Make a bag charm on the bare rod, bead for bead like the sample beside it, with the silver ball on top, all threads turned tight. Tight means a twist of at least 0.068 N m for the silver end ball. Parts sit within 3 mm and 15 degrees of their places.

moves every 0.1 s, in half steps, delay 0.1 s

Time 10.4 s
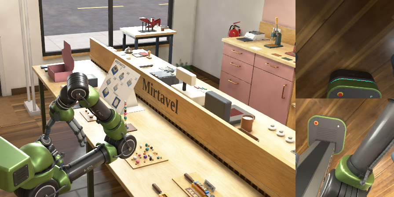C522 R423669568502600509597500477126t500425646i512574647m488574647e473685592 L378814718508600503593494463126t500575645i512426647m488426647e329760641

R498500498 L498498498
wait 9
R498496498 L500496498
R498492498e498496502 L500492498e502490504
R498484498e498490502 L500484498e502482504
R498476498e498482502 L498476500e502472504
R498468496e498474502 L498468498e502464504
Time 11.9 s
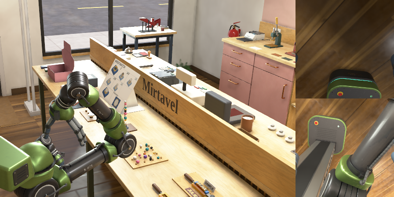C522 R423667569502600509597500477126t500425646i512574647m488574647e473682592 L378812718508600503593494463126t500575645i512426647m488426647e330758641

R498462498e498466502 L498460498e502456502
R498454498e498460502 L500452498e502450502
R500448498e498454502 L500446498e502448504
R500440498e498446502 L500438498e502448504
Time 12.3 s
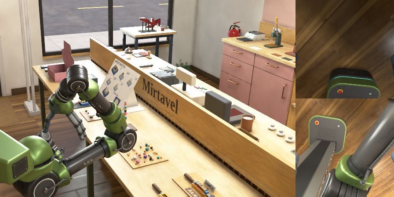C522 R423660569502600509597500477126t500425646i512574647m488574647e473675592 L378805718508600503593494463126t500575645i512426647m488426647e329750641

R498442498e498448502 L498440498e502448504
R498444498e498450504 L498444498e502448504
R498450498e498454504 L498450498e502448504
R498452498e498456504 L498450500e502448504
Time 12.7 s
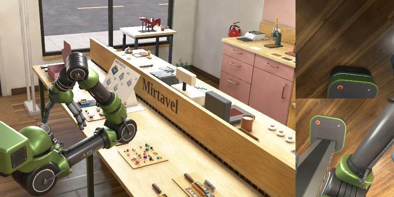C522 R423648569502600509597500477126t500425646i512574647m488574647e473664592 L378793718508600503593494463126t500575645i512426647m488426647e329741641

R498454498e498460504 L498454500e502448504
R498452496e498458502 L498452498e502448504
R498450496e498456502 L500450498e502448502
R498452496e498456502 L500450498e502448502
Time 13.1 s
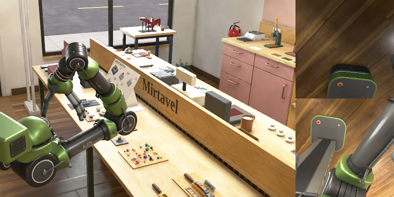C522 R423640568502600509597500478126t500425646i512574647m488574647e473656591 L378785718508600503593494463126t500575645i512426647m488426647e329733641

R498454498e498460504 L500452498e502448504
R498452498e498458504 L498450498e502448504
R498450498e498456504 L498448498e502448504
R498450498e498456504 L498450498e502448504
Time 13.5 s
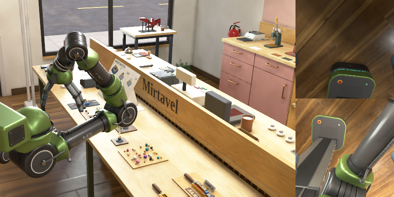C522 R423631568502600509597500477126t500425646i512574647m488574647e473647591 L378776718508600503593494463126t500575645i512426647m488426647e329724641

R498452498e498458504 L498452498e502448504
R498452498e498458504 L498452498e502448504
R498452498e498458504 L498452498e502448504
R498450498e498456504 L500448498e502448504
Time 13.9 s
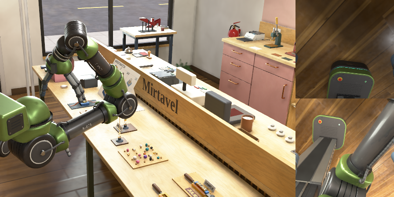C522 R423623569502600509597500477126t500425646i512574647m488574647e473638592 L378768718508600503593494463126t500575645i512426647m488426647e329715641

R498454498e498460504 L500452498e502448504
R498450496e498456502 L500448498e502448504
R498452496e498458502 L498450498e502448504
R498450498e498456502 L498450498e502448504
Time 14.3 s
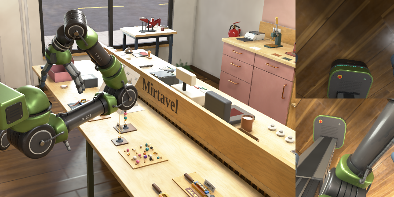C522 R423614568502600509597500477126t500425646i512574647m488574647e473629591 L378759718508600503593494463126t500575645i512426647m488426647e329706641

R498454498e498460504 L498452498e502448504
R498454498e498460504 L498454498e502448504
R498452498e498458504 L498450498e502448504
R498452498e498458504 L498452498e502448504
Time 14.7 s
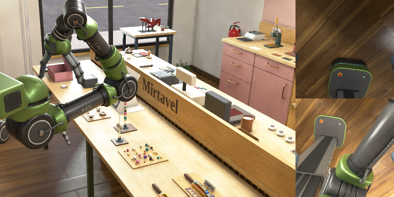C522 R423606569502600509597500477126t500425646i512574647m488574647e473621592 L378751718508600503593494463126t500575645i512426647m488426647e329698641

R498452496e498458504 L498450498e502448504
R498452496e498458504 L498450498e502448504
R498450496e498456504 L498450498e502448504
R498452498e498458504 L500450498e502448504
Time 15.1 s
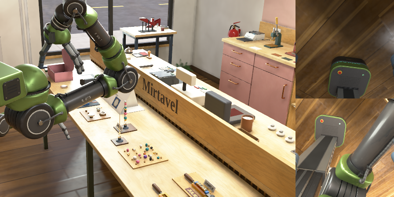C522 R423596568502600509597500478126t500425646i512574647m488574647e473612591 L378741718508600503593494463126t500575645i512426647m488426647e329689640

R498454498e498460504 L500452498e502448504
R498454498e498460504 L500452498e502448504
R498450498e498458504 L498450498e502448504
R498452498e498458504 L498452498e502448504
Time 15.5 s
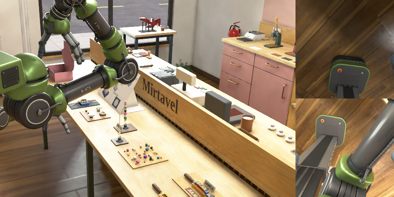C522 R423589569502600509597500477126t500425646i512574647m488574647e473604591 L378734718508600503593494463126t500575645i512426647m488426647e329680641

R498452496e498458504 L498452498e502448504
R498452496e498460504 L498452498e502448504
R498454496e498460504 L498454498e502448504
R498460498e498466504 L498458498e502448504
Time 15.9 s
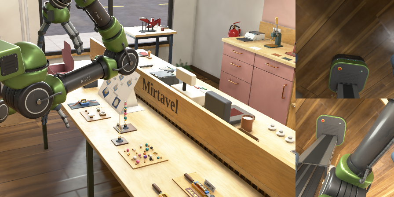C522 R423580568502600509597500478126t500425646i512574647m488574647e473595591 L378725718508600503593494463126t500575645i512426647m488426647e329672641

R498468498e498474506 L498466498e502452504
R498476498e498482504 L498476498e502464504
R498484498 L498484498e502478504
Le502488504
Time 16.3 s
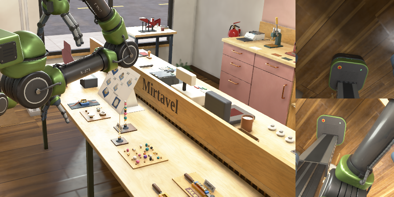C522 R423575569502600509597500477126t500425646i512574647m488574647e473590592 L378720718508600503593494463126t500575645i512426647m488426647e329666641

hold
hold
L497508484504502498500t500498500i500502500m500502500
L494520468510504495500t500490500i500510500m500510500
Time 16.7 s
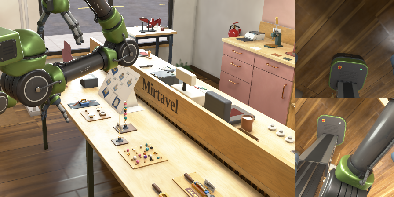C522 R423574569502600509597500477126t500425646i512574647m488574647e473590592 L378719718508600504593494463126t500575646i512426647m488426647e329666640

L489532447514506493500t500488500i500512500m500512500
L486534433519508491500t500489500i500511500m500511500
L483532421521510489500t500489500i500511500m500511500
L479526415521510489500t500489500i500511500m500511500
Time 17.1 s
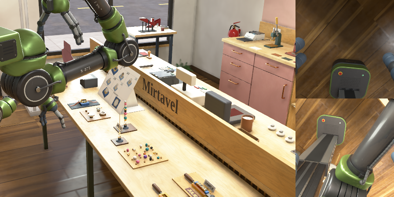C522 R423574569502600509597500477126t500425646i512574647m488574647e473590592 L376726707513598514590494458103t500561646i512441647m488441647e324679625

L477518410521508491500t500489500i500511500m500511500
L477510410521508491500t500489500i500511500m500511500
L478500408519508491500t500489496i500511495m500511495
L477492410519508491500t500489492i500511491m500511491
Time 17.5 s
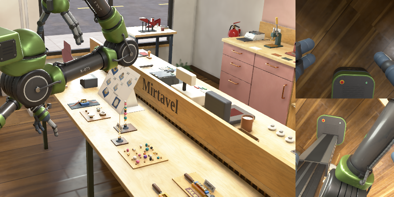C522 R423574569502600509597500477126t500425646i512574647m488574647e473590592 L372728689521594527587495451070t500545644i512457644m488457644e318690604

L477486410516508493500t500487486i500513485m500513485
L477480412516508493500t500488487i500511488m500511488
L475474414516508493500t500495499i500503500m500503500
L475470416516508493500t500499497i500501498m500501498
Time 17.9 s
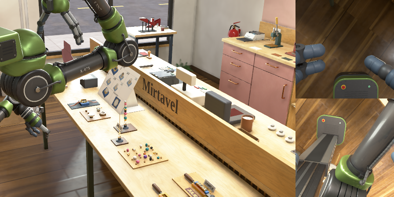C522 R423574569502600509597500477126t500425646i512574647m488574647e473590592 L369725676526590535585496447047t500532632i512469633m488469633e311694586

L475466418514506493500t500499499i500501499m500501499
L477464420514506493500t500490494i500507495m500507495
L479460425514506495500t500499498i500500498m500500498
L480460431512506495500t500495497i500504498m500504498
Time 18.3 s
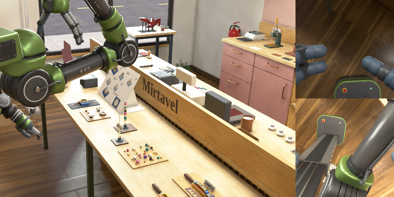C522 R423574568502600509597500478126t500425646i512574647m488574647e473590592 L365717660531584544582499443040t500528630i512471631m488471631e305694569

L483466445510504497500t500503500i500499500m500499500
R498500498 L486474459506502496500i500499500m500499500
L491484477504502498500
L497492490
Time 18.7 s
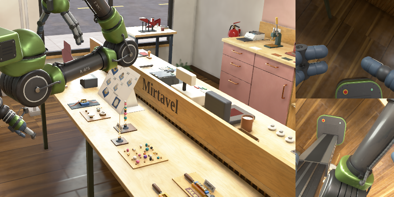C522 R423574568502600509597500478126t500425646i512574647m488574647e473591592 L363713653533582547581500442042t500530629i512471630m488471630e302693560

hold
hold
hold
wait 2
L496498498
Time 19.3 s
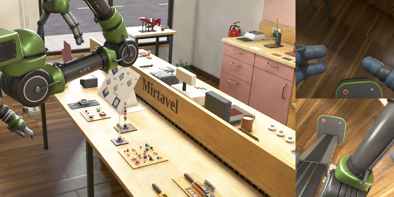C522 R423574568502600509597500477126t500425646i512574647m488574647e473590592 L363713653533582547581500442042t500530630i512471630m488471630e302693560

L496498498
hold
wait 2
B504501497
B510502491
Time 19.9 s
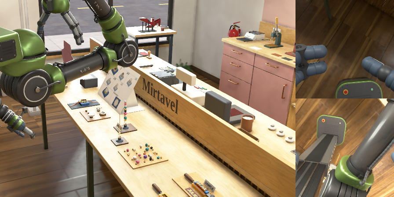C522 R424574568502600509597500477126t500425646i512574647m488574647e473591592 L363713653534582547581500441042t500530630i512471630m488471630e302693560

B517504485
B524505479
L500502504 B531506473
B537507468
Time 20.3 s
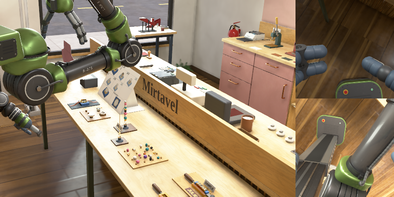C522 R429574574503600509595500470126t500425646i512574647m488574647e479591594 L376713663537582544576500436042t500530630i512471630m488471630e307693573

B542508464
B547508460
B551509456
B553509453
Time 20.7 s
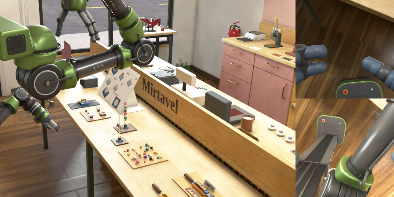C522 R439574583504600509592500460126t500425646i512574647m488574647e492591597 L395713677541582540569500428042t500530630i512471630m488471630e318693597

B555509451
B557509451
B557510451
B556510451
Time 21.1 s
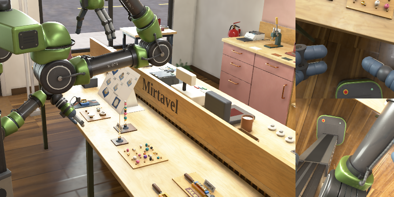C522 R454574593505600508585500447126t500425646i512574647m488574647e508591599 L425713693547582533557500418042t500530630i512471630m488471630e336693625

B555510452
B553509454
B549508457
B544508461
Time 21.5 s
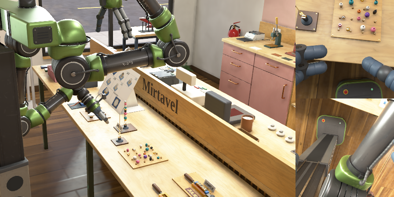C522 R471574601506600507575500434126t500425646i512574647m488574647e523590597 L457713703551582525544500410042t500530630i512471630m488471630e357693647

B540508465
B535507470
B528505475
B521504481
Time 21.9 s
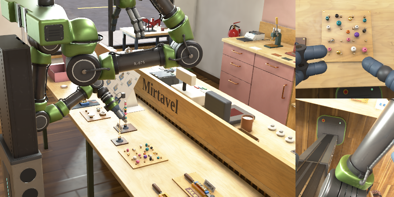C522 R480574603507600507570500428126t500425646i512574647m488574647e533590595 L475713707553582521537500407042t500530630i512471630m488471630e372693661

B515503487
B508502493
hold
hold
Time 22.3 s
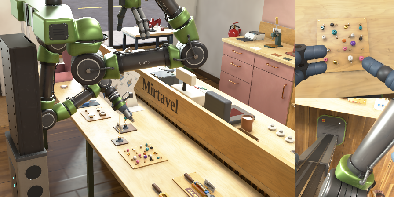C522 R482574604507600506568500426126t500425646i512574647m488574647e536590595 L480713707554582520534500406042t500530630i512471630m488471630e376693665

hold
hold
hold
hold
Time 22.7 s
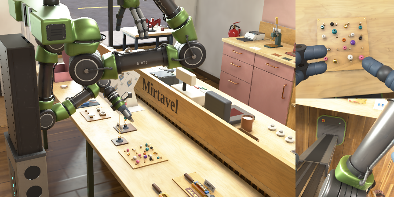C522 R482574603507600507568500426126t500425646i512574647m488574647e536591595 L479713707554582520534500406042t500530630i512471630m488471630e377693665

hold
hold
hold
L512520505498502506500t500496500i500504500m500504500
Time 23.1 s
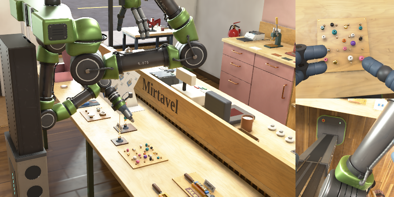C522 R482574604507600506568500426126t500425646i512574647m488574647e536590595 L480713707554582520534500406042t500530630i512471630m488471630e376693665

L533546512495502512500t500488500i500512500m500512500
L555574517493504522500t500488500i500512500m500512500
L567590522490506529500t500492500i500508500m500508500
L571598522488508535500t500495498i500503499m500503499
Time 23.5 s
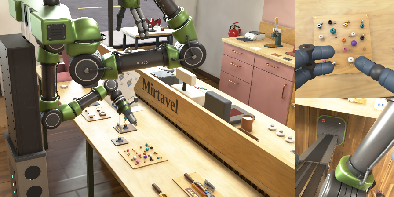C522 R482574604507600507568500426126t500425646i512574647m488574647e536591595 L490727711542590514531500405019t500518629i512482631m488482631e387694673

L571598524486508539500t500497500i500503500m500503500
L569598522485508541500t500496498i500503499m500503499
L567600522485508541500t500491495i500508497m500508497
L565600520488508537500t500499500i500501500m500501500
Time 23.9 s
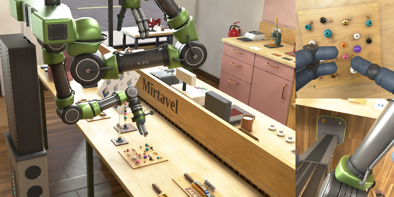C522 R482574604507600507568500426126t500425646i512574647m488574647e536590595 L501743714521598504527498404011t500514627i512485629m488485629e409692686

L561598520488508533500t500502502i500500501m500500501
L547586515490506527500
L531572510493504520500
L514544505
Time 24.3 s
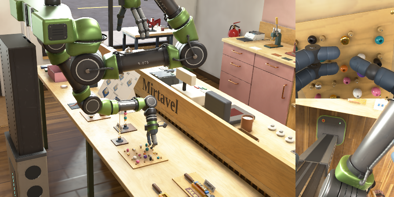C522 R482574604507600507568500426126t500425646i512574647m488574647e536590595 L510760718503600497524497403012t500515629i512486630m488486630e430683696

L502520500
hold
hold
hold
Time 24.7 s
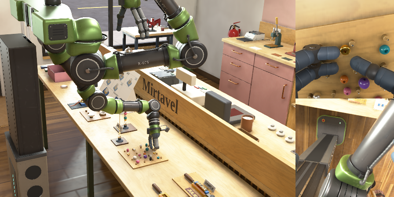C522 R482574603507600507568500426126t500425646i512574647m488574647e536590595 L511763718501600497523496403013t500515629i512486630m488486630e433682698

L500508500
L502518498500502502500
L500524498
L500524498
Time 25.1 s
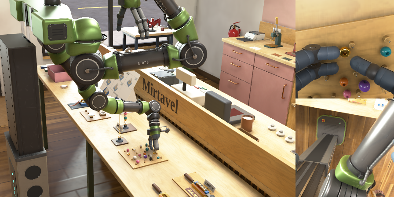C522 R482574604507600506568500426126t500425646i512574647m488574647e536590595 L511765717500600497523497403013t500515629i512486630m488486630e435680698

L498520498
L498514498
hold
hold
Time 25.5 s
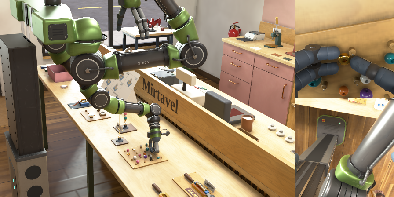C522 R482574603507600507568500426126t500425646i512574647m488574647e536590595 L511768717500600497523497403012t500515629i512486630m488486630e436679699

L498502500
Lt500501501
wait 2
Lt500496501i500504500m500505500
hold
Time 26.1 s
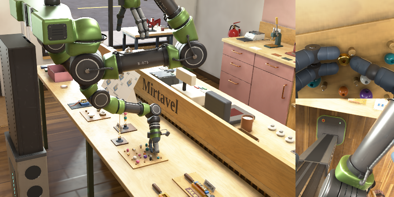C522 R482574603507600507568500426126t500425646i512574647m488574647e536590595 L512768717500600496523496403011t500515629i512486630m488486630e437679699

Li500505500
Lt500496500i500505500m500505500
Lt500500501i500499500m500501500
Lt500499499i500501499m500501499
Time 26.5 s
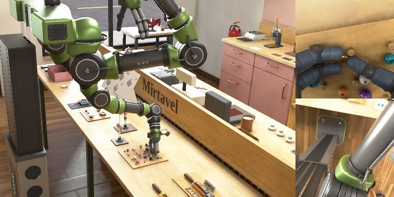C522 R482574603507600507568500426126t500425646i512574647m488574647e536590595 L512768717501600496522496403005t500511629i512489631m488490631e437679699

hold
Lt500498499i500502499m500502499
hold
hold
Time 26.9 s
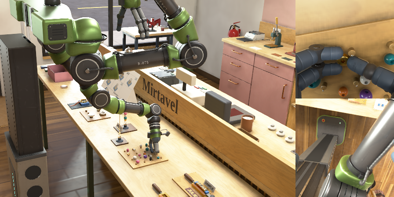C522 R482574603507600507568500426126t500425646i512574647m488574647e536590595 L512768717500600497523496403004t500511628i512490630m488490630e437679699

L496498500
L496494500
L496478500
L496458502500498500500
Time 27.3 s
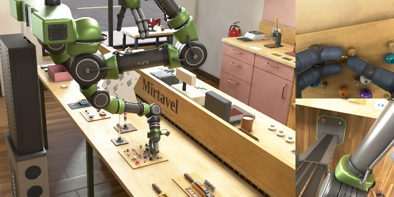C522 R482574604507600506568500426126t500425646i512574647m488574647e536590595 L512767717500600497523497403004t500511629i512489630m488491630e436679699

L488438505500486498500
L475426512500470498500
L454420525500450498500i500502499
L442420534498436496500
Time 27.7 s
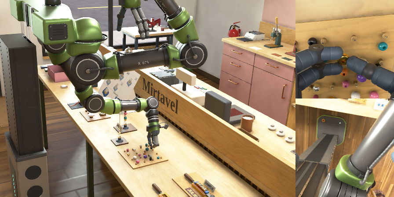C522 R482574603507600507568500426126t500425646i512574647m488574647e536590595 L508755720502600497538497408004t500511629i512489630m488491630e426686695

L433426540498428496500
L433434540498424496500
L435442540498422496500
L438448538498422496500
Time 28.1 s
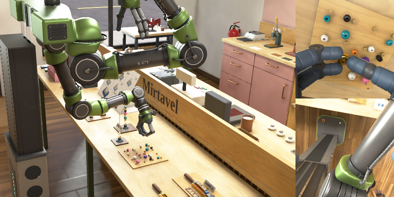C522 R482574604507600506568500426126t500425646i512574647m488574647e536590595 L496743727506600498575494434004t500511629i512489630m488491630e410692689

L438450538498424494500
L438452538500424496500
L438452538500424496500
L438454538500424496500
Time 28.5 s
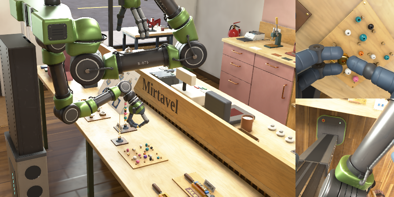C522 R482574604507600506568500426126t500425646i512574647m488574647e536590595 L485734734509600501597491477004t500511629i512489630m488491630e398694682

L433456540500424496500
L429456544498424496500
L423456549498424496500
L421460551500428496500
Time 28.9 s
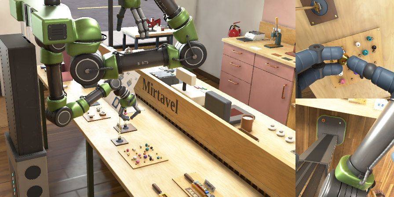C522 R482574604507600506568500426126t500425646i512574647m488574647e536590595 L471725743511599505595488530004t500511629i512489630m488491630e391695675

L425474547500440496500
L435488540500454498500
L458496525500472500500
hold
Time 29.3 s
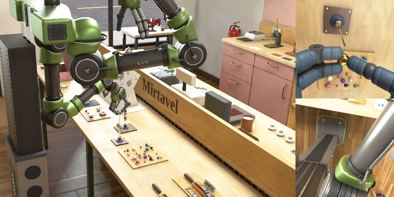C522 R482574604507600507568500426126t500425646i512574647m488574647e536590595 L461723749511599507583487554004t500511629i512489630m488491630e388694671

hold
hold
hold
L500502502502500496500
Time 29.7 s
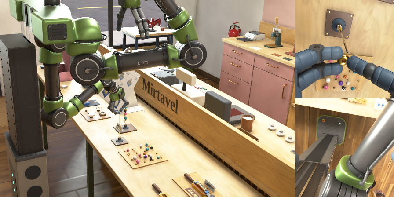C522 R482574604507600506568500426126t500425646i512574647m488574647e536590595 L461723750510599508583487555004t500511629i512489630m488491630e388694671

L502502508500500494500
L501502510500500492500
L502502508
L500502504500500496500
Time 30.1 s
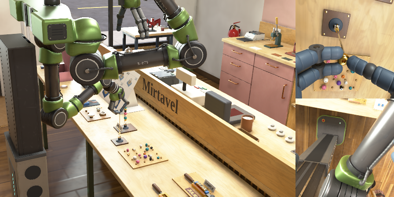C522 R482574604507600506568500426126t500425646i512574647m488574647e536590595 L461723751514599508582484555004t500511629i512489630m488491630e388694671

L500502502
L498502500
hold
hold
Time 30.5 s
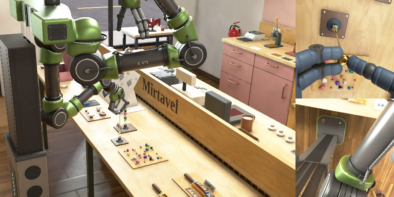C522 R482574604507600506568500426126t500425646i512574647m488574647e536590595 L462724751515599508582483555004t500511629i512489630m488491630e388694671

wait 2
L498500502
L498506502
L498510500
L498514498
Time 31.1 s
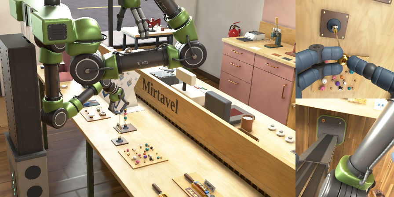C522 R482574604507600506568500426126t500425646i512574647m488574647e536590595 L462725752515599508582483555004t500511629i512489630m488491630e388694671

L498520498
L498530500
L498542500
L496554500
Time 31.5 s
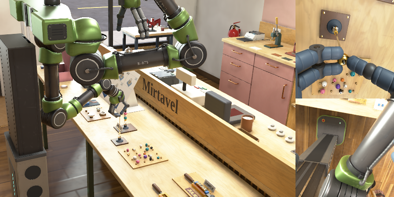C522 R482574604507600506568500426126t500425646i512574647m488574647e536590595 L462730751515599508582483555004t500511629i512490630m488491630e387694670

L498562500
L498562500
L498554500
L496534500
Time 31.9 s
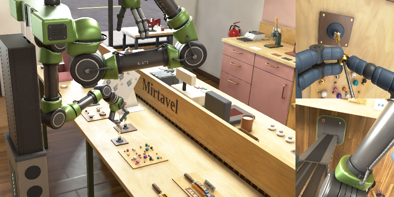C522 R482574604507600507568500426126t500425646i512574647m488574647e536590595 L462742752515599508582483555003t500511629i512490630m488491630e386694669

hold
hold
hold
Lt500499501m500501500
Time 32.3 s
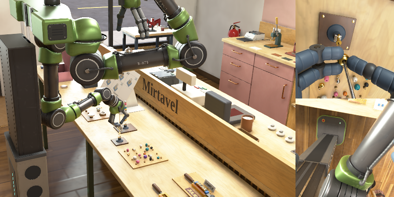C522 R482574603507600507568500426126t500425646i512574647m488574647e536590595 L462743752515599508582483555003t500511629i512490630m488491630e386694669

Lt500506507i500497503m500494506
Lt500527518i500475517m500474517
Lt500550518i500455520m500456519
Lt500552509i500443510m500445509
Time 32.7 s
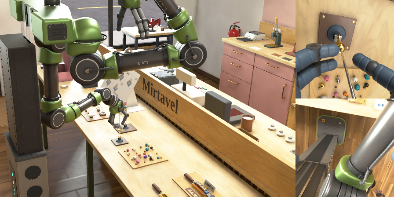C522 R482574604507600506568500426126t500425646i512574647m488574647e536590595 L461743752515599508582483555051t500536646i512468647m488468647e386694669

Lt500536500m500459500
hold
Lt500509498i500491498
Lm500497499
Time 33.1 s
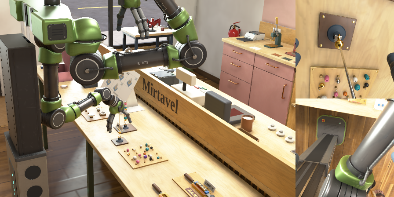C522 R482574604507600506568500426126t500425646i512574647m488574647e536590595 L461743752515599508582483555126t500572646i512428647m488428647e386694669

L500498498t500498499i500504500m500503499
L505498490t500489499i500512500m500511499
L509498483t500489500i500512500
L513500477502502500500t500489500i500511500m500511500
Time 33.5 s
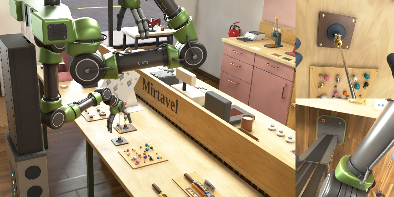C522 R482574604507600506568500426126t500425646i512574647m488574647e536590595 L462743750515599508582483555111t500565646i512437647m488437647e385694668

L516500475502506500500t500489500i500511500m500512500
L524502471506512502500t500489500i500511500m500512500
L530504472510518505500t500489500i500511500m500512500
L536506470514526507500t500489500i500511500m500512500
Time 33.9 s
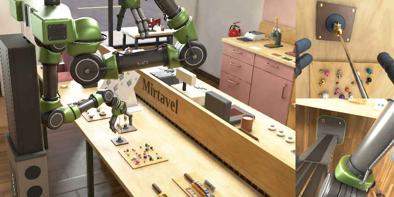C522 R482574604507600506568500426126t500425646i512574647m488574647e536590595 L468744745513598511587483547082t500551646i512451647m488452647e384694668

L538508470515530509500t500489500i500511500m500512500
L540508472515532509500t500489500i500511500m500512500
L538508474515534509500t500489500i500512500m500512500
L536508476517534509500t500488500i500512500m500512500
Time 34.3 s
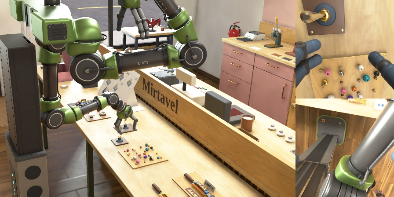C522 R482574604507600506568500426126t500425646i512574647m488574647e536590595 L474745741511598518594484529058t500539646i512463647m488464647e385694670

L534508476517534509500t500488500i500512500m500512500
L534508476518532507500t500487500i500513500m500512500
L531508478516532507500t500496499i500502499m500501499
L531510478515532509500t500495499i500504499m500504499
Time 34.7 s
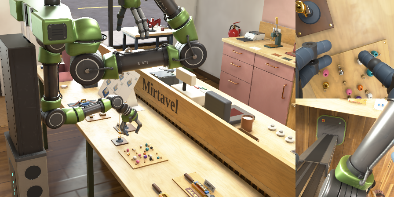C522 R482574604507600506568500426126t500425646i512574647m488574647e536590595 L480747737510596527599488507032t500525646i512476647m488476647e386694672

L531510478517534509500t500496500i500504500m500504500
L531510480517534509500t500498500i500502500m500502500
L531510480517534509500t500497499i500503500m500502500
L531510480515532509500t500497500i500503500m500502500
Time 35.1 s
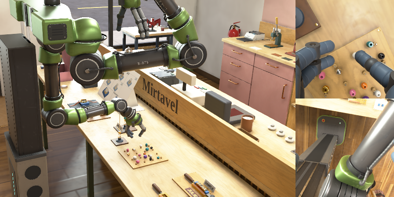C522 R482574604507600506568500426126t500425646i512574647m488574647e536590595 L487749733510593535599495485027t500523645i512478647m488479646e388695674

L531512478515532509500t500497500i500502500
L531512478515534509500t500497500i500502500
L533514478517534509500t500499500
L535514478517534509500t500497499i500503499m500502499
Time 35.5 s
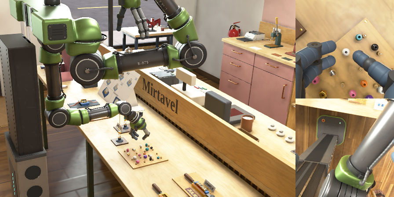C522 R482574603507600506568500426126t500425646i512574647m488574647e536590595 L493751730512590542594504465022t500519645i512480646m488480646e391695675

L536518476515532509500t500501500i500501500m500501500
L533520478513528509500
L529520482514526507500t500502501
L521520487510520505500
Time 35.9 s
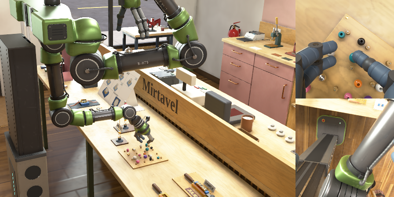C522 R482574603507600507568500426126t500425646i512574647m488574647e536590595 L500755726516586548585513449021t500520645i512481646m488481646e396694677

L513518491508514502500
L506512494504508502500
hold
hold
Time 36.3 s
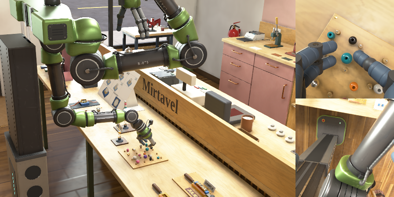C522 R482574603507600507568500426126t500425646i512574647m488574647e536590595 L502757725518585550581517444022t500520646i512481646m488481646e397694677

hold
L496510500
L496520502498500498500
L498526502
L498524502
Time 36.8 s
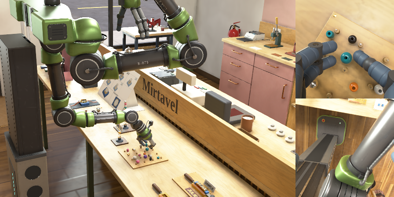C522 R482574603507600507568500426126t500425646i512574647m488574647e536590595 L502760725518585550581516444022t500520646i512481646m488481646e397694678

L498520500
L498514500
L498510500
hold
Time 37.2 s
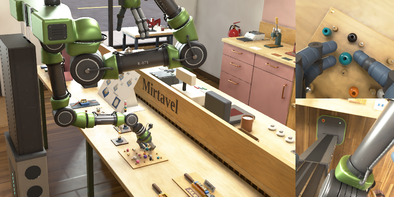C522 R482574603507600507568500426126t500425646i512574647m488574647e536590595 L502763725518585550581515444021t500520645i512481646m488481646e398694678

hold
hold
Lt500496500i500504500m500503500
Lt500495500m500504500
Li500505500m500504500
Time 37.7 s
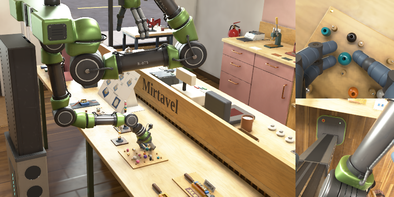C522 R482574603507600507568500426126t500425646i512574647m488574647e536590595 L502763725519585550581515444018t500518645i512483646m488482646e398694678

Lt500499500i500501500m500501500
Lt500499500i500501500m500502500
Lt500498500i500501500
hold
Lt500498499m500502500
hold
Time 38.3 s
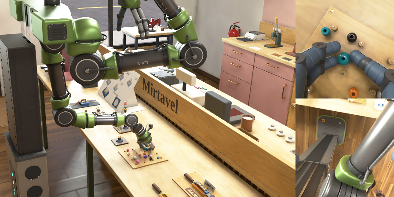C522 R482574603507600507568500426126t500425646i512574647m488574647e536590595 L502763725518585550581516444013t500515646i512486646m488484646e398694678

hold
L498486500
L496468500
L494446502i500501500m500504499
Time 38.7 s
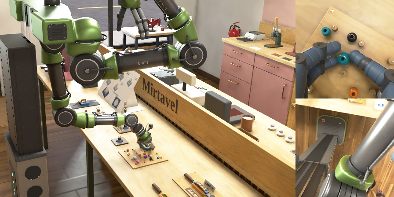C522 R482574603507600507568500426126t500425646i512574647m488574647e536590595 L502762725518585550581516444013t500515645i512486646m488483647e398694678

L486434505
L467424516
L448416529
L432414538
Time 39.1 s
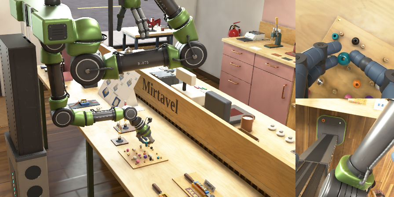C522 R482574603507600507568500426126t500425646i512574647m488574647e536590595 L498750727518585549581515443012t500515645i512487646m488484647e393695676

L423416541502498500500
L419422543
L419424545
L417426545502500500500
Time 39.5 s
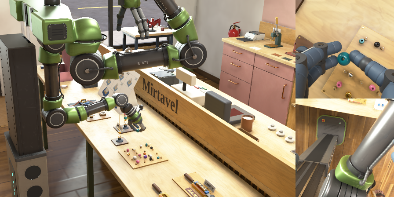C522 R482574604507600507568500426126t500425646i512574647m488574647e536590595 L483734735519585550581515444012t500515645i512487646m488484647e385694672

L415428547
L413434547
L415440547502500500500
L425456539
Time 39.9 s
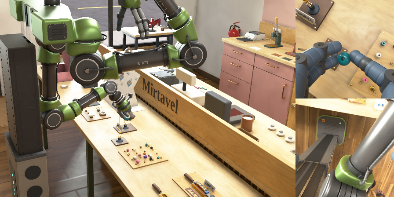C522 R482574603507600507568500426126t500425646i512574647m488574647e536590595 L468721744519584551581515444012t500515645i512487646m488484647e383694667

L442472530
L465488518
hold
hold
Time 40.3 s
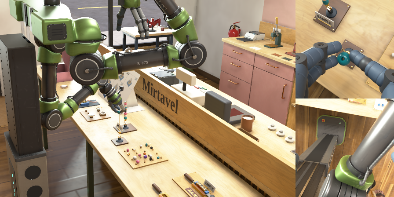C522 R482574604507600506568500426126t500425646i512574647m488574647e536590595 L460718748519584551581516444012t500515645i512487646m488484647e383694665

L498498500
hold
L498498502
L502500506502500504500
L505502510502500506500
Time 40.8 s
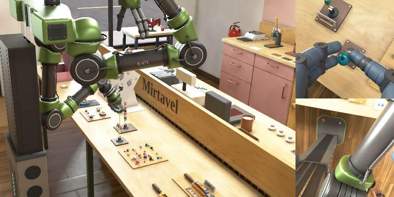C522 R482574604507600506568500426126t500425646i512574647m488574647e536590595 L460718748519584551581516444012t500515645i512487646m488484647e383694666

L507502512500500508500
L507502512500500506500
L505502512500500506500
L504502508
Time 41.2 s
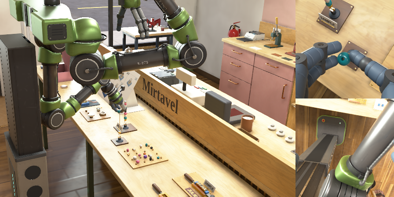C522 R482574604507600506568500426126t500425646i512574647m488574647e536590595 L462718751515585551580520444012t500515645i512487646m488484647e386694669

hold
L500500502
L498500500
hold
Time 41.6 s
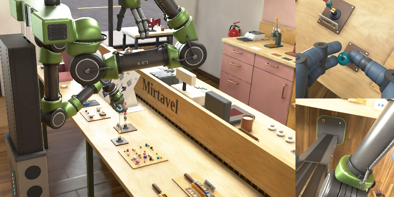C522 R482574604507600506568500426126t500425646i512574647m488574647e536590595 L462719751514585551580521444012t500515645i512487646m488484647e386694670

hold
L498502500
L498504500
L496508500
L496510500
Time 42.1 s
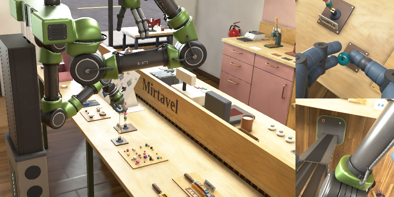C522 R482574604507600506568500426126t500425646i512574647m488574647e536590595 L462720751514585551580521444012t500515645i512487646m488484647e386694670

L498514498
L498520498
L498532500
L498546500
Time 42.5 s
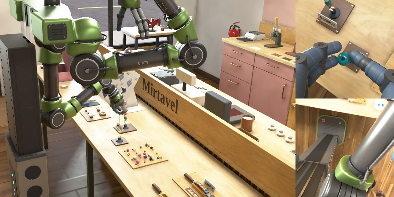C522 R482574604507600506568500426126t500425646i512574647m488574647e536590595 L462722751514585551580521444012t500515645i512487646m488484647e386694669

L498560500
L498570500
L498574500500500500500
L498574500
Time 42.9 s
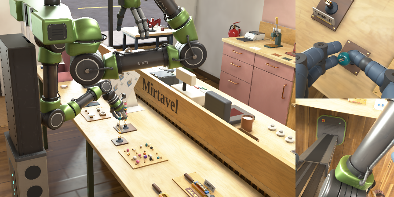C522 R482574604507600507568500426126t500425646i512574647m488574647e536590595 L462734751514585551580521444012t500515645i512487646m488484647e384694667

L498568500
L496558500
L496536500
L498516498
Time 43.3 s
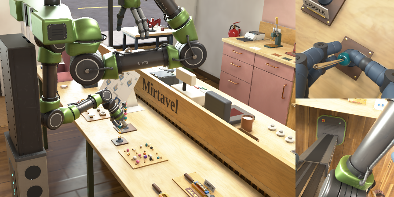C522 R482574604507600507568500426126t500425646i512574647m488574647e536590595 L462746751514585551580521444012t500515645i512487646m488485647e384694667

hold
hold
L498500500
Lm500502499
Lt500499500m500501500
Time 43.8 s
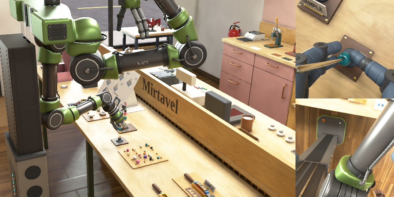C522 R482574604507600506568500426126t500425646i512574647m488574647e536590595 L462747751514585551580521444012t500515645i512487646m488485647e384694667

Lt500501500i500499500m500499500
Lt500502500i500497500m500498500
Lt500504500i500496500m500496500
Lt500505500i500495500m500495500
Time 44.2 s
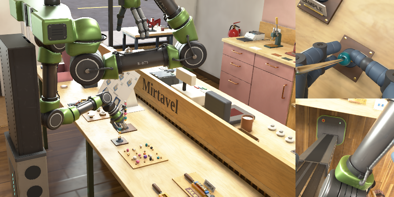C522 R482574604507600506568500426126t500425646i512574647m488574647e536590595 L462747751514585551580521444016t500517645i512485646m488483647e384694667

Lt500506500i500492500m500494500
Lt500505500m500496500
hold
hold
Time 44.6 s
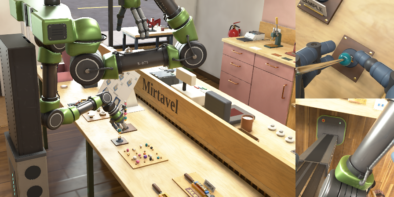C522 R482574604507600506568500426126t500425646i512574647m488574647e536590595 L462747751514585551580521444029t500524645i512477646m488477647e384694667

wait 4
L496500498
L485500483
L476500466t500496500i500504500m500505500
L475500450500502500500
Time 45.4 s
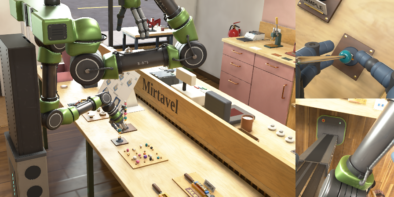C522 R482574604507600506568500426126t500425646i512574647m488574647e536590595 L460747749514585551580521444028t500523645i512478646m488478647e382694665

L488498441500506500500t500496500i500505500m500506500
L524502433500514502500t500499500i500501500m500502500
L562508432500524502500t500498499i500501499m500502499
L594516444500532502500t500499500i500501500
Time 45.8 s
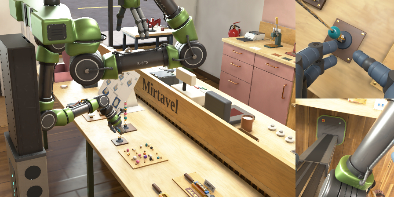C522 R482574603507600507568500426126t500425646i512574647m488574647e536590595 L463748737517585550575522438020t500520645i512481646m488483647e377693662

L611520459500536500500t500499500m500502500
L620524473500536500500t500499500i500501500
L615528483498534500500m500501500
L593534492498528502500
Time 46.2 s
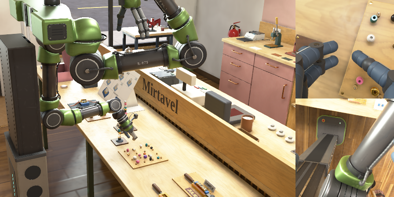C522 R482574604507600506568500426126t500425646i512574647m488574647e536591595 L487753731527585545558523422018t500518645i512483646m488485646e387694673

L566534496498520500500t500499500i500501500
L534524498
L512510499
L500502500500502500500
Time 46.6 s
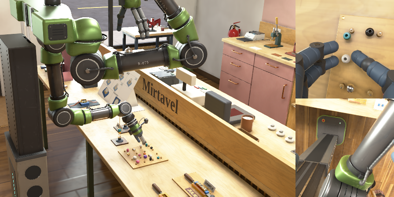C522 R482574604507600507568500426126t500425646i512574647m488574647e536590595 L494757731530585542553522418016t500518645i512483646m488485646e394694677

L498498500t500500501m500499501
hold
L498500500m500499500
L496508500
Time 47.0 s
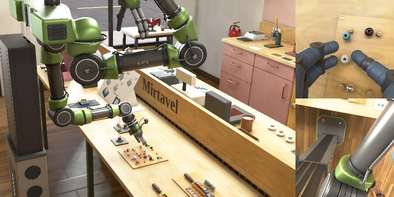C522 R482574603507600507568500426126t500425646i512574647m488574647e536590595 L494757731530585542552522418017t500518646i512483646m488484647e394694677

L494516502
L494522502
L494522502
L496518500
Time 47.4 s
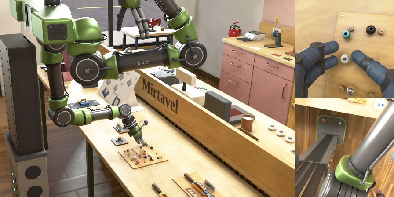C522 R482574603507600507568500426126t500425646i512574647m488574647e536590595 L493761731530586542552522418017t500518646i512483646m488484646e395694677

L498514500
hold
L498502500
L498500500
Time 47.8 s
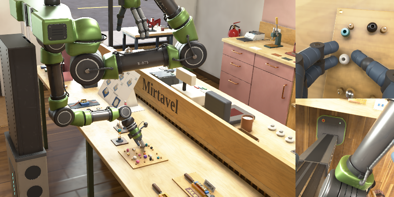C522 R482574604507600506568500426126t500425646i512574647m488574647e536590595 L493763731530585542552522418017t500518646i512483646m488484646e395694678

Lt500495499i500503500m500504500
hold
Lt500495500i500504501m500505500
Li500504500
Lt500499500i500500499m500501500
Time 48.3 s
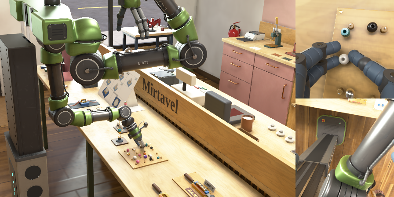C522 R482574603507600507568500426126t500425646i512574647m488574647e536590595 L493763731530585542552522418009t500513646i512487647m488487647e395694678

Lt500499499i500499499m500501499
Lt500497499i500501500m500504499
Lm500504499
hold
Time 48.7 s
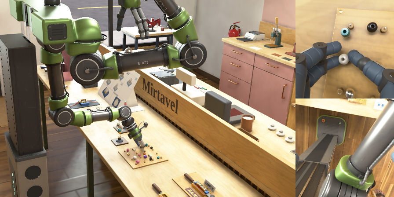C522 R482574604507600507568500426126t500425646i512574647m488574647e536590595 L493763731530585542552522418008t500512645i512488646m488487647e395694678

hold
hold
L498482500
L496464500
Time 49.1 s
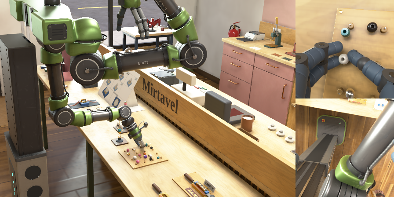C522 R482574603507600507568500426126t500425646i512574647m488574647e536590595 L493762731530586542552522418007t500512645i512489646m488487647e395694678

L492442504500498500500
L485428509500496500500
L473412520502492500500
L458402531502490502500
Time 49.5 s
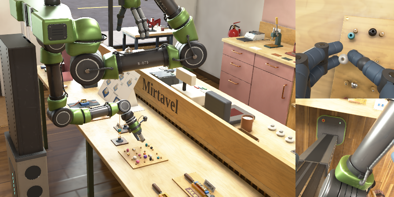C522 R482574603507600506568500426126t500425646i512574647m488574647e536590595 L490748734529585544555523419007t500512645i512489646m488487647e392695676

L447400541502488502500
L441404546502488502500
L435410550502488502500
L433414552504488502500
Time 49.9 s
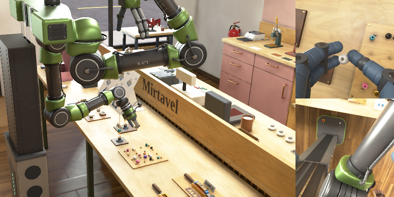C522 R482574604507600507568500426126t500425646i512574647m488574647e536590595 L479730742525585546560524424007t500512645i512489646m488487647e390695675

L426422556504488502500
L424432555502488504500
L431454550502490502500
L443476541502494502500
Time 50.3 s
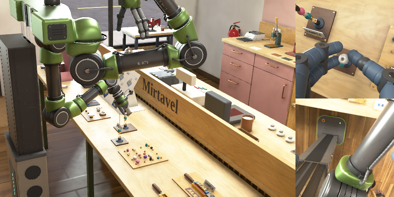C522 R482574604507600507568500426126t500425646i512574647m488574647e536590595 L466719752521585549564526428007t500512645i512489646m488487647e390695675

L464494524
hold
L494500502
hold
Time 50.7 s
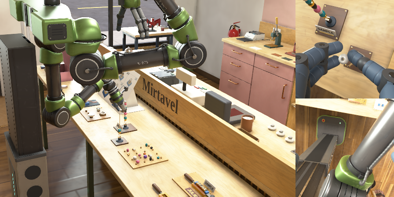C522 R482574604507600506568500426126t500425646i512574647m488574647e536590595 L463719754520585549565527429007t500512645i512489646m488487647e390695674

L498498500500498500500
hold
hold
L495502492
L491504485
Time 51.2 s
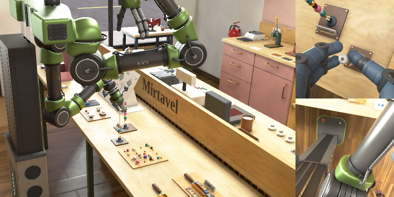C522 R482574604507600506568500426126t500425646i512574647m488574647e536590595 L463719754519585549565526429007t500512645i512489646m488487647e390695674

L489504483
L491504485
L495504490
L496506496
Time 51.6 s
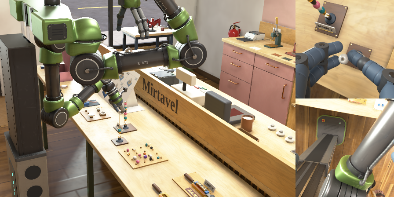C522 R482574603507600506568500426126t500425646i512574647m488574647e536590595 L462720751519585549565526429007t500512645i512489646m488487647e388694672

L498508500
L498510500
L498514500
L498520498
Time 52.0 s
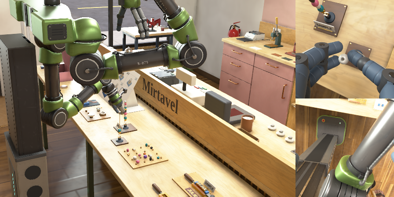C522 R482574604507600506568500426126t500425646i512574647m488574647e536590595 L462722751519585549565526429007t500512645i512489646m488487647e388694671

L498536498
L498552498
L498568500
L498576500
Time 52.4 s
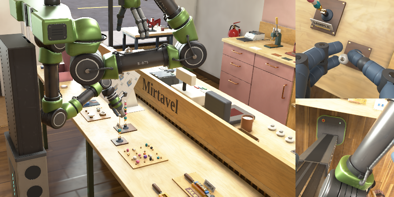C522 R482574604507600507568500426126t500425646i512574647m488574647e536590595 L462729751519585549565526429007t500512645i512489646m488487647e386694670

L498576500
L496568500
L496544498
hold
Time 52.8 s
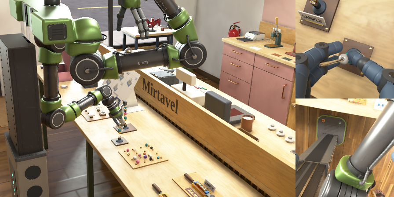C522 R482574604507600506568500426126t500425646i512574647m488574647e536590595 L462742751519585549565526429007t500512645i512489646m488487647e385694668

hold
hold
Lt500498499m500503499
L498500500t500499500m500501500
Lt500501500i500499500m500499500
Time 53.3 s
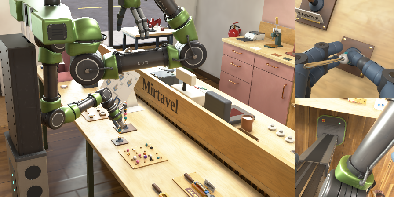C522 R482574604507600506568500426126t500425646i512574647m488574647e536590595 L462744751519585549565526429007t500512645i512489646m488487647e385694668

Lt500502500i500497500m500498500
Lt500504500i500496500m500497500
Lt500505500i500495500m500495500
Lt500507500i500493501m500494500
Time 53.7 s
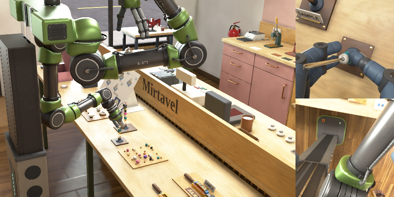C522 R482574604507600506568500426126t500425646i512574647m488574647e536590595 L462744751519585549565526429013t500515646i512486646m488485647e385694668

hold
Li500496500
hold
hold
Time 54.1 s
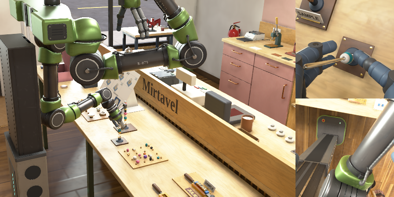C522 R482574604507600506568500426126t500425646i512574647m488574647e536590595 L462744751519585549565526429025t500521646i512480646m488479647e385694668

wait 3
L496498498m500500499
L485498487
L470500472
L464500460500502500500
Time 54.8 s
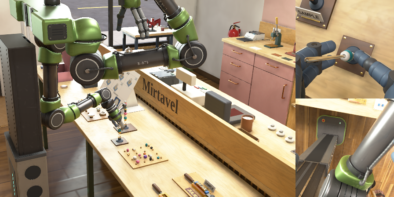C522 R482574604507600506568500426126t500425646i512574647m488574647e536590595 L459744748519585549565526429025t500521646i512480646m488480646e384694666

L471502448
L498506428498504498500
L528510410498506496500
L550514397496510496500
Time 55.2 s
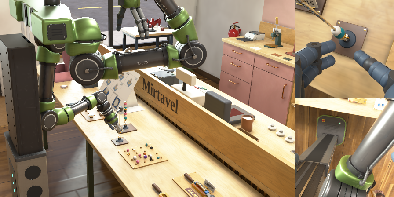C522 R482574603507600506568500426126t500425646i512574647m488574647e536590595 L460745734522585548563525427025t500521646i512480646m488480646e376692660

L561516394496512496500
L565518394494514494500
L567520394494514494500
L567522396494514494500
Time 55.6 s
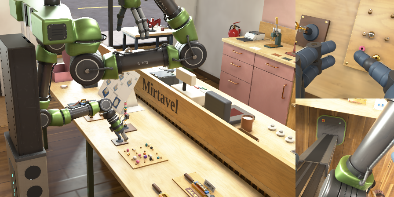C522 R482574604507600506568500426126t500425646i512574647m488574647e536591595 L473749715528585544558522422025t500521646i512480646m488480646e370692663

L569522396494514494500
L568526398494512494500
L566528402494512494500
L555532419494510496500
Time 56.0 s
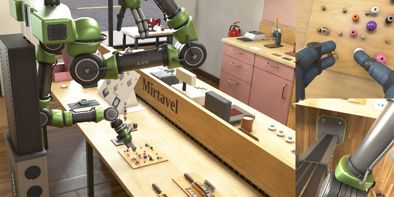C522 R482574603507600506568500426126t500425646i512574647m488574647e536591595 L485754697533585540553518417025t500521646i512480646m488480646e373693671

L540532440
L522522467496504498500
hold
hold
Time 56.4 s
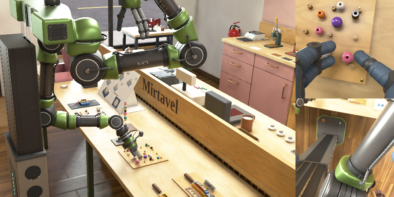C522 R482574603507600507568500426126t500425646i512574647m488574647e536590595 L490757691535586538551516416025t500521646i512480646m488480646e376693673

L498500500
hold
hold
L500508502
L500518502
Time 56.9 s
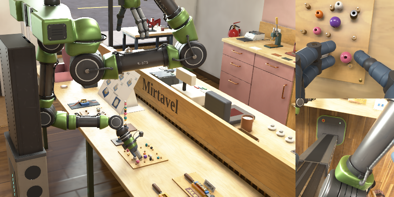C522 R482574603507600507568500426126t500425646i512574647m488574647e536590595 L490757691535586537551516415025t500521646i512480646m488480646e376693673

L498526502
L498526500
L498520500
L498514500
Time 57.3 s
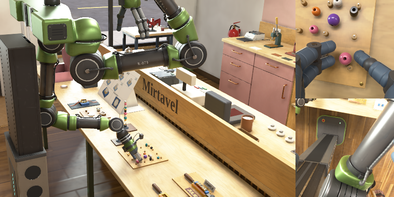C522 R482574603507600507568500426126t500425646i512574647m488574647e536590595 L490762692535586537551516415025t500521646i512480646m488480646e377694673

L498508500
L498504500
hold
Lt500501500
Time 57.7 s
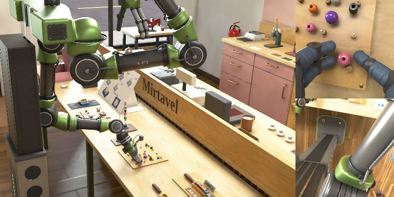C522 R482574603507600507568500426126t500425646i512574647m488574647e536590595 L490763691536586537551515415023t500520645i512480646m488480646e378694673

Lt500496500i500504500m500503500
Lm500504500
L498502502502500500500t500496500i500504500m500504500
Lt500496500i500504500m500504500
Lt500499500i500501500m500501500
Lt500498500i500501500m500501500
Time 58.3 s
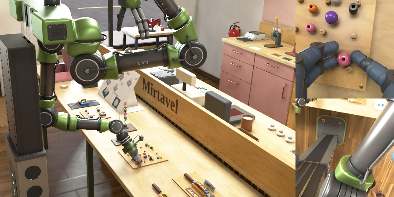C522 R482574603507600507568500426126t500425646i512574647m488574647e536591595 L490763691536586538551516416014t500516645i512485646m488484646e378694673

Li500501500m500501500
hold
Lm500502500
hold
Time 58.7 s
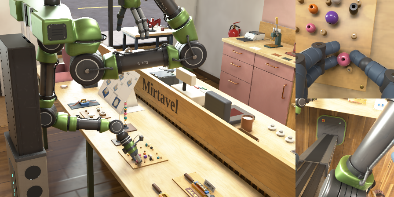C522 R482574603507600507568500426126t500425646i512574647m488574647e536591595 L490763692535586538551516416013t500515645i512485646m488484646e378694673

hold
L498484500
L496466500
L494446506500498498500t500498499i500501499
L489436517500494500500
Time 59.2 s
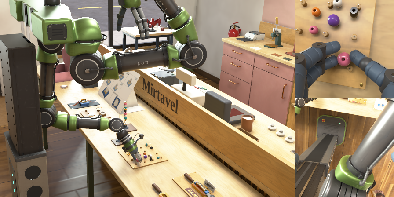C522 R482574604507600506568500426126t500425646i512574647m488574647e536590595 L490757692535585538552516416013t500515645i512486646m488484647e376693673

L478426539500488500500i500501500
L468420562500482500500t500499500m500502499
L459424578500478500500
L457428586500476500500
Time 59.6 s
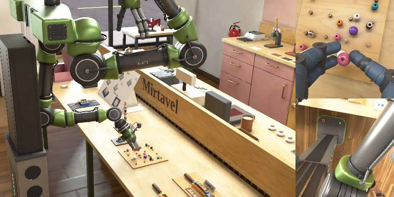C522 R482574603507600507568500426126t500425646i512574647m488574647e536590595 L485745701532586541559516421012t500515645i512486646m488484647e373693670

L454432589502474500500
L454434591502472500500
L452436591502470500500
L452438591502470500500
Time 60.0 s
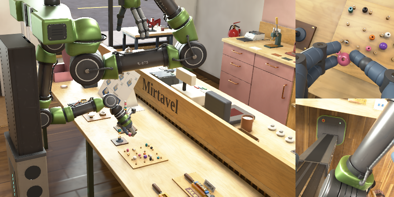C522 R482574604507600507568500426126t500425646i512574647m488574647e536591595 L476733718525586546571516432012t500515645i512487646m488484646e373692666

L452440593502472502500
L450444595502474502500
L450446597502476500500
L452452593502478500500
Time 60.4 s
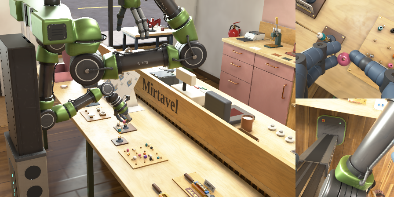C522 R482574603507600507568500426126t500425646i512574647m488574647e536591595 L467723735517585549582516445012t500515645i512487646m488484646e378693665

L459466580502482500500
L466480562502486502500
L478492537
hold
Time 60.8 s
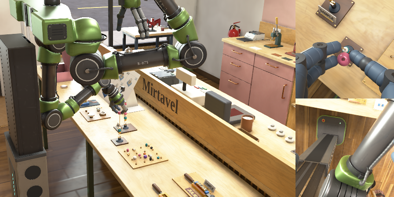C522 R482574604507600506568500426126t500425646i512574647m488574647e536590595 L461718748511585551586517453012t500515645i512487646m488484646e383694667

L496498502500500500500
hold
hold
L502500508
L505502516
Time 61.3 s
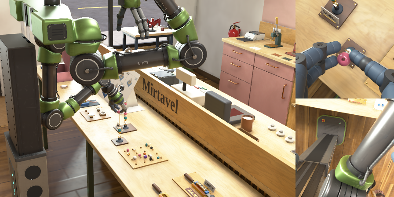C522 R482574603507600507568500426126t500425646i512574647m488574647e536590595 L461718748512585551586517452012t500515645i512487646m488484646e384694667

L505504520
L503504516
L501504510
L500506504
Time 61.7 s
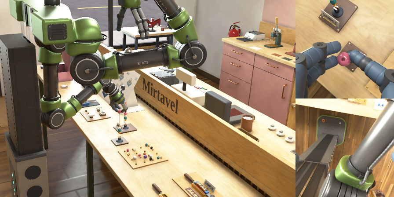C522 R482574604507600506568500426126t500425646i512574647m488574647e536590595 L462719751511585551586517452012t500515645i512487646m488484646e386694669

L498508500
L496510498
L498514498
L498520500
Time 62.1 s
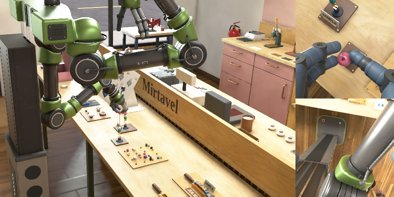C522 R482574603507600507568500426126t500425646i512574647m488574647e536590595 L462721751512585551586517452012t500515645i512487646m488484646e385694669

L498532500
L498544500
L498558500
L498564500
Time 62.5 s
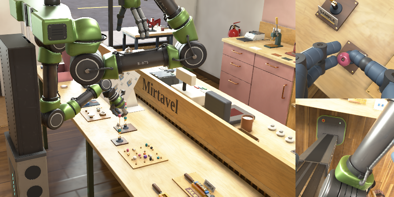C522 R482574604507600506568500426126t500425646i512574647m488574647e536590595 L462728751511585551586517452012t500515645i512487646m488484646e384694667

L498564498
L496556498
L496536498
hold
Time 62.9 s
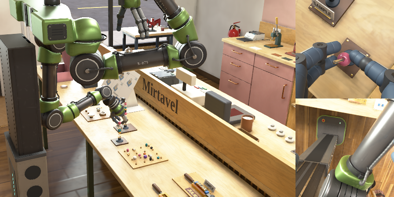C522 R482574604507600506568500426126t500425646i512574647m488574647e536590595 L462739751511585551586517453012t500515645i512487646m488484646e383694666

L498504500
hold
hold
hold
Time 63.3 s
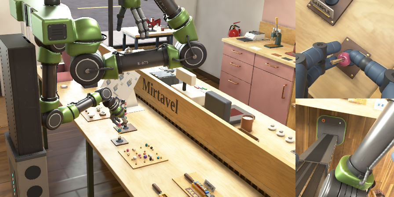C522 R482574604507600506568500426126t500425646i512574647m488574647e536590595 L462739751512585551586517452012t500515645i512487646m488484646e383694666

Lt500499500m500501500
Lt500501500i500499500m500499500
Lt500502500i500497500m500498500
Lt500504500i500496500m500496500
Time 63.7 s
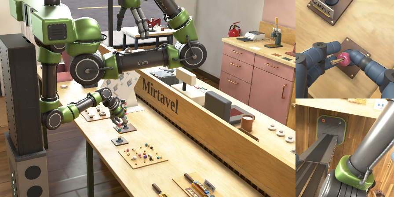C522 R482574604507600506568500426126t500425646i512574647m488574647e536590595 L462739751512585551586517452015t500516645i512485646m488483646e383694666

Lt500505500i500495500m500495500
Lt500507500i500493500m500495500
hold
hold
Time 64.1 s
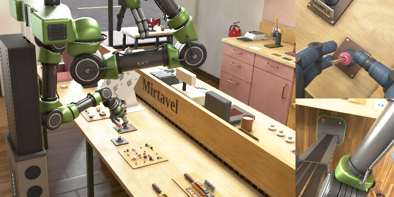C522 R482574604507600506568500426126t500425646i512574647m488574647e536590595 L462739751512585551586517452028t500524645i512478646m488478647e383694666

Lm500499500
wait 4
L498500496
L489500481
L480500463t500496500i500503500m500504500
L479500449500502500500t500495500i500504500m500505500
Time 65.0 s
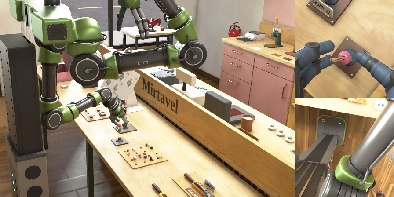C522 R482574604507600506568500426126t500425646i512574647m488574647e536590595 L461739749512585551586517452029t500524645i512478646m488477647e381693664

L488502439500508500500t500495500m500505500
L519508427500520500500t500496500i500504500m500504500
L551516417500534500500t500498500i500501500m500501500
L578522411500548500500t500498499i500501500m500502499
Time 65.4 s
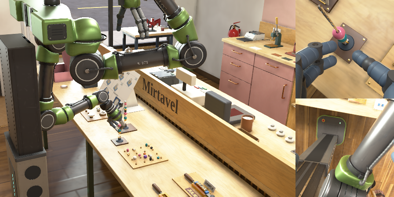C522 R482574603507600507568500426126t500425646i512574647m488574647e536590595 L462740738515585550582517446019t500518645i512482646m488483647e375692661

L590526411500556500500t500499500m500501500
L593526414500562500500t500498500i500501500m500502500
L593528414500564500500t500499500m500501500
L593528416500566500500t500500501i500502500
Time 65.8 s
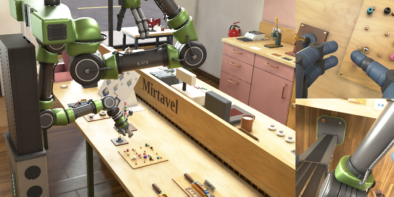C522 R482574604507600506568500426126t500425646i512574647m488574647e536591595 L478745722531585543559518421016t500516645i512483646m488484646e378693667

L593530416500564500500t500501500
L595534418500562500500
L593536422500556500500
L578538435500544500500
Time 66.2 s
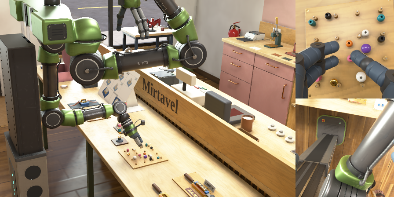C522 R482574603507600507568500426126t500425646i512574647m488574647e536590595 L496751706544585529524519405015t500517645i512484646m488485646e389695674

L557536451498530500500
L530524472498516500500
hold
L500500498500502500500
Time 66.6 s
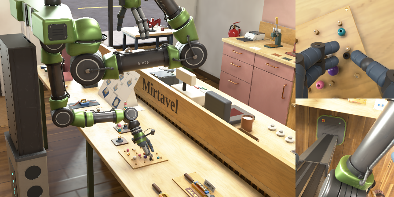C522 R482574603507600507568500426126t500425646i512574647m488574647e536590595 L507757698548585520507519402015t500517645i512484646m488485646e397694677

hold
hold
hold
hold
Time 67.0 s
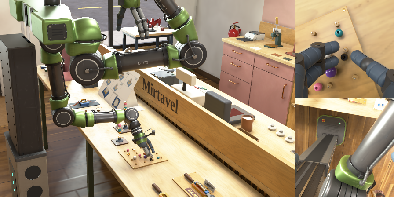C522 R482574603507600507568500426126t500425646i512574647m488574647e536590595 L506757698548585520507519402015t500517645i512484646m488485646e397694677

L498500502
hold
hold
hold
L498508502
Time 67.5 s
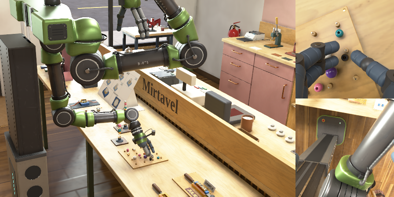C522 R482574603507600507568500426126t500425646i512574647m488574647e536590595 L507757698548585520507519402015t500517645i512484646m488485646e397694677

L500518504
L500526504
L500526504
L498520502
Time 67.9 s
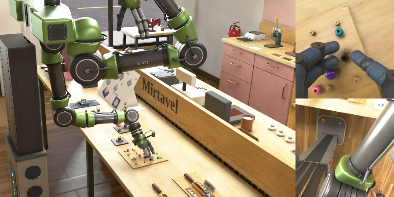C522 R482574603507600507568500426126t500425646i512574647m488574647e536590595 L507761699548585520507519402015t500517645i512484646m488485646e398694678

L498514502
hold
L498502500
L498500500500502500500
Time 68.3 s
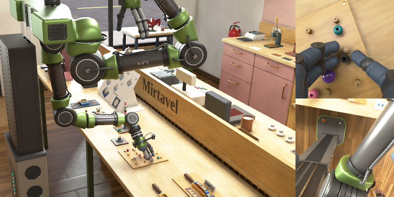C522 R482574603507600507568500426126t500425646i512574647m488574647e536590595 L507763699548585520507519402015t500517645i512484646m488485646e398694678

Lt500496500i500504500m500504500
hold
Lt500496500i500504500
Lt500499500i500501500m500501500
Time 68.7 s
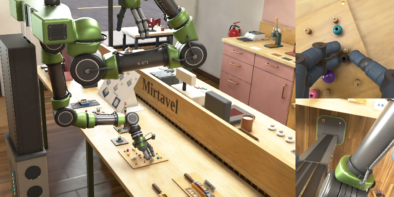C522 R482574603507600507568500426126t500425646i512574647m488574647e536590595 L507763699548585519506519402009t500514645i512487646m488487646e399694678

L498500500t500499500
Li500501500m500502500
hold
hold
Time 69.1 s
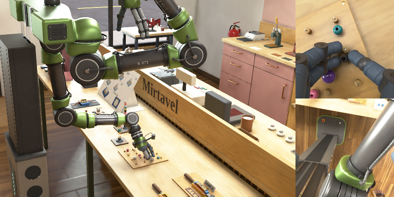C522 R482574603507600507568500426126t500425646i512574647m488574647e536590595 L507763699548585520506519402008t500513645i512488646m488487646e399694678

L498482500t500498500
L498464502t500498499
L492442507500496500500m500502499
L479430519500492500500i500501500m500503499
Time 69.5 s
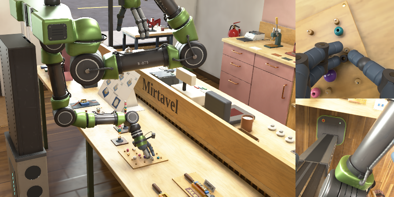C522 R482574604507600506568500426126t500425646i512574647m488574647e536590595 L507760699548585520506519402007t500512645i512489646m488488647e397694677

L459424540500488500500
L444422559500484500500
L434426570500478500500
L429430576500476500500
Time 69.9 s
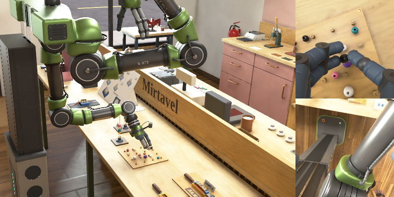C522 R482574603507600507568500426126t500425646i512574647m488574647e536590595 L499746707547585523514519403006t500512645i512490646m488488647e391695675

L425434580502474500500
L425436580502472500500
L425438582502470500500
L425440582502470502500
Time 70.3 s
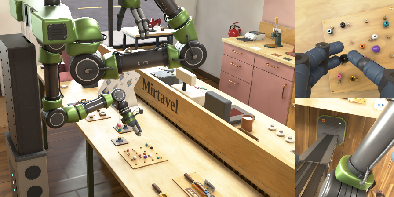C522 R482574604507600507568500426126t500425646i512574647m488574647e536590595 L486734721542585531530519406006t500513645i512490646m488488647e386694672

L423442581502472502500
L423444583502474502500
L421448583502476500500
L423454583502478500500
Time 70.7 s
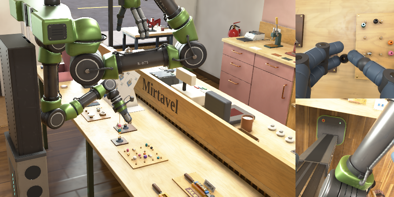C522 R482574603507600507568500426126t500425646i512574647m488574647e536590595 L470722738535585539547520414006t500513645i512490646m488488647e386694670

L433466572502482500500
L448480557500488502500
L468492532500492502500
hold
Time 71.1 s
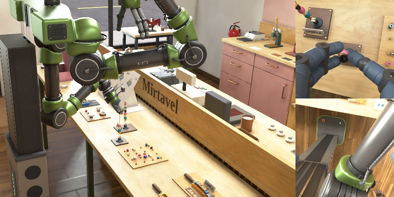C522 R482574604507600507568500426126t500425646i512574647m488574647e536590595 L460718749532585541554520418006t500513645i512490646m488488647e388694671

hold
hold
hold
hold
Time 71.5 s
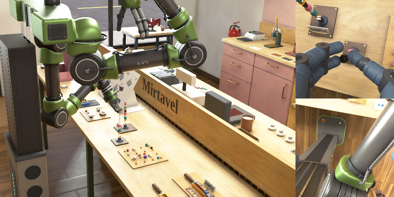C522 R482574604507600506568500426126t500425646i512574647m488574647e536590595 L459718750531585542555520419006t500513645i512490646m488488647e388694671

L506500502504500504500
L512502505505500508500
L514504507507500508500
L512502505505500508500
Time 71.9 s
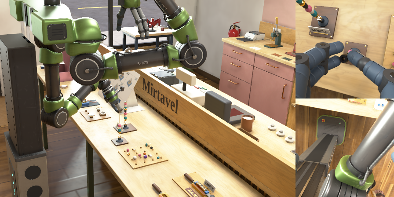C522 R482574604507600506568500426126t500425646i512574647m488574647e536590595 L461718750528585544554525419006t500513645i512490646m488488647e389695673

L506502502504500504500
L500502500
hold
hold
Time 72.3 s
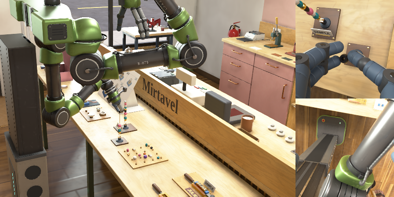C522 R482574604507600506568500426126t500425646i512574647m488574647e536590595 L462719751526585546553527420006t500513645i512490646m488488647e390695673

L498500500
hold
hold
hold
L498500498
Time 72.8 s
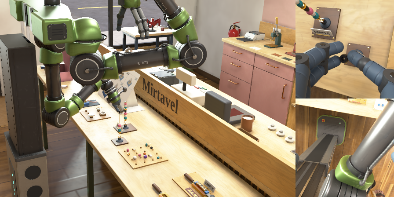C522 R482574604507600506568500426126t500425646i512574647m488574647e536590595 L462719751526585546553527420006t500513645i512490646m488488647e390695674

L498504498
L496510498
L496514498
L498520500
L498536500
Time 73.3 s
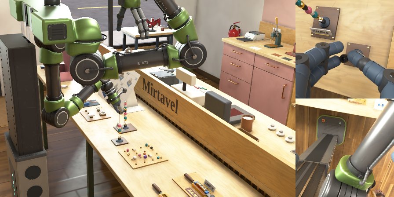C522 R482574604507600506568500426126t500425646i512574647m488574647e536590595 L462722751526585546553527420006t500513645i512490646m488488647e389695673

L498552500
L498564498
L498562500
L498542500
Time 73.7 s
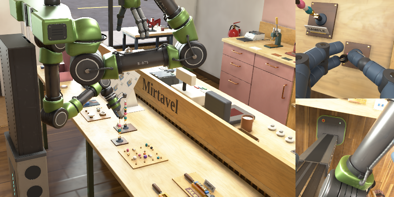C522 R482574604507600506568500426126t500425646i512574647m488574647e536590595 L462732751526585546553527420006t500513645i512490646m488488647e388694671

L498520500
hold
hold
hold
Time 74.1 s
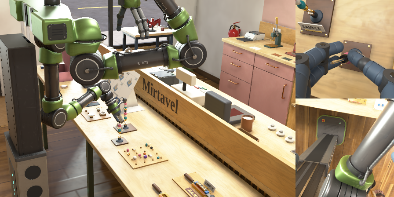C522 R482574604507600506568500426126t500425646i512574647m488574647e536590595 L462735751526585546553527420006t500513645i512490646m488488647e387694670

Lt500502501i500497501m500500501
Lt500516505i500482505m500485504
Lt500536507i500468506m500471505
Lt500546503i500453502m500454502
Lt500542497i500454497m500454497
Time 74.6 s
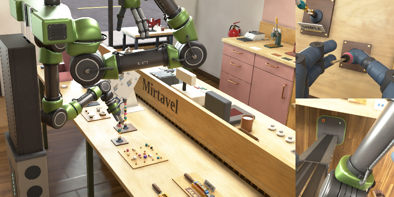C522 R482574604507600506568500426126t500425646i512574647m488574647e536590595 L462735751526585546553527420050t500536652i512468652m488469652e387694670

Lt500528494i500468495m500467495
Lt500517495i500482495m500481495
Lt500509497i500492497m500491497
hold
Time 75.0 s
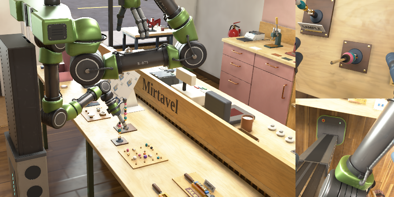C522 R482574604507600506568500426126t500425646i512574647m488574647e536590595 L462735751526585546553527420126t500572646i512429648m488429647e387694670

L498498494t500492499i500507499m500507499
L499498488t500488500i500512500m500512500
L499498480t500489500i500511500m500511500
L500500474t500489500i500511500m500511500
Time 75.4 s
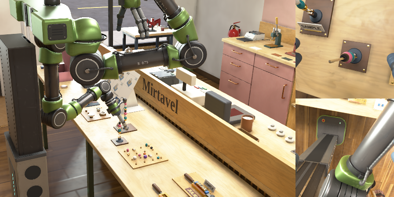C522 R482574604507600506568500426126t500425646i512574647m488574647e536590595 L462735749526585546553527420109t500564646i512438647m488438647e386694669

L500500466498496500500t500489500i500511500m500511500
L502500460494492502500t500489500i500511500m500511500
L505500456490486501500t500489500i500511500m500511500
L507502454488484501500t500489496i500511496m500511496
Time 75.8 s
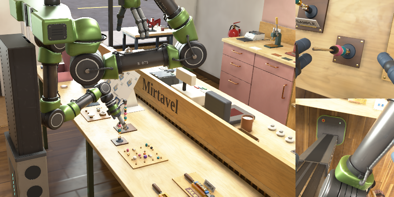C522 R482574603507600506568500426126t500425646i512574647m488574647e536590595 L463735743524586545556525421086t500552646i512449647m488449647e384694667

L507506454486482501500t500489492i500511492m500511492
L507506454484480501500t500487486i500507494m500513486
L509508454482478501500t500488487i500496503m500512487
L511510455482478499500t500489491m500511492
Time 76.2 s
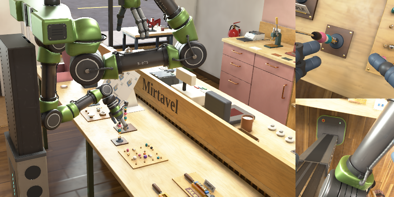C522 R482574604507600506568500426126t500425646i512574647m488574647e536590595 L465736734517591538566518427054t500535633i512459642m488467634e381694666

L511512457482478499500t500489496m500510497
L511514459484478501500t500491499m500511499
L510518461484478501500t500488500m500512500
L510520465482478501500t500499499i500506498m500501499
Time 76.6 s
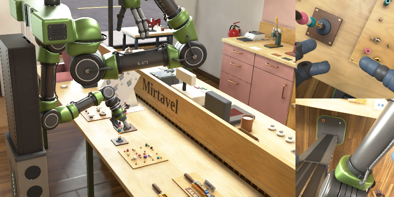C522 R482574603507600506568500426126t500425646i512574647m488574647e536590595 L467739727513594532575512435041t500524629i512454646m488478631e380694666

L510522467482478501500t500500499i500508495m500499499
L512524469482478501500t500496500i500507493m500504500
L514526469482478501500t500496500i500511486m500505500
L514530471482476501500t500496501i500510489
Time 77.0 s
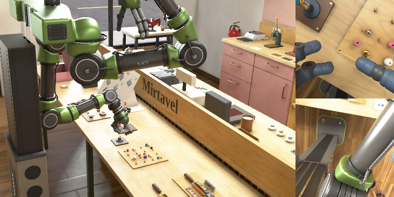C522 R482574604507600506568500426126t500425646i512574647m488574647e536590595 L469744720508598521584505446028t500519629i512465638m488483631e380694667

L514532475484476499500t500497500i500510492m500502500
L513534477484478499500i500509497
L513536479484478501500i500513499m500501500
L513540483484478501500i500506500
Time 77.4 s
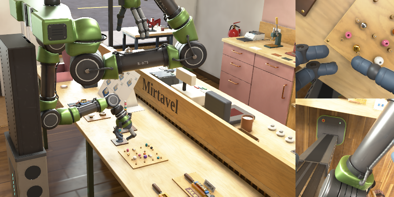C522 R482574603507600507568500426126t500425646i512574647m488574647e536590595 L472749716505599513590501457019t500516629i512476630m488485631e381694669

L511542487484480501500t500498500i500498500m500502500
L511540489486484499500t500500501i500503500m500501500
L509536491488486499500t500499500i500502500
L506532494492488500500
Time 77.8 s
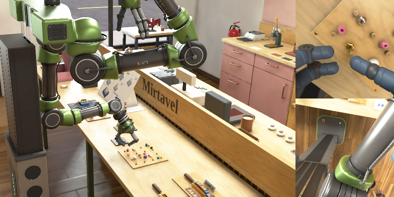C522 R482574604507600507568500426126t500425646i512574647m488574647e536590595 L475758713504600503595497470015t500515630i512481630m488486630e383694670

L502526498494490500500t500501500i500504500m500499500
L500520498496494500500t500501500
L500514498496496500500
hold
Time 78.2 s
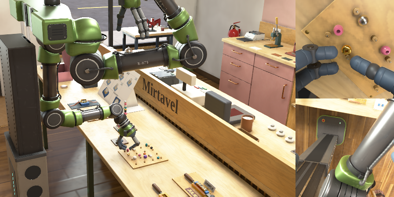C522 R482574603507600507568500426126t500425646i512574647m488574647e536590595 L475762713503600500597497474014t500516630i512484630m488485630e384694671

hold
hold
L500508500
L502518498
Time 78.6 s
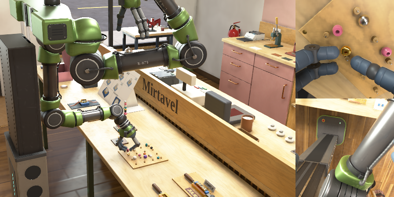C522 R482574603507600507568500426126t500425646i512574647m488574647e536590595 L476763713503600499597496475014t500516630i512485630m488485631e385694671

L502526498
L502526498
L500520500
L500514500
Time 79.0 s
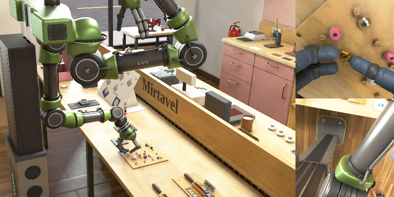C522 R482574604507600507568500426126t500425646i512574647m488574647e536590595 L476767712503600499597496475014t500516630i512485630m488485631e386694672

L498508500
hold
hold
Lt500496500i500504500m500504500
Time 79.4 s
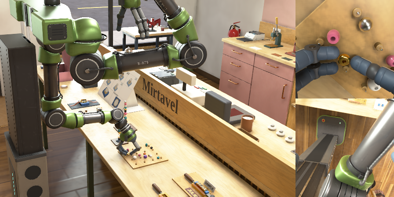C522 R482574603507600507568500426126t500425646i512574647m488574647e536590595 L476768712504600499597496475013t500516629i512485630m488485631e386694672

Lt500495500i500505500m500505500
Lt500495500m500505500
Lt500495500i500505500m500505500
Lt500501500i500500501m500505500
Lt500499499i500501499m500501499
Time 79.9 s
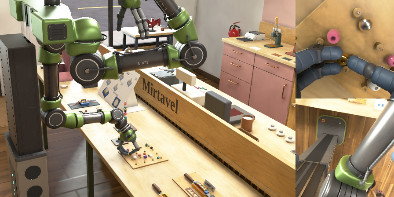C522 R482574603507600507568500426126t500425646i512574647m488574647e536590595 L476768712504600499597496475004t500511630i512490631m488490632e386694672

Lt500498498m500501498
Lt500496499i500502499
Lt500497499m500502499
hold
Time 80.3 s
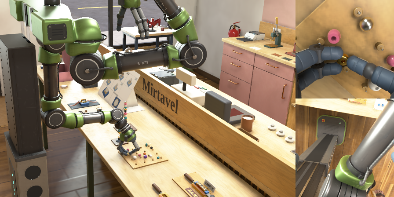C522 R482574604507600507568500426126t500425646i512574647m488574647e536590595 L476768712503600499597496475004t500511629i512489631m488489631e386694672

hold
L498498500
L498492500
L498478500
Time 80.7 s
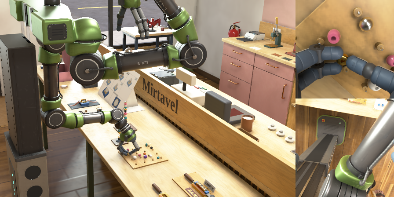C522 R482574603507600507568500426126t500425646i512574647m488574647e536590595 L476768712503600499597496475004t500510629i512490631m488489631e386694672

L498460500502498500500
L496442508502492498500
L491426517500484498500
L482414539500470496500
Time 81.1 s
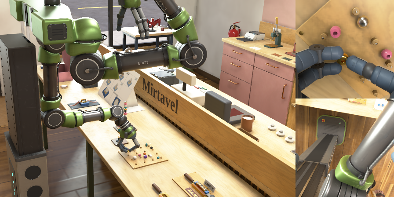C522 R482574604507600506568500426126t500425646i512574647m488574647e536590595 L476761713504600500597496478004t500510629i512490631m488490631e384694671

L474408557500456494500
L470406572502444492500
L467408578502440492500
L467412582502438492500
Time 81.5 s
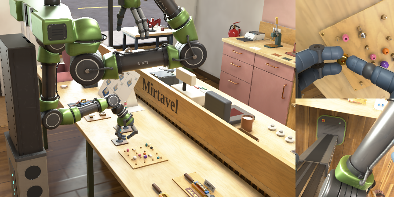C522 R482574603507600507568500426126t500425646i512574647m488574647e536590595 L471742726508600503599491510004t500510629i512490631m488490631e382694668

L465416584502438492500
L465420588502440492500
L465426586502446494500
L469442576502458496500
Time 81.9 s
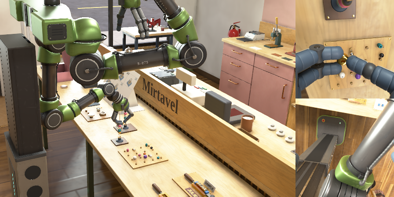C522 R482574603507600507568500426126t500425646i512574647m488574647e536590595 L465727741512599507588486546004t500511629i512490631m488490631e384694668

L474462561502470498500
L484482537502484498500
L491494515
hold
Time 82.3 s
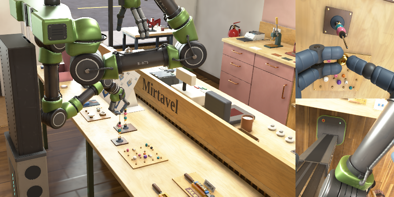C522 R482574604507600506568500426126t500425646i512574647m488574647e536590595 L462723750512599509581485557004t500511629i512490631m488490631e387694671

hold
hold
hold
hold
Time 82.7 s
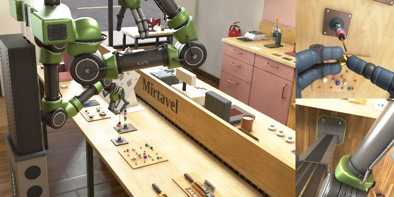C522 R482574604507600507568500426126t500425646i512574647m488574647e536590595 L461723749512599510581485557004t500510629i512490631m488490631e387694670

L500500506500500502500
L499502510498500504500
L499502512
L497502510
L498502506500500502500
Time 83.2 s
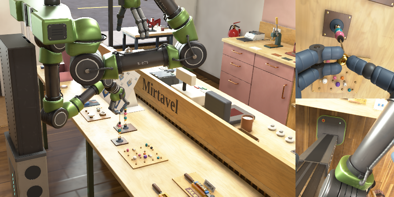C522 R482574604507600506568500426126t500425646i512574647m488574647e536590595 L462723751510599508581487557004t500511629i512490631m488490631e389695672

L498502502
Lt500499500i500502499m500503498
hold
hold
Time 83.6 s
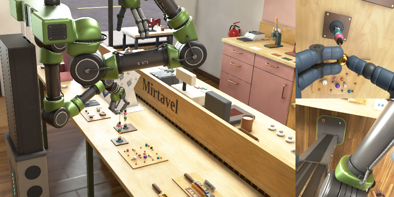C522 R482574604507600506568500426126t500425646i512574647m488574647e536590595 L462724752509599508581488557004t500511630i512490631m488490631e389695673

hold
L498500500
L498502500
L498506500
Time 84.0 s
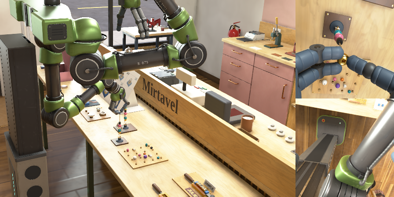C522 R482574604507600506568500426126t500425646i512574647m488574647e536590595 L462724752509599508581488557004t500511630i512490631m488490631e389695673

L498510500
L498514500
L498520498
L498528500
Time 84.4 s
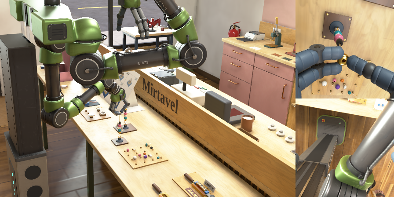C522 R482574603507600507568500426126t500425646i512574647m488574647e536590595 L462726752509599508581488557004t500511630i512490630m488490631e388695672

L498538500
L498544500
L498542500
L498530500
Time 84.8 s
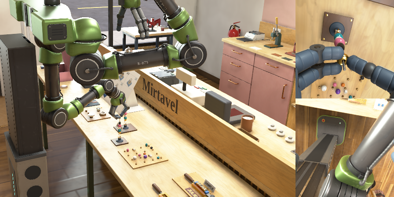C522 R482574603507600507568500426126t500425646i512574647m488574647e536590595 L462734752509599508581488557004t500511630i512490630m488490631e388694671

hold
hold
hold
hold
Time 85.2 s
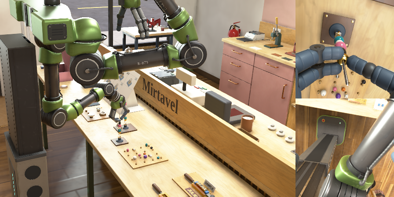C522 R482574603507600507568500426126t500425646i512574647m488574647e536590595 L462736752509599509581488557004t500511630i512490630m488490631e387694671

Lt500506506i500496503m500497503
Lt500524516i500474516m500475516
Lt500550518i500460520m500460519
Lt500553510i500447512m500443511
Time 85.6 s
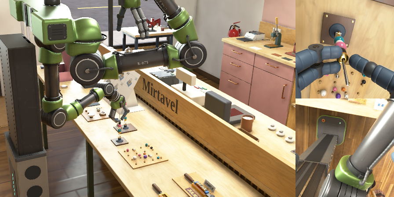C522 R482574604507600506568500426126t500425646i512574647m488574647e536590595 L462736752509599509581488557031t500525641i512477641m488477642e387694671

Li500462502m500458501
hold
Lt500509497i500488497m500491497
hold
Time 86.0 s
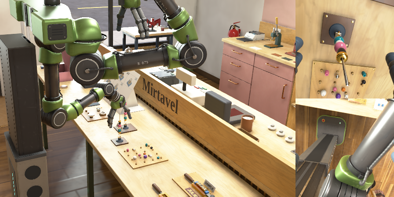C522 R482574604507600506568500426126t500425646i512574647m488574647e536590595 L462736752509599508581488557123t500570647i512432648m488429648e387694671

L500498498t500499499i500501499m500503500
L509498491t500489500i500510500m500511500
L521500481500502500500t500488500i500511500m500511500
L534502470504510500500t500489499i500510499m500510499
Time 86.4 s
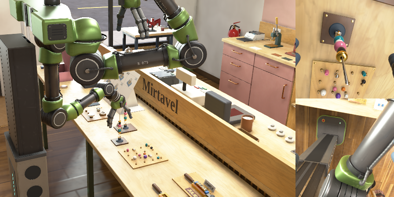C522 R482574604507600506568500426126t500425646i512574647m488574647e536590595 L463736751509599509581488557115t500567646i512435647m488435647e387694671

L545506461508522500500t500490499i500510499m500510499
L549510455512532503500t500489500i500510500m500511500
L551514451516538503500t500488500i500511500m500512500
L549514453516542503500t500488500i500512500m500512500
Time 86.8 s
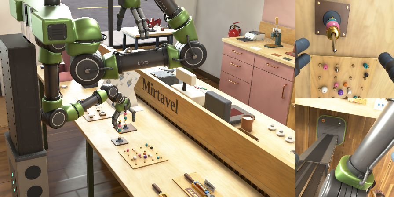C522 R482574604507600506568500426126t500425646i512574647m488574647e536590595 L472737743509599514590486541085t500551646i512449647m488449647e387694671

L547514455516542503500t500488500i500511500m500512500
L545512459516542503500t500488500i500512500m500512500
L543512461518542503500t500488500i500512500m500512500
L539512460516542503500t500488500i500512500m500512500
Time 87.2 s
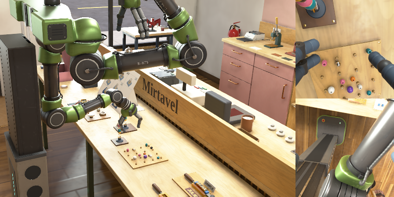C522 R482574603507600506568500426126t500425646i512574647m488574647e536590595 L480740736511597521597485518060t500539646i512461647m488461647e386694672

L536514462516542505500t500488500i500512500m500512500
L536512462516544505500t500488500i500512500m500512500
L536512464516544503500t500488500i500513500m500512500
L536512464516542503500t500498500i500502500m500501500
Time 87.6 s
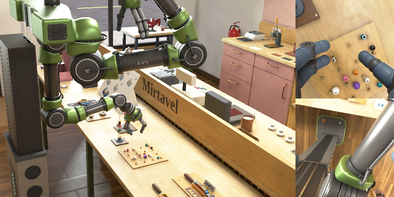C522 R482574603507600506568500426126t500425646i512574647m488574647e536590595 L488743729515595528598489486028t500522646i512477647m488477647e387694673

L536512466516542503500t500496499i500504499m500503499
L536512464516542503500t500496500i500504500m500504500
L534514464516544503500i500505500
L534514464516542505500i500505500m500504500
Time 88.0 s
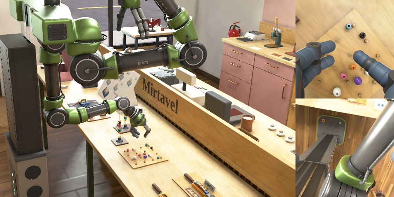C522 R482574603507600506568500426126t500425646i512574647m488574647e536590595 L495745724520592533593493463021t500518645i512481647m488480647e389695674

L536514464516542505500t500498499i500502499
L536514464516542503500t500496499i500503499m500503499
L536516464516544503500t500500501i500501500m500502500
L536518462516544503500t500501500
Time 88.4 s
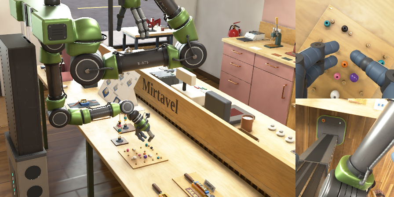C522 R482574603507600506568500426126t500425646i512574647m488574647e536590595 L502748717526589536579501439014t500515645i512485646m488484646e393695676

L540516462516542505500t500502500
L541520460516542505500t500501500
L543522459516542503500
L543524459516540503500
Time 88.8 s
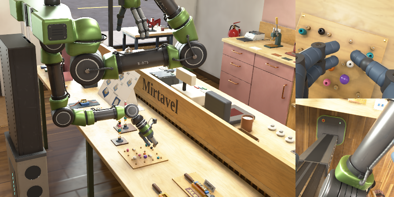C522 R482574603507600506568500426126t500425646i512574647m488574647e536590595 L511752709535586537557512419015t500517645i512485646m488485647e399694677

L540524462514534503500
L530524470510526503500
L519522479506518502500
L509514489
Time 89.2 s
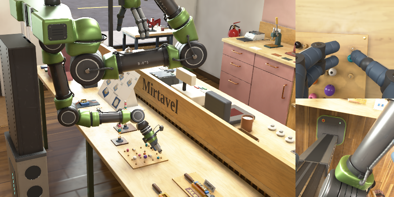C522 R482574603507600507568500426126t500425646i512574647m488574647e536590595 L517756704540584537542520411015t500517646i512485646m488485647e404694678

L502506496500506500500
L498500500
hold
hold
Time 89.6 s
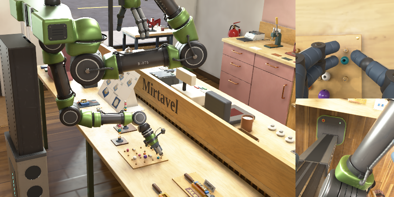C522 R482574603507600507568500426126t500425646i512574647m488574647e536590595 L518757703541584536539520410015t500517646i512485646m488485647e405693679

L494508502500498500500
L492518504
L492526504502498500500
L494524504
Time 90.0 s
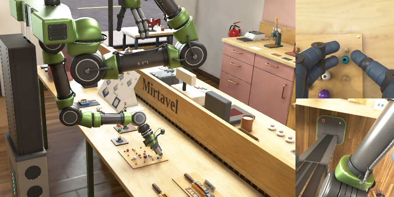C522 R482574603507600507568500426126t500425646i512574647m488574647e536590595 L517760703540584537540520410015t500517646i512485646m488485647e405693679

L496520502
L496514500
L496508500
L498504500
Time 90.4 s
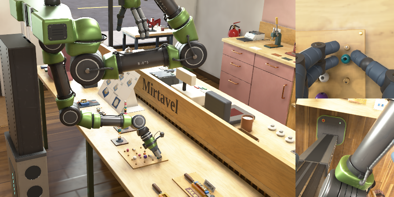C522 R482574603507600507568500426126t500425646i512574647m488574647e536590595 L517763704540584537540520411015t500517646i512485646m488485647e405693679

hold
hold
Lt500496500i500504500m500504500
Lt500495500i500505500m500505500
Li500505500
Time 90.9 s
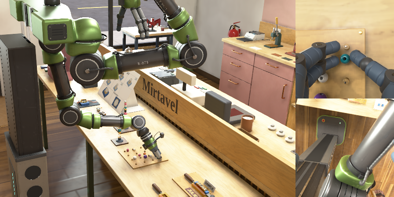C522 R482574603507600507568500426126t500425646i512574647m488574647e536590595 L517763704540584537540520411009t500514645i512487647m488487647e405693679

Lt500498499i500502499m500502499
hold
Lt500498499i500501499m500503499
Li500501500
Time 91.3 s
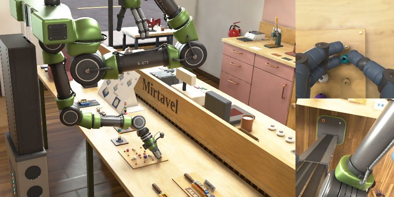C522 R482574603507600507568500426126t500425646i512574647m488574647e536590595 L517763704540584537540520411007t500512645i512490646m488488646e405693679

hold
hold
L498498500
L498492500
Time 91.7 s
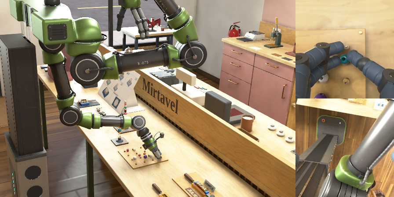C522 R482574603507600507568500426126t500425646i512574647m488574647e536590595 L517763704540584537540520411006t500512645i512490646m488488647e405693679

L498476500
L496458502
L485442511
L472430524500498500500
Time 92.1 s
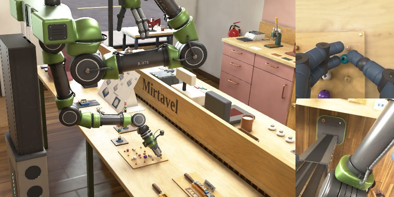C522 R482574603507600507568500426126t500425646i512574647m488574647e536590595 L516757704540584537540520411006t500512645i512490646m488488647e404694678

L453424543500496500500
L436424558502494502500
L426428570502492502500
L421430575504490502500
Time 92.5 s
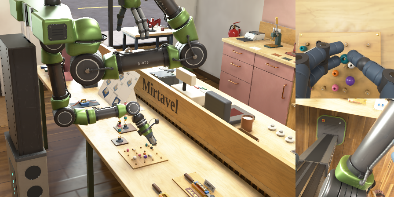C522 R482574603507600507568500426126t500425646i512574647m488574647e536590595 L504742715538584539543521412006t500512645i512490646m488488647e396694677

L419434577504490502500
L417438577504490502500
L417440579502490502500
L415442579502492502500
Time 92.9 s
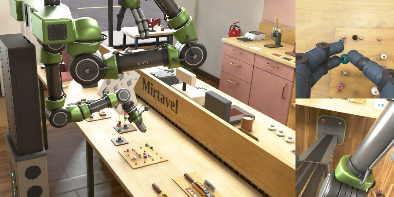C522 R482574603507600507568500426126t500425646i512574647m488574647e536590595 L491732727535584542547523415006t500512645i512490646m488488647e390695675

L415444581504492502500
L415446581504492502500
L415450581504490502500
L417454579502492502500
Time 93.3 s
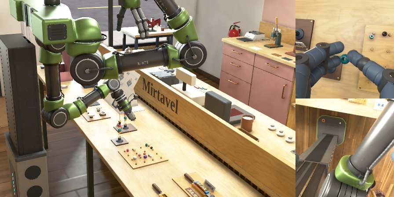C522 R482574604507600507568500426126t500425646i512574647m488574647e536590595 L476722742533583545551524418006t500512645i512490646m488488647e389695673

L428468568502494502500
L443482555502496502500
L464492532
hold
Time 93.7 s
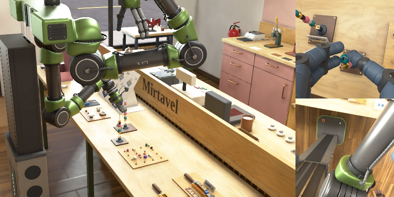C522 R482574604507600506568500426126t500425646i512574647m488574647e536590595 L464718753531583546553525419006t500512645i512490646m488488647e390695674

hold
hold
L500498500500498500500
hold
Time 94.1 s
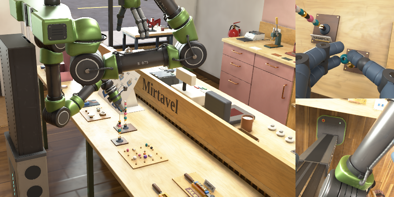C522 R482574604507600506568500426126t500425646i512574647m488574647e536590595 L464718753530583546554525419006t500512645i512490646m488488647e390695674

hold
L492502494
L485502489
L483502487
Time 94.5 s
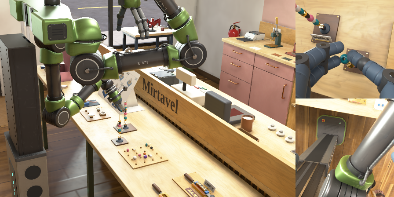C522 R482574604507600506568500426126t500425646i512574647m488574647e536590595 L464718752530583547554525420006t500512645i512490646m488488647e390695673

L485502489
L490504493
L494506498
L498510500
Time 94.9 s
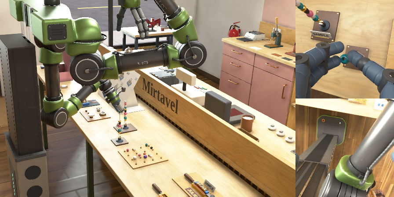C522 R482574603507600507568500426126t500425646i512574647m488574647e536590595 L462719751530583547554525420006t500512645i512490646m488488647e388694671

L498512500
L498514500
L496518500
L496524500
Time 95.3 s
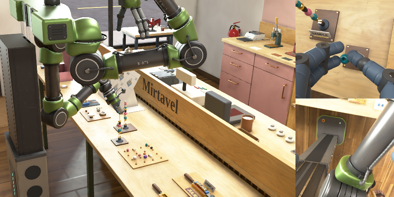C522 R482574604507600506568500426126t500425646i512574647m488574647e536590595 L462722751530583547554525420006t500512645i512490646m488488647e388694671

L498530498
L498532498
L498532498
L498522500
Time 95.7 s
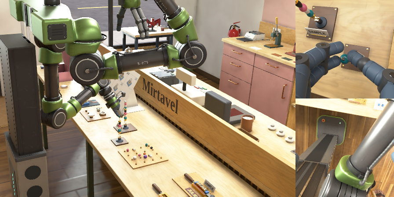C522 R482574604507600507568500426126t500425646i512574647m488574647e536590595 L462727751530583547554525420006t500512645i512490646m488488647e387694670

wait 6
L498498498
hold
hold
hold
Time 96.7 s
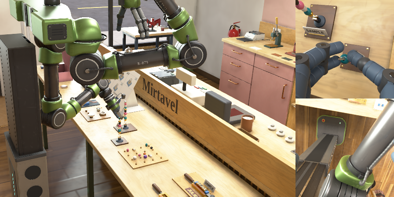C522 R482574604507600506568500426126t500425646i512574647m488574647e536590595 L462729751530583547554525420006t500512645i512490646m488488647e387694669

Lt500499500m500502499
Lt500501500m500501500
Lt500502500i500498500m500498500
Lt500503500i500497500m500497500
Lt500504500i500495500m500495500
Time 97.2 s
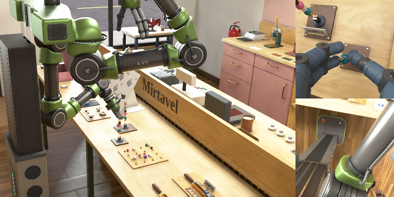C522 R482574604507600506568500426126t500425646i512574647m488574647e536590595 L462729751530583547554525420008t500513645i512490646m488487647e387694669

Lt500506500i500493500m500494500
Li500493501
hold
hold
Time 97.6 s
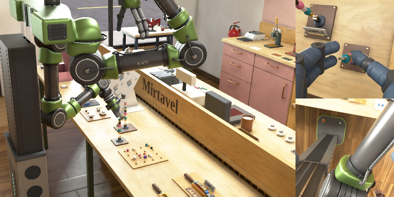C522 R482574604507600506568500426126t500425646i512574647m488574647e536590595 L462729751530583547554525420021t500519645i512482646m488481647e387694669

Lt500501500
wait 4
L506500506i500501500m500501500
L519498519t500498499i500502499m500502499
L541502519500508500500t500498500i500503500m500504500
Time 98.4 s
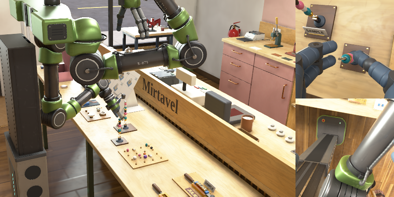C522 R482574603507600507568500426126t500425646i512574647m488574647e536590595 L463729751530583547554525420022t500520645i512482647m488481647e388694671

L564508500498518502500t500499500i500501500m500502500
L580518471498532504500i500501500m500501500
L584526445496544506500m500501500
L579534427496556506500t500499500i500502500m500502500
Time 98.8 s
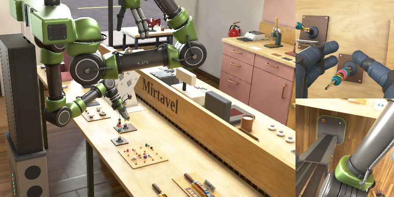C522 R482574604507600506568500426126t500425646i512574647m488574647e536590595 L477732749535585540539525411018t500519645i512483646m488483647e393694678

L573538414494562506500t500498500i500501500m500501500
L570542410494566506500t500499500i500501500m500501500
L564546408494568508500t500499500i500501500m500502500
L562548408494568508500m500501500
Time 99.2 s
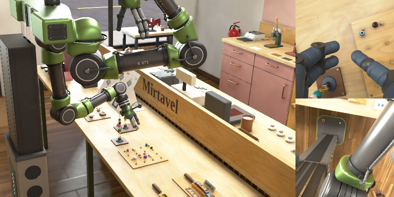C522 R482574603507600507568500426126t500425646i512574647m488574647e536590595 L489738735543587523505524403016t500518645i512484646m488485647e400694683

L558550407494566508500t500499500i500501500m500501500
L556552407494562508500t500499501i500499500m500499500
L552554407494558506500i500499500
L543554416494550506500
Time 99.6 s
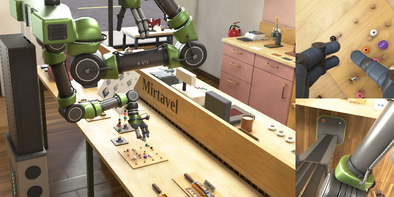C522 R482574604507600506568500426126t500425646i512574647m488574647e536590595 L500748718544590502465519408014t500517645i512485646m488485647e410692687

L532550436496536504500
L519536459498522502500
L507518480498510500500
L500506494498504500500
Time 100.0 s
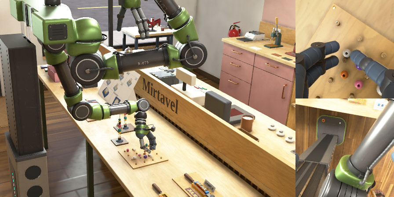C522 R482574603507600507568500426126t500425646i512574647m488574647e536590595 L506757706541591491446516418015t500516646i512484646m488485647e416690688

hold
hold
hold
hold
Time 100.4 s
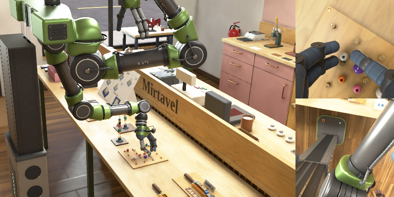C522 R482574603507600507568500426126t500425646i512574647m488574647e536590595 L506757706541591490445516418015t500516646i512484646m488485647e416690688

L498508502
L500518504
L500526506
L500524506
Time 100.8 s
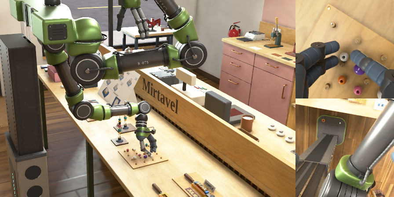C522 R482574603507600507568500426126t500425646i512574647m488574647e536590595 L507760707541591490445516418015t500516646i512484646m488485647e417690689

L498520504
L498514502
L498508500
hold
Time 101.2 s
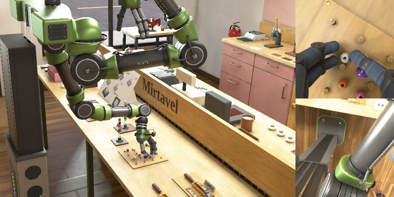C522 R482574603507600507568500426126t500425646i512574647m488574647e536590595 L507763707541591490445516418015t500516646i512484646m488485647e418689689

hold
Lt500495500i500504500m500505500
hold
Li500504500
L500500500t500498499i500501500m500501499
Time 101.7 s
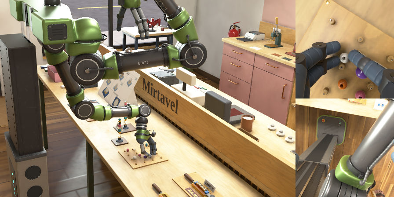C522 R482574603507600507568500426126t500425646i512574647m488574647e536590595 L507763707541591490445516418008t500513646i512487646m488488647e418689689

Lm500501499
Lt500497499i500501500m500503499
hold
hold
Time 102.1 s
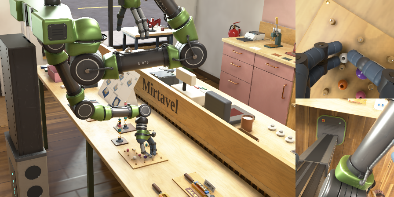C522 R482574603507600507568500426126t500425646i512574647m488574647e536590595 L507763707541591490445516418006t500512645i512488646m488488647e418689689

L498498500
L498492500
L498478500
L496462500500498500500
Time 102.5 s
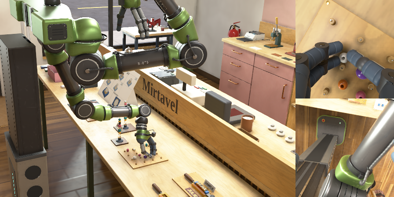C522 R482574604507600506568500426126t500425646i512574647m488574647e536590595 L507762707541591490445516418006t500511645i512489646m488487647e418689689

L490446505500492500500
L479434515500482500500
L460426532500468500500
L443422549502454500500
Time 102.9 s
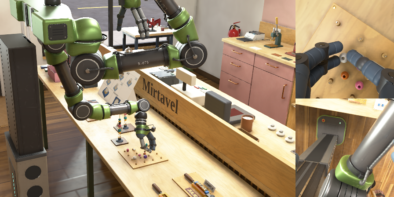C522 R482574603507600507568500426126t500425646i512574647m488574647e536590595 L505753709542591493451516414006t500511645i512489646m488487647e412691687

L432424558502442500500
L428428564502434500500
L426434564500430500500
L428438564500428500500
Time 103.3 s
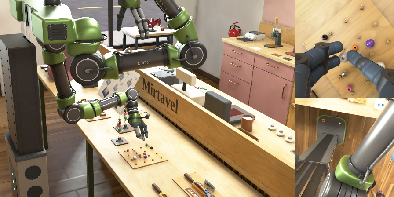C522 R482574603507600507568500426126t500425646i512574647m488574647e536590595 L493739720541591509485517403006t500511645i512489646m488487647e400694682

L428442562500428500500
L428442564502428500500
L426444566502430500500
L424444567502432500500
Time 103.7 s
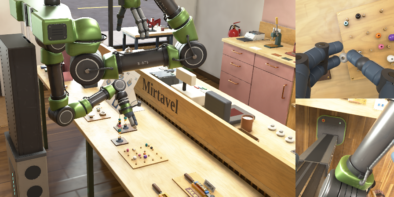C522 R482574604507600506568500426126t500425646i512574647m488574647e536590595 L479729732533591526529517406006t500511645i512489646m488487647e393695677

L422448569502436500500
L424452569502440500500
L434466560502454500500
L447480547502468500500
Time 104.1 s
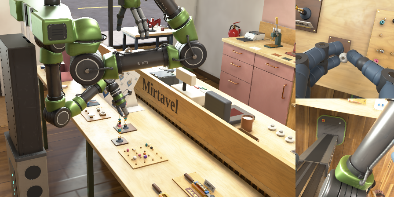C522 R482574604507600507568500426126t500425646i512574647m488574647e536590595 L465719744520591537563517424006t500511645i512489646m488487647e390695674

L468490526502482500500
L485496511
hold
hold
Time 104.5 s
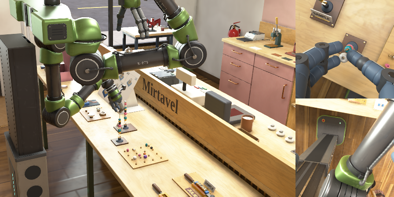C522 R482574604507600506568500426126t500425646i512574647m488574647e536590595 L460718749516590540571517432006t500511645i512489646m488487647e390695674

hold
L502500502
L506502506
L509502509
L507502508
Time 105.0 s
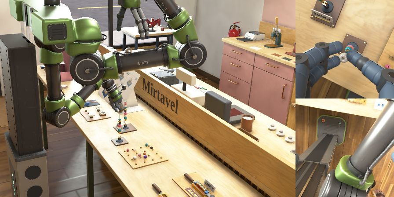C522 R482574604507600506568500426126t500425646i512574647m488574647e536590595 L461718750516590540571518432006t500511645i512489646m488487647e391695675

L504502504
hold
L498502498
hold
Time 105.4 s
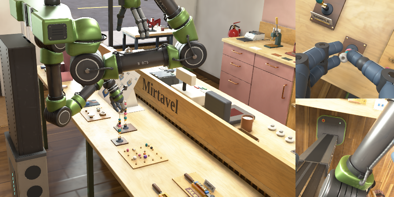C522 R482574604507600506568500426126t500425646i512574647m488574647e536590595 L462719751516590540571518432006t500511645i512489646m488487647e391695676

hold
hold
L498500502
L498502502m500505499
L498506502
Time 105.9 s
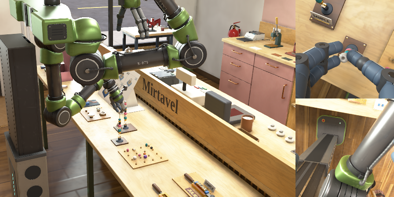C522 R482574604507600506568500426126t500425646i512574647m488574647e536590595 L462719751516590540571518432006t500511645i512489646m488487647e391695676

L498510500
L498514500
L498518500
L498524500
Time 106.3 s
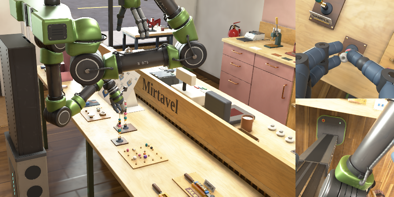C522 R482574604507600506568500426126t500425646i512574647m488574647e536590595 L462721751516590540571518432006t500511646i512489646m488488647e391695675

L498530498
L498522498
hold
hold
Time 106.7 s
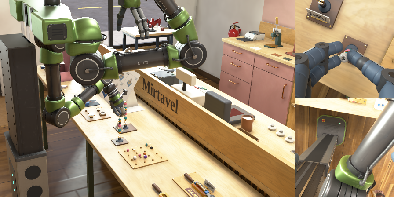C522 R482574604507600506568500426126t500425646i512574647m488574647e536590595 L462726751516590540571518432006t500511646i512489646m488488647e390695674

hold
Lt500499500m500503499
Lm500501500
Lt500501500i500499500m500499500
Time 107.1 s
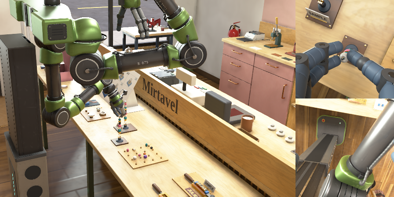C522 R482574604507600506568500426126t500425646i512574647m488574647e536590595 L462726751516590540571518432006t500512646i512489646m488488647e390695674

Lt500502500i500497500m500498500
Lt500504500i500496500m500497500
Lt500505500i500495500m500495500
Lt500507499i500494500m500494499
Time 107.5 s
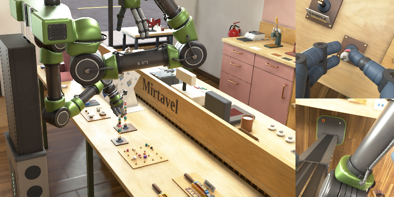C522 R482574604507600506568500426126t500425646i512574647m488574647e536590595 L462726751516590540571518432013t500516646i512485646m488485648e390695674

hold
hold
Lt500501500
hold
L498500500
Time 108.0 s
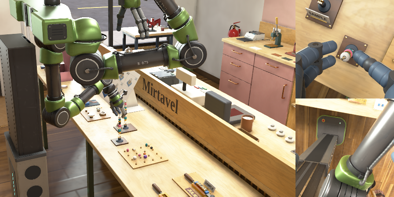C522 R482574604507600506568500426126t500425646i512574647m488574647e536590595 L462726751516590540571518432023t500521645i512481646m488480647e390695674

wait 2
L500498502t500497500i500504500m500504500
L507498516t500498500i500501500m500502500
L518500531i500501500
L544504529500502500500m500501500
L567510512500504500500t500498500i500502500m500502500
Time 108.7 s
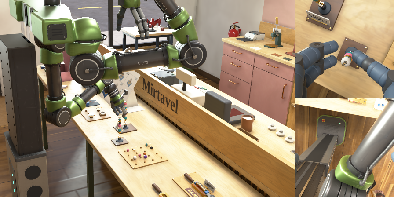C522 R482574603507600507568500426126t500425646i512574647m488574647e536590595 L464726754516590540571518432019t500519645i512483646m488482647e393694678

L578520473500508500500
L574528436500510498500
L564536410500512498500t500501500i500499500
L552538397498512498500t500500501i500501500
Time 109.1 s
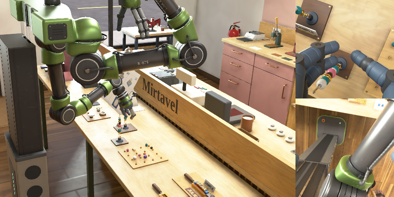C522 R482574604507600506568500426126t500425646i512574647m488574647e536590595 L478730749518590539568518429016t500517645i512484646m488484646e396694680

L543542392498512498500
L537546392498512498500t500499500i500501500
L533552394498512498500
L530556398498512498500
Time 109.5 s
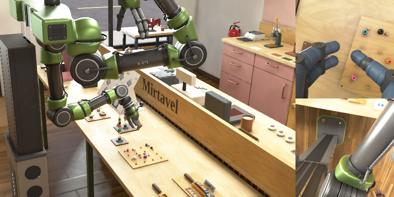C522 R482574603507600507568500426126t500425646i512574647m488574647e536590595 L488739727521590537562517423015t500517646i512485646m488484646e391695675

L524566401498512498500
L520572411498512498500
L512570435
L506562460500506498500
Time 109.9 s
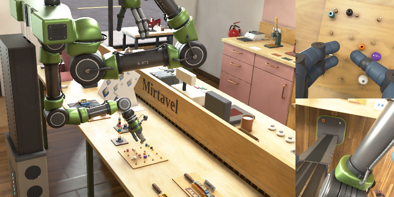C522 R482574603507600506568500426126t500425646i512574647m488574647e536590595 L492752711524591535557516419015t500516645i512485646m488484646e388695674

L501540482
hold
hold
L498498500
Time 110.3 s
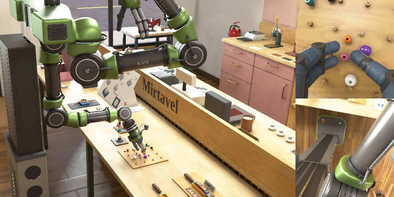C522 R482574603507600507568500426126t500425646i512574647m488574647e536590595 L493757709525590535556516418015t500516645i512485646m488484646e388695674

hold
L498500500
L496508502498500500500
L496518502498498500500
L494524504
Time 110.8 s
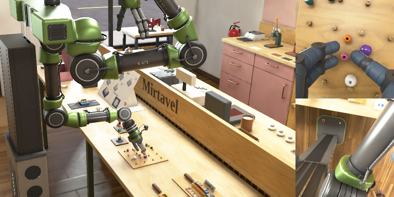C522 R482574603507600507568500426126t500425646i512574647m488574647e536590595 L493759709525591534556515419015t500516645i512485646m488484646e388695674

L494526502
L496520502500498500500
L498514500
L498508500
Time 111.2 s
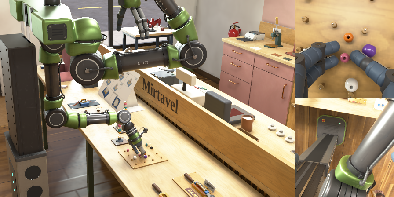C522 R482574603507600507568500426126t500425646i512574647m488574647e536590595 L492763710524591534557515419015t500516645i512485646m488484646e389695674

hold
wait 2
Lt500495500i500504500m500505500
hold
Li500505500m500505500
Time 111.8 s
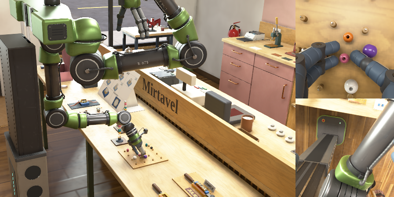C522 R482574603507600507568500426126t500425646i512574647m488574647e536590595 L492763709524591534557515419009t500513645i512487646m488487647e389695674

Lt500498499i500502499m500502499
hold
Lt500498499i500501500m500503499
hold
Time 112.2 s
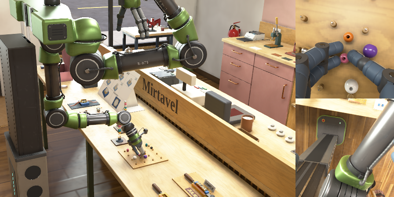C522 R482574603507600507568500426126t500425646i512574647m488574647e536590595 L492763709524591534557515419006t500512645i512489646m488488646e389695674

hold
L498496500
L498492500
L498478500
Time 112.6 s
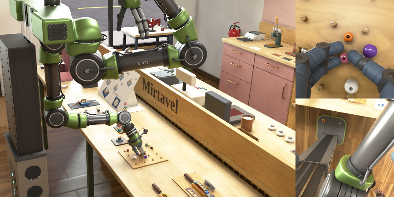C522 R482574603507600507568500426126t500425646i512574647m488574647e536590595 L492763709524591534557515419006t500512645i512490646m488488647e389695674

L496464502
L492444507500498500500
L485432517500496500500
L474420534500490502500
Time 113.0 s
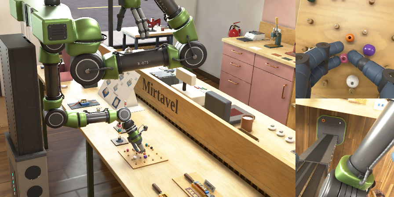C522 R482574603507600507568500426126t500425646i512574647m488574647e536590595 L491756710524591535557515419006t500512645i512490646m488488647e387694674

L461416552500486502500
L450416565502482502500
L444420571502482502500
L441422573502480502500
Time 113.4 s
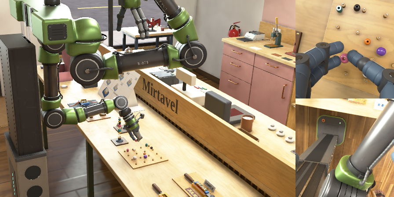C522 R482574603507600507568500426126t500425646i512574647m488574647e536590595 L484741720520591537564516425006t500512645i512490646m488488647e385694672

L441424575502480504500
L441426577502478504500
L441430579504480504500
L439434578502480502500
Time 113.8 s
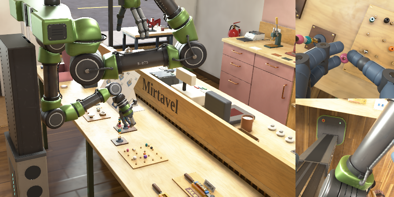C522 R482574603507600507568500426126t500425646i512574647m488574647e536590595 L472726735513591540573518435006t500512645i512490646m488488647e387694672

L439440576502484502500
L448454567502486502500
L459472554502490502500
L474488530
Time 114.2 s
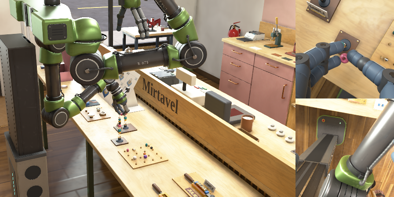C522 R482574604507600507568500426126t500425646i512574647m488574647e536590595 L462717748509591541579519441006t500512645i512490646m488488647e390695674

hold
L496498502
hold
hold
L502502504
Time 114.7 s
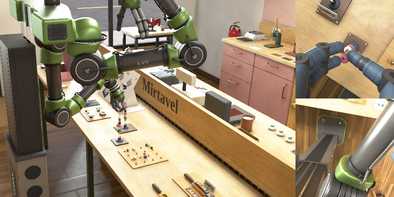C522 R482574604507600506568500426126t500425646i512574647m488574647e536590595 L461717749508591542579519442006t500512645i512490646m488488647e390695675

L503506510
L503508512
L501508510
L500506504
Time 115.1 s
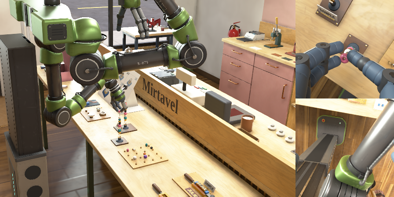C522 R482574604507600506568500426126t500425646i512574647m488574647e536590595 L462718751508591542579519442006t500512645i512490646m488488647e391695676

L500506502
L498508500
L498512498
L498516498
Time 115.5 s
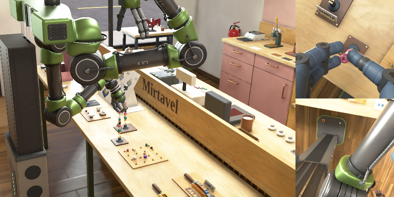C522 R482574604507600506568500426126t500425646i512574647m488574647e536590595 L462720751508591542579519442006t500512645i512490646m488488647e391695676

L498518500
L498512500
hold
hold
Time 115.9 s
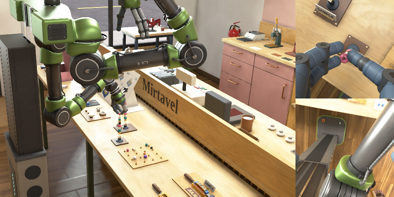C522 R482574604507600506568500426126t500425646i512574647m488574647e536590595 L462722751508591542579519442006t500512645i512490646m488488647e391695675

hold
Lt500499500m500502500
L498500500t500501500m500501500
Lt500502500i500498500m500498500
Lt500503500i500497500m500497500
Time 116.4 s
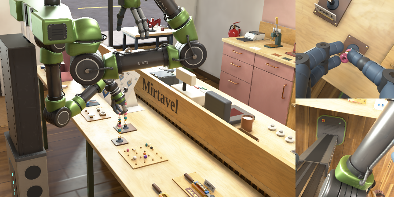C522 R482574604507600506568500426126t500425646i512574647m488574647e536590595 L462722751508591542579519442006t500513645i512490646m488488647e391695675

Lt500504500i500495500m500495500
Lt500506500i500492500m500494500
hold
hold
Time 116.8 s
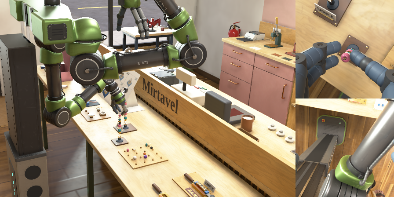C522 R482574604507600506568500426126t500425646i512574647m488574647e536590595 L462722751508591542579519442017t500518645i512484646m488483647e391695675

Lt500502500
hold
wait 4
L498486498502502500500t500496500i500504500m500505499
L500464496504504500500
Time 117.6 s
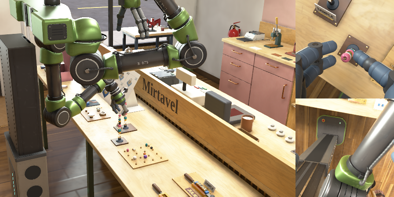C522 R482574604507600506568500426126t500425646i512574647m488574647e536590595 L462722751508591542579519442022t500520645i512481646m488481647e391695675

L505458486514516501500t500496500i500504500m500504500
L514474473530532504500i500501500m500502500
L518500463542548507500i500501500m500502500
L520514461548556509500m500501500
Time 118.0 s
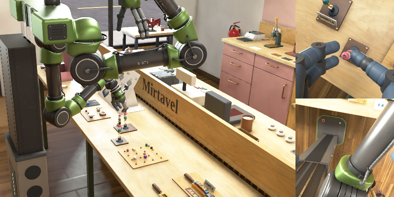C522 R482574604507600506568500426126t500425646i512574647m488574647e536590595 L464717749513585551571528435014t500516645i512485646m488485646e388694672

L516520465550560509500t500499500i500501500m500501500
L514524469548560509500m500501500
L512526473547562511500t500498500i500501500
L511526477547562513500t500500501m500499500
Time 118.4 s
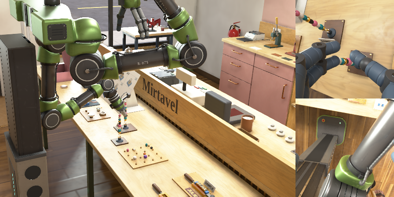C522 R482574603507600507568500426126t500425646i512574647m488574647e536590595 L468721742533566568538556427012t500515645i512486646m488487646e378693665

L509526479545562513500
L509524481545562515500t500501500
L507524480543562515500
L507524482543564517500
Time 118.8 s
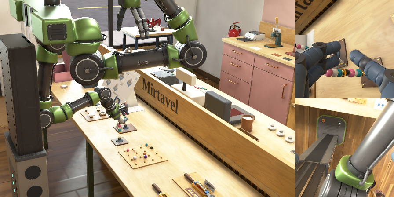C522 R482574604507600506568500426126t500425646i512574647m488574647e536591595 L471725739554551567504578438012t500515646i512486646m488486646e371691660

L507524484543564517500
L507524486541564519500
L507522486541564521500
L507522486541564521500
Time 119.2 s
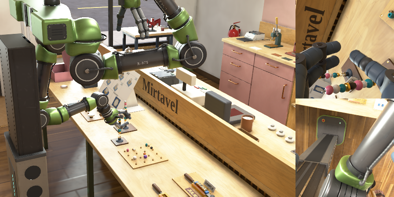C522 R482574603507600507568500426126t500425646i512574647m488574647e536591595 L473730736573542553474590465013t500516645i512486646m488486646e370691658

L507520488541564523500
L507522488539564522500
L507520488539564524500
L507520488537562524500
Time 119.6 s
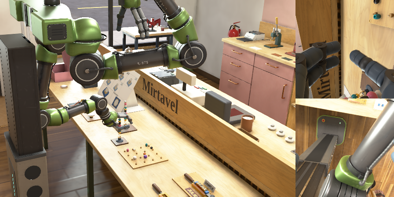C522 R482574603507600507568500426126t500425646i512574647m488574647e536591595 L475733734584542534456590498013t500516645i512486646m488486646e372691658

L509520489536562526500
L509520491536564526500
L509520491536564526500
L509520491536564528500
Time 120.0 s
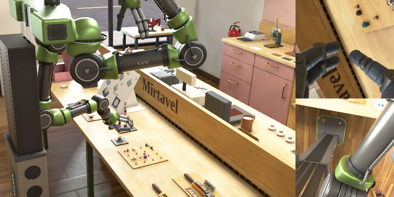C522 R482574603507600507568500426126t500425646i512574647m488574647e536591595 L477737731585551511449578537013t500516645i512486646m488486646e375692661

L509520489534564530500
L509520489534564530500
L511520489534562530500
L511520489534562530500
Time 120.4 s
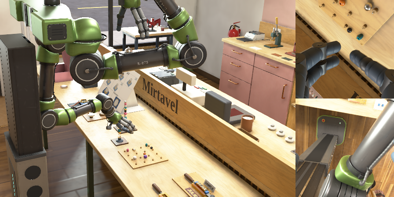C522 R482574604507600507568500426126t500425646i512574647m488574647e536590595 L479742729572568489460554574013t500516645i512486646m488486646e380693665

L511520489534562532500
L511522487534562532500
L513522487534562534500
L513524487534562534500
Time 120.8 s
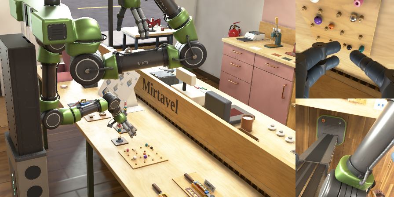C522 R482574604507600506568500426126t500425646i512574647m488574647e536590595 L480746727553583481482533593013t500516645i512486646m488486646e384694671

L513524485534560534500
L511526485534560534500
L511528485534560536500
L513532485534560536500
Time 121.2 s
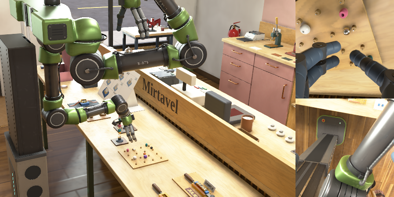C522 R482574604507600506568500426126t500425646i512574647m488574647e536590595 L482751724526595485515511598013t500516645i512486646m488486646e390695675

L511532485530554534500
L509530487524544528500
L504522492517530519500
hold
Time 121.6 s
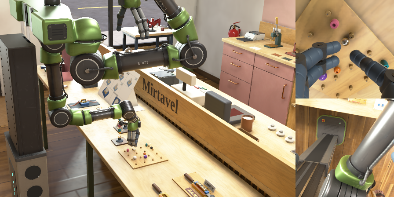C522 R482574603507600506568500426126t500425646i512574647m488574647e536590595 L484757722503600498544501590013t500516645i512486646m488486646e394694676

hold
hold
L496508502500500500500
L494518504
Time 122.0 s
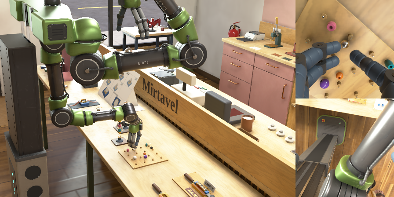C522 R482574603507600507568500426126t500425646i512574647m488574647e536590595 L484758722500600500548500588013t500516645i512486646m488486646e395694677

L494526504
L496524504
L498520504
L498514502
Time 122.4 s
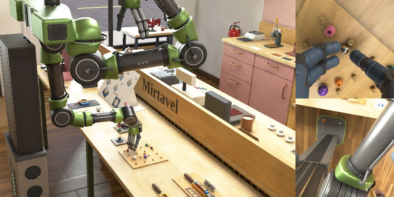C522 R482574603507600507568500426126t500425646i512574647m488574647e536590595 L484762723500600500548500588013t500516645i512486646m488486646e395694677

hold
L498504500
hold
Lt500499500
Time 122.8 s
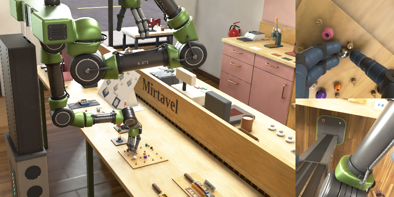C522 R482574603507600507568500426126t500425646i512574647m488574647e536590595 L484764723500600500548500588011t500514645i512486646m488486646e395694677

Lt500498500i500501500m500502500
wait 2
Lt500498500i500501500
Li500502500m500501500
hold
Lt500499500m500502500
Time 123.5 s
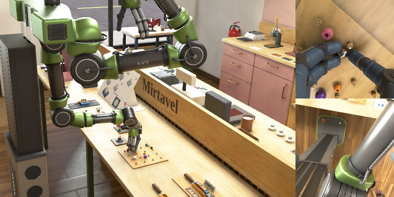C522 R482574603507600507568500426126t500425646i512574647m488574647e536590595 L484764723500600500548500588008t500513645i512488646m488488646e395694677

Li500501500
Lt500498499
Li500502499
Lm500501499
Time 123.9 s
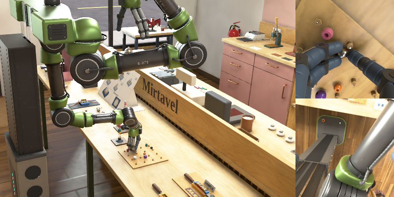C522 R482574603507600507568500426126t500425646i512574647m488574647e536590595 L484764723500600500548500588006t500512645i512489646m488489647e395694677

Li500502500
Li500501500
Lm500501500
hold
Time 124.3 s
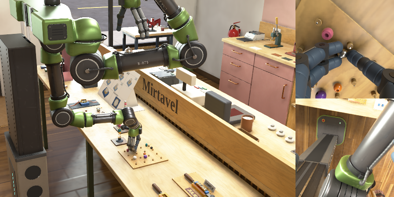C522 R482574603507600507568500426126t500425646i512574647m488574647e536590595 L484764723500600500548500588005t500512645i512489646m488489646e395694677

R496494500 L498494500
R496480500e500486504 L498480500e502482500
R496464500e500468504 L498462500e502464500
R496452500e500456502 L498450500e502450500
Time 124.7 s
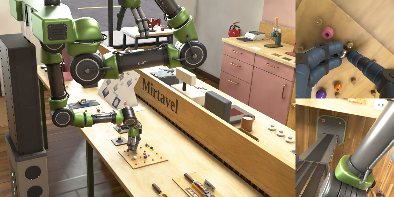C522 R482572604507600506568500426126t500425646i512574647m488574647e536587595 L484762723500600500548500588005t500512645i512489646m488489646e395692677

R496452500e500456502 L496452500e502448500
R496460500e500466502 L496462500e502458500
L498478500
hold
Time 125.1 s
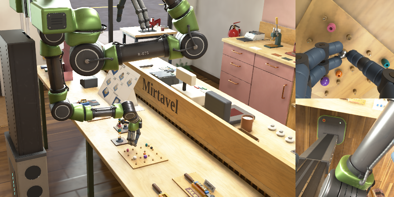C522 R482564603507600507568500426126t500425646i512574647m488574647e536580595 L483754723500600500548500588005t500512645i512489646m488489646e395684677

hold
hold
hold
hold
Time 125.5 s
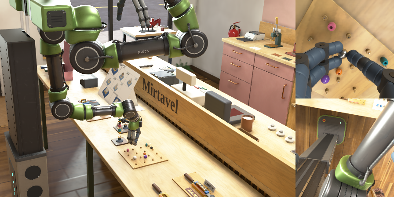C522 R482564604507600506568500426126t500425646i512574647m488574647e536580595 L484754723500600500548500588005t500512645i512489646m488489646e395684677

B499500500
B492497500
B479493500
B466488500
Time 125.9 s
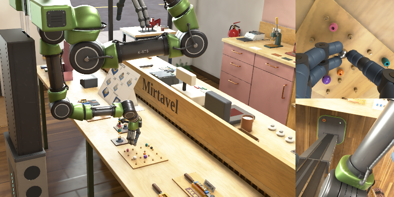C522 R481564603506600506568500426126t500425646i512574647m488574647e533580592 L482755721499600500548500588005t500512645i512489646m488489646e392684674

B455485499
B448482499
B444481499
B445481499
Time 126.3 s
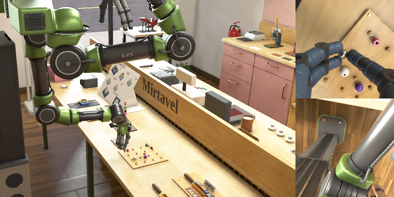C522 R460564580507599507567500426126t500425646i512574647m488574647e517579574 L462753699500600501548499588005t500512645i512489646m488489646e376684656

B449482499
B457485499
B467489499
B480493500
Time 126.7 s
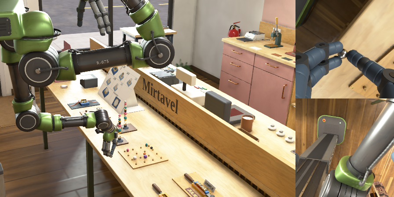C522 R449564566507600507567500426126t500425646i512574647m488574647e503581559 L452753686500600501548499588005t500512645i512489646m488489646e364684642

hold
hold
hold
hold
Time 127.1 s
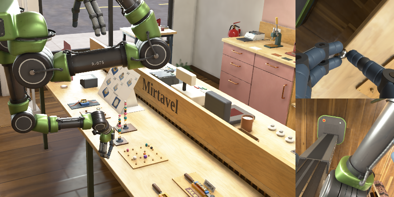C522 R449564567507600506567500426126t500425646i512574647m488574647e502580558 L451754686500600500548500588005t500512645i512489646m488489646e362684640

hold
hold
hold
hold
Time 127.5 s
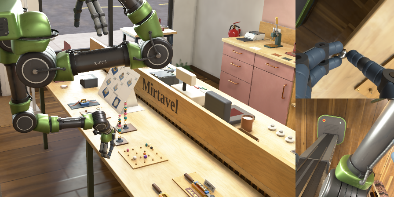C522 R448564566507600507567500426126t500425646i512574647m488574647e502580557 L450754685500600500548500588005t500512645i512489646m488489646e362684640

hold
hold
hold
hold
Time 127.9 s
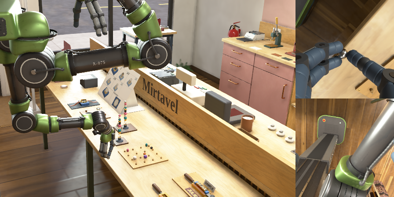C522 R449564567507600506567500426126t500425646i512574647m488574647e502580558 L451754686500600500548500588005t500512645i512489646m488489646e362684640

L496496498
L496490500
L498480508500492500500
L501468520500482500500
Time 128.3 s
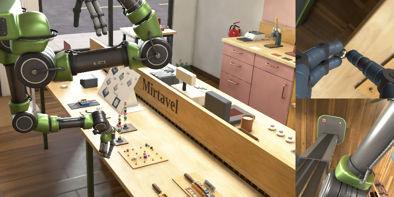C522 R448564566507600507567500426126t500425646i512574647m488574647e502580558 L451752686500600500546500589005t500512645i512489646m488489646e362684640

L507450547500464500500
L512438571500448500500
L515434585500436500500
L515438589500430500500
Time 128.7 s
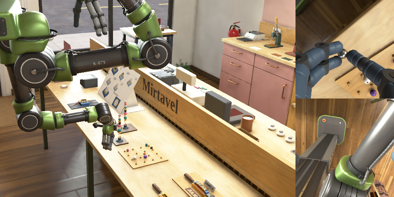C522 R449564567507600506567500426126t500425646i512574647m488574647e502580558 L453741699500600500515500599005t500512645i512489646m488489646e370683644

L513444587500428500500
L511448585500426500500
L511450583500426500500
L511452583502426502500
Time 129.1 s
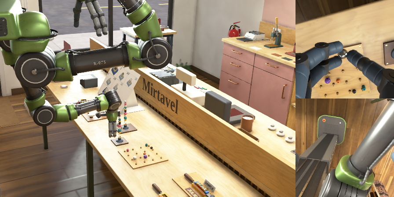C522 R449564566507600507567500426126t500425646i512574647m488574647e502580558 L455732715501600500468501595005t500512645i512489646m488489646e384679653

L513456583502428502500
L513456583500428500500
L513456587500428500500
L514456591500428500500
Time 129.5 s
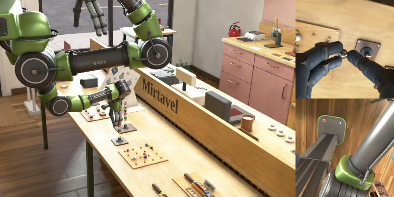C522 R449564567507600507567500426126t500425646i512574647m488574647e502580558 L458725728500600500434500575005t500512645i512489646m488489646e397671666

L516456599500430500500
L516458601500432500500
L512468591500446500500
L508480571500460500500
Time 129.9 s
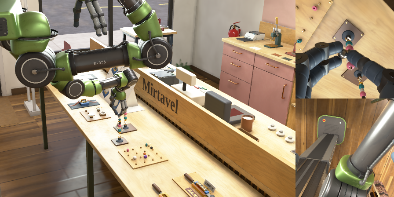C522 R449564567507600506567500426126t500425646i512574647m488574647e502580557 L461718748500600500408500539005t500512645i512489646m488489646e410654683

L504490540500478500500
hold
hold
hold
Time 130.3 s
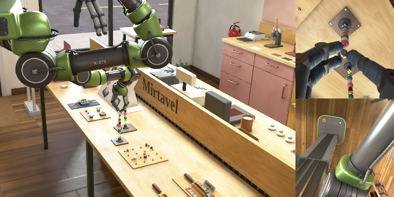C522 R448564567507600506567500426126t500425646i512574647m488574647e502580557 L461718752500600500405500532005t500512645i512489646m488489646e414646689

L496498496
L496500498
L494506498
L490512497
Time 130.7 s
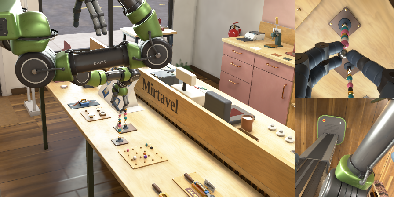C522 R449564567507600506567500426126t500425646i512574647m488574647e502580557 L461718752500600500405500532005t500512645i512489646m488489646e414646689

L490512497
hold
L496500498
hold
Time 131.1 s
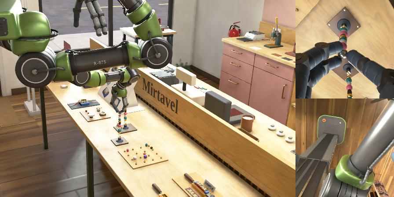C522 R448564567507600506567500426126t500425646i512574647m488574647e502580557 L460720752500600500405500532005t500512645i512489646m488489646e413646689

hold
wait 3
L494498496
hold
hold
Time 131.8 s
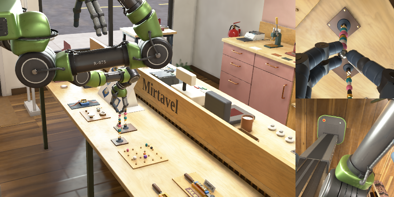C522 R449564567507600506567500426126t500425646i512574647m488574647e502580557 L460720751500600500405500532005t500512645i512489646m488489646e413647689

hold
L498496498
hold
L498494498
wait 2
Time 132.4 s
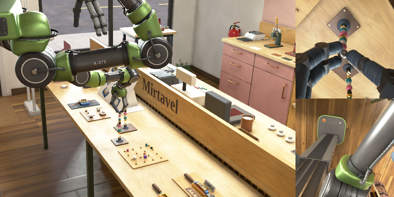C522 R449564567507600506567500426126t500425646i512574647m488574647e502580557 L460720751500600500405500532005t500512645i512489646m488489646e413647689

L498502498
L498506498
L498508498
L496506496
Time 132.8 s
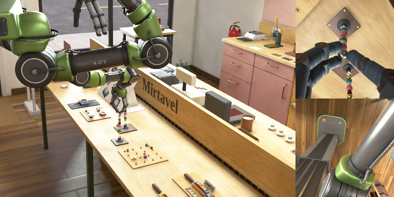C522 R448564567507600506567500426126t500425646i512574647m488574647e502580557 L460721751500600500405500532005t500512645i512489646m488489646e414646689

L496504498
hold
L496498498
hold
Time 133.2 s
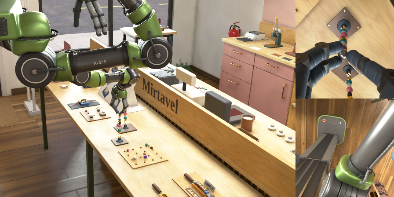C522 R449564567507600506567500426126t500425646i512574647m488574647e502580557 L460722751500600500405500532005t500512645i512489646m488489646e414646689

Lt500499500i500502499
L496498498500502500500t500498500i500503499
L496498498500510500500t500495498i500505498m500503499
L496496498502524500500t500492497i500507497m500506498
L498496498502546500500
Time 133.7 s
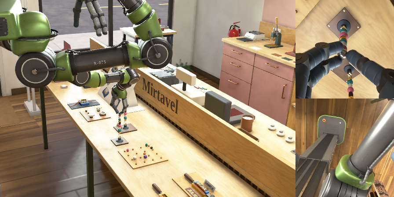C522 R449564567507600506567500426126t500425646i512574647m488574647e502580557 L460722751500600500408500538003t500510645i512490646m488490646e413648688

L498498498500568500500i500508497
L500498500500590500500t500493497i500505499m500506498
L500498500500604500500i500505499
L500498500502612500500
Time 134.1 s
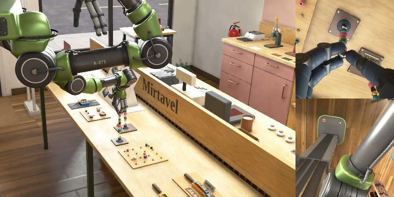C522 R448564567507600506567500426126t500425646i512574647m488574647e502580557 L461721752500600499438500578001t500510644i512492645m488492646e406658681

L500498498502616500500t500492497i500505498
L500498498502616500500
L500498498502614500500t500494498i500503499m500504499
L498498498502604500500t500496499i500501500m500502500
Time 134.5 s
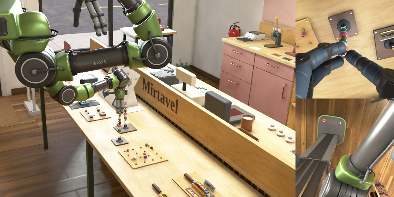C522 R448564567507600506567500426126t500425646i512574647m488574647e502580558 L461721752499600500506500600000t500510645i512493645m488492646e397668675

L498500498502590500500
L498500498500568500500
L498500498500544500500i500502499m500503498
L498500500500512500500t500499499i500500499m500500499
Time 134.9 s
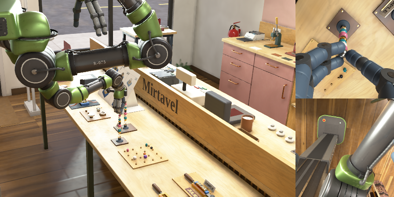C522 R448564567507600506567500426126t500425646i512574647m488574647e502580558 L462721752500600501550499587001t500510645i512492646m488492646e392670674

L496500500496482500500t500504500i500495500m500495500
L496502502484450505500t500508501i500491501m500491501
L496504504469426508500t500508501i500491502m500491501
L496504506461406508500i500493501m500492500
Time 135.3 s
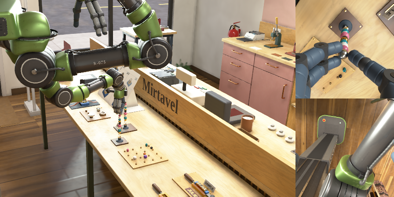C522 R448564566507600506567500426126t500425646i512574647m488574647e502580558 L461722752498600492528508596014t500516646i512485646m488485647e396666678

L494502506458394501500i500497500m500497500
L492502505456388495500i500499500
L490502501459386489500m500501500
L488500497473386488500
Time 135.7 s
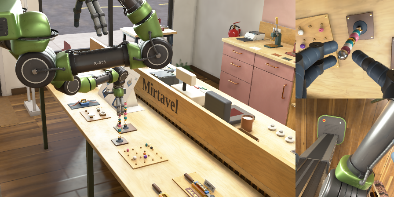C522 R449564567507600506567500426126t500425646i512574647m488574647e502580557 L461723752515594468464535586019t500519646i512482647m488482647e402656689

L488500493488386493500
L491498491498386498500
L495498490500386498500
L497498490500386498500
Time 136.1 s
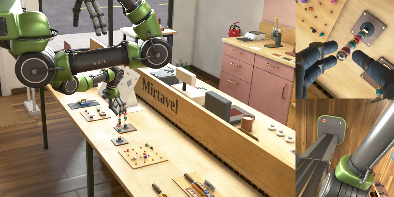C522 R448564567507600506567500426126t500425646i512574647m488574647e502580557 L460723751537591483418541540019t500519646i512482647m488483647e398660687

L499498490500384500500
L499498490498384500500
L498498492498386500500
L498500492498386498500
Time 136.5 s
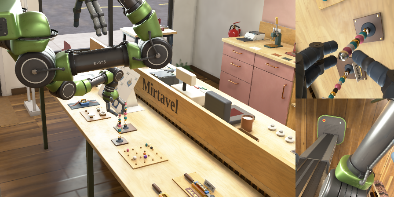C522 R449564567507600506567500426126t500425646i512574647m488574647e502580558 L460723751538591515415541467019t500519646i512482647m488483647e396664683

L500498492500386500500
L503498490500386500500
L504498492500386500500
L504500494500386498500
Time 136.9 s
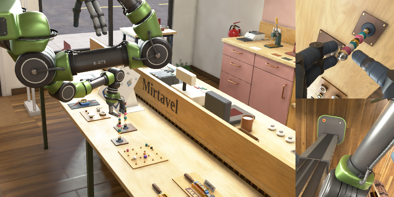C522 R448564567507600506567500426126t500425646i512574647m488574647e502580558 L461723750522591535450541424019t500519646i512482647m488483647e397664681

L506498496500384498500
L506498498498384498500
L506498500498384498500
L506498500500386498500
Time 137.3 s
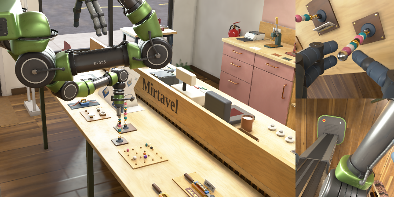C522 R449564567507600506567500426126t500425646i512574647m488574647e502580558 L462723750494591541514541410019t500519646i512482647m488483647e401662682

L504498500500386500500
L504496502500386498500
L504498504500386498500
L502498504500386498500
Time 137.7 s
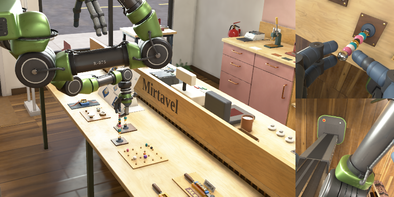C522 R449564567507600506567500426126t500425646i512574647m488574647e502580558 L462723750466591524575541448019t500519646i512482647m488483647e405656685

L502498506500386498500
L500498506500386498500
L498498506500386498500
L496496506500392498500
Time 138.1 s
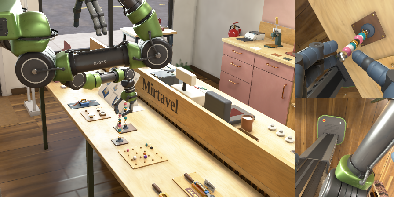C522 R449564567507600506567500426126t500425646i512574647m488574647e502580557 L462723751459591499591541502019t500519646i512482647m488483647e409650690

L496496504500404498500
L496498502500426498500
L496498500500448498500
L496498500500472500500
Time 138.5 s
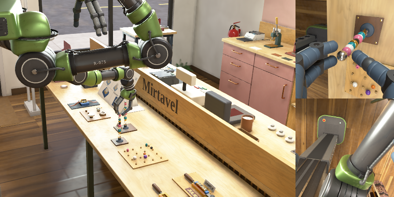C522 R448564567507600506567500426126t500425646i512574647m488574647e502580557 L462723752465592480579540546019t500519646i512482647m488483647e409647693

L498496498502488500500
hold
hold
hold
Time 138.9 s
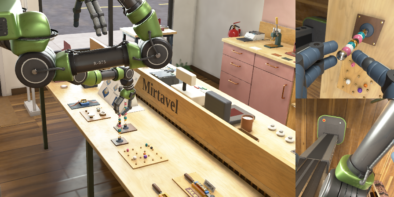C522 R449564567507600506567500426126t500425646i512574647m488574647e502580557 L462723752466592478576540551019t500519646i512482647m488483647e409647693

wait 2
Lt500494500i500506500m500505500
L494496496500502500500
L494496496500512500500t500494500i500506500m500505500
L496496494500528500500t500494500i500506500m500505500
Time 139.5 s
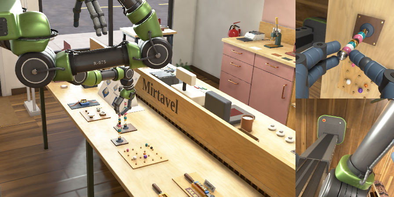C522 R449564567507600506567500426126t500425646i512574647m488574647e502580557 L462723752466592479577540549009t500513646i512487647m488487647e409647693

L498498492500552500500t500494500i500506500m500505500
L499498490500576500500t500499500i500506500m500505500
L499498488500600500500t500495498i500503499m500502499
L497498488500618500500t500491496i500505497m500504498
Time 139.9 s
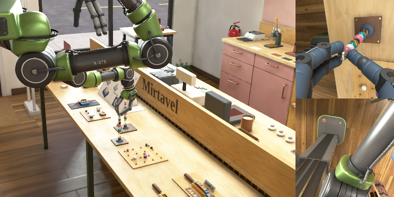C522 R449564567507600506567500426126t500425646i512574647m488574647e502580557 L462723751460592500592540504005t500512647i512491648m488490647e408650690

L495498488500628500500t500487494i500507496m500506497
L493498488500632502500t500487494i500508496m500507497
L491496487500632502500
L489496489500632502500i500507497
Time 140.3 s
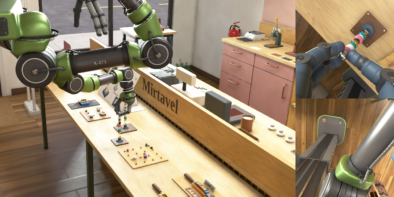C522 R449564567507600506567500426126t500425646i512574647m488574647e502580557 L462723750469591527571541442002t500510646i512491647m488491646e405657685

L487496491500632500500
L486496495500632502500
L486496497500630502500
L486496499500630502500
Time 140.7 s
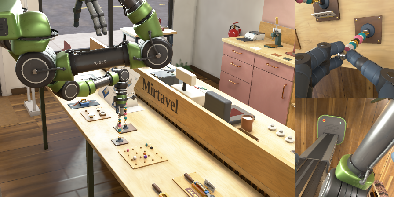C522 R449564567507600506567500426126t500425646i512574647m488574647e502580557 L461723750499591541505541409002t500510645i512491647m488491646e399663681

L486496501500630502500
L488496503500632502500
L490496505500632502500
L492496507500632502500
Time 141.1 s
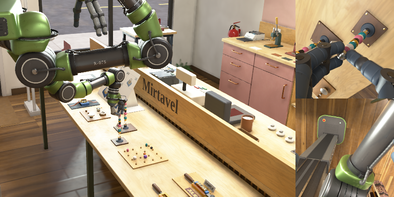C522 R449564567507600506567500426126t500425646i512574647m488574647e502580557 L460723750529591529436541435002t500510645i512491647m488491646e396665681

L494496508500632502500
L496496508502632500500
L498496508502632500500
L500496508502632500500
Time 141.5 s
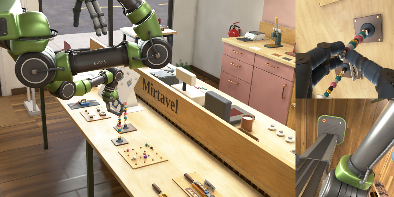C522 R448564567507600506567500426126t500425646i512574647m488574647e502580558 L460723751541591499409541503002t500510645i512491646m488491646e397662685

L502496508502632502500
L504496506502632502500
L506496504502632500500
L506496502500632500500
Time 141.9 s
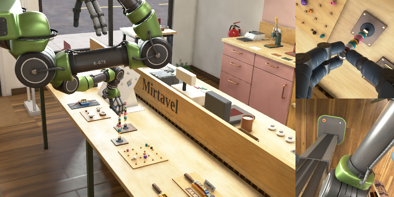C522 R448564567507600506567500426126t500425646i512574647m488574647e502580558 L460723752526591469441541569002t500510645i512492646m488491646e401656691

L506496500502632500500
L508496498502630500500
L506496496502618500500
L504496494502602500500
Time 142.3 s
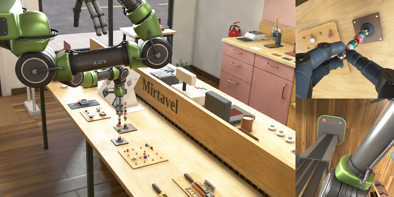C522 R448564567507600506567500426126t500425646i512574647m488574647e502580557 L461723753496591459509541591002t500510645i512492646m488491646e406648694

L502496494502576500500
L500496494500550500500t500492497i500505498m500505498
L498496496500516498500t500497499i500502499m500502499
L494496496500484498500t500501500i500499500m500499500
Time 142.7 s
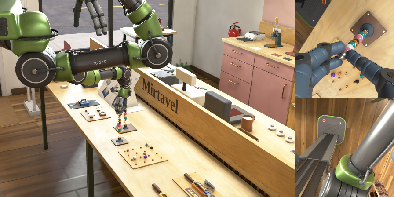C522 R448564567507600506567500426126t500425646i512574647m488574647e502580557 L462723752482592464540540583003t500511646i512491646m488490646e408647694

L492496498500450498500t500502500i500498500m500498500
L490496497500424500500t500503500i500497500m500496500
L488498497500398500500t500503499i500495500m500495500
L488498497500382500500t500506499i500492500m500493500
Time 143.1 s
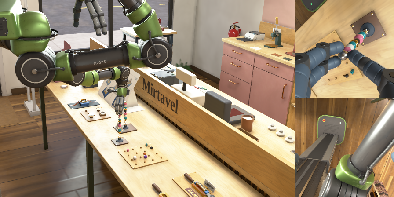C522 R448564567507600506567500426126t500425646i512574647m488574647e502580557 L461723752499592460504540591009t500514646i512489646m488487646e405650693

L486500495500372500500t500506499i500494500m500496500
L488498495500368500500t500503500
L490498493500368500500
L493498492500368500500
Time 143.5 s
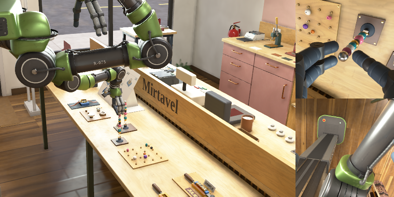C522 R448564567507600506567500426126t500425646i512574647m488574647e502580557 L460723752529591472436540565019t500519645i512483646m488483646e400657689

L493498490498368500500
L495498490498368498500
L497498490500368500500
L499498490500370500500
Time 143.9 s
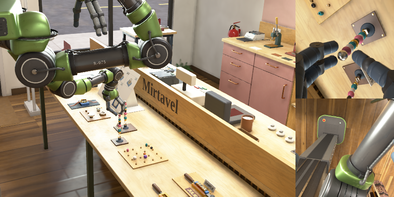C522 R448564567507600506567500426126t500425646i512574647m488574647e502580558 L460723751541591502409541497019t500519645i512483646m488483646e396663684

L501498490498370500500
L503498490498368498500
L505498490500368500500
L504500492500368500500
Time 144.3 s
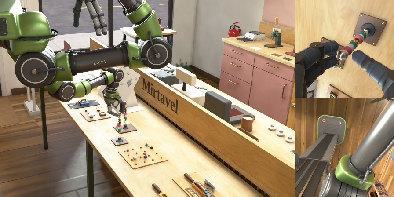C522 R448564567507600506567500426126t500425646i512574647m488574647e502580558 L460723750527591531441541431019t500519645i512483646m488483646e397665681

L506498496500368500500
L506498496498368498500
L506498498498368498500
L506498500498368498500
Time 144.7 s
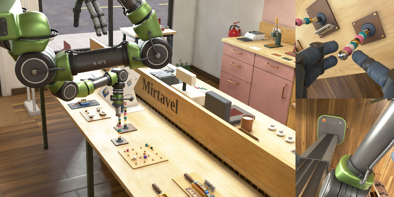C522 R449564567507600506567500426126t500425646i512574647m488574647e502580558 L461723750491591540520541411019t500519645i512483646m488483646e400662682

L506498500500366500500
L506496502500366500500
L504498504500368498500
L502498506500368498500
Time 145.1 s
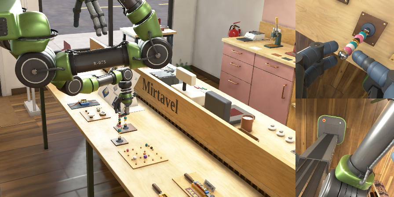C522 R449564567507600506567500426126t500425646i512574647m488574647e502580558 L462723750466591524574541447019t500519645i512483646m488483646e406656686

L500498508500368498500
L500496508500370498500
L498498506500382498500
L496498504500400498500
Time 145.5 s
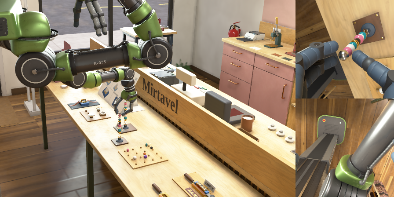C522 R449564567507600506567500426126t500425646i512574647m488574647e502580557 L462723751460591492590541518019t500519645i512483646m488483646e409649691

L496498502500424498500
L496496502500448500500
L496496500502472500500
hold
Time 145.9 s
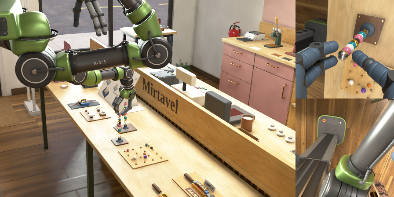C522 R448564567507600506567500426126t500425646i512574647m488574647e502580557 L462723752466591478577540550019t500519645i512483646m488483646e409647693

L498498496
L498498496500500500500
hold
hold
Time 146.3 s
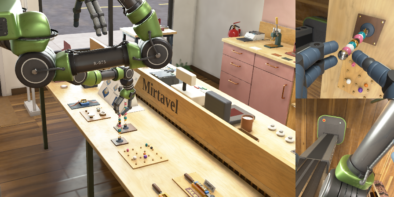C522 R449564567507600506567500426126t500425646i512574647m488574647e502580557 L462723752466592478576540551019t500519645i512483646m488483646e409647693

Lt500496500i500504500m500504500
Lt500495500m500505500
Li500505500
Lt500495500i500505500m500505500
Lt500495500i500505500m500505500
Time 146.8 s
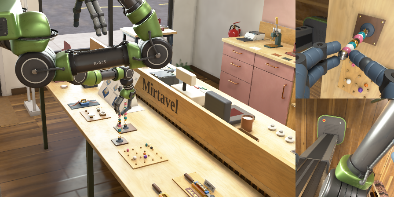C522 R448564567507600506567500426126t500425646i512574647m488574647e502580557 L462723752466592478576540551009t500514645i512488646m488488647e409647693

Lt500495500i500505500m500505500
Lt500499500i500501500m500501500
Lt500496497i500503498m500503498
Lt500492496i500506497m500506497
Lt500489495i500508496m500509496
L496498496500502500500m500508497
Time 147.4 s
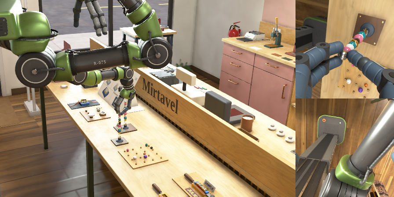C522 R449564567507600506567500426126t500425646i512574647m488574647e502580557 L462723752466592478576540551004t500511645i512490646m488490646e409647693

L498496496500512500500m500507497
L498496494500528500500
L498496492500552500500
L499496490500576500500t500494498i500504499m500504499
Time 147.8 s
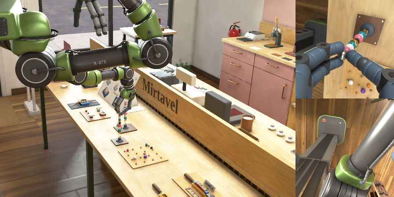C522 R449564567507600506567500426126t500425646i512574647m488574647e502580557 L462723752464591482581540542002t500511645i512491646m488491646e409648692

L497496488500600500500t500493497
L497496488500618500500t500492497i500505498m500505498
L495498488500628500500t500491496i500506497m500506497
L493498488500632500500t500490495m500506497
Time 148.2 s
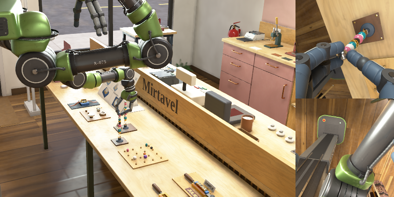C522 R449564567507600506567500426126t500425646i512574647m488574647e502580557 L462723751460591507590541485003t500511645i512491646m488491646e407653688

L491498487500632500500
L489496489500632500500t500490496
L486496493500632500500
L486496495500632502500
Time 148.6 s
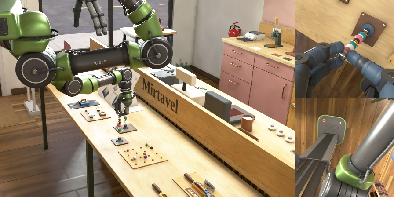C522 R449564567507600506567500426126t500425646i512574647m488574647e502580557 L462723750482591537542541419002t500510645i512491646m488492646e402661682

L486496497500632502500
L486496499500630502500
L488496501500630500500
L488496503500632500500
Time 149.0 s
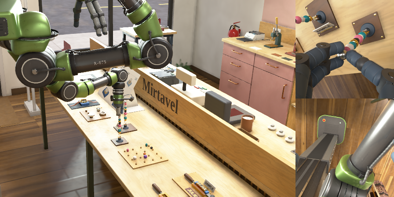C522 R449564567507600506567500426126t500425646i512574647m488574647e502580557 L461723750515591538468541415002t500510645i512491646m488492646e398664680

L490496505500632502500
L492496505500632502500
L494496508500632502500
L496496508500632500500
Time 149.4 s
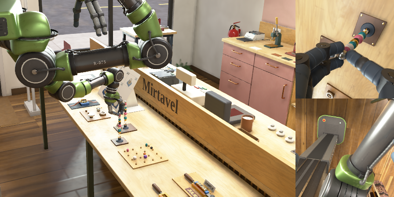C522 R448564567507600506567500426126t500425646i512574647m488574647e502580557 L460723750536591519419541457002t500510645i512491646m488492646e396664683

L498496508502632500500
L500496508502632500500
L502496506502632500500
L504496506502632500500
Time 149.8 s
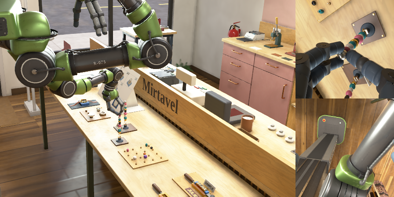C522 R448564567507600506567500426126t500425646i512574647m488574647e502580558 L460723752539591486414541531002t500510645i512491646m488492646e398659688

L504496504502632500500
L506496502502632500500
L506496500502632500500
L506496496502630500500
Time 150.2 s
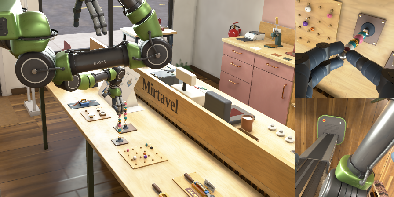C522 R449564567507600506567500426126t500425646i512574647m488574647e502580558 L461723752516591462465541584002t500510645i512491646m488492646e403652693

L506496496502618500500
L504496494502602500500
L502496494502576500500
L500496494500550500500t500493497i500505498m500504499
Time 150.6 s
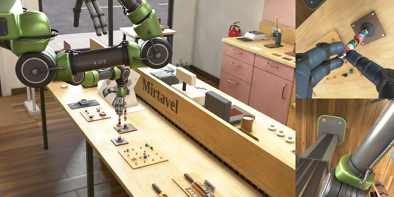C522 R449564567507600506567500426126t500425646i512574647m488574647e502580557 L462723752487591462529540587002t500510645i512491646m488492645e407647694

L498496496500516500500t500498499i500502500m500501500
L494496498500484500500t500501500i500499500m500499500
L492496498500450498500t500502500i500498500m500498500
L490498497500424498500t500503500i500496500m500497500
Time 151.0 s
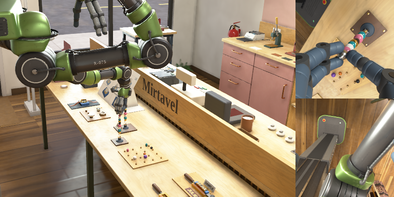C522 R448564567507600506567500426126t500425646i512574647m488574647e502580557 L462723752485591463534540585004t500512645i512490646m488491646e407647694

L488498497500398500500t500504500i500495500m500496500
L486498497500382500500t500505500i500494500m500494500
L486498495500372500500
L488498495500368500500
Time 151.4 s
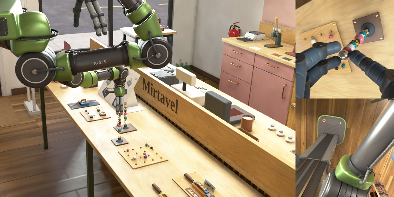C522 R448564567507600506567500426126t500425646i512574647m488574647e502580557 L461723752511591461477541589014t500517645i512485646m488486646e402654692

L490498493498368500500i500499501
L493498492498368500500m500499501
L495498490498368500500
L495498488500368500500
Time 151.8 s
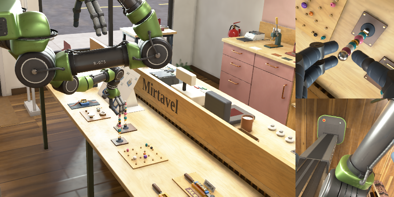C522 R448564567507600506567500426126t500425646i512574647m488574647e502580558 L460723751537591481419541542018t500518645i512483647m488483646e398660687

L497498490500368500500
L499498490500370500500
L501498490498370500500
L503498490498368500500
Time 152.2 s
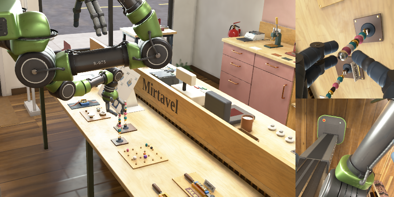C522 R448564567507600506567500426126t500425646i512574647m488574647e502580558 L460723750539591514414541470018t500518645i512483647m488483647e396664682

L504498492498368500500
L504500494498368500500
L504498494500368500500
L506498494500368500500
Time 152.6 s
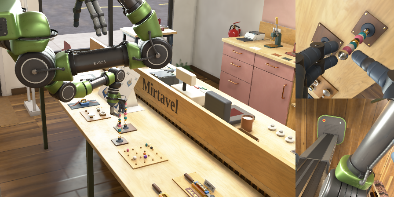C522 R449564567507600506567500426126t500425646i512574647m488574647e502580558 L461723750512591539473541413018t500518645i512483647m488483647e398664681

L506498498500368500500
L506498500498366498500
L506498502500366498500
L506498502500368498500
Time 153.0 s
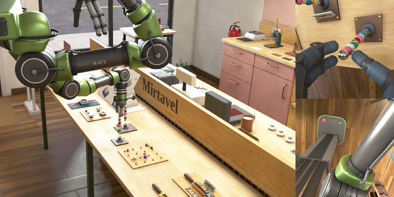C522 R449564567507600506567500426126t500425646i512574647m488574647e502580558 L462723750483591537539541417018t500518645i512483647m488483647e403659683

L504498504500368498500
L502498506500368498500
L500496508500368498500
L500496508500372498500
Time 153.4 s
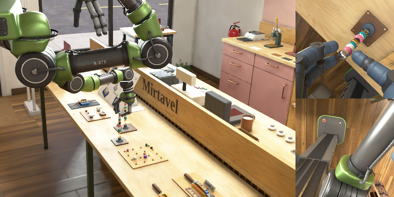C522 R449564567507600506567500426126t500425646i512574647m488574647e502580557 L462723751461591512587541473018t500518645i512483647m488483647e408652689

L498498506500382498500
L496498504500398498500
L496498502500424500500
L496496502500448500500
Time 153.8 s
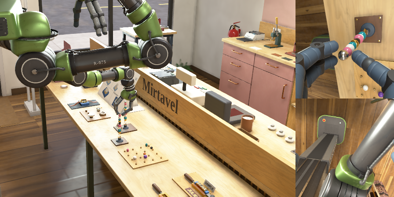C522 R448564567507600506567500426126t500425646i512574647m488574647e502580557 L462723752464591482582540541018t500518645i512483647m488483647e409647693

L498496500500472500500
L496498498
hold
hold
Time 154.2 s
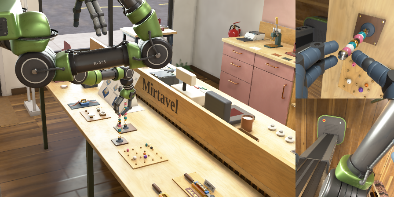C522 R448564567507600506567500426126t500425646i512574647m488574647e502580557 L462723752466591477576541551018t500518645i512483647m488483647e409646694

Lt500497500i500505500m500505500
L498498496t500496500m500506500
Li500506500m500506500
Lt500496501i500506500m500506500
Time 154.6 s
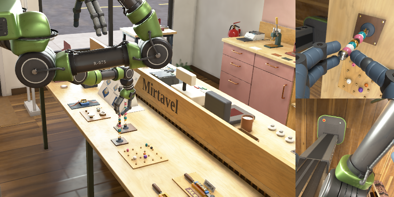C522 R448564567507600506567500426126t500425646i512574647m488574647e502580557 L462723752466591477576541550009t500515645i512488647m488488647e409646693

Lt500496501i500506500m500506500
Lt500495500i500501499m500502499
Lt500498499i500503499m500503499
Lt500494496i500506497m500505497
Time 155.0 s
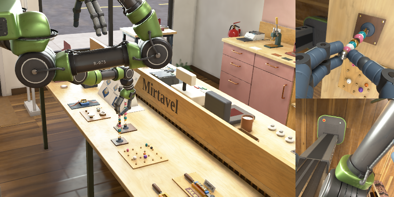C522 R448564567507600506567500426126t500425646i512574647m488574647e502580557 L462723752466591477576541550006t500513646i512489647m488490647e409646694

Lt500490495i500510496m500509496
Lt500489495i500510496m500510496
L496496496500502500500t500490496i500510496m500508497
L498496496500512500500
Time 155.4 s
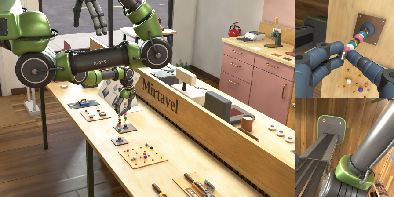C522 R449564567507600506567500426126t500425646i512574647m488574647e502580557 L462723752466591477576541550003t500511645i512491647m488492646e409646693

L498496494500528500500
L498496494500552500500
L499496490500576500500
L499496488500600500500
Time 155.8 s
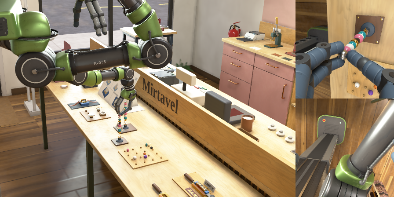C522 R448564567507600506567500426126t500425646i512574647m488574647e502580557 L462723751461591488587541526002t500511645i512491647m488493646e409648692

L497496488500618500500
L495496488500628500500
L493496488500632500500
L493496488500632500500
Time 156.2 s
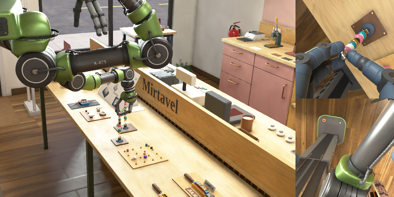C522 R449564567507600506567500426126t500425646i512574647m488574647e502580557 L462723750464591519581541458002t500511645i512491647m488494646e406655686

L491496489500632500500
L489496491500632500500
L488496493500632500500
L488496495500630500500
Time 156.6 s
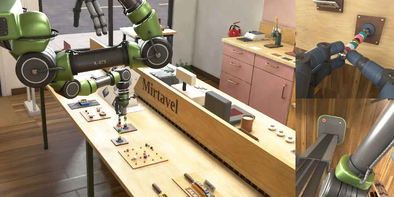C522 R449564567507600506567500426126t500425646i512574647m488574647e502580557 L461723750494591541514541410002t500511645i512491647m488494646e401662681

L488496497500630502500
L488496499500632502500
L488496501500632502500
L490496503500632502500
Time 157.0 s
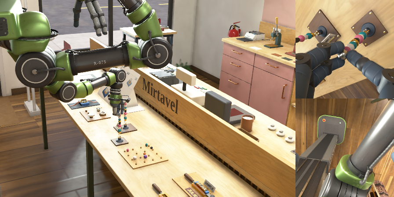C522 R449564567507600506567500426126t500425646i512574647m488574647e502580557 L460723750526591532444541429001t500511645i512491647m488494646e397665681

L492496504500632502500
L494496506500632500500
L496496506500632500500
L498496506502632500500
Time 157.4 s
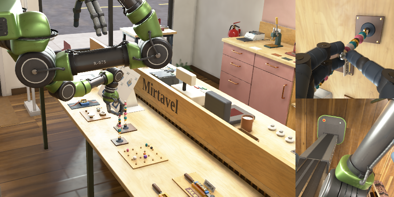C522 R448564567507600506567500426126t500425646i512574647m488574647e502580557 L460723751541591503409542493001t500511645i512491647m488494646e396663684

L500496506502632502500
L502496506502634502500
L502496504502634500500
L504496502502632500500
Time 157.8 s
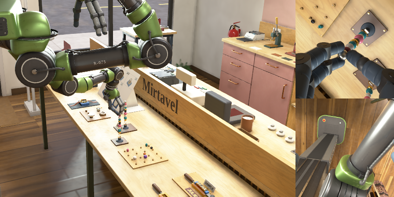C522 R449564567507600506567500426126t500425646i512574647m488574647e502580557 L460723752533591475428541556001t500511645i512491647m488494646e399657689

L506496500500632500500
L506496498500632500500
L506496498502630500500
L506496496502618498500
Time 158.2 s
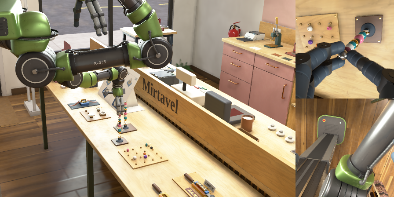C522 R449564567507600506567500426126t500425646i512574647m488574647e502580557 L461723752503591459492541591001t500511645i512491647m488494646e405650694

L504496494502602498500
L502496494500576498500
L500496494500550498500t500493497i500506498m500505498
L498496496500516498500t500498499i500502499m500502499
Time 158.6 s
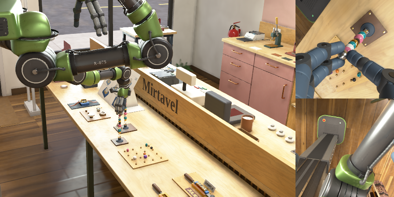C522 R449564567507600506567500426126t500425646i512574647m488574647e502580557 L462723752482591464540540582002t500511645i512491647m488494646e407647694

L496496498502484498500t500501500i500499500m500499500
L492496498508448498500t500502500i500498500m500498500
L490496495514420497500t500503500i500497500m500497500
L490498493518400497500t500504500i500496500m500496500
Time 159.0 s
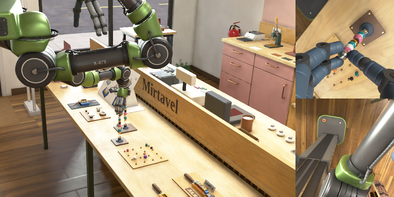C522 R449564567507600506567500426126t500425646i512574647m488574647e502580557 L461723752493593464518536591007t500514645i512489647m488491646e405652692

L490498493522388499500t500506500i500493500m500491500
L490498493522382503500t500504500m500490500
L492498494520380507500t500502500i500496500m500494500
L496500494512380507500i500499500m500498500
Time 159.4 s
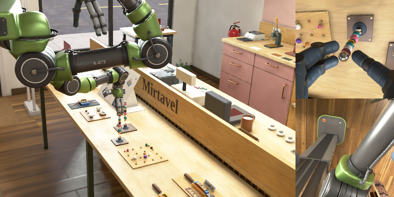C522 R448564567507600506567500426126t500425646i512574647m488574647e502580558 L460723751513597479451524584019t500519645i512483647m488482646e402658685

L498500494506380506500
L496498496500380502500m500501500
L494498496500380500500
L494498494500388500500
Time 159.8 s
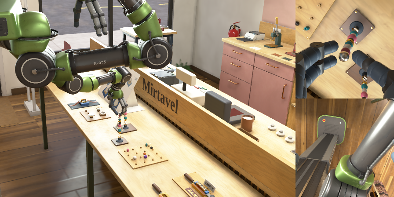C522 R449564567507600506567500426126t500425646i512574647m488574647e502580558 L460723751521598495406522527019t500519645i512483647m488483646e405655687

L496498494498398500500
L496496496498422500500
L496498496498444500500
L498496498500470500500
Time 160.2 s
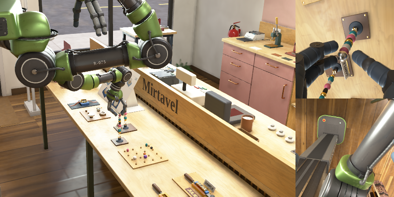C522 R448564567507600506567500426126t500425646i512574647m488574647e502580557 L460723750521598506406521473019t500519645i512483647m488483646e406653689

hold
L498498498
hold
hold
L498496498500500500500
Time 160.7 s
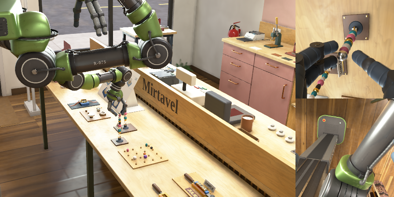C522 R449564567507600506567500426126t500425646i512574647m488574647e502580557 L460723750520598507407521471019t500519645i512483647m488483646e406653690

Lt500497500i500505499m500504500
Lt500496500i500506499
L500498498500502500500t500496500i500505500m500505500
L500498500500512500500t500496500i500504500m500505500
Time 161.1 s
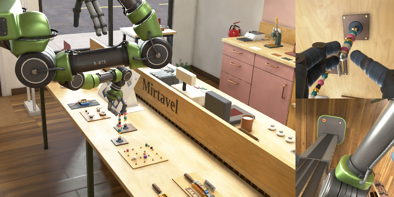C522 R449564567507600506567500426126t500425646i512574647m488574647e502580557 L460723751520598506407521471011t500515645i512487646m488486646e406652690

L498498500500528500500t500496500i500504500m500505500
L496498500500552500500t500496500i500505500m500505500
L498498502500574500500t500501500i500505500m500505500
L498498504500598500500t500499500i500501500m500501500
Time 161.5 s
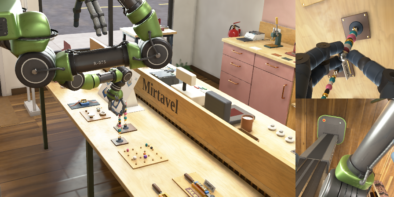C522 R448564567507600506567500426126t500425646i512574647m488574647e502580557 L460723751521598500402521498005t500513646i512491647m488491647e406653689

L500498502502614500500t500493497i500504498m500504498
L498498502502624500500t500487495i500507496m500506497
L500498502502628500500t500484493i500511495m500508496
L502496502502630500500m500510495
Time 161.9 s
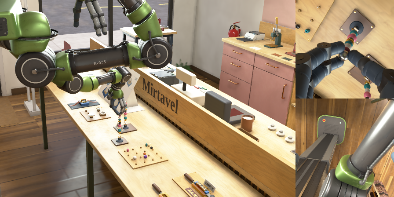C522 R448564567507600506567500426126t500425646i512574647m488574647e502580558 L461723752516598486427522565003t500512645i512492646m488492646e404657686

L504496500502630500500i500511495
L504496498502628500500
L504496498502626500500
L504494498502614500500
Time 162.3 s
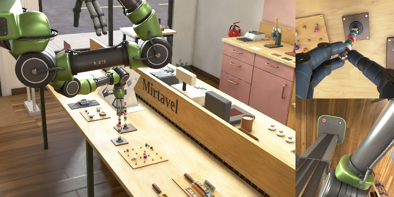C522 R448564567507600506567500426126t500425646i512574647m488574647e502580557 L461723752500598479496521598002t500511645i512492646m488493645e401660684

L502496496500600498500
L502496496500574498500t500488495i500509496m500507497
L500496498500550498500t500491496i500507497m500506498
L498494498500516498500t500494497i500503498m500502499
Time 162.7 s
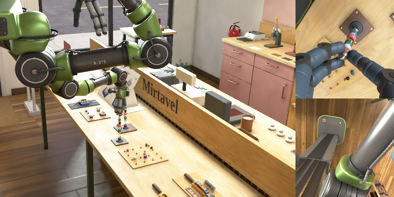C522 R448564567507600506567500426126t500425646i512574647m488574647e502580557 L462723752490598482547521586002t500512645i512492646m488493646e400661683

L498496498500484500500t500501499i500496499m500495500
L496496498500452500500t500506500i500492500m500491500
L494496498500426500500t500507501i500492501m500491501
L494496498500402500500t500506501i500493501m500493501
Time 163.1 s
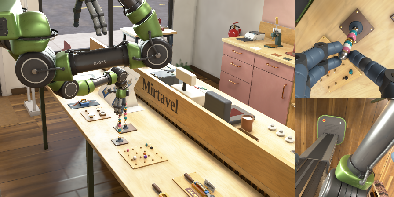C522 R449564567507600506567500426126t500425646i512574647m488574647e502580557 L461723752497598479517521596016t500517645i512484646m488484646e400661683

L492498498500384500500t500502501i500497501m500497501
L492498500500374500500i500499500m500499500
L492500498500372500500
L494498498500372500500
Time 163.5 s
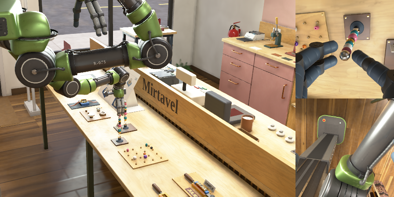C522 R449564567507600506567500426126t500425646i512574647m488574647e502580558 L461723751511598481453522586019t500519646i512482647m488483647e402659685

L494498496500372502500
L494498496500372502500
L494496494500374502500
L494498494500384500500
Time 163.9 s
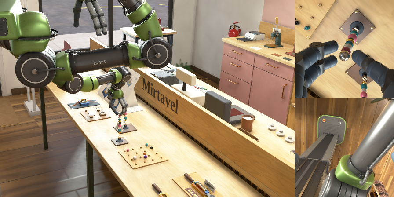C522 R449564567507600506567500426126t500425646i512574647m488574647e502580558 L461723751521598497404521516019t500518646i512483647m488483647e405655688

L496496494500400500500
L496498496500426500500
L498498498500450500500
L498498498500472500500
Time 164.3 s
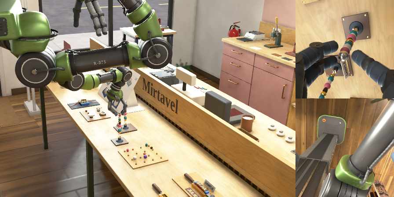C522 R448564567507600506567500426126t500425646i512574647m488574647e502580557 L460723751520598506405521476019t500518646i512483647m488483647e406653689

hold
hold
hold
Lt500495500i500504500m500504500
L496498498t500494500i500505500m500505500
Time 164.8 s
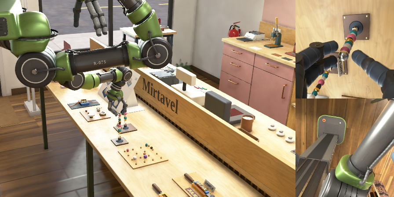C522 R449564567507600506567500426126t500425646i512574647m488574647e502580557 L460723751520598507407521471018t500518646i512483647m488483647e406652690

Lt500494500m500505500
Lt500494500i500505500m500505500
Li500505500m500505500
Lt500499499i500505500m500505500
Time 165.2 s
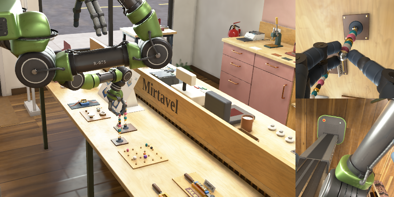C522 R448564567507600506567500426126t500425646i512574647m488574647e502580557 L460723751520598507407521471007t500512646i512488647m488488647e406652690

Lt500497498i500501499m500501499
Lt500491496i500504497m500505497
Lt500485494i500508496m500509496
Lt500483492i500510496m500512495
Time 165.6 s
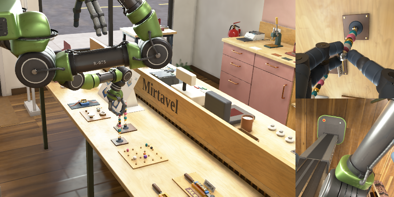C522 R449564567507600506567500426126t500425646i512574647m488574647e502580558 L460723751520598507407521471003t500510645i512491646m488490646e406652690

L498496498500502500500
L500496498500512500500
L500496500500528500500t500485493
L500496500500552500500
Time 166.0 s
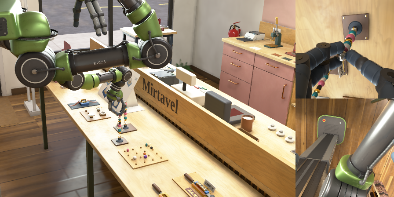C522 R448564567507600506567500426126t500425646i512574647m488574647e502580558 L460723751520598505405521477002t500510645i512491646m488490646e406652690

L500496502500574500500
L500496502500598500500
L502496502500616500500
L502496502502626500500
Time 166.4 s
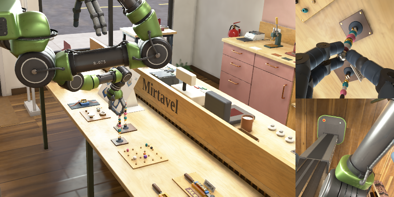C522 R448564567507600506567500426126t500425646i512574647m488574647e502580558 L460723751520598493407521530001t500510645i512491646m488492646e405654688

L502496500502630500500
L504496500502630500500
L504496498502630500500
L504496496502630500500
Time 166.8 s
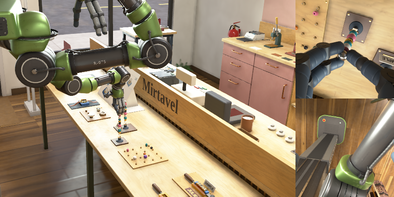C522 R448564567507600506567500426126t500425646i512574647m488574647e502580558 L461723752507598480467522592001t500510645i512491646m488493645e403658685

L504496496502628498500
L504496494502618498500
L502496494502602498500
L500496494502576498500
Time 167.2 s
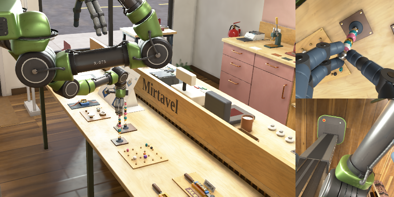C522 R448564567507600506567500426126t500425646i512574647m488574647e502580557 L462723752494598480528521594001t500510645i512491646m488493645e400661683

L500496494500550500500m500508497
L498496496500516500500t500490495i500505497m500504498
L496496496500486500500t500500498i500498499m500496500
L494496496500452498500t500507500i500493501m500491501
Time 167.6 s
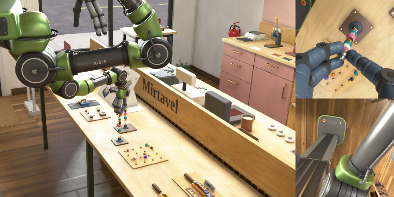C522 R449564567507600506567500426126t500425646i512574647m488574647e502580557 L462723752491598481543521588003t500511645i512490646m488491646e400661683

L494496496500426500500t500508500i500492501m500491501
L492496498500402500500t500507500m500492501
L492498498500386500500t500504500i500497500m500497500
L492500500500376500500t500501500m500499500
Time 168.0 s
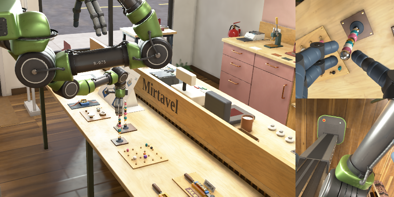C522 R448564566507600506567500426126t500425646i512574647m488574647e502580557 L461723751505598479481521596020t500519645i512482647m488482646e401660684

L494500498500372500500
L494498498500370500500
L494496496500370502500
L494498496500372502500
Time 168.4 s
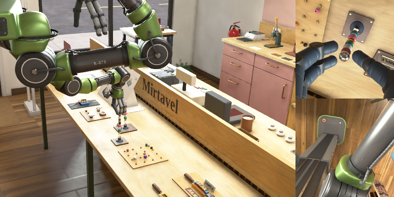C522 R449564567507600506567500426126t500425646i512574647m488574647e502580558 L461723751517598487423522560019t500519645i512482646m488483646e404657686

L494498494500374502500
L496498494500386500500
L496496494500400500500
L496498496500426500500
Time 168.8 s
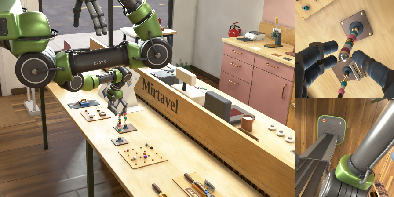C522 R449564567507600506567500426126t500425646i512574647m488574647e502580557 L460723750521598503403521487019t500519645i512482646m488483646e406653689

L496498498500448500500
L498498498500472500500
hold
hold
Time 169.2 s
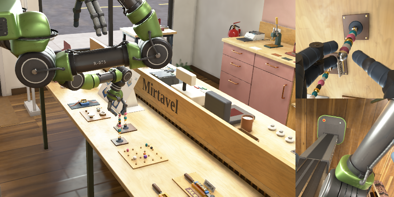C522 R448564567507600506567500426126t500425646i512574647m488574647e502580557 L460723751520598507407521470019t500519645i512482646m488483646e406652690

hold
Lt500497500i500504500m500504500
Lt500496500m500505500
Lt500496500i500504500
Lt500496500i500505500m500505500
Lt500496500m500505500
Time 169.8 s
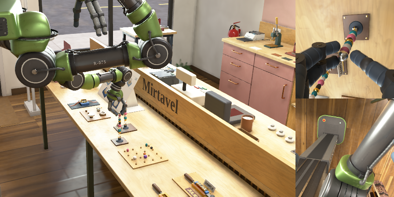C522 R448564567507600506567500426126t500425646i512574647m488574647e502580557 L460723751520598507407521471011t500515645i512486646m488487646e406652690

Lt500496500i500505500m500505500
Lt500498500i500505500m500500499
Lt500501500i500505500m500499499
Lt500496499i500502499m500504499
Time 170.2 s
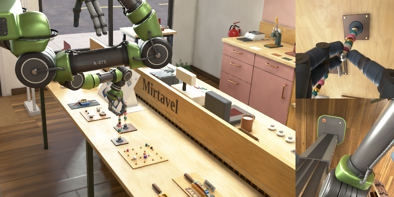C522 R449564567507600506567500426126t500425646i512574647m488574647e502580557 L460723751520598507407521471006t500513646i512491647m488489647e406652690

Lt500491496i500504497m500510497
L498498500500502500500t500489495i500506496m500511496
L498498500500510500500m500510496
L498496500500524500500
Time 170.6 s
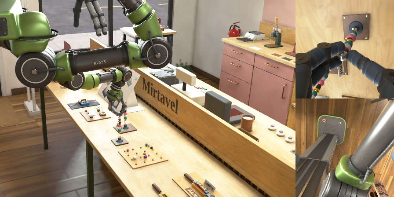C522 R448564567507600506567500426126t500425646i512574647m488574647e502580557 L460723751520598506406521471003t500511645i512492646m488490646e406652690

L498496500500546500500m500509497
L498496502500566500500t500490496
L498496502500586500500
L500496504500600500500i500506498
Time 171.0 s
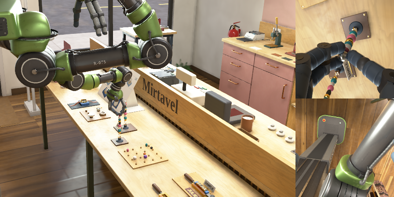C522 R448564567507600506567500426126t500425646i512574647m488574647e502580557 L460723751521598499402521501002t500511645i512492645m488492646e406653689

L500496502502610500500t500488495i500508497m500508497
L500496502502614500500t500486494i500510496m500509496
L502496500502614500500
L502496498502612500500i500511495m500506497
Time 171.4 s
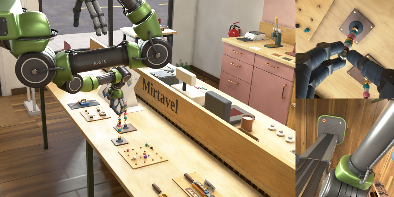C522 R448564567507600506567500426126t500425646i512574647m488574647e502580558 L461723752516598486425521562000t500511645i512490647m488497645e404657686

L500496498502602500500i500513494m500503498
L500496496502588500500i500514494m500501500
L500498496500566500500i500512495m500502499
L500498494500546500500
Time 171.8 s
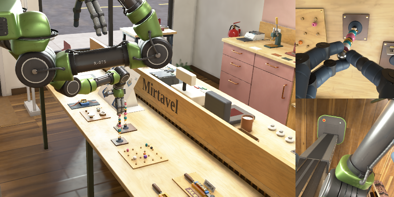C522 R448564567507600506567500426126t500425646i512574647m488574647e502580557 L461723752505598480474520594000t500510644i512490646m488501642e402660684

L500498494500524498500
hold
hold
hold
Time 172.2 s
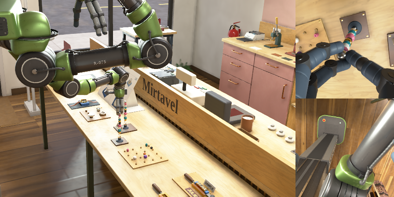C522 R448564567507600506567500426126t500425646i512574647m488574647e502580557 L461723752502598480489520597000t500509644i512490646m488502641e401660684

L498498494498510500500t500491496i500509497
L500498494498518500500t500497499i500503499
L500498494500524500500t500501500i500499500m500499500
L500498494500524498500t500502500i500498499m500497500
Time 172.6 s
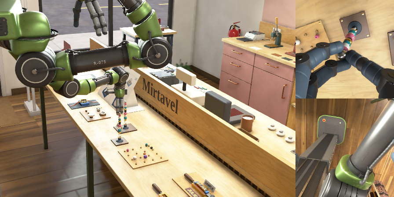C522 R448564567507600506567500426126t500425646i512574647m488574647e502580557 L461723752500598479496521598000t500510645i512489647m488503641e401660684

L498500494500518498500t500503500i500497500m500495501
L498500494498506500500t500504500i500496500m500494502
L496500496500490500500t500507500i500494500m500483505
L496500496500472500500i500496500m500477507
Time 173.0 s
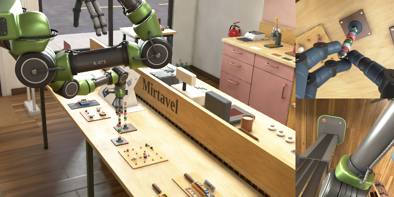C522 R448564567507600506567500426126t500425646i512574647m488574647e502580557 L461723752499598479505521598003t500514645i512486647m488502640e401660684

L492500496500444500500t500503501i500498500m500474507
L490500493498420500500m500477505
L492496496500394500500m500495501
L494498496500380500500m500504500
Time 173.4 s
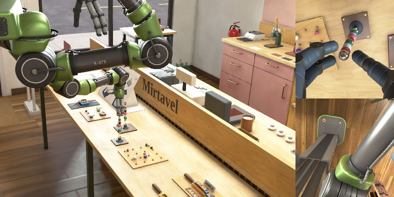C522 R448564567507600506567500426126t500425646i512574647m488574647e502580557 L461723751509598481461521590022t500519646i512483647m488475647e402659684

L494498498500380500500m500507499
L494498498500394500500
L494498498500420502500
L496496498500446502500
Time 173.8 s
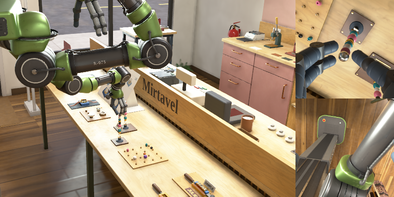C522 R449564567507600506567500426126t500425646i512574647m488574647e502580558 L460723751518598490416521550019t500518646i512483647m488482647e404656687

L496498496500472500500m500501500
L498498498500488500500
L498498498
hold
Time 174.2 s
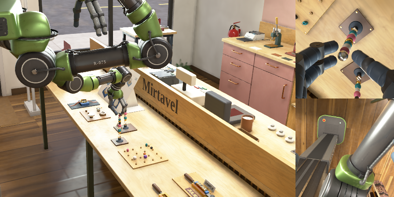C522 R448564567507600506567500426126t500425646i512574647m488574647e502580557 L460723751519598493408521534019t500518646i512483647m488483647e405655687

hold
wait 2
L498500498t500495500i500505500m500505500
L498500500500502498500
L498500500500512500500t500494500i500505500m500505500
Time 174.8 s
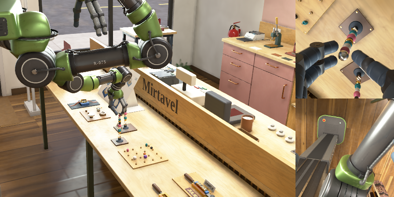C522 R449564567507600506567500426126t500425646i512574647m488574647e502580557 L461723751519598493409521535012t500515646i512486647m488486647e405655687

L498500500500526500500t500494500i500505500m500505500
L500498500500550500500t500494500i500505500m500505500
L500498500500566500500t500499500i500501500m500505500
L500498500500564500500t500497499i500502499m500501500
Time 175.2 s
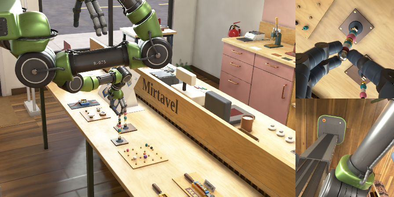C522 R448564567507600506567500426126t500425646i512574647m488574647e502580558 L461724752518598489418521553005t500512647i512489647m488490647e405656687

L500498500500548500500t500491496i500506497m500503498
L498498500502526500500t500486493i500510495m500507496
Lt500483492i500512495m500510496
Lt500485493i500512495m500509496
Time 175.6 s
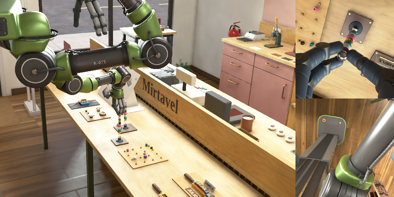C522 R449564567507600506567500426126t500425646i512574647m488574647e502580558 L461724752513598484435520573002t500510645i512490646m488491646e404657686

L500494496500500498500m500510496
L500494496
hold
L500494498500502500500
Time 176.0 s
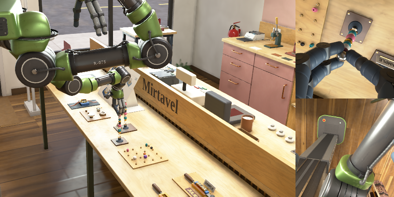C522 R448564567507600506567500426126t500425646i512574647m488574647e502580557 L460724752514598485435521573000t500509645i512491646m488492646e403657685

L500494498500506500500
L500494498500514500500
L500494498500524500500
L500494498500534500500
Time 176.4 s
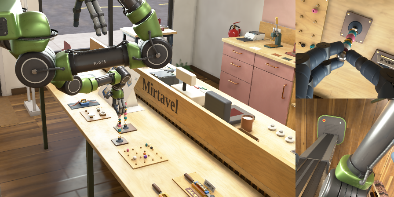C522 R448564567507600506567500426126t500425646i512574647m488574647e502580557 L461724752513598484439521577000t500509645i512491646m488492646e403657685

L500494498500532498500
L500494498500524498500
hold
L500494496500506500500
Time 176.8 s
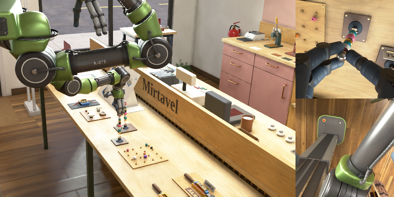C522 R448564567507600506567500426126t500425646i512574647m488574647e502580557 L461724752510598481454521586000t500509645i512491646m488492646e403658685

hold
hold
hold
L498494496502506500500
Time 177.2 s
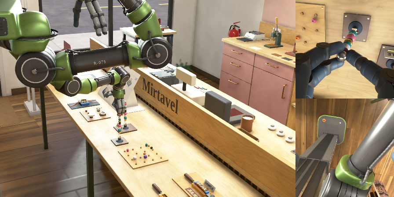C522 R448564567507600506567500426126t500425646i512574647m488574647e502580557 L461724752509598481455521587000t500509645i512491646m488493646e403658685

L500494496502514500500
L500494498500524500500
L500494498500532498500
L500494498500532498500
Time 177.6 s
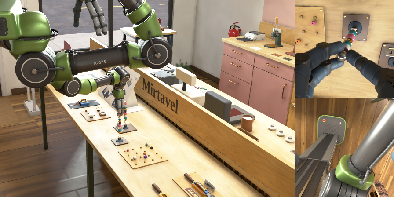C522 R448564567507600506567500426126t500425646i512574647m488574647e502580557 L461724752507598481464521591000t500509645i512491646m488493646e402659684

L500494496500524500500
L500494496500514500500
hold
hold
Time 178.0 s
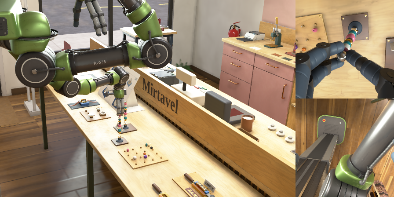C522 R448564567507600506567500426126t500425646i512574647m488574647e502580557 L461724752505598480477521595000t500509645i512491646m488493646e402660684

hold
hold
L498494498500506500500
L498494498500512500500
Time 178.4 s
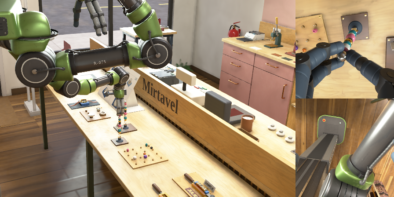C522 R448564567507600506567500426126t500425646i512574647m488574647e502580557 L461724752504598480480521596000t500509645i512491646m488493646e402660684

L500494498500524500500
L500494496500534500500
L500494496500532500500
L500494496500524498500
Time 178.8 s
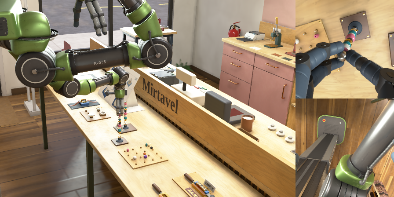C522 R448564567507600506567500426126t500425646i512574647m488574647e502580557 L461724752501598479495521598000t500509645i512491646m488493646e401660684

hold
L498494496500506500500
hold
hold
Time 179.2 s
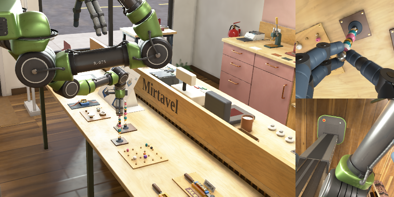C522 R448564567507600506567500426126t500425646i512574647m488574647e502580557 L461724752500598479501521598000t500509645i512491646m488493646e401660684

hold
L498494496500512500500
L500494496500528498500
L500494496500554498500
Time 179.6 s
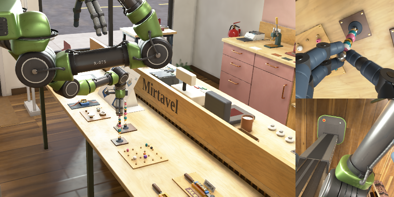C522 R448564567507600506567500426126t500425646i512574647m488574647e502580557 L461724752498598479512521597000t500509645i512491646m488493646e401661683

L502494496500572500500
L502494496502568500500
L500494496502552500500
L498494496500530498500
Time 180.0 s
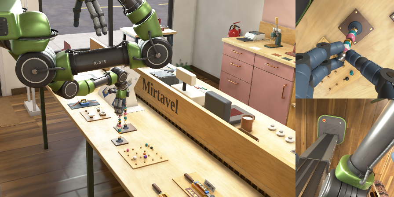C522 R449564567507600506567500426126t500425646i512574647m488574647e502580557 L462724752490598482547520586000t500509645i512491646m488493646e399662683

hold
hold
L498494498500500500500
hold
hold
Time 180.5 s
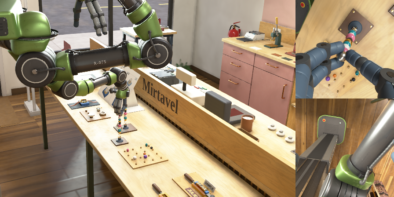C522 R449564567507600506567500426126t500425646i512574647m488574647e502580557 L462724752490598482550520584000t500509645i512491646m488493646e399662683

hold
hold
L498492496
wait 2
Lm500508496
Lt500492495i500506497m500504497
Lt500502498i500498499m500496499
Lt500508500i500493500m500491500
L498492498t500509501i500492500m500491501
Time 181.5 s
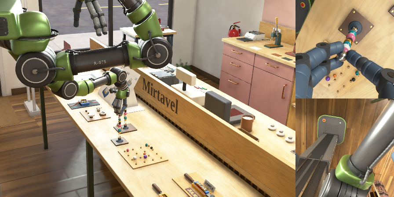C522 R448564567507600506567500426126t500425646i512574647m488574647e502580557 L462724752490598482550520584007t500512644i512488646m488489645e399662683

L498494498t500508502i500493501m500492502
L498498498500498500500t500503501i500497501m500497501
L498500500500488500500
L496500500500474500500
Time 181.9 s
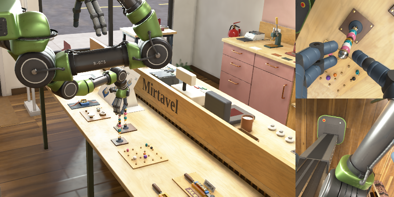C522 R448564566507600506567500426126t500425646i512574647m488574647e502580558 L462723752490598482549520585020t500519646i512482647m488482647e399661683

L496498500500448500500
L494498498500426500500
L494498498500402500500
L492498498500386500500
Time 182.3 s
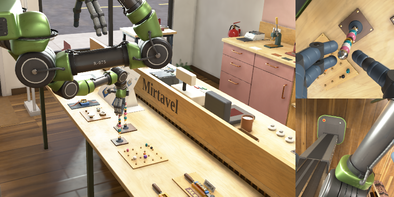C522 R448564567507600506567500426126t500425646i512574647m488574647e502580558 L462723752497598479517521596019t500519646i512482647m488482647e400661683

L492498500500374500500
L492498498500372500500
L492498498500372500500
L494498496500372500500
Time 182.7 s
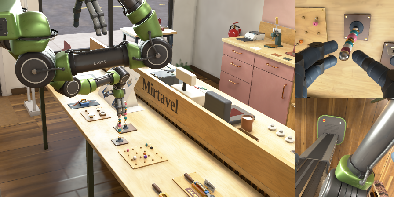C522 R449564567507600506567500426126t500425646i512574647m488574647e502580558 L461723751513598483445521581019t500519646i512482647m488482647e403658685

L494498496500372500500
L496496494500374500500
L496496494498384502500
L496496494498400502500
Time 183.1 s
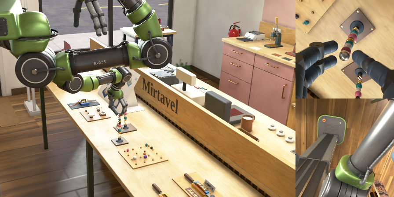C522 R449564567507600506567500426126t500425646i512574647m488574647e502580557 L461723751521598497404522517019t500519646i512482647m488482647e406654688

L496498496498426500500
L496498498500448500500
L498498498500472500500
hold
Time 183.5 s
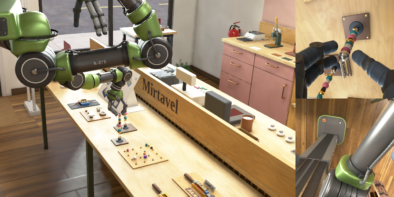C522 R449564567507600506567500426126t500425646i512574647m488574647e502580557 L461723751520598506406521472019t500519646i512482647m488482647e406652690

hold
hold
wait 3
L498500498
hold
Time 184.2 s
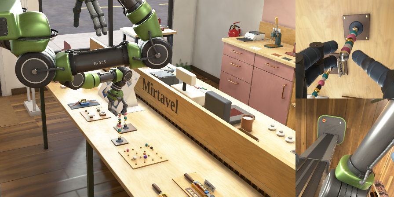C522 R448564567507600506567500426126t500425646i512574647m488574647e502580557 L461723751520598506407521471019t500519646i512482647m488482647e407651690

hold
hold
L496496498t500495500i500505500m500505500
L494496498500502500500i500506500
L494496498500512500500t500494500i500506500m500506500
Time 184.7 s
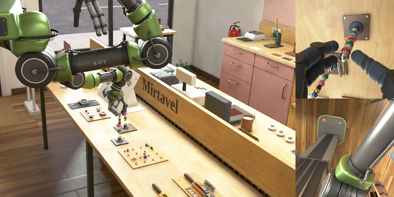C522 R449564567507600506567500426126t500425646i512574647m488574647e502580557 L461723751520598506407521471013t500515646i512485647m488485647e407652690

L494498500500528500500t500494500i500506500m500506500
L496498500500552500500t500494500i500506500m500506500
L498498502500572500500t500500499i500504500m500506500
L498498502502586500500t500496498i500504498m500503498
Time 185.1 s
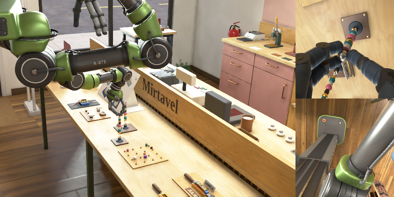C522 R448564567507600506567500426126t500425646i512574647m488574647e502580557 L460723751521598500402521498005t500512646i512490648m488490648e406653689

L498498502502588500500t500490495i500507496m500506496
L498498500502572500500t500487495i500508496m500505497
L498496500500552500500t500487494i500510495m500506497
L498494498500528500500t500487494i500511495m500506497
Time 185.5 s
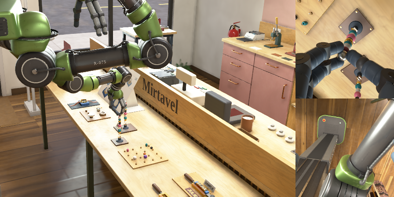C522 R449564567507600506567500426126t500425646i512574647m488574647e502580558 L460724752519598491412521542002t500510645i512490647m488492646e405655687

Lt500486493i500512494m500509496
Lt500491496i500509496m500505498
Lt500489495i500510496m500506497
Lt500488494i500511495m500507497
L498494496500502500500t500490496i500509496m500505498
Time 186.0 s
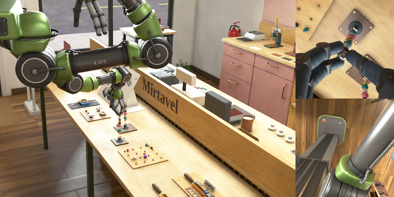C522 R449564567507600506567500426126t500425646i512574647m488574647e502580557 L460724752518598490414521547001t500510645i512490647m488493645e405656687

L498494498500512500500t500489495i500510496m500506498
L498494498500524500500t500488494i500511495m500507497
L498494498500544500500t500486493i500512494m500509496
L500494498502558500500t500490496i500509497m500505498
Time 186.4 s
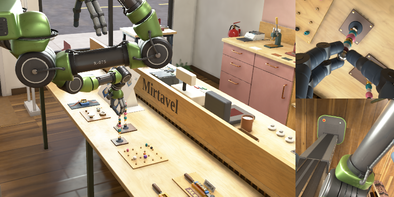C522 R448564567507600506567500426126t500425646i512574647m488574647e502580557 L460724752517598487421521558001t500510645i512490647m488493645e404656686

L500494498502556500500t500489495i500510496m500506497
L498494498502544498500t500488495m500507497
L498494498500526498500t500486493i500512494m500508496
hold
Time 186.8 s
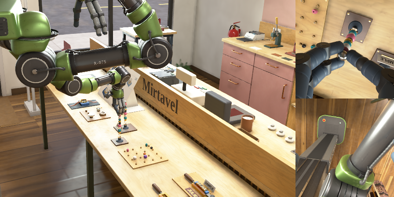C522 R449564567507600506567500426126t500425646i512574647m488574647e502580557 L461724752513598484441521578001t500510645i512490647m488493645e403658685

Li500512495
hold
Lt500489495i500510496m500506498
Lt500491496i500508496m500505498
L498494496500508500500
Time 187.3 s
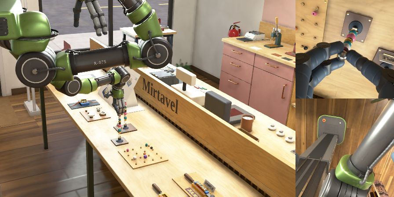C522 R449564567507600506567500426126t500425646i512574647m488574647e502580557 L461724752513598483442521579001t500510645i512490647m488493645e403658685

L498494496500520500500
L498494498500538500500t500490495i500509496
L500494498500554500500t500488495i500510496m500507497
L500494498502564500500t500487494i500511495m500508496
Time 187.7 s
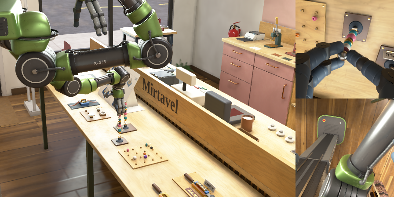C522 R449564567507600506567500426126t500425646i512574647m488574647e502580557 L461724752509598481459521589001t500510645i512490647m488493645e402659685

L500494498502566500500t500486493i500512495
L500494496502554500500
L498494498500538500500t500486494
L498494498500520500500
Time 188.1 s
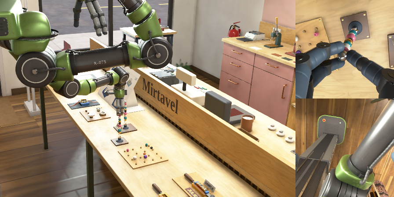C522 R449564567507600506567500426126t500425646i512574647m488574647e502580557 L461724752502598480491520597001t500510645i512491646m488494645e401660684

hold
hold
Lt500489495i500510496m500506498
Lt500491496i500508497m500504499
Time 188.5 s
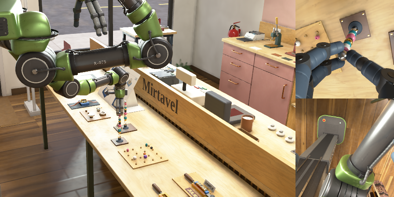C522 R449564567507600506567500426126t500425646i512574647m488574647e502580557 L461724752501598479495521598001t500510645i512490647m488493645e401660684

L496494496500502500500
L496494496500510500500m500505498
L498494496500520500500t500490495i500509496
L498494496500538500500t500488495i500510496m500507497
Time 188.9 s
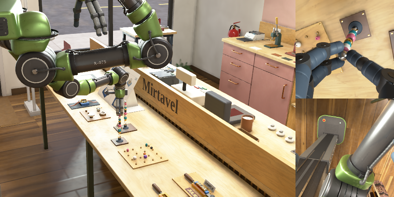C522 R449564567507600506567500426126t500425646i512574647m488574647e502580557 L461724752500598479500521598001t500510645i512490647m488493646e401661683

L498494496500554500500t500487494i500511495m500508496
L500494496500564500500t500486493i500512494
L500494496500564498500
L498494496500554498500i500511495
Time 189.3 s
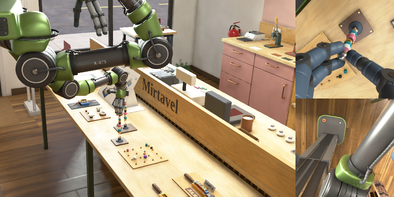C522 R449564567507600506567500426126t500425646i512574647m488574647e502580557 L462724752492598481538521590000t500510645i512491646m488494645e400661683

L498494496502538498500
L498494498502522500500
hold
hold
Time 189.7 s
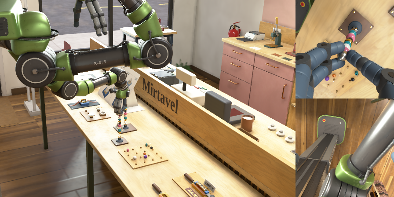C522 R449564567507600506567500426126t500425646i512574647m488574647e502580557 L462724752489598483550520584000t500510645i512491646m488494645e399662683

hold
Lt500490496i500508497m500506498
Lt500497499i500503499m500502499
Lt500501500i500499500m500499500
L496494498t500502500i500498500m500498500
Lt500503500i500497500m500497500
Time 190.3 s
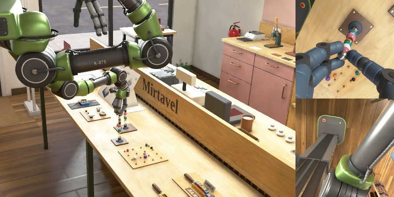C522 R449564567507600506567500426126t500425646i512574647m488574647e502580557 L462723752490598483550520584005t500513645i512489647m488492645e399662683

Lt500503499i500496499m500495500
Lt500506499i500494499m500491500
Lt500505500m500490501
Lt500503501i500497500
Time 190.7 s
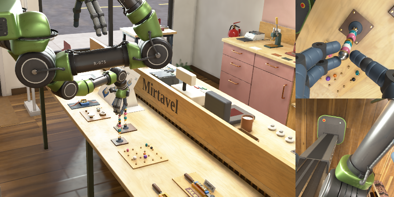C522 R448564567507600506567500426126t500425646i512574647m488574647e502580557 L461723752490598483550520584018t500518645i512483646m488483646e399662683

Lm500497501
L498498498500498500500m500500501
L498498498500488500500
L498498498500474500500m500501500
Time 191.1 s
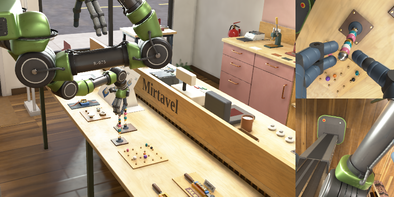C522 R449564567507600506567500426126t500425646i512574647m488574647e502580558 L461723752490598482546520586019t500519646i512483646m488482647e399662683

L496498498500450500500
L494498498498426500500
L492498500498402500500
L492498500500384500500
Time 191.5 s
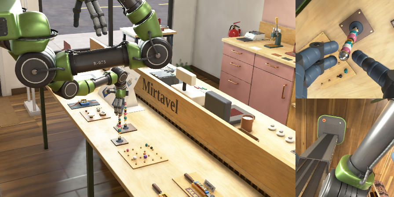C522 R448564567507600506567500426126t500425646i512574647m488574647e502580558 L461723752498598479509521597019t500519646i512483646m488482647e400661683

L494498500502374500500
L494498498502372500500
L494498496500372500500
L494496496500372500500
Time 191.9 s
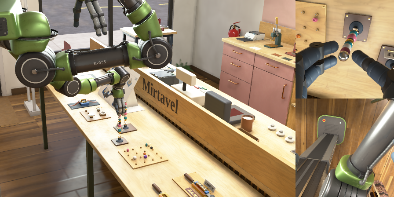C522 R449564567507600506567500426126t500425646i512574647m488574647e502580558 L461723751514598484437521575019t500518646i512483646m488482647e403658685

L494498494500372500500
L494496496500374500500
L494498494500384500500
L496496496500400500500
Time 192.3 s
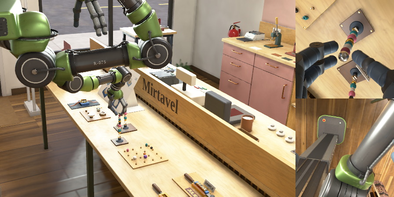C522 R449564567507600506567500426126t500425646i512574647m488574647e502580557 L460723751522598499403522508019t500518646i512483646m488482647e405654688

L496498496498426502500
L496498496498448500500
L498498498500472500500
L498498498
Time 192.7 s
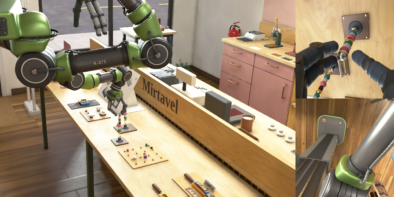C522 R449564567507600506567500426126t500425646i512574647m488574647e502580557 L460723751520598507407521471019t500518646i512483646m488482647e406652690

L498498498500498500500
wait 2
Lt500496500i500503500m500504500
Lt500495500i500504500m500505500
L498496498t500495500m500505500
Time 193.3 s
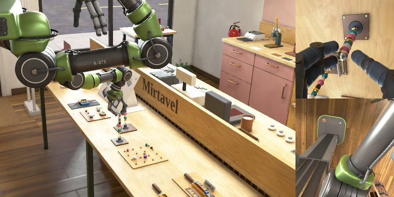C522 R449564567507600506567500426126t500425646i512574647m488574647e502580557 L460723751520598506407521471012t500515646i512485646m488486647e406652690

Lt500495500i500504500m500505500
Lt500495500i500504500m500505500
L498498496t500495500i500504500m500505500
Lt500500499i500504501m500501500
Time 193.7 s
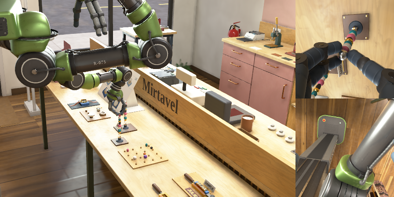C522 R448564567507600506567500426126t500425646i512574647m488574647e502580557 L460723751520598506407521471006t500512646i512488647m488489647e406652690

Lt500496498i500502499m500503498
Lt500490495i500505497m500508496
L498498498t500484493i500508495m500512495
L498498498500502500500i500509496m500512495
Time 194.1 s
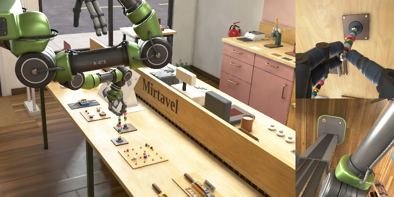C522 R448564567507600506567500426126t500425646i512574647m488574647e502580558 L460723751520598506407521471003t500510645i512491645m488490646e406652690

L498496498500512500500i500508497
L500496498500528500500
L500496500500552500500
L500496502500574500500
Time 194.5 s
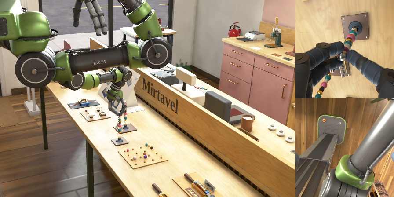C522 R448564567507600506567500426126t500425646i512574647m488574647e502580558 L460723751521598503403521486002t500510645i512491645m488491646e406652689

L500496502500586500500
L500494502502588500500
L500494500502574500500
L500494500502554500500
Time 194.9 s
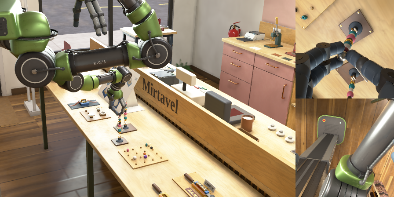C522 R448564567507600506567500426126t500425646i512574647m488574647e502580558 L460723751519598492410521539001t500510645i512491646m488492646e405655687

L500496498502530500500
hold
hold
hold
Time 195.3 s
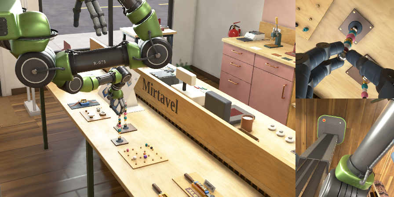C522 R448564567507600506567500426126t500425646i512574647m488574647e502580557 L460723752518598490414520547001t500510645i512491646m488493646e405656687

L500496496500512498500
L500496498500528500500
L502496498500554500500
L502496498500574500500
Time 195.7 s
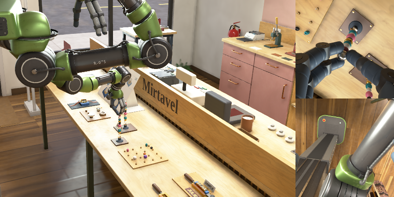C522 R448564567507600506567500426126t500425646i512574647m488574647e502580558 L460723752517598487422521559001t500510645i512490646m488494645e404656686

L502496498500588500500
L502496498500588500500
L502496496502574500500i500510495m500502499
L500494496502552498500
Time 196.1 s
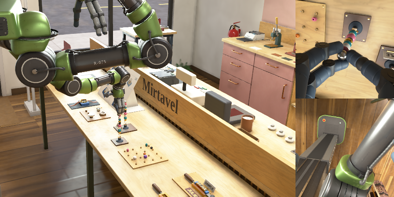C522 R448564567507600506567500426126t500425646i512574647m488574647e502580557 L461723752508598481462521590000t500509645i512489646m488500642e402659685

L500496494502530498500t500486493i500512495m500498501
Li500510496m500501500
L498496494
hold
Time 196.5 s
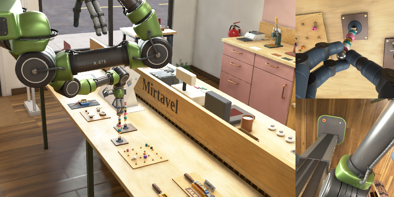C522 R448564567507600506567500426126t500425646i512574647m488574647e502580557 L461723752506598481474520594000t500509645i512490646m488501642e402660684

hold
L498496496
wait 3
L498496494500510500500t500488494i500509496m500499500
L500496492500520500500t500495497i500504498m500494502
L500496492500526500500t500504500i500497500m500486504
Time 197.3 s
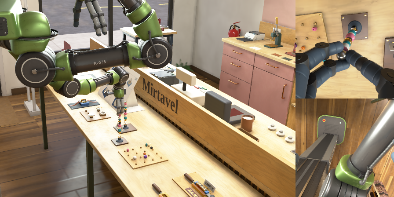C522 R448564567507600506567500426126t500425646i512574647m488574647e502580557 L461723752505598480479520596000t500510645i512489646m488501641e401660684

L500496492500526500500t500509501i500494501m500482505
L498496492500518500500t500509501i500494501m500480506
L496500494500508500500i500495500m500480505
L496498498500492500500t500502500i500498500m500491502
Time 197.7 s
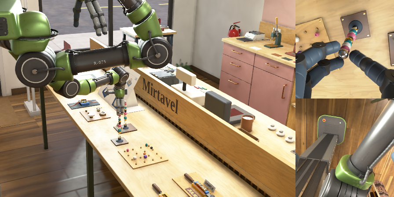C522 R448564567507600506567500426126t500425646i512574647m488574647e502580557 L461723752502598480490520597016t500518645i512484647m488485646e401661683

L496498500500474500500m500499500
L496498500500452500500m500503499
L494500498498430500500
L494498498498408500500
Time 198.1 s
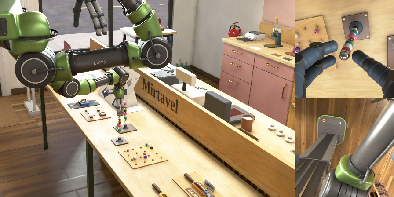C522 R449564567507600506567500426126t500425646i512574647m488574647e502580557 L461723751506598480471521594020t500519645i512482647m488481647e402659684

L494496496500394500500m500501500
L494496496502396500500
L494498496500408500500
L494498498500430500500
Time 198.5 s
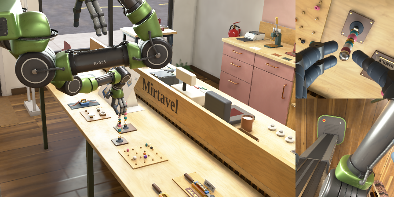C522 R449564567507600506567500426126t500425646i512574647m488574647e502580557 L461723751518598489418521554019t500519645i512482647m488483646e404657686

L496498498500452500500
L496498498500474500500
L498498498
hold
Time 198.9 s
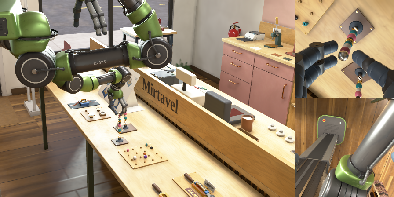C522 R449564567507600506567500426126t500425646i512574647m488574647e502580557 L460723751520598493409521535019t500519645i512482647m488483646e405655687

hold
hold
L498500500t500495500i500505500m500505500
L498502500500502500500
L498500500500512500500t500495500i500505500m500505500
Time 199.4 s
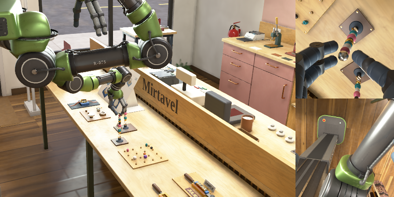C522 R448564567507600506567500426126t500425646i512574647m488574647e502580557 L460723751520598493408521534015t500517645i512484647m488485647e405655687

L500498500500526500500t500495500i500505500m500505500
L500498500500550500500t500495500i500505500m500505500
L500498500500568500500t500497500i500505500m500505500
L500498500500564500500t500500499i500501500m500505500
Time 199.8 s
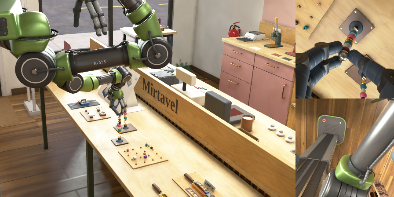C522 R448564567507600506567500426126t500425646i512574647m488574647e502580558 L461724752518598489417521552006t500512646i512489647m488490647e404656687

L500498500502548500500t500498499i500502499m500503500
L498498500502526500500t500492497i500506497m500504498
Lt500487494i500511495m500507496
Lt500484492i500513494m500510494
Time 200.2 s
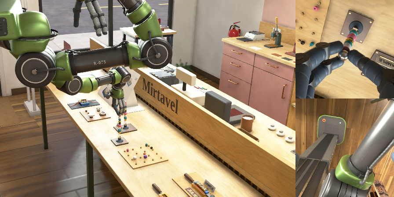C522 R449564567507600506567500426126t500425646i512574647m488574647e502580557 L461724752514598485435521573003t500511645i512490647m488493647e404657686

Lt500485493m500510495
hold
Li500512495m500508497
hold
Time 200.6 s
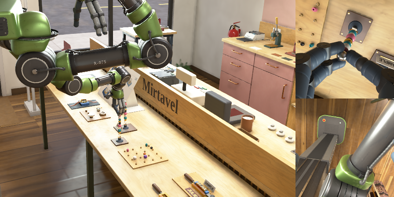C522 R448564567507600506567500426126t500425646i512574647m488574647e502580557 L461724752514598485435521573000t500509644i512491646m488495645e404657685

L498492496
L498490496
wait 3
L498490496500506500500
L498490496500514500500
L500492498500526500500
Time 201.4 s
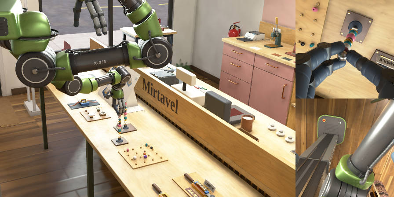C522 R449564567507600506567500426126t500425646i512574647m488574647e502580557 L461724752513598484437521575000t500510645i512491647m488495645e403658685

L500492498500534500500
L500490498500532498500
L498492496500524498500
L498492496500514500500
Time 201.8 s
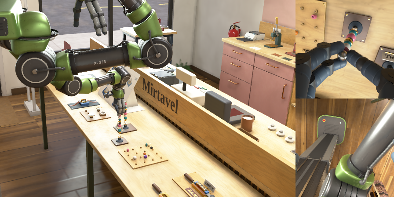C522 R448564567507600506567500426126t500425646i512574647m488574647e502580557 L461724752511598482451521585000t500510645i512491647m488496645e403658685

hold
hold
hold
L498492496500506498500
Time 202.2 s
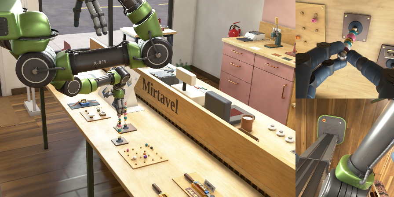C522 R449564567507600506567500426126t500425646i512574647m488574647e502580557 L461724752509598481455521587000t500510645i512491647m488497645e403658685

L498492496500514498500
L498492496500526500500
L500492496502534500500
L500492496502532500500
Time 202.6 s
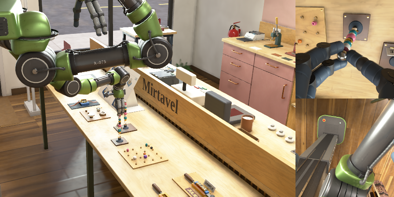C522 R448564567507600506567500426126t500425646i512574647m488574647e502580557 L461724752507598480467521592000t500510645i512490647m488497645e402659684

L498492496500524500500
L498492496500514500500
hold
hold
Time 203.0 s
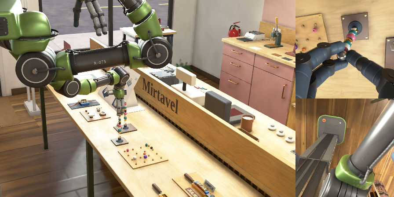C522 R448564567507600506567500426126t500425646i512574647m488574647e502580557 L461724752505598480477520595000t500510645i512491647m488498644e402660684

hold
L498496496
hold
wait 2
L498494496500510500500t500487494i500511495m500503498
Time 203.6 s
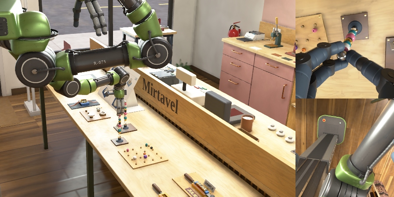C522 R448564567507600506567500426126t500425646i512574647m488574647e502580557 L461724752505598480477520595000t500509644i512491647m488498644e402659684

L498492496500520500500t500494497i500505497m500497500
L498492496500526500500t500504500i500496499m500488502
L498492496500526500500t500509501i500493500m500484503
L498492496500518500500t500509501i500493499m500483503
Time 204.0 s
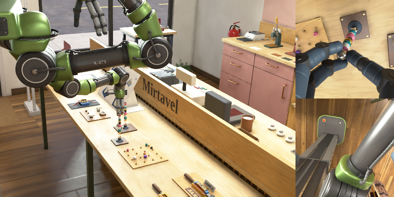C522 R449564567507600506567500426126t500425646i512574647m488574647e502580557 L462723752502598480492520598011t500515645i512485647m488489645e401660684

Li500495500m500486503
L498500496498496500500t500502500m500495501
L500500496498484500500i500499500m500500501
L502500498500468500500i500501500m500502500
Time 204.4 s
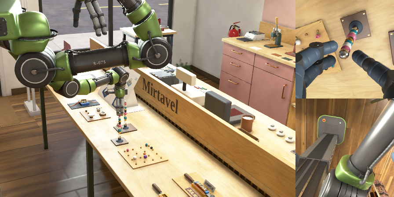C522 R448564566507600506567500426126t500425646i512574647m488574647e502580557 L462723752502598479488521597020t500519645i512482647m488481647e402660684

L502498498500456500500i500501500
L502496500500458500500
L502496498500470500500
L500496498500484500500
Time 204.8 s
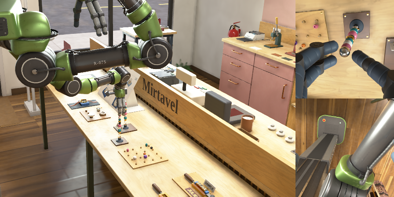C522 R449564567507600506567500426126t500425646i512574647m488574647e502580558 L463723752507598480467521592019t500519645i512483647m488482647e403658685

hold
L498498498
hold
hold
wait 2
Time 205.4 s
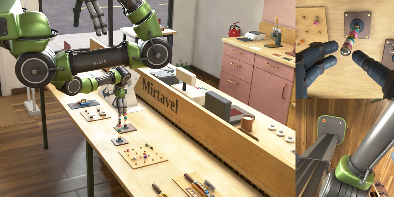C522 R449564567507600506567500426126t500425646i512574647m488574647e502580558 L463723752507598480465521591019t500519645i512483647m488482647e404658685

L498500498
hold
hold
L498500500
hold
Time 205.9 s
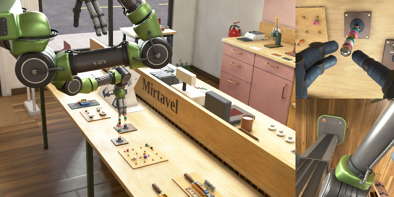C522 R448564567507600506567500426126t500425646i512574647m488574647e502580557 L463723752507598480465521591019t500519645i512483647m488482647e404657685

hold
hold
L496496498t500495500i500505500m500506499
L494494496
Li500505500m500506500
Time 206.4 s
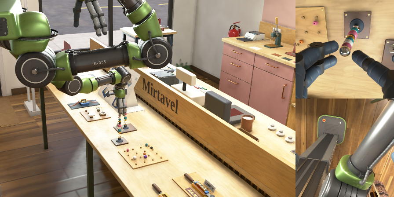C522 R449564567507600506567500426126t500425646i512574647m488574647e502580557 L463723752507598480465521591012t500515645i512486647m488486647e404658685

Lt500495500i500506500m500505500
L498498498500506500500t500501500i500506500m500505500
L498498498500516500500t500501500i500501500m500505500
L498498498500530500500i500500499m500505500
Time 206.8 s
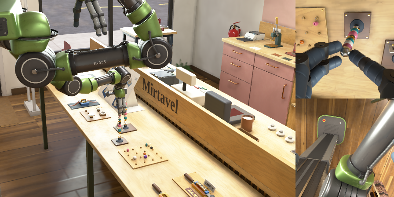C522 R449564567507600506567500426126t500425646i512574647m488574647e502580557 L463723752507598480468521592008t500515646i512488648m488491647e403658685

L498500496500540500500t500498499i500504498m500500499
L500498498502538498500t500491497i500509497m500504498
L498498498502530498500t500488495i500512496m500506497
hold
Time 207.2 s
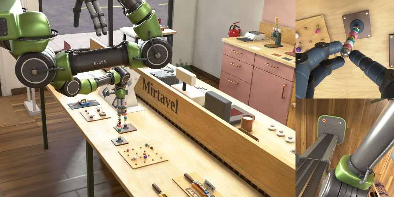C522 R449564567507600506567500426126t500425646i512574647m488574647e502580558 L463723751502598480490521597004t500513645i512489647m488496645e402660684

Lt500491496
L498498498500502500500t500490496i500513495m500502499
Lt500488495i500515494m500503498
Lt500486494i500517493m500504498
L498496498t500483492i500519491m500506497
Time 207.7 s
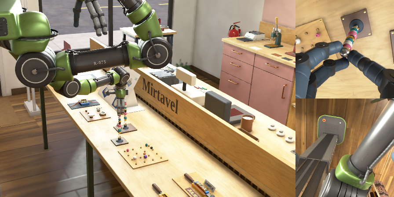C522 R449564567507600506567500426126t500425646i512574647m488574647e502580557 L463723752502598480493521598000t500512644i512489647m488501643e402660684

L498496498500506500500t500481490i500521490m500507496
L498496496500514500500t500481490i500522489
L498496496500518500500m500506497
L498496496500518500500i500523489
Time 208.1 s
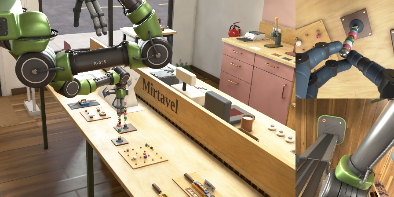C522 R449564567507600506567500426126t500425646i512574647m488574647e502580557 L463723752500598479500521598000t500511644i512489647m488504641e402660684

L498496496500514500500
hold
hold
hold
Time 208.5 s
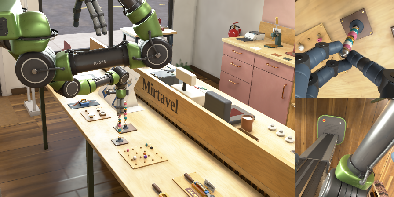C522 R448564567507600506567500426126t500425646i512574647m488574647e502580557 L462723752499598479505521598000t500511644i512489647m488504641e401660684

L500494496502506498500
L500494496502514498500
L498496496500518500500
L498496496500518500500
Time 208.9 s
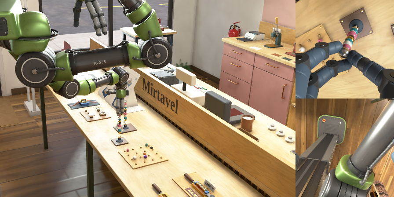C522 R448564567507600506567500426126t500425646i512574647m488574647e502580557 L462723751498598480511521597000t500511644i512489647m488504641e401661683

L500494496500512500500
L500494494
hold
hold
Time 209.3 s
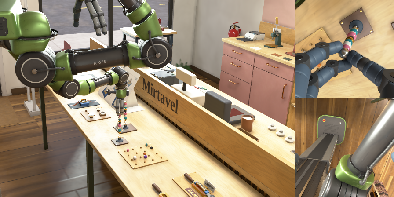C522 R448564567507600506567500426126t500425646i512574647m488574647e502580557 L462724751497598480516521597000t500511644i512489647m488504641e401661683

L500494494500508500500
L500494494500514500500
L500494494500518500500
L500494494500518498500
L500494494502514498500t500482492i500524488
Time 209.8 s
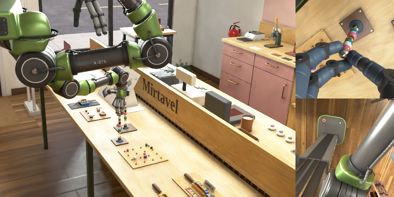C522 R448564567507600506567500426126t500425646i512574647m488574647e502580557 L462724751495598480525521595000t500511644i512489647m488504641e401661683

hold
L498494496500502500500
L498494496
hold
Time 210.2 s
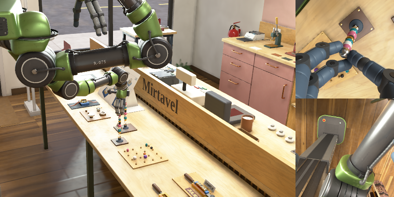C522 R448564567507600506567500426126t500425646i512574647m488574647e502580557 L463724751494598480528520594000t500511644i512489647m488504641e400661683

Lt500486493i500518491m500503498
L498494496500506500500t500495498i500506497m500501499
L498494496500514500500t500501500i500499500m500499500
L498496494500526500500t500502500i500498500m500498500
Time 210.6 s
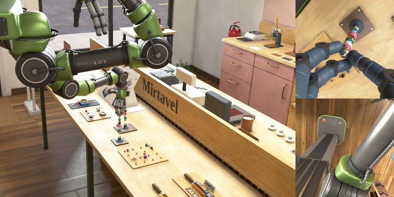C522 R448564567507600506567500426126t500425646i512574647m488574647e502580557 L462723751494598480531521593000t500513645i512488648m488504641e400661683

L498496494500534500500t500503500i500497500m500497500
L498498496502532500500t500503500i500496500m500495501
L498498498502522500500t500506500i500494499m500485503
L498498498500512500500i500496499m500484504
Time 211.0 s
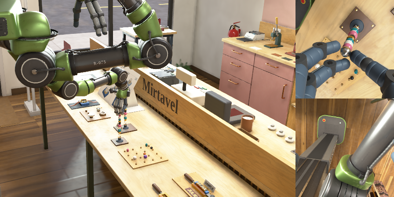C522 R448564567507600506567500426126t500425646i512574647m488574647e502580557 L463723750490598483549520585013t500519645i512483647m488494643e400662682

Lt500501501m500486504
hold
Lt500499500m500495501
hold
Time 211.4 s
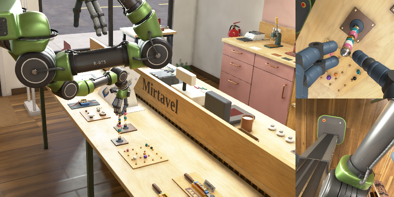C522 R449564567507600506567500426126t500425646i512574647m488574647e502580558 L463723750489598482550521584019t500519645i512482647m488483646e400662683

L498496498
L498482498
L496466496502500498500
L491450491506500494500
L483444481515500487500
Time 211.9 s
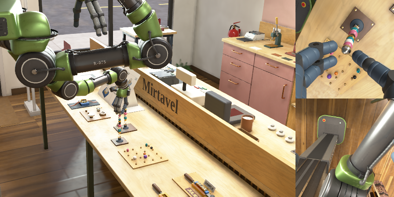C522 R449564567507600506567500426126t500425646i512574647m488574647e502580558 L462718750491598484550519585020t500519645i512482647m488482646e398663681

L466448466530498476500
L451458449540498464500
L442468440547498459500
L442474440551498457500
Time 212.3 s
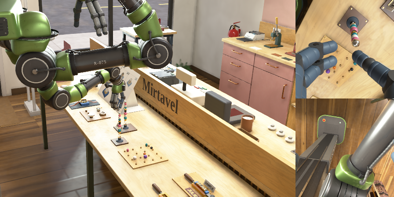C522 R449564567507600506567500426126t500425646i512574647m488574647e502580558 L457711745506600502550495586020t500519645i512482647m488482646e383677664

L442478440551498455500
L442482440549498457500
L447486445540498464500
L457490453532500472500
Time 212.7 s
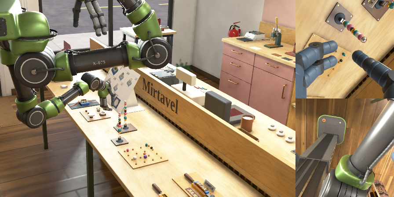C522 R448564566507600506567500426126t500425646i512574647m488574647e502580558 L447707734531589532542456579020t500519645i512482647m488482646e360684641

L474494470519500483500
hold
L496498498
hold
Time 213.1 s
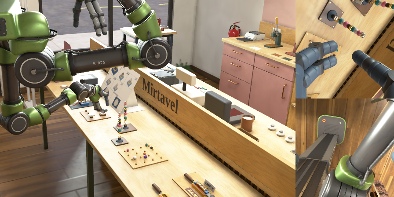C522 R448564566507600506567500426126t500425646i512574647m488574647e502580558 L443706730539582542537444574020t500519645i512482647m488482646e353684634

hold
hold
hold
L496500500
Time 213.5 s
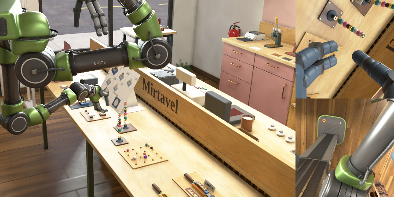C522 R449564567507600506567500426126t500425646i512574647m488574647e502580558 L443706730539582542537444574020t500519645i512482647m488482646e353684634

L496500500
hold
hold
hold
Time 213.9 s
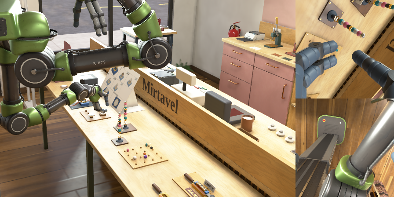C522 R449564566507600506567500426126t500425646i512574647m488574647e502580558 L443706730539582542537444574020t500519645i512482647m488482646e353684634

hold
hold
hold
hold
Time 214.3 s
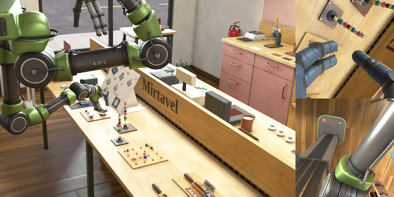C522 R449564566507600506567500426126t500425646i512574647m488574647e502580558 L443706730539582542537444574020t500519645i512482647m488482646e353684634

hold
hold
hold
hold
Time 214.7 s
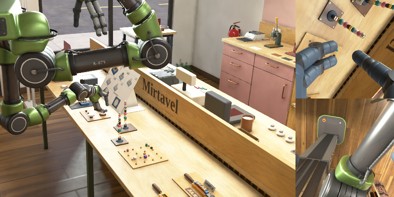C522 R449564566507600506567500426126t500425646i512574647m488574647e502580558 L443706730539582542537444574020t500519645i512482647m488482646e353684634

done
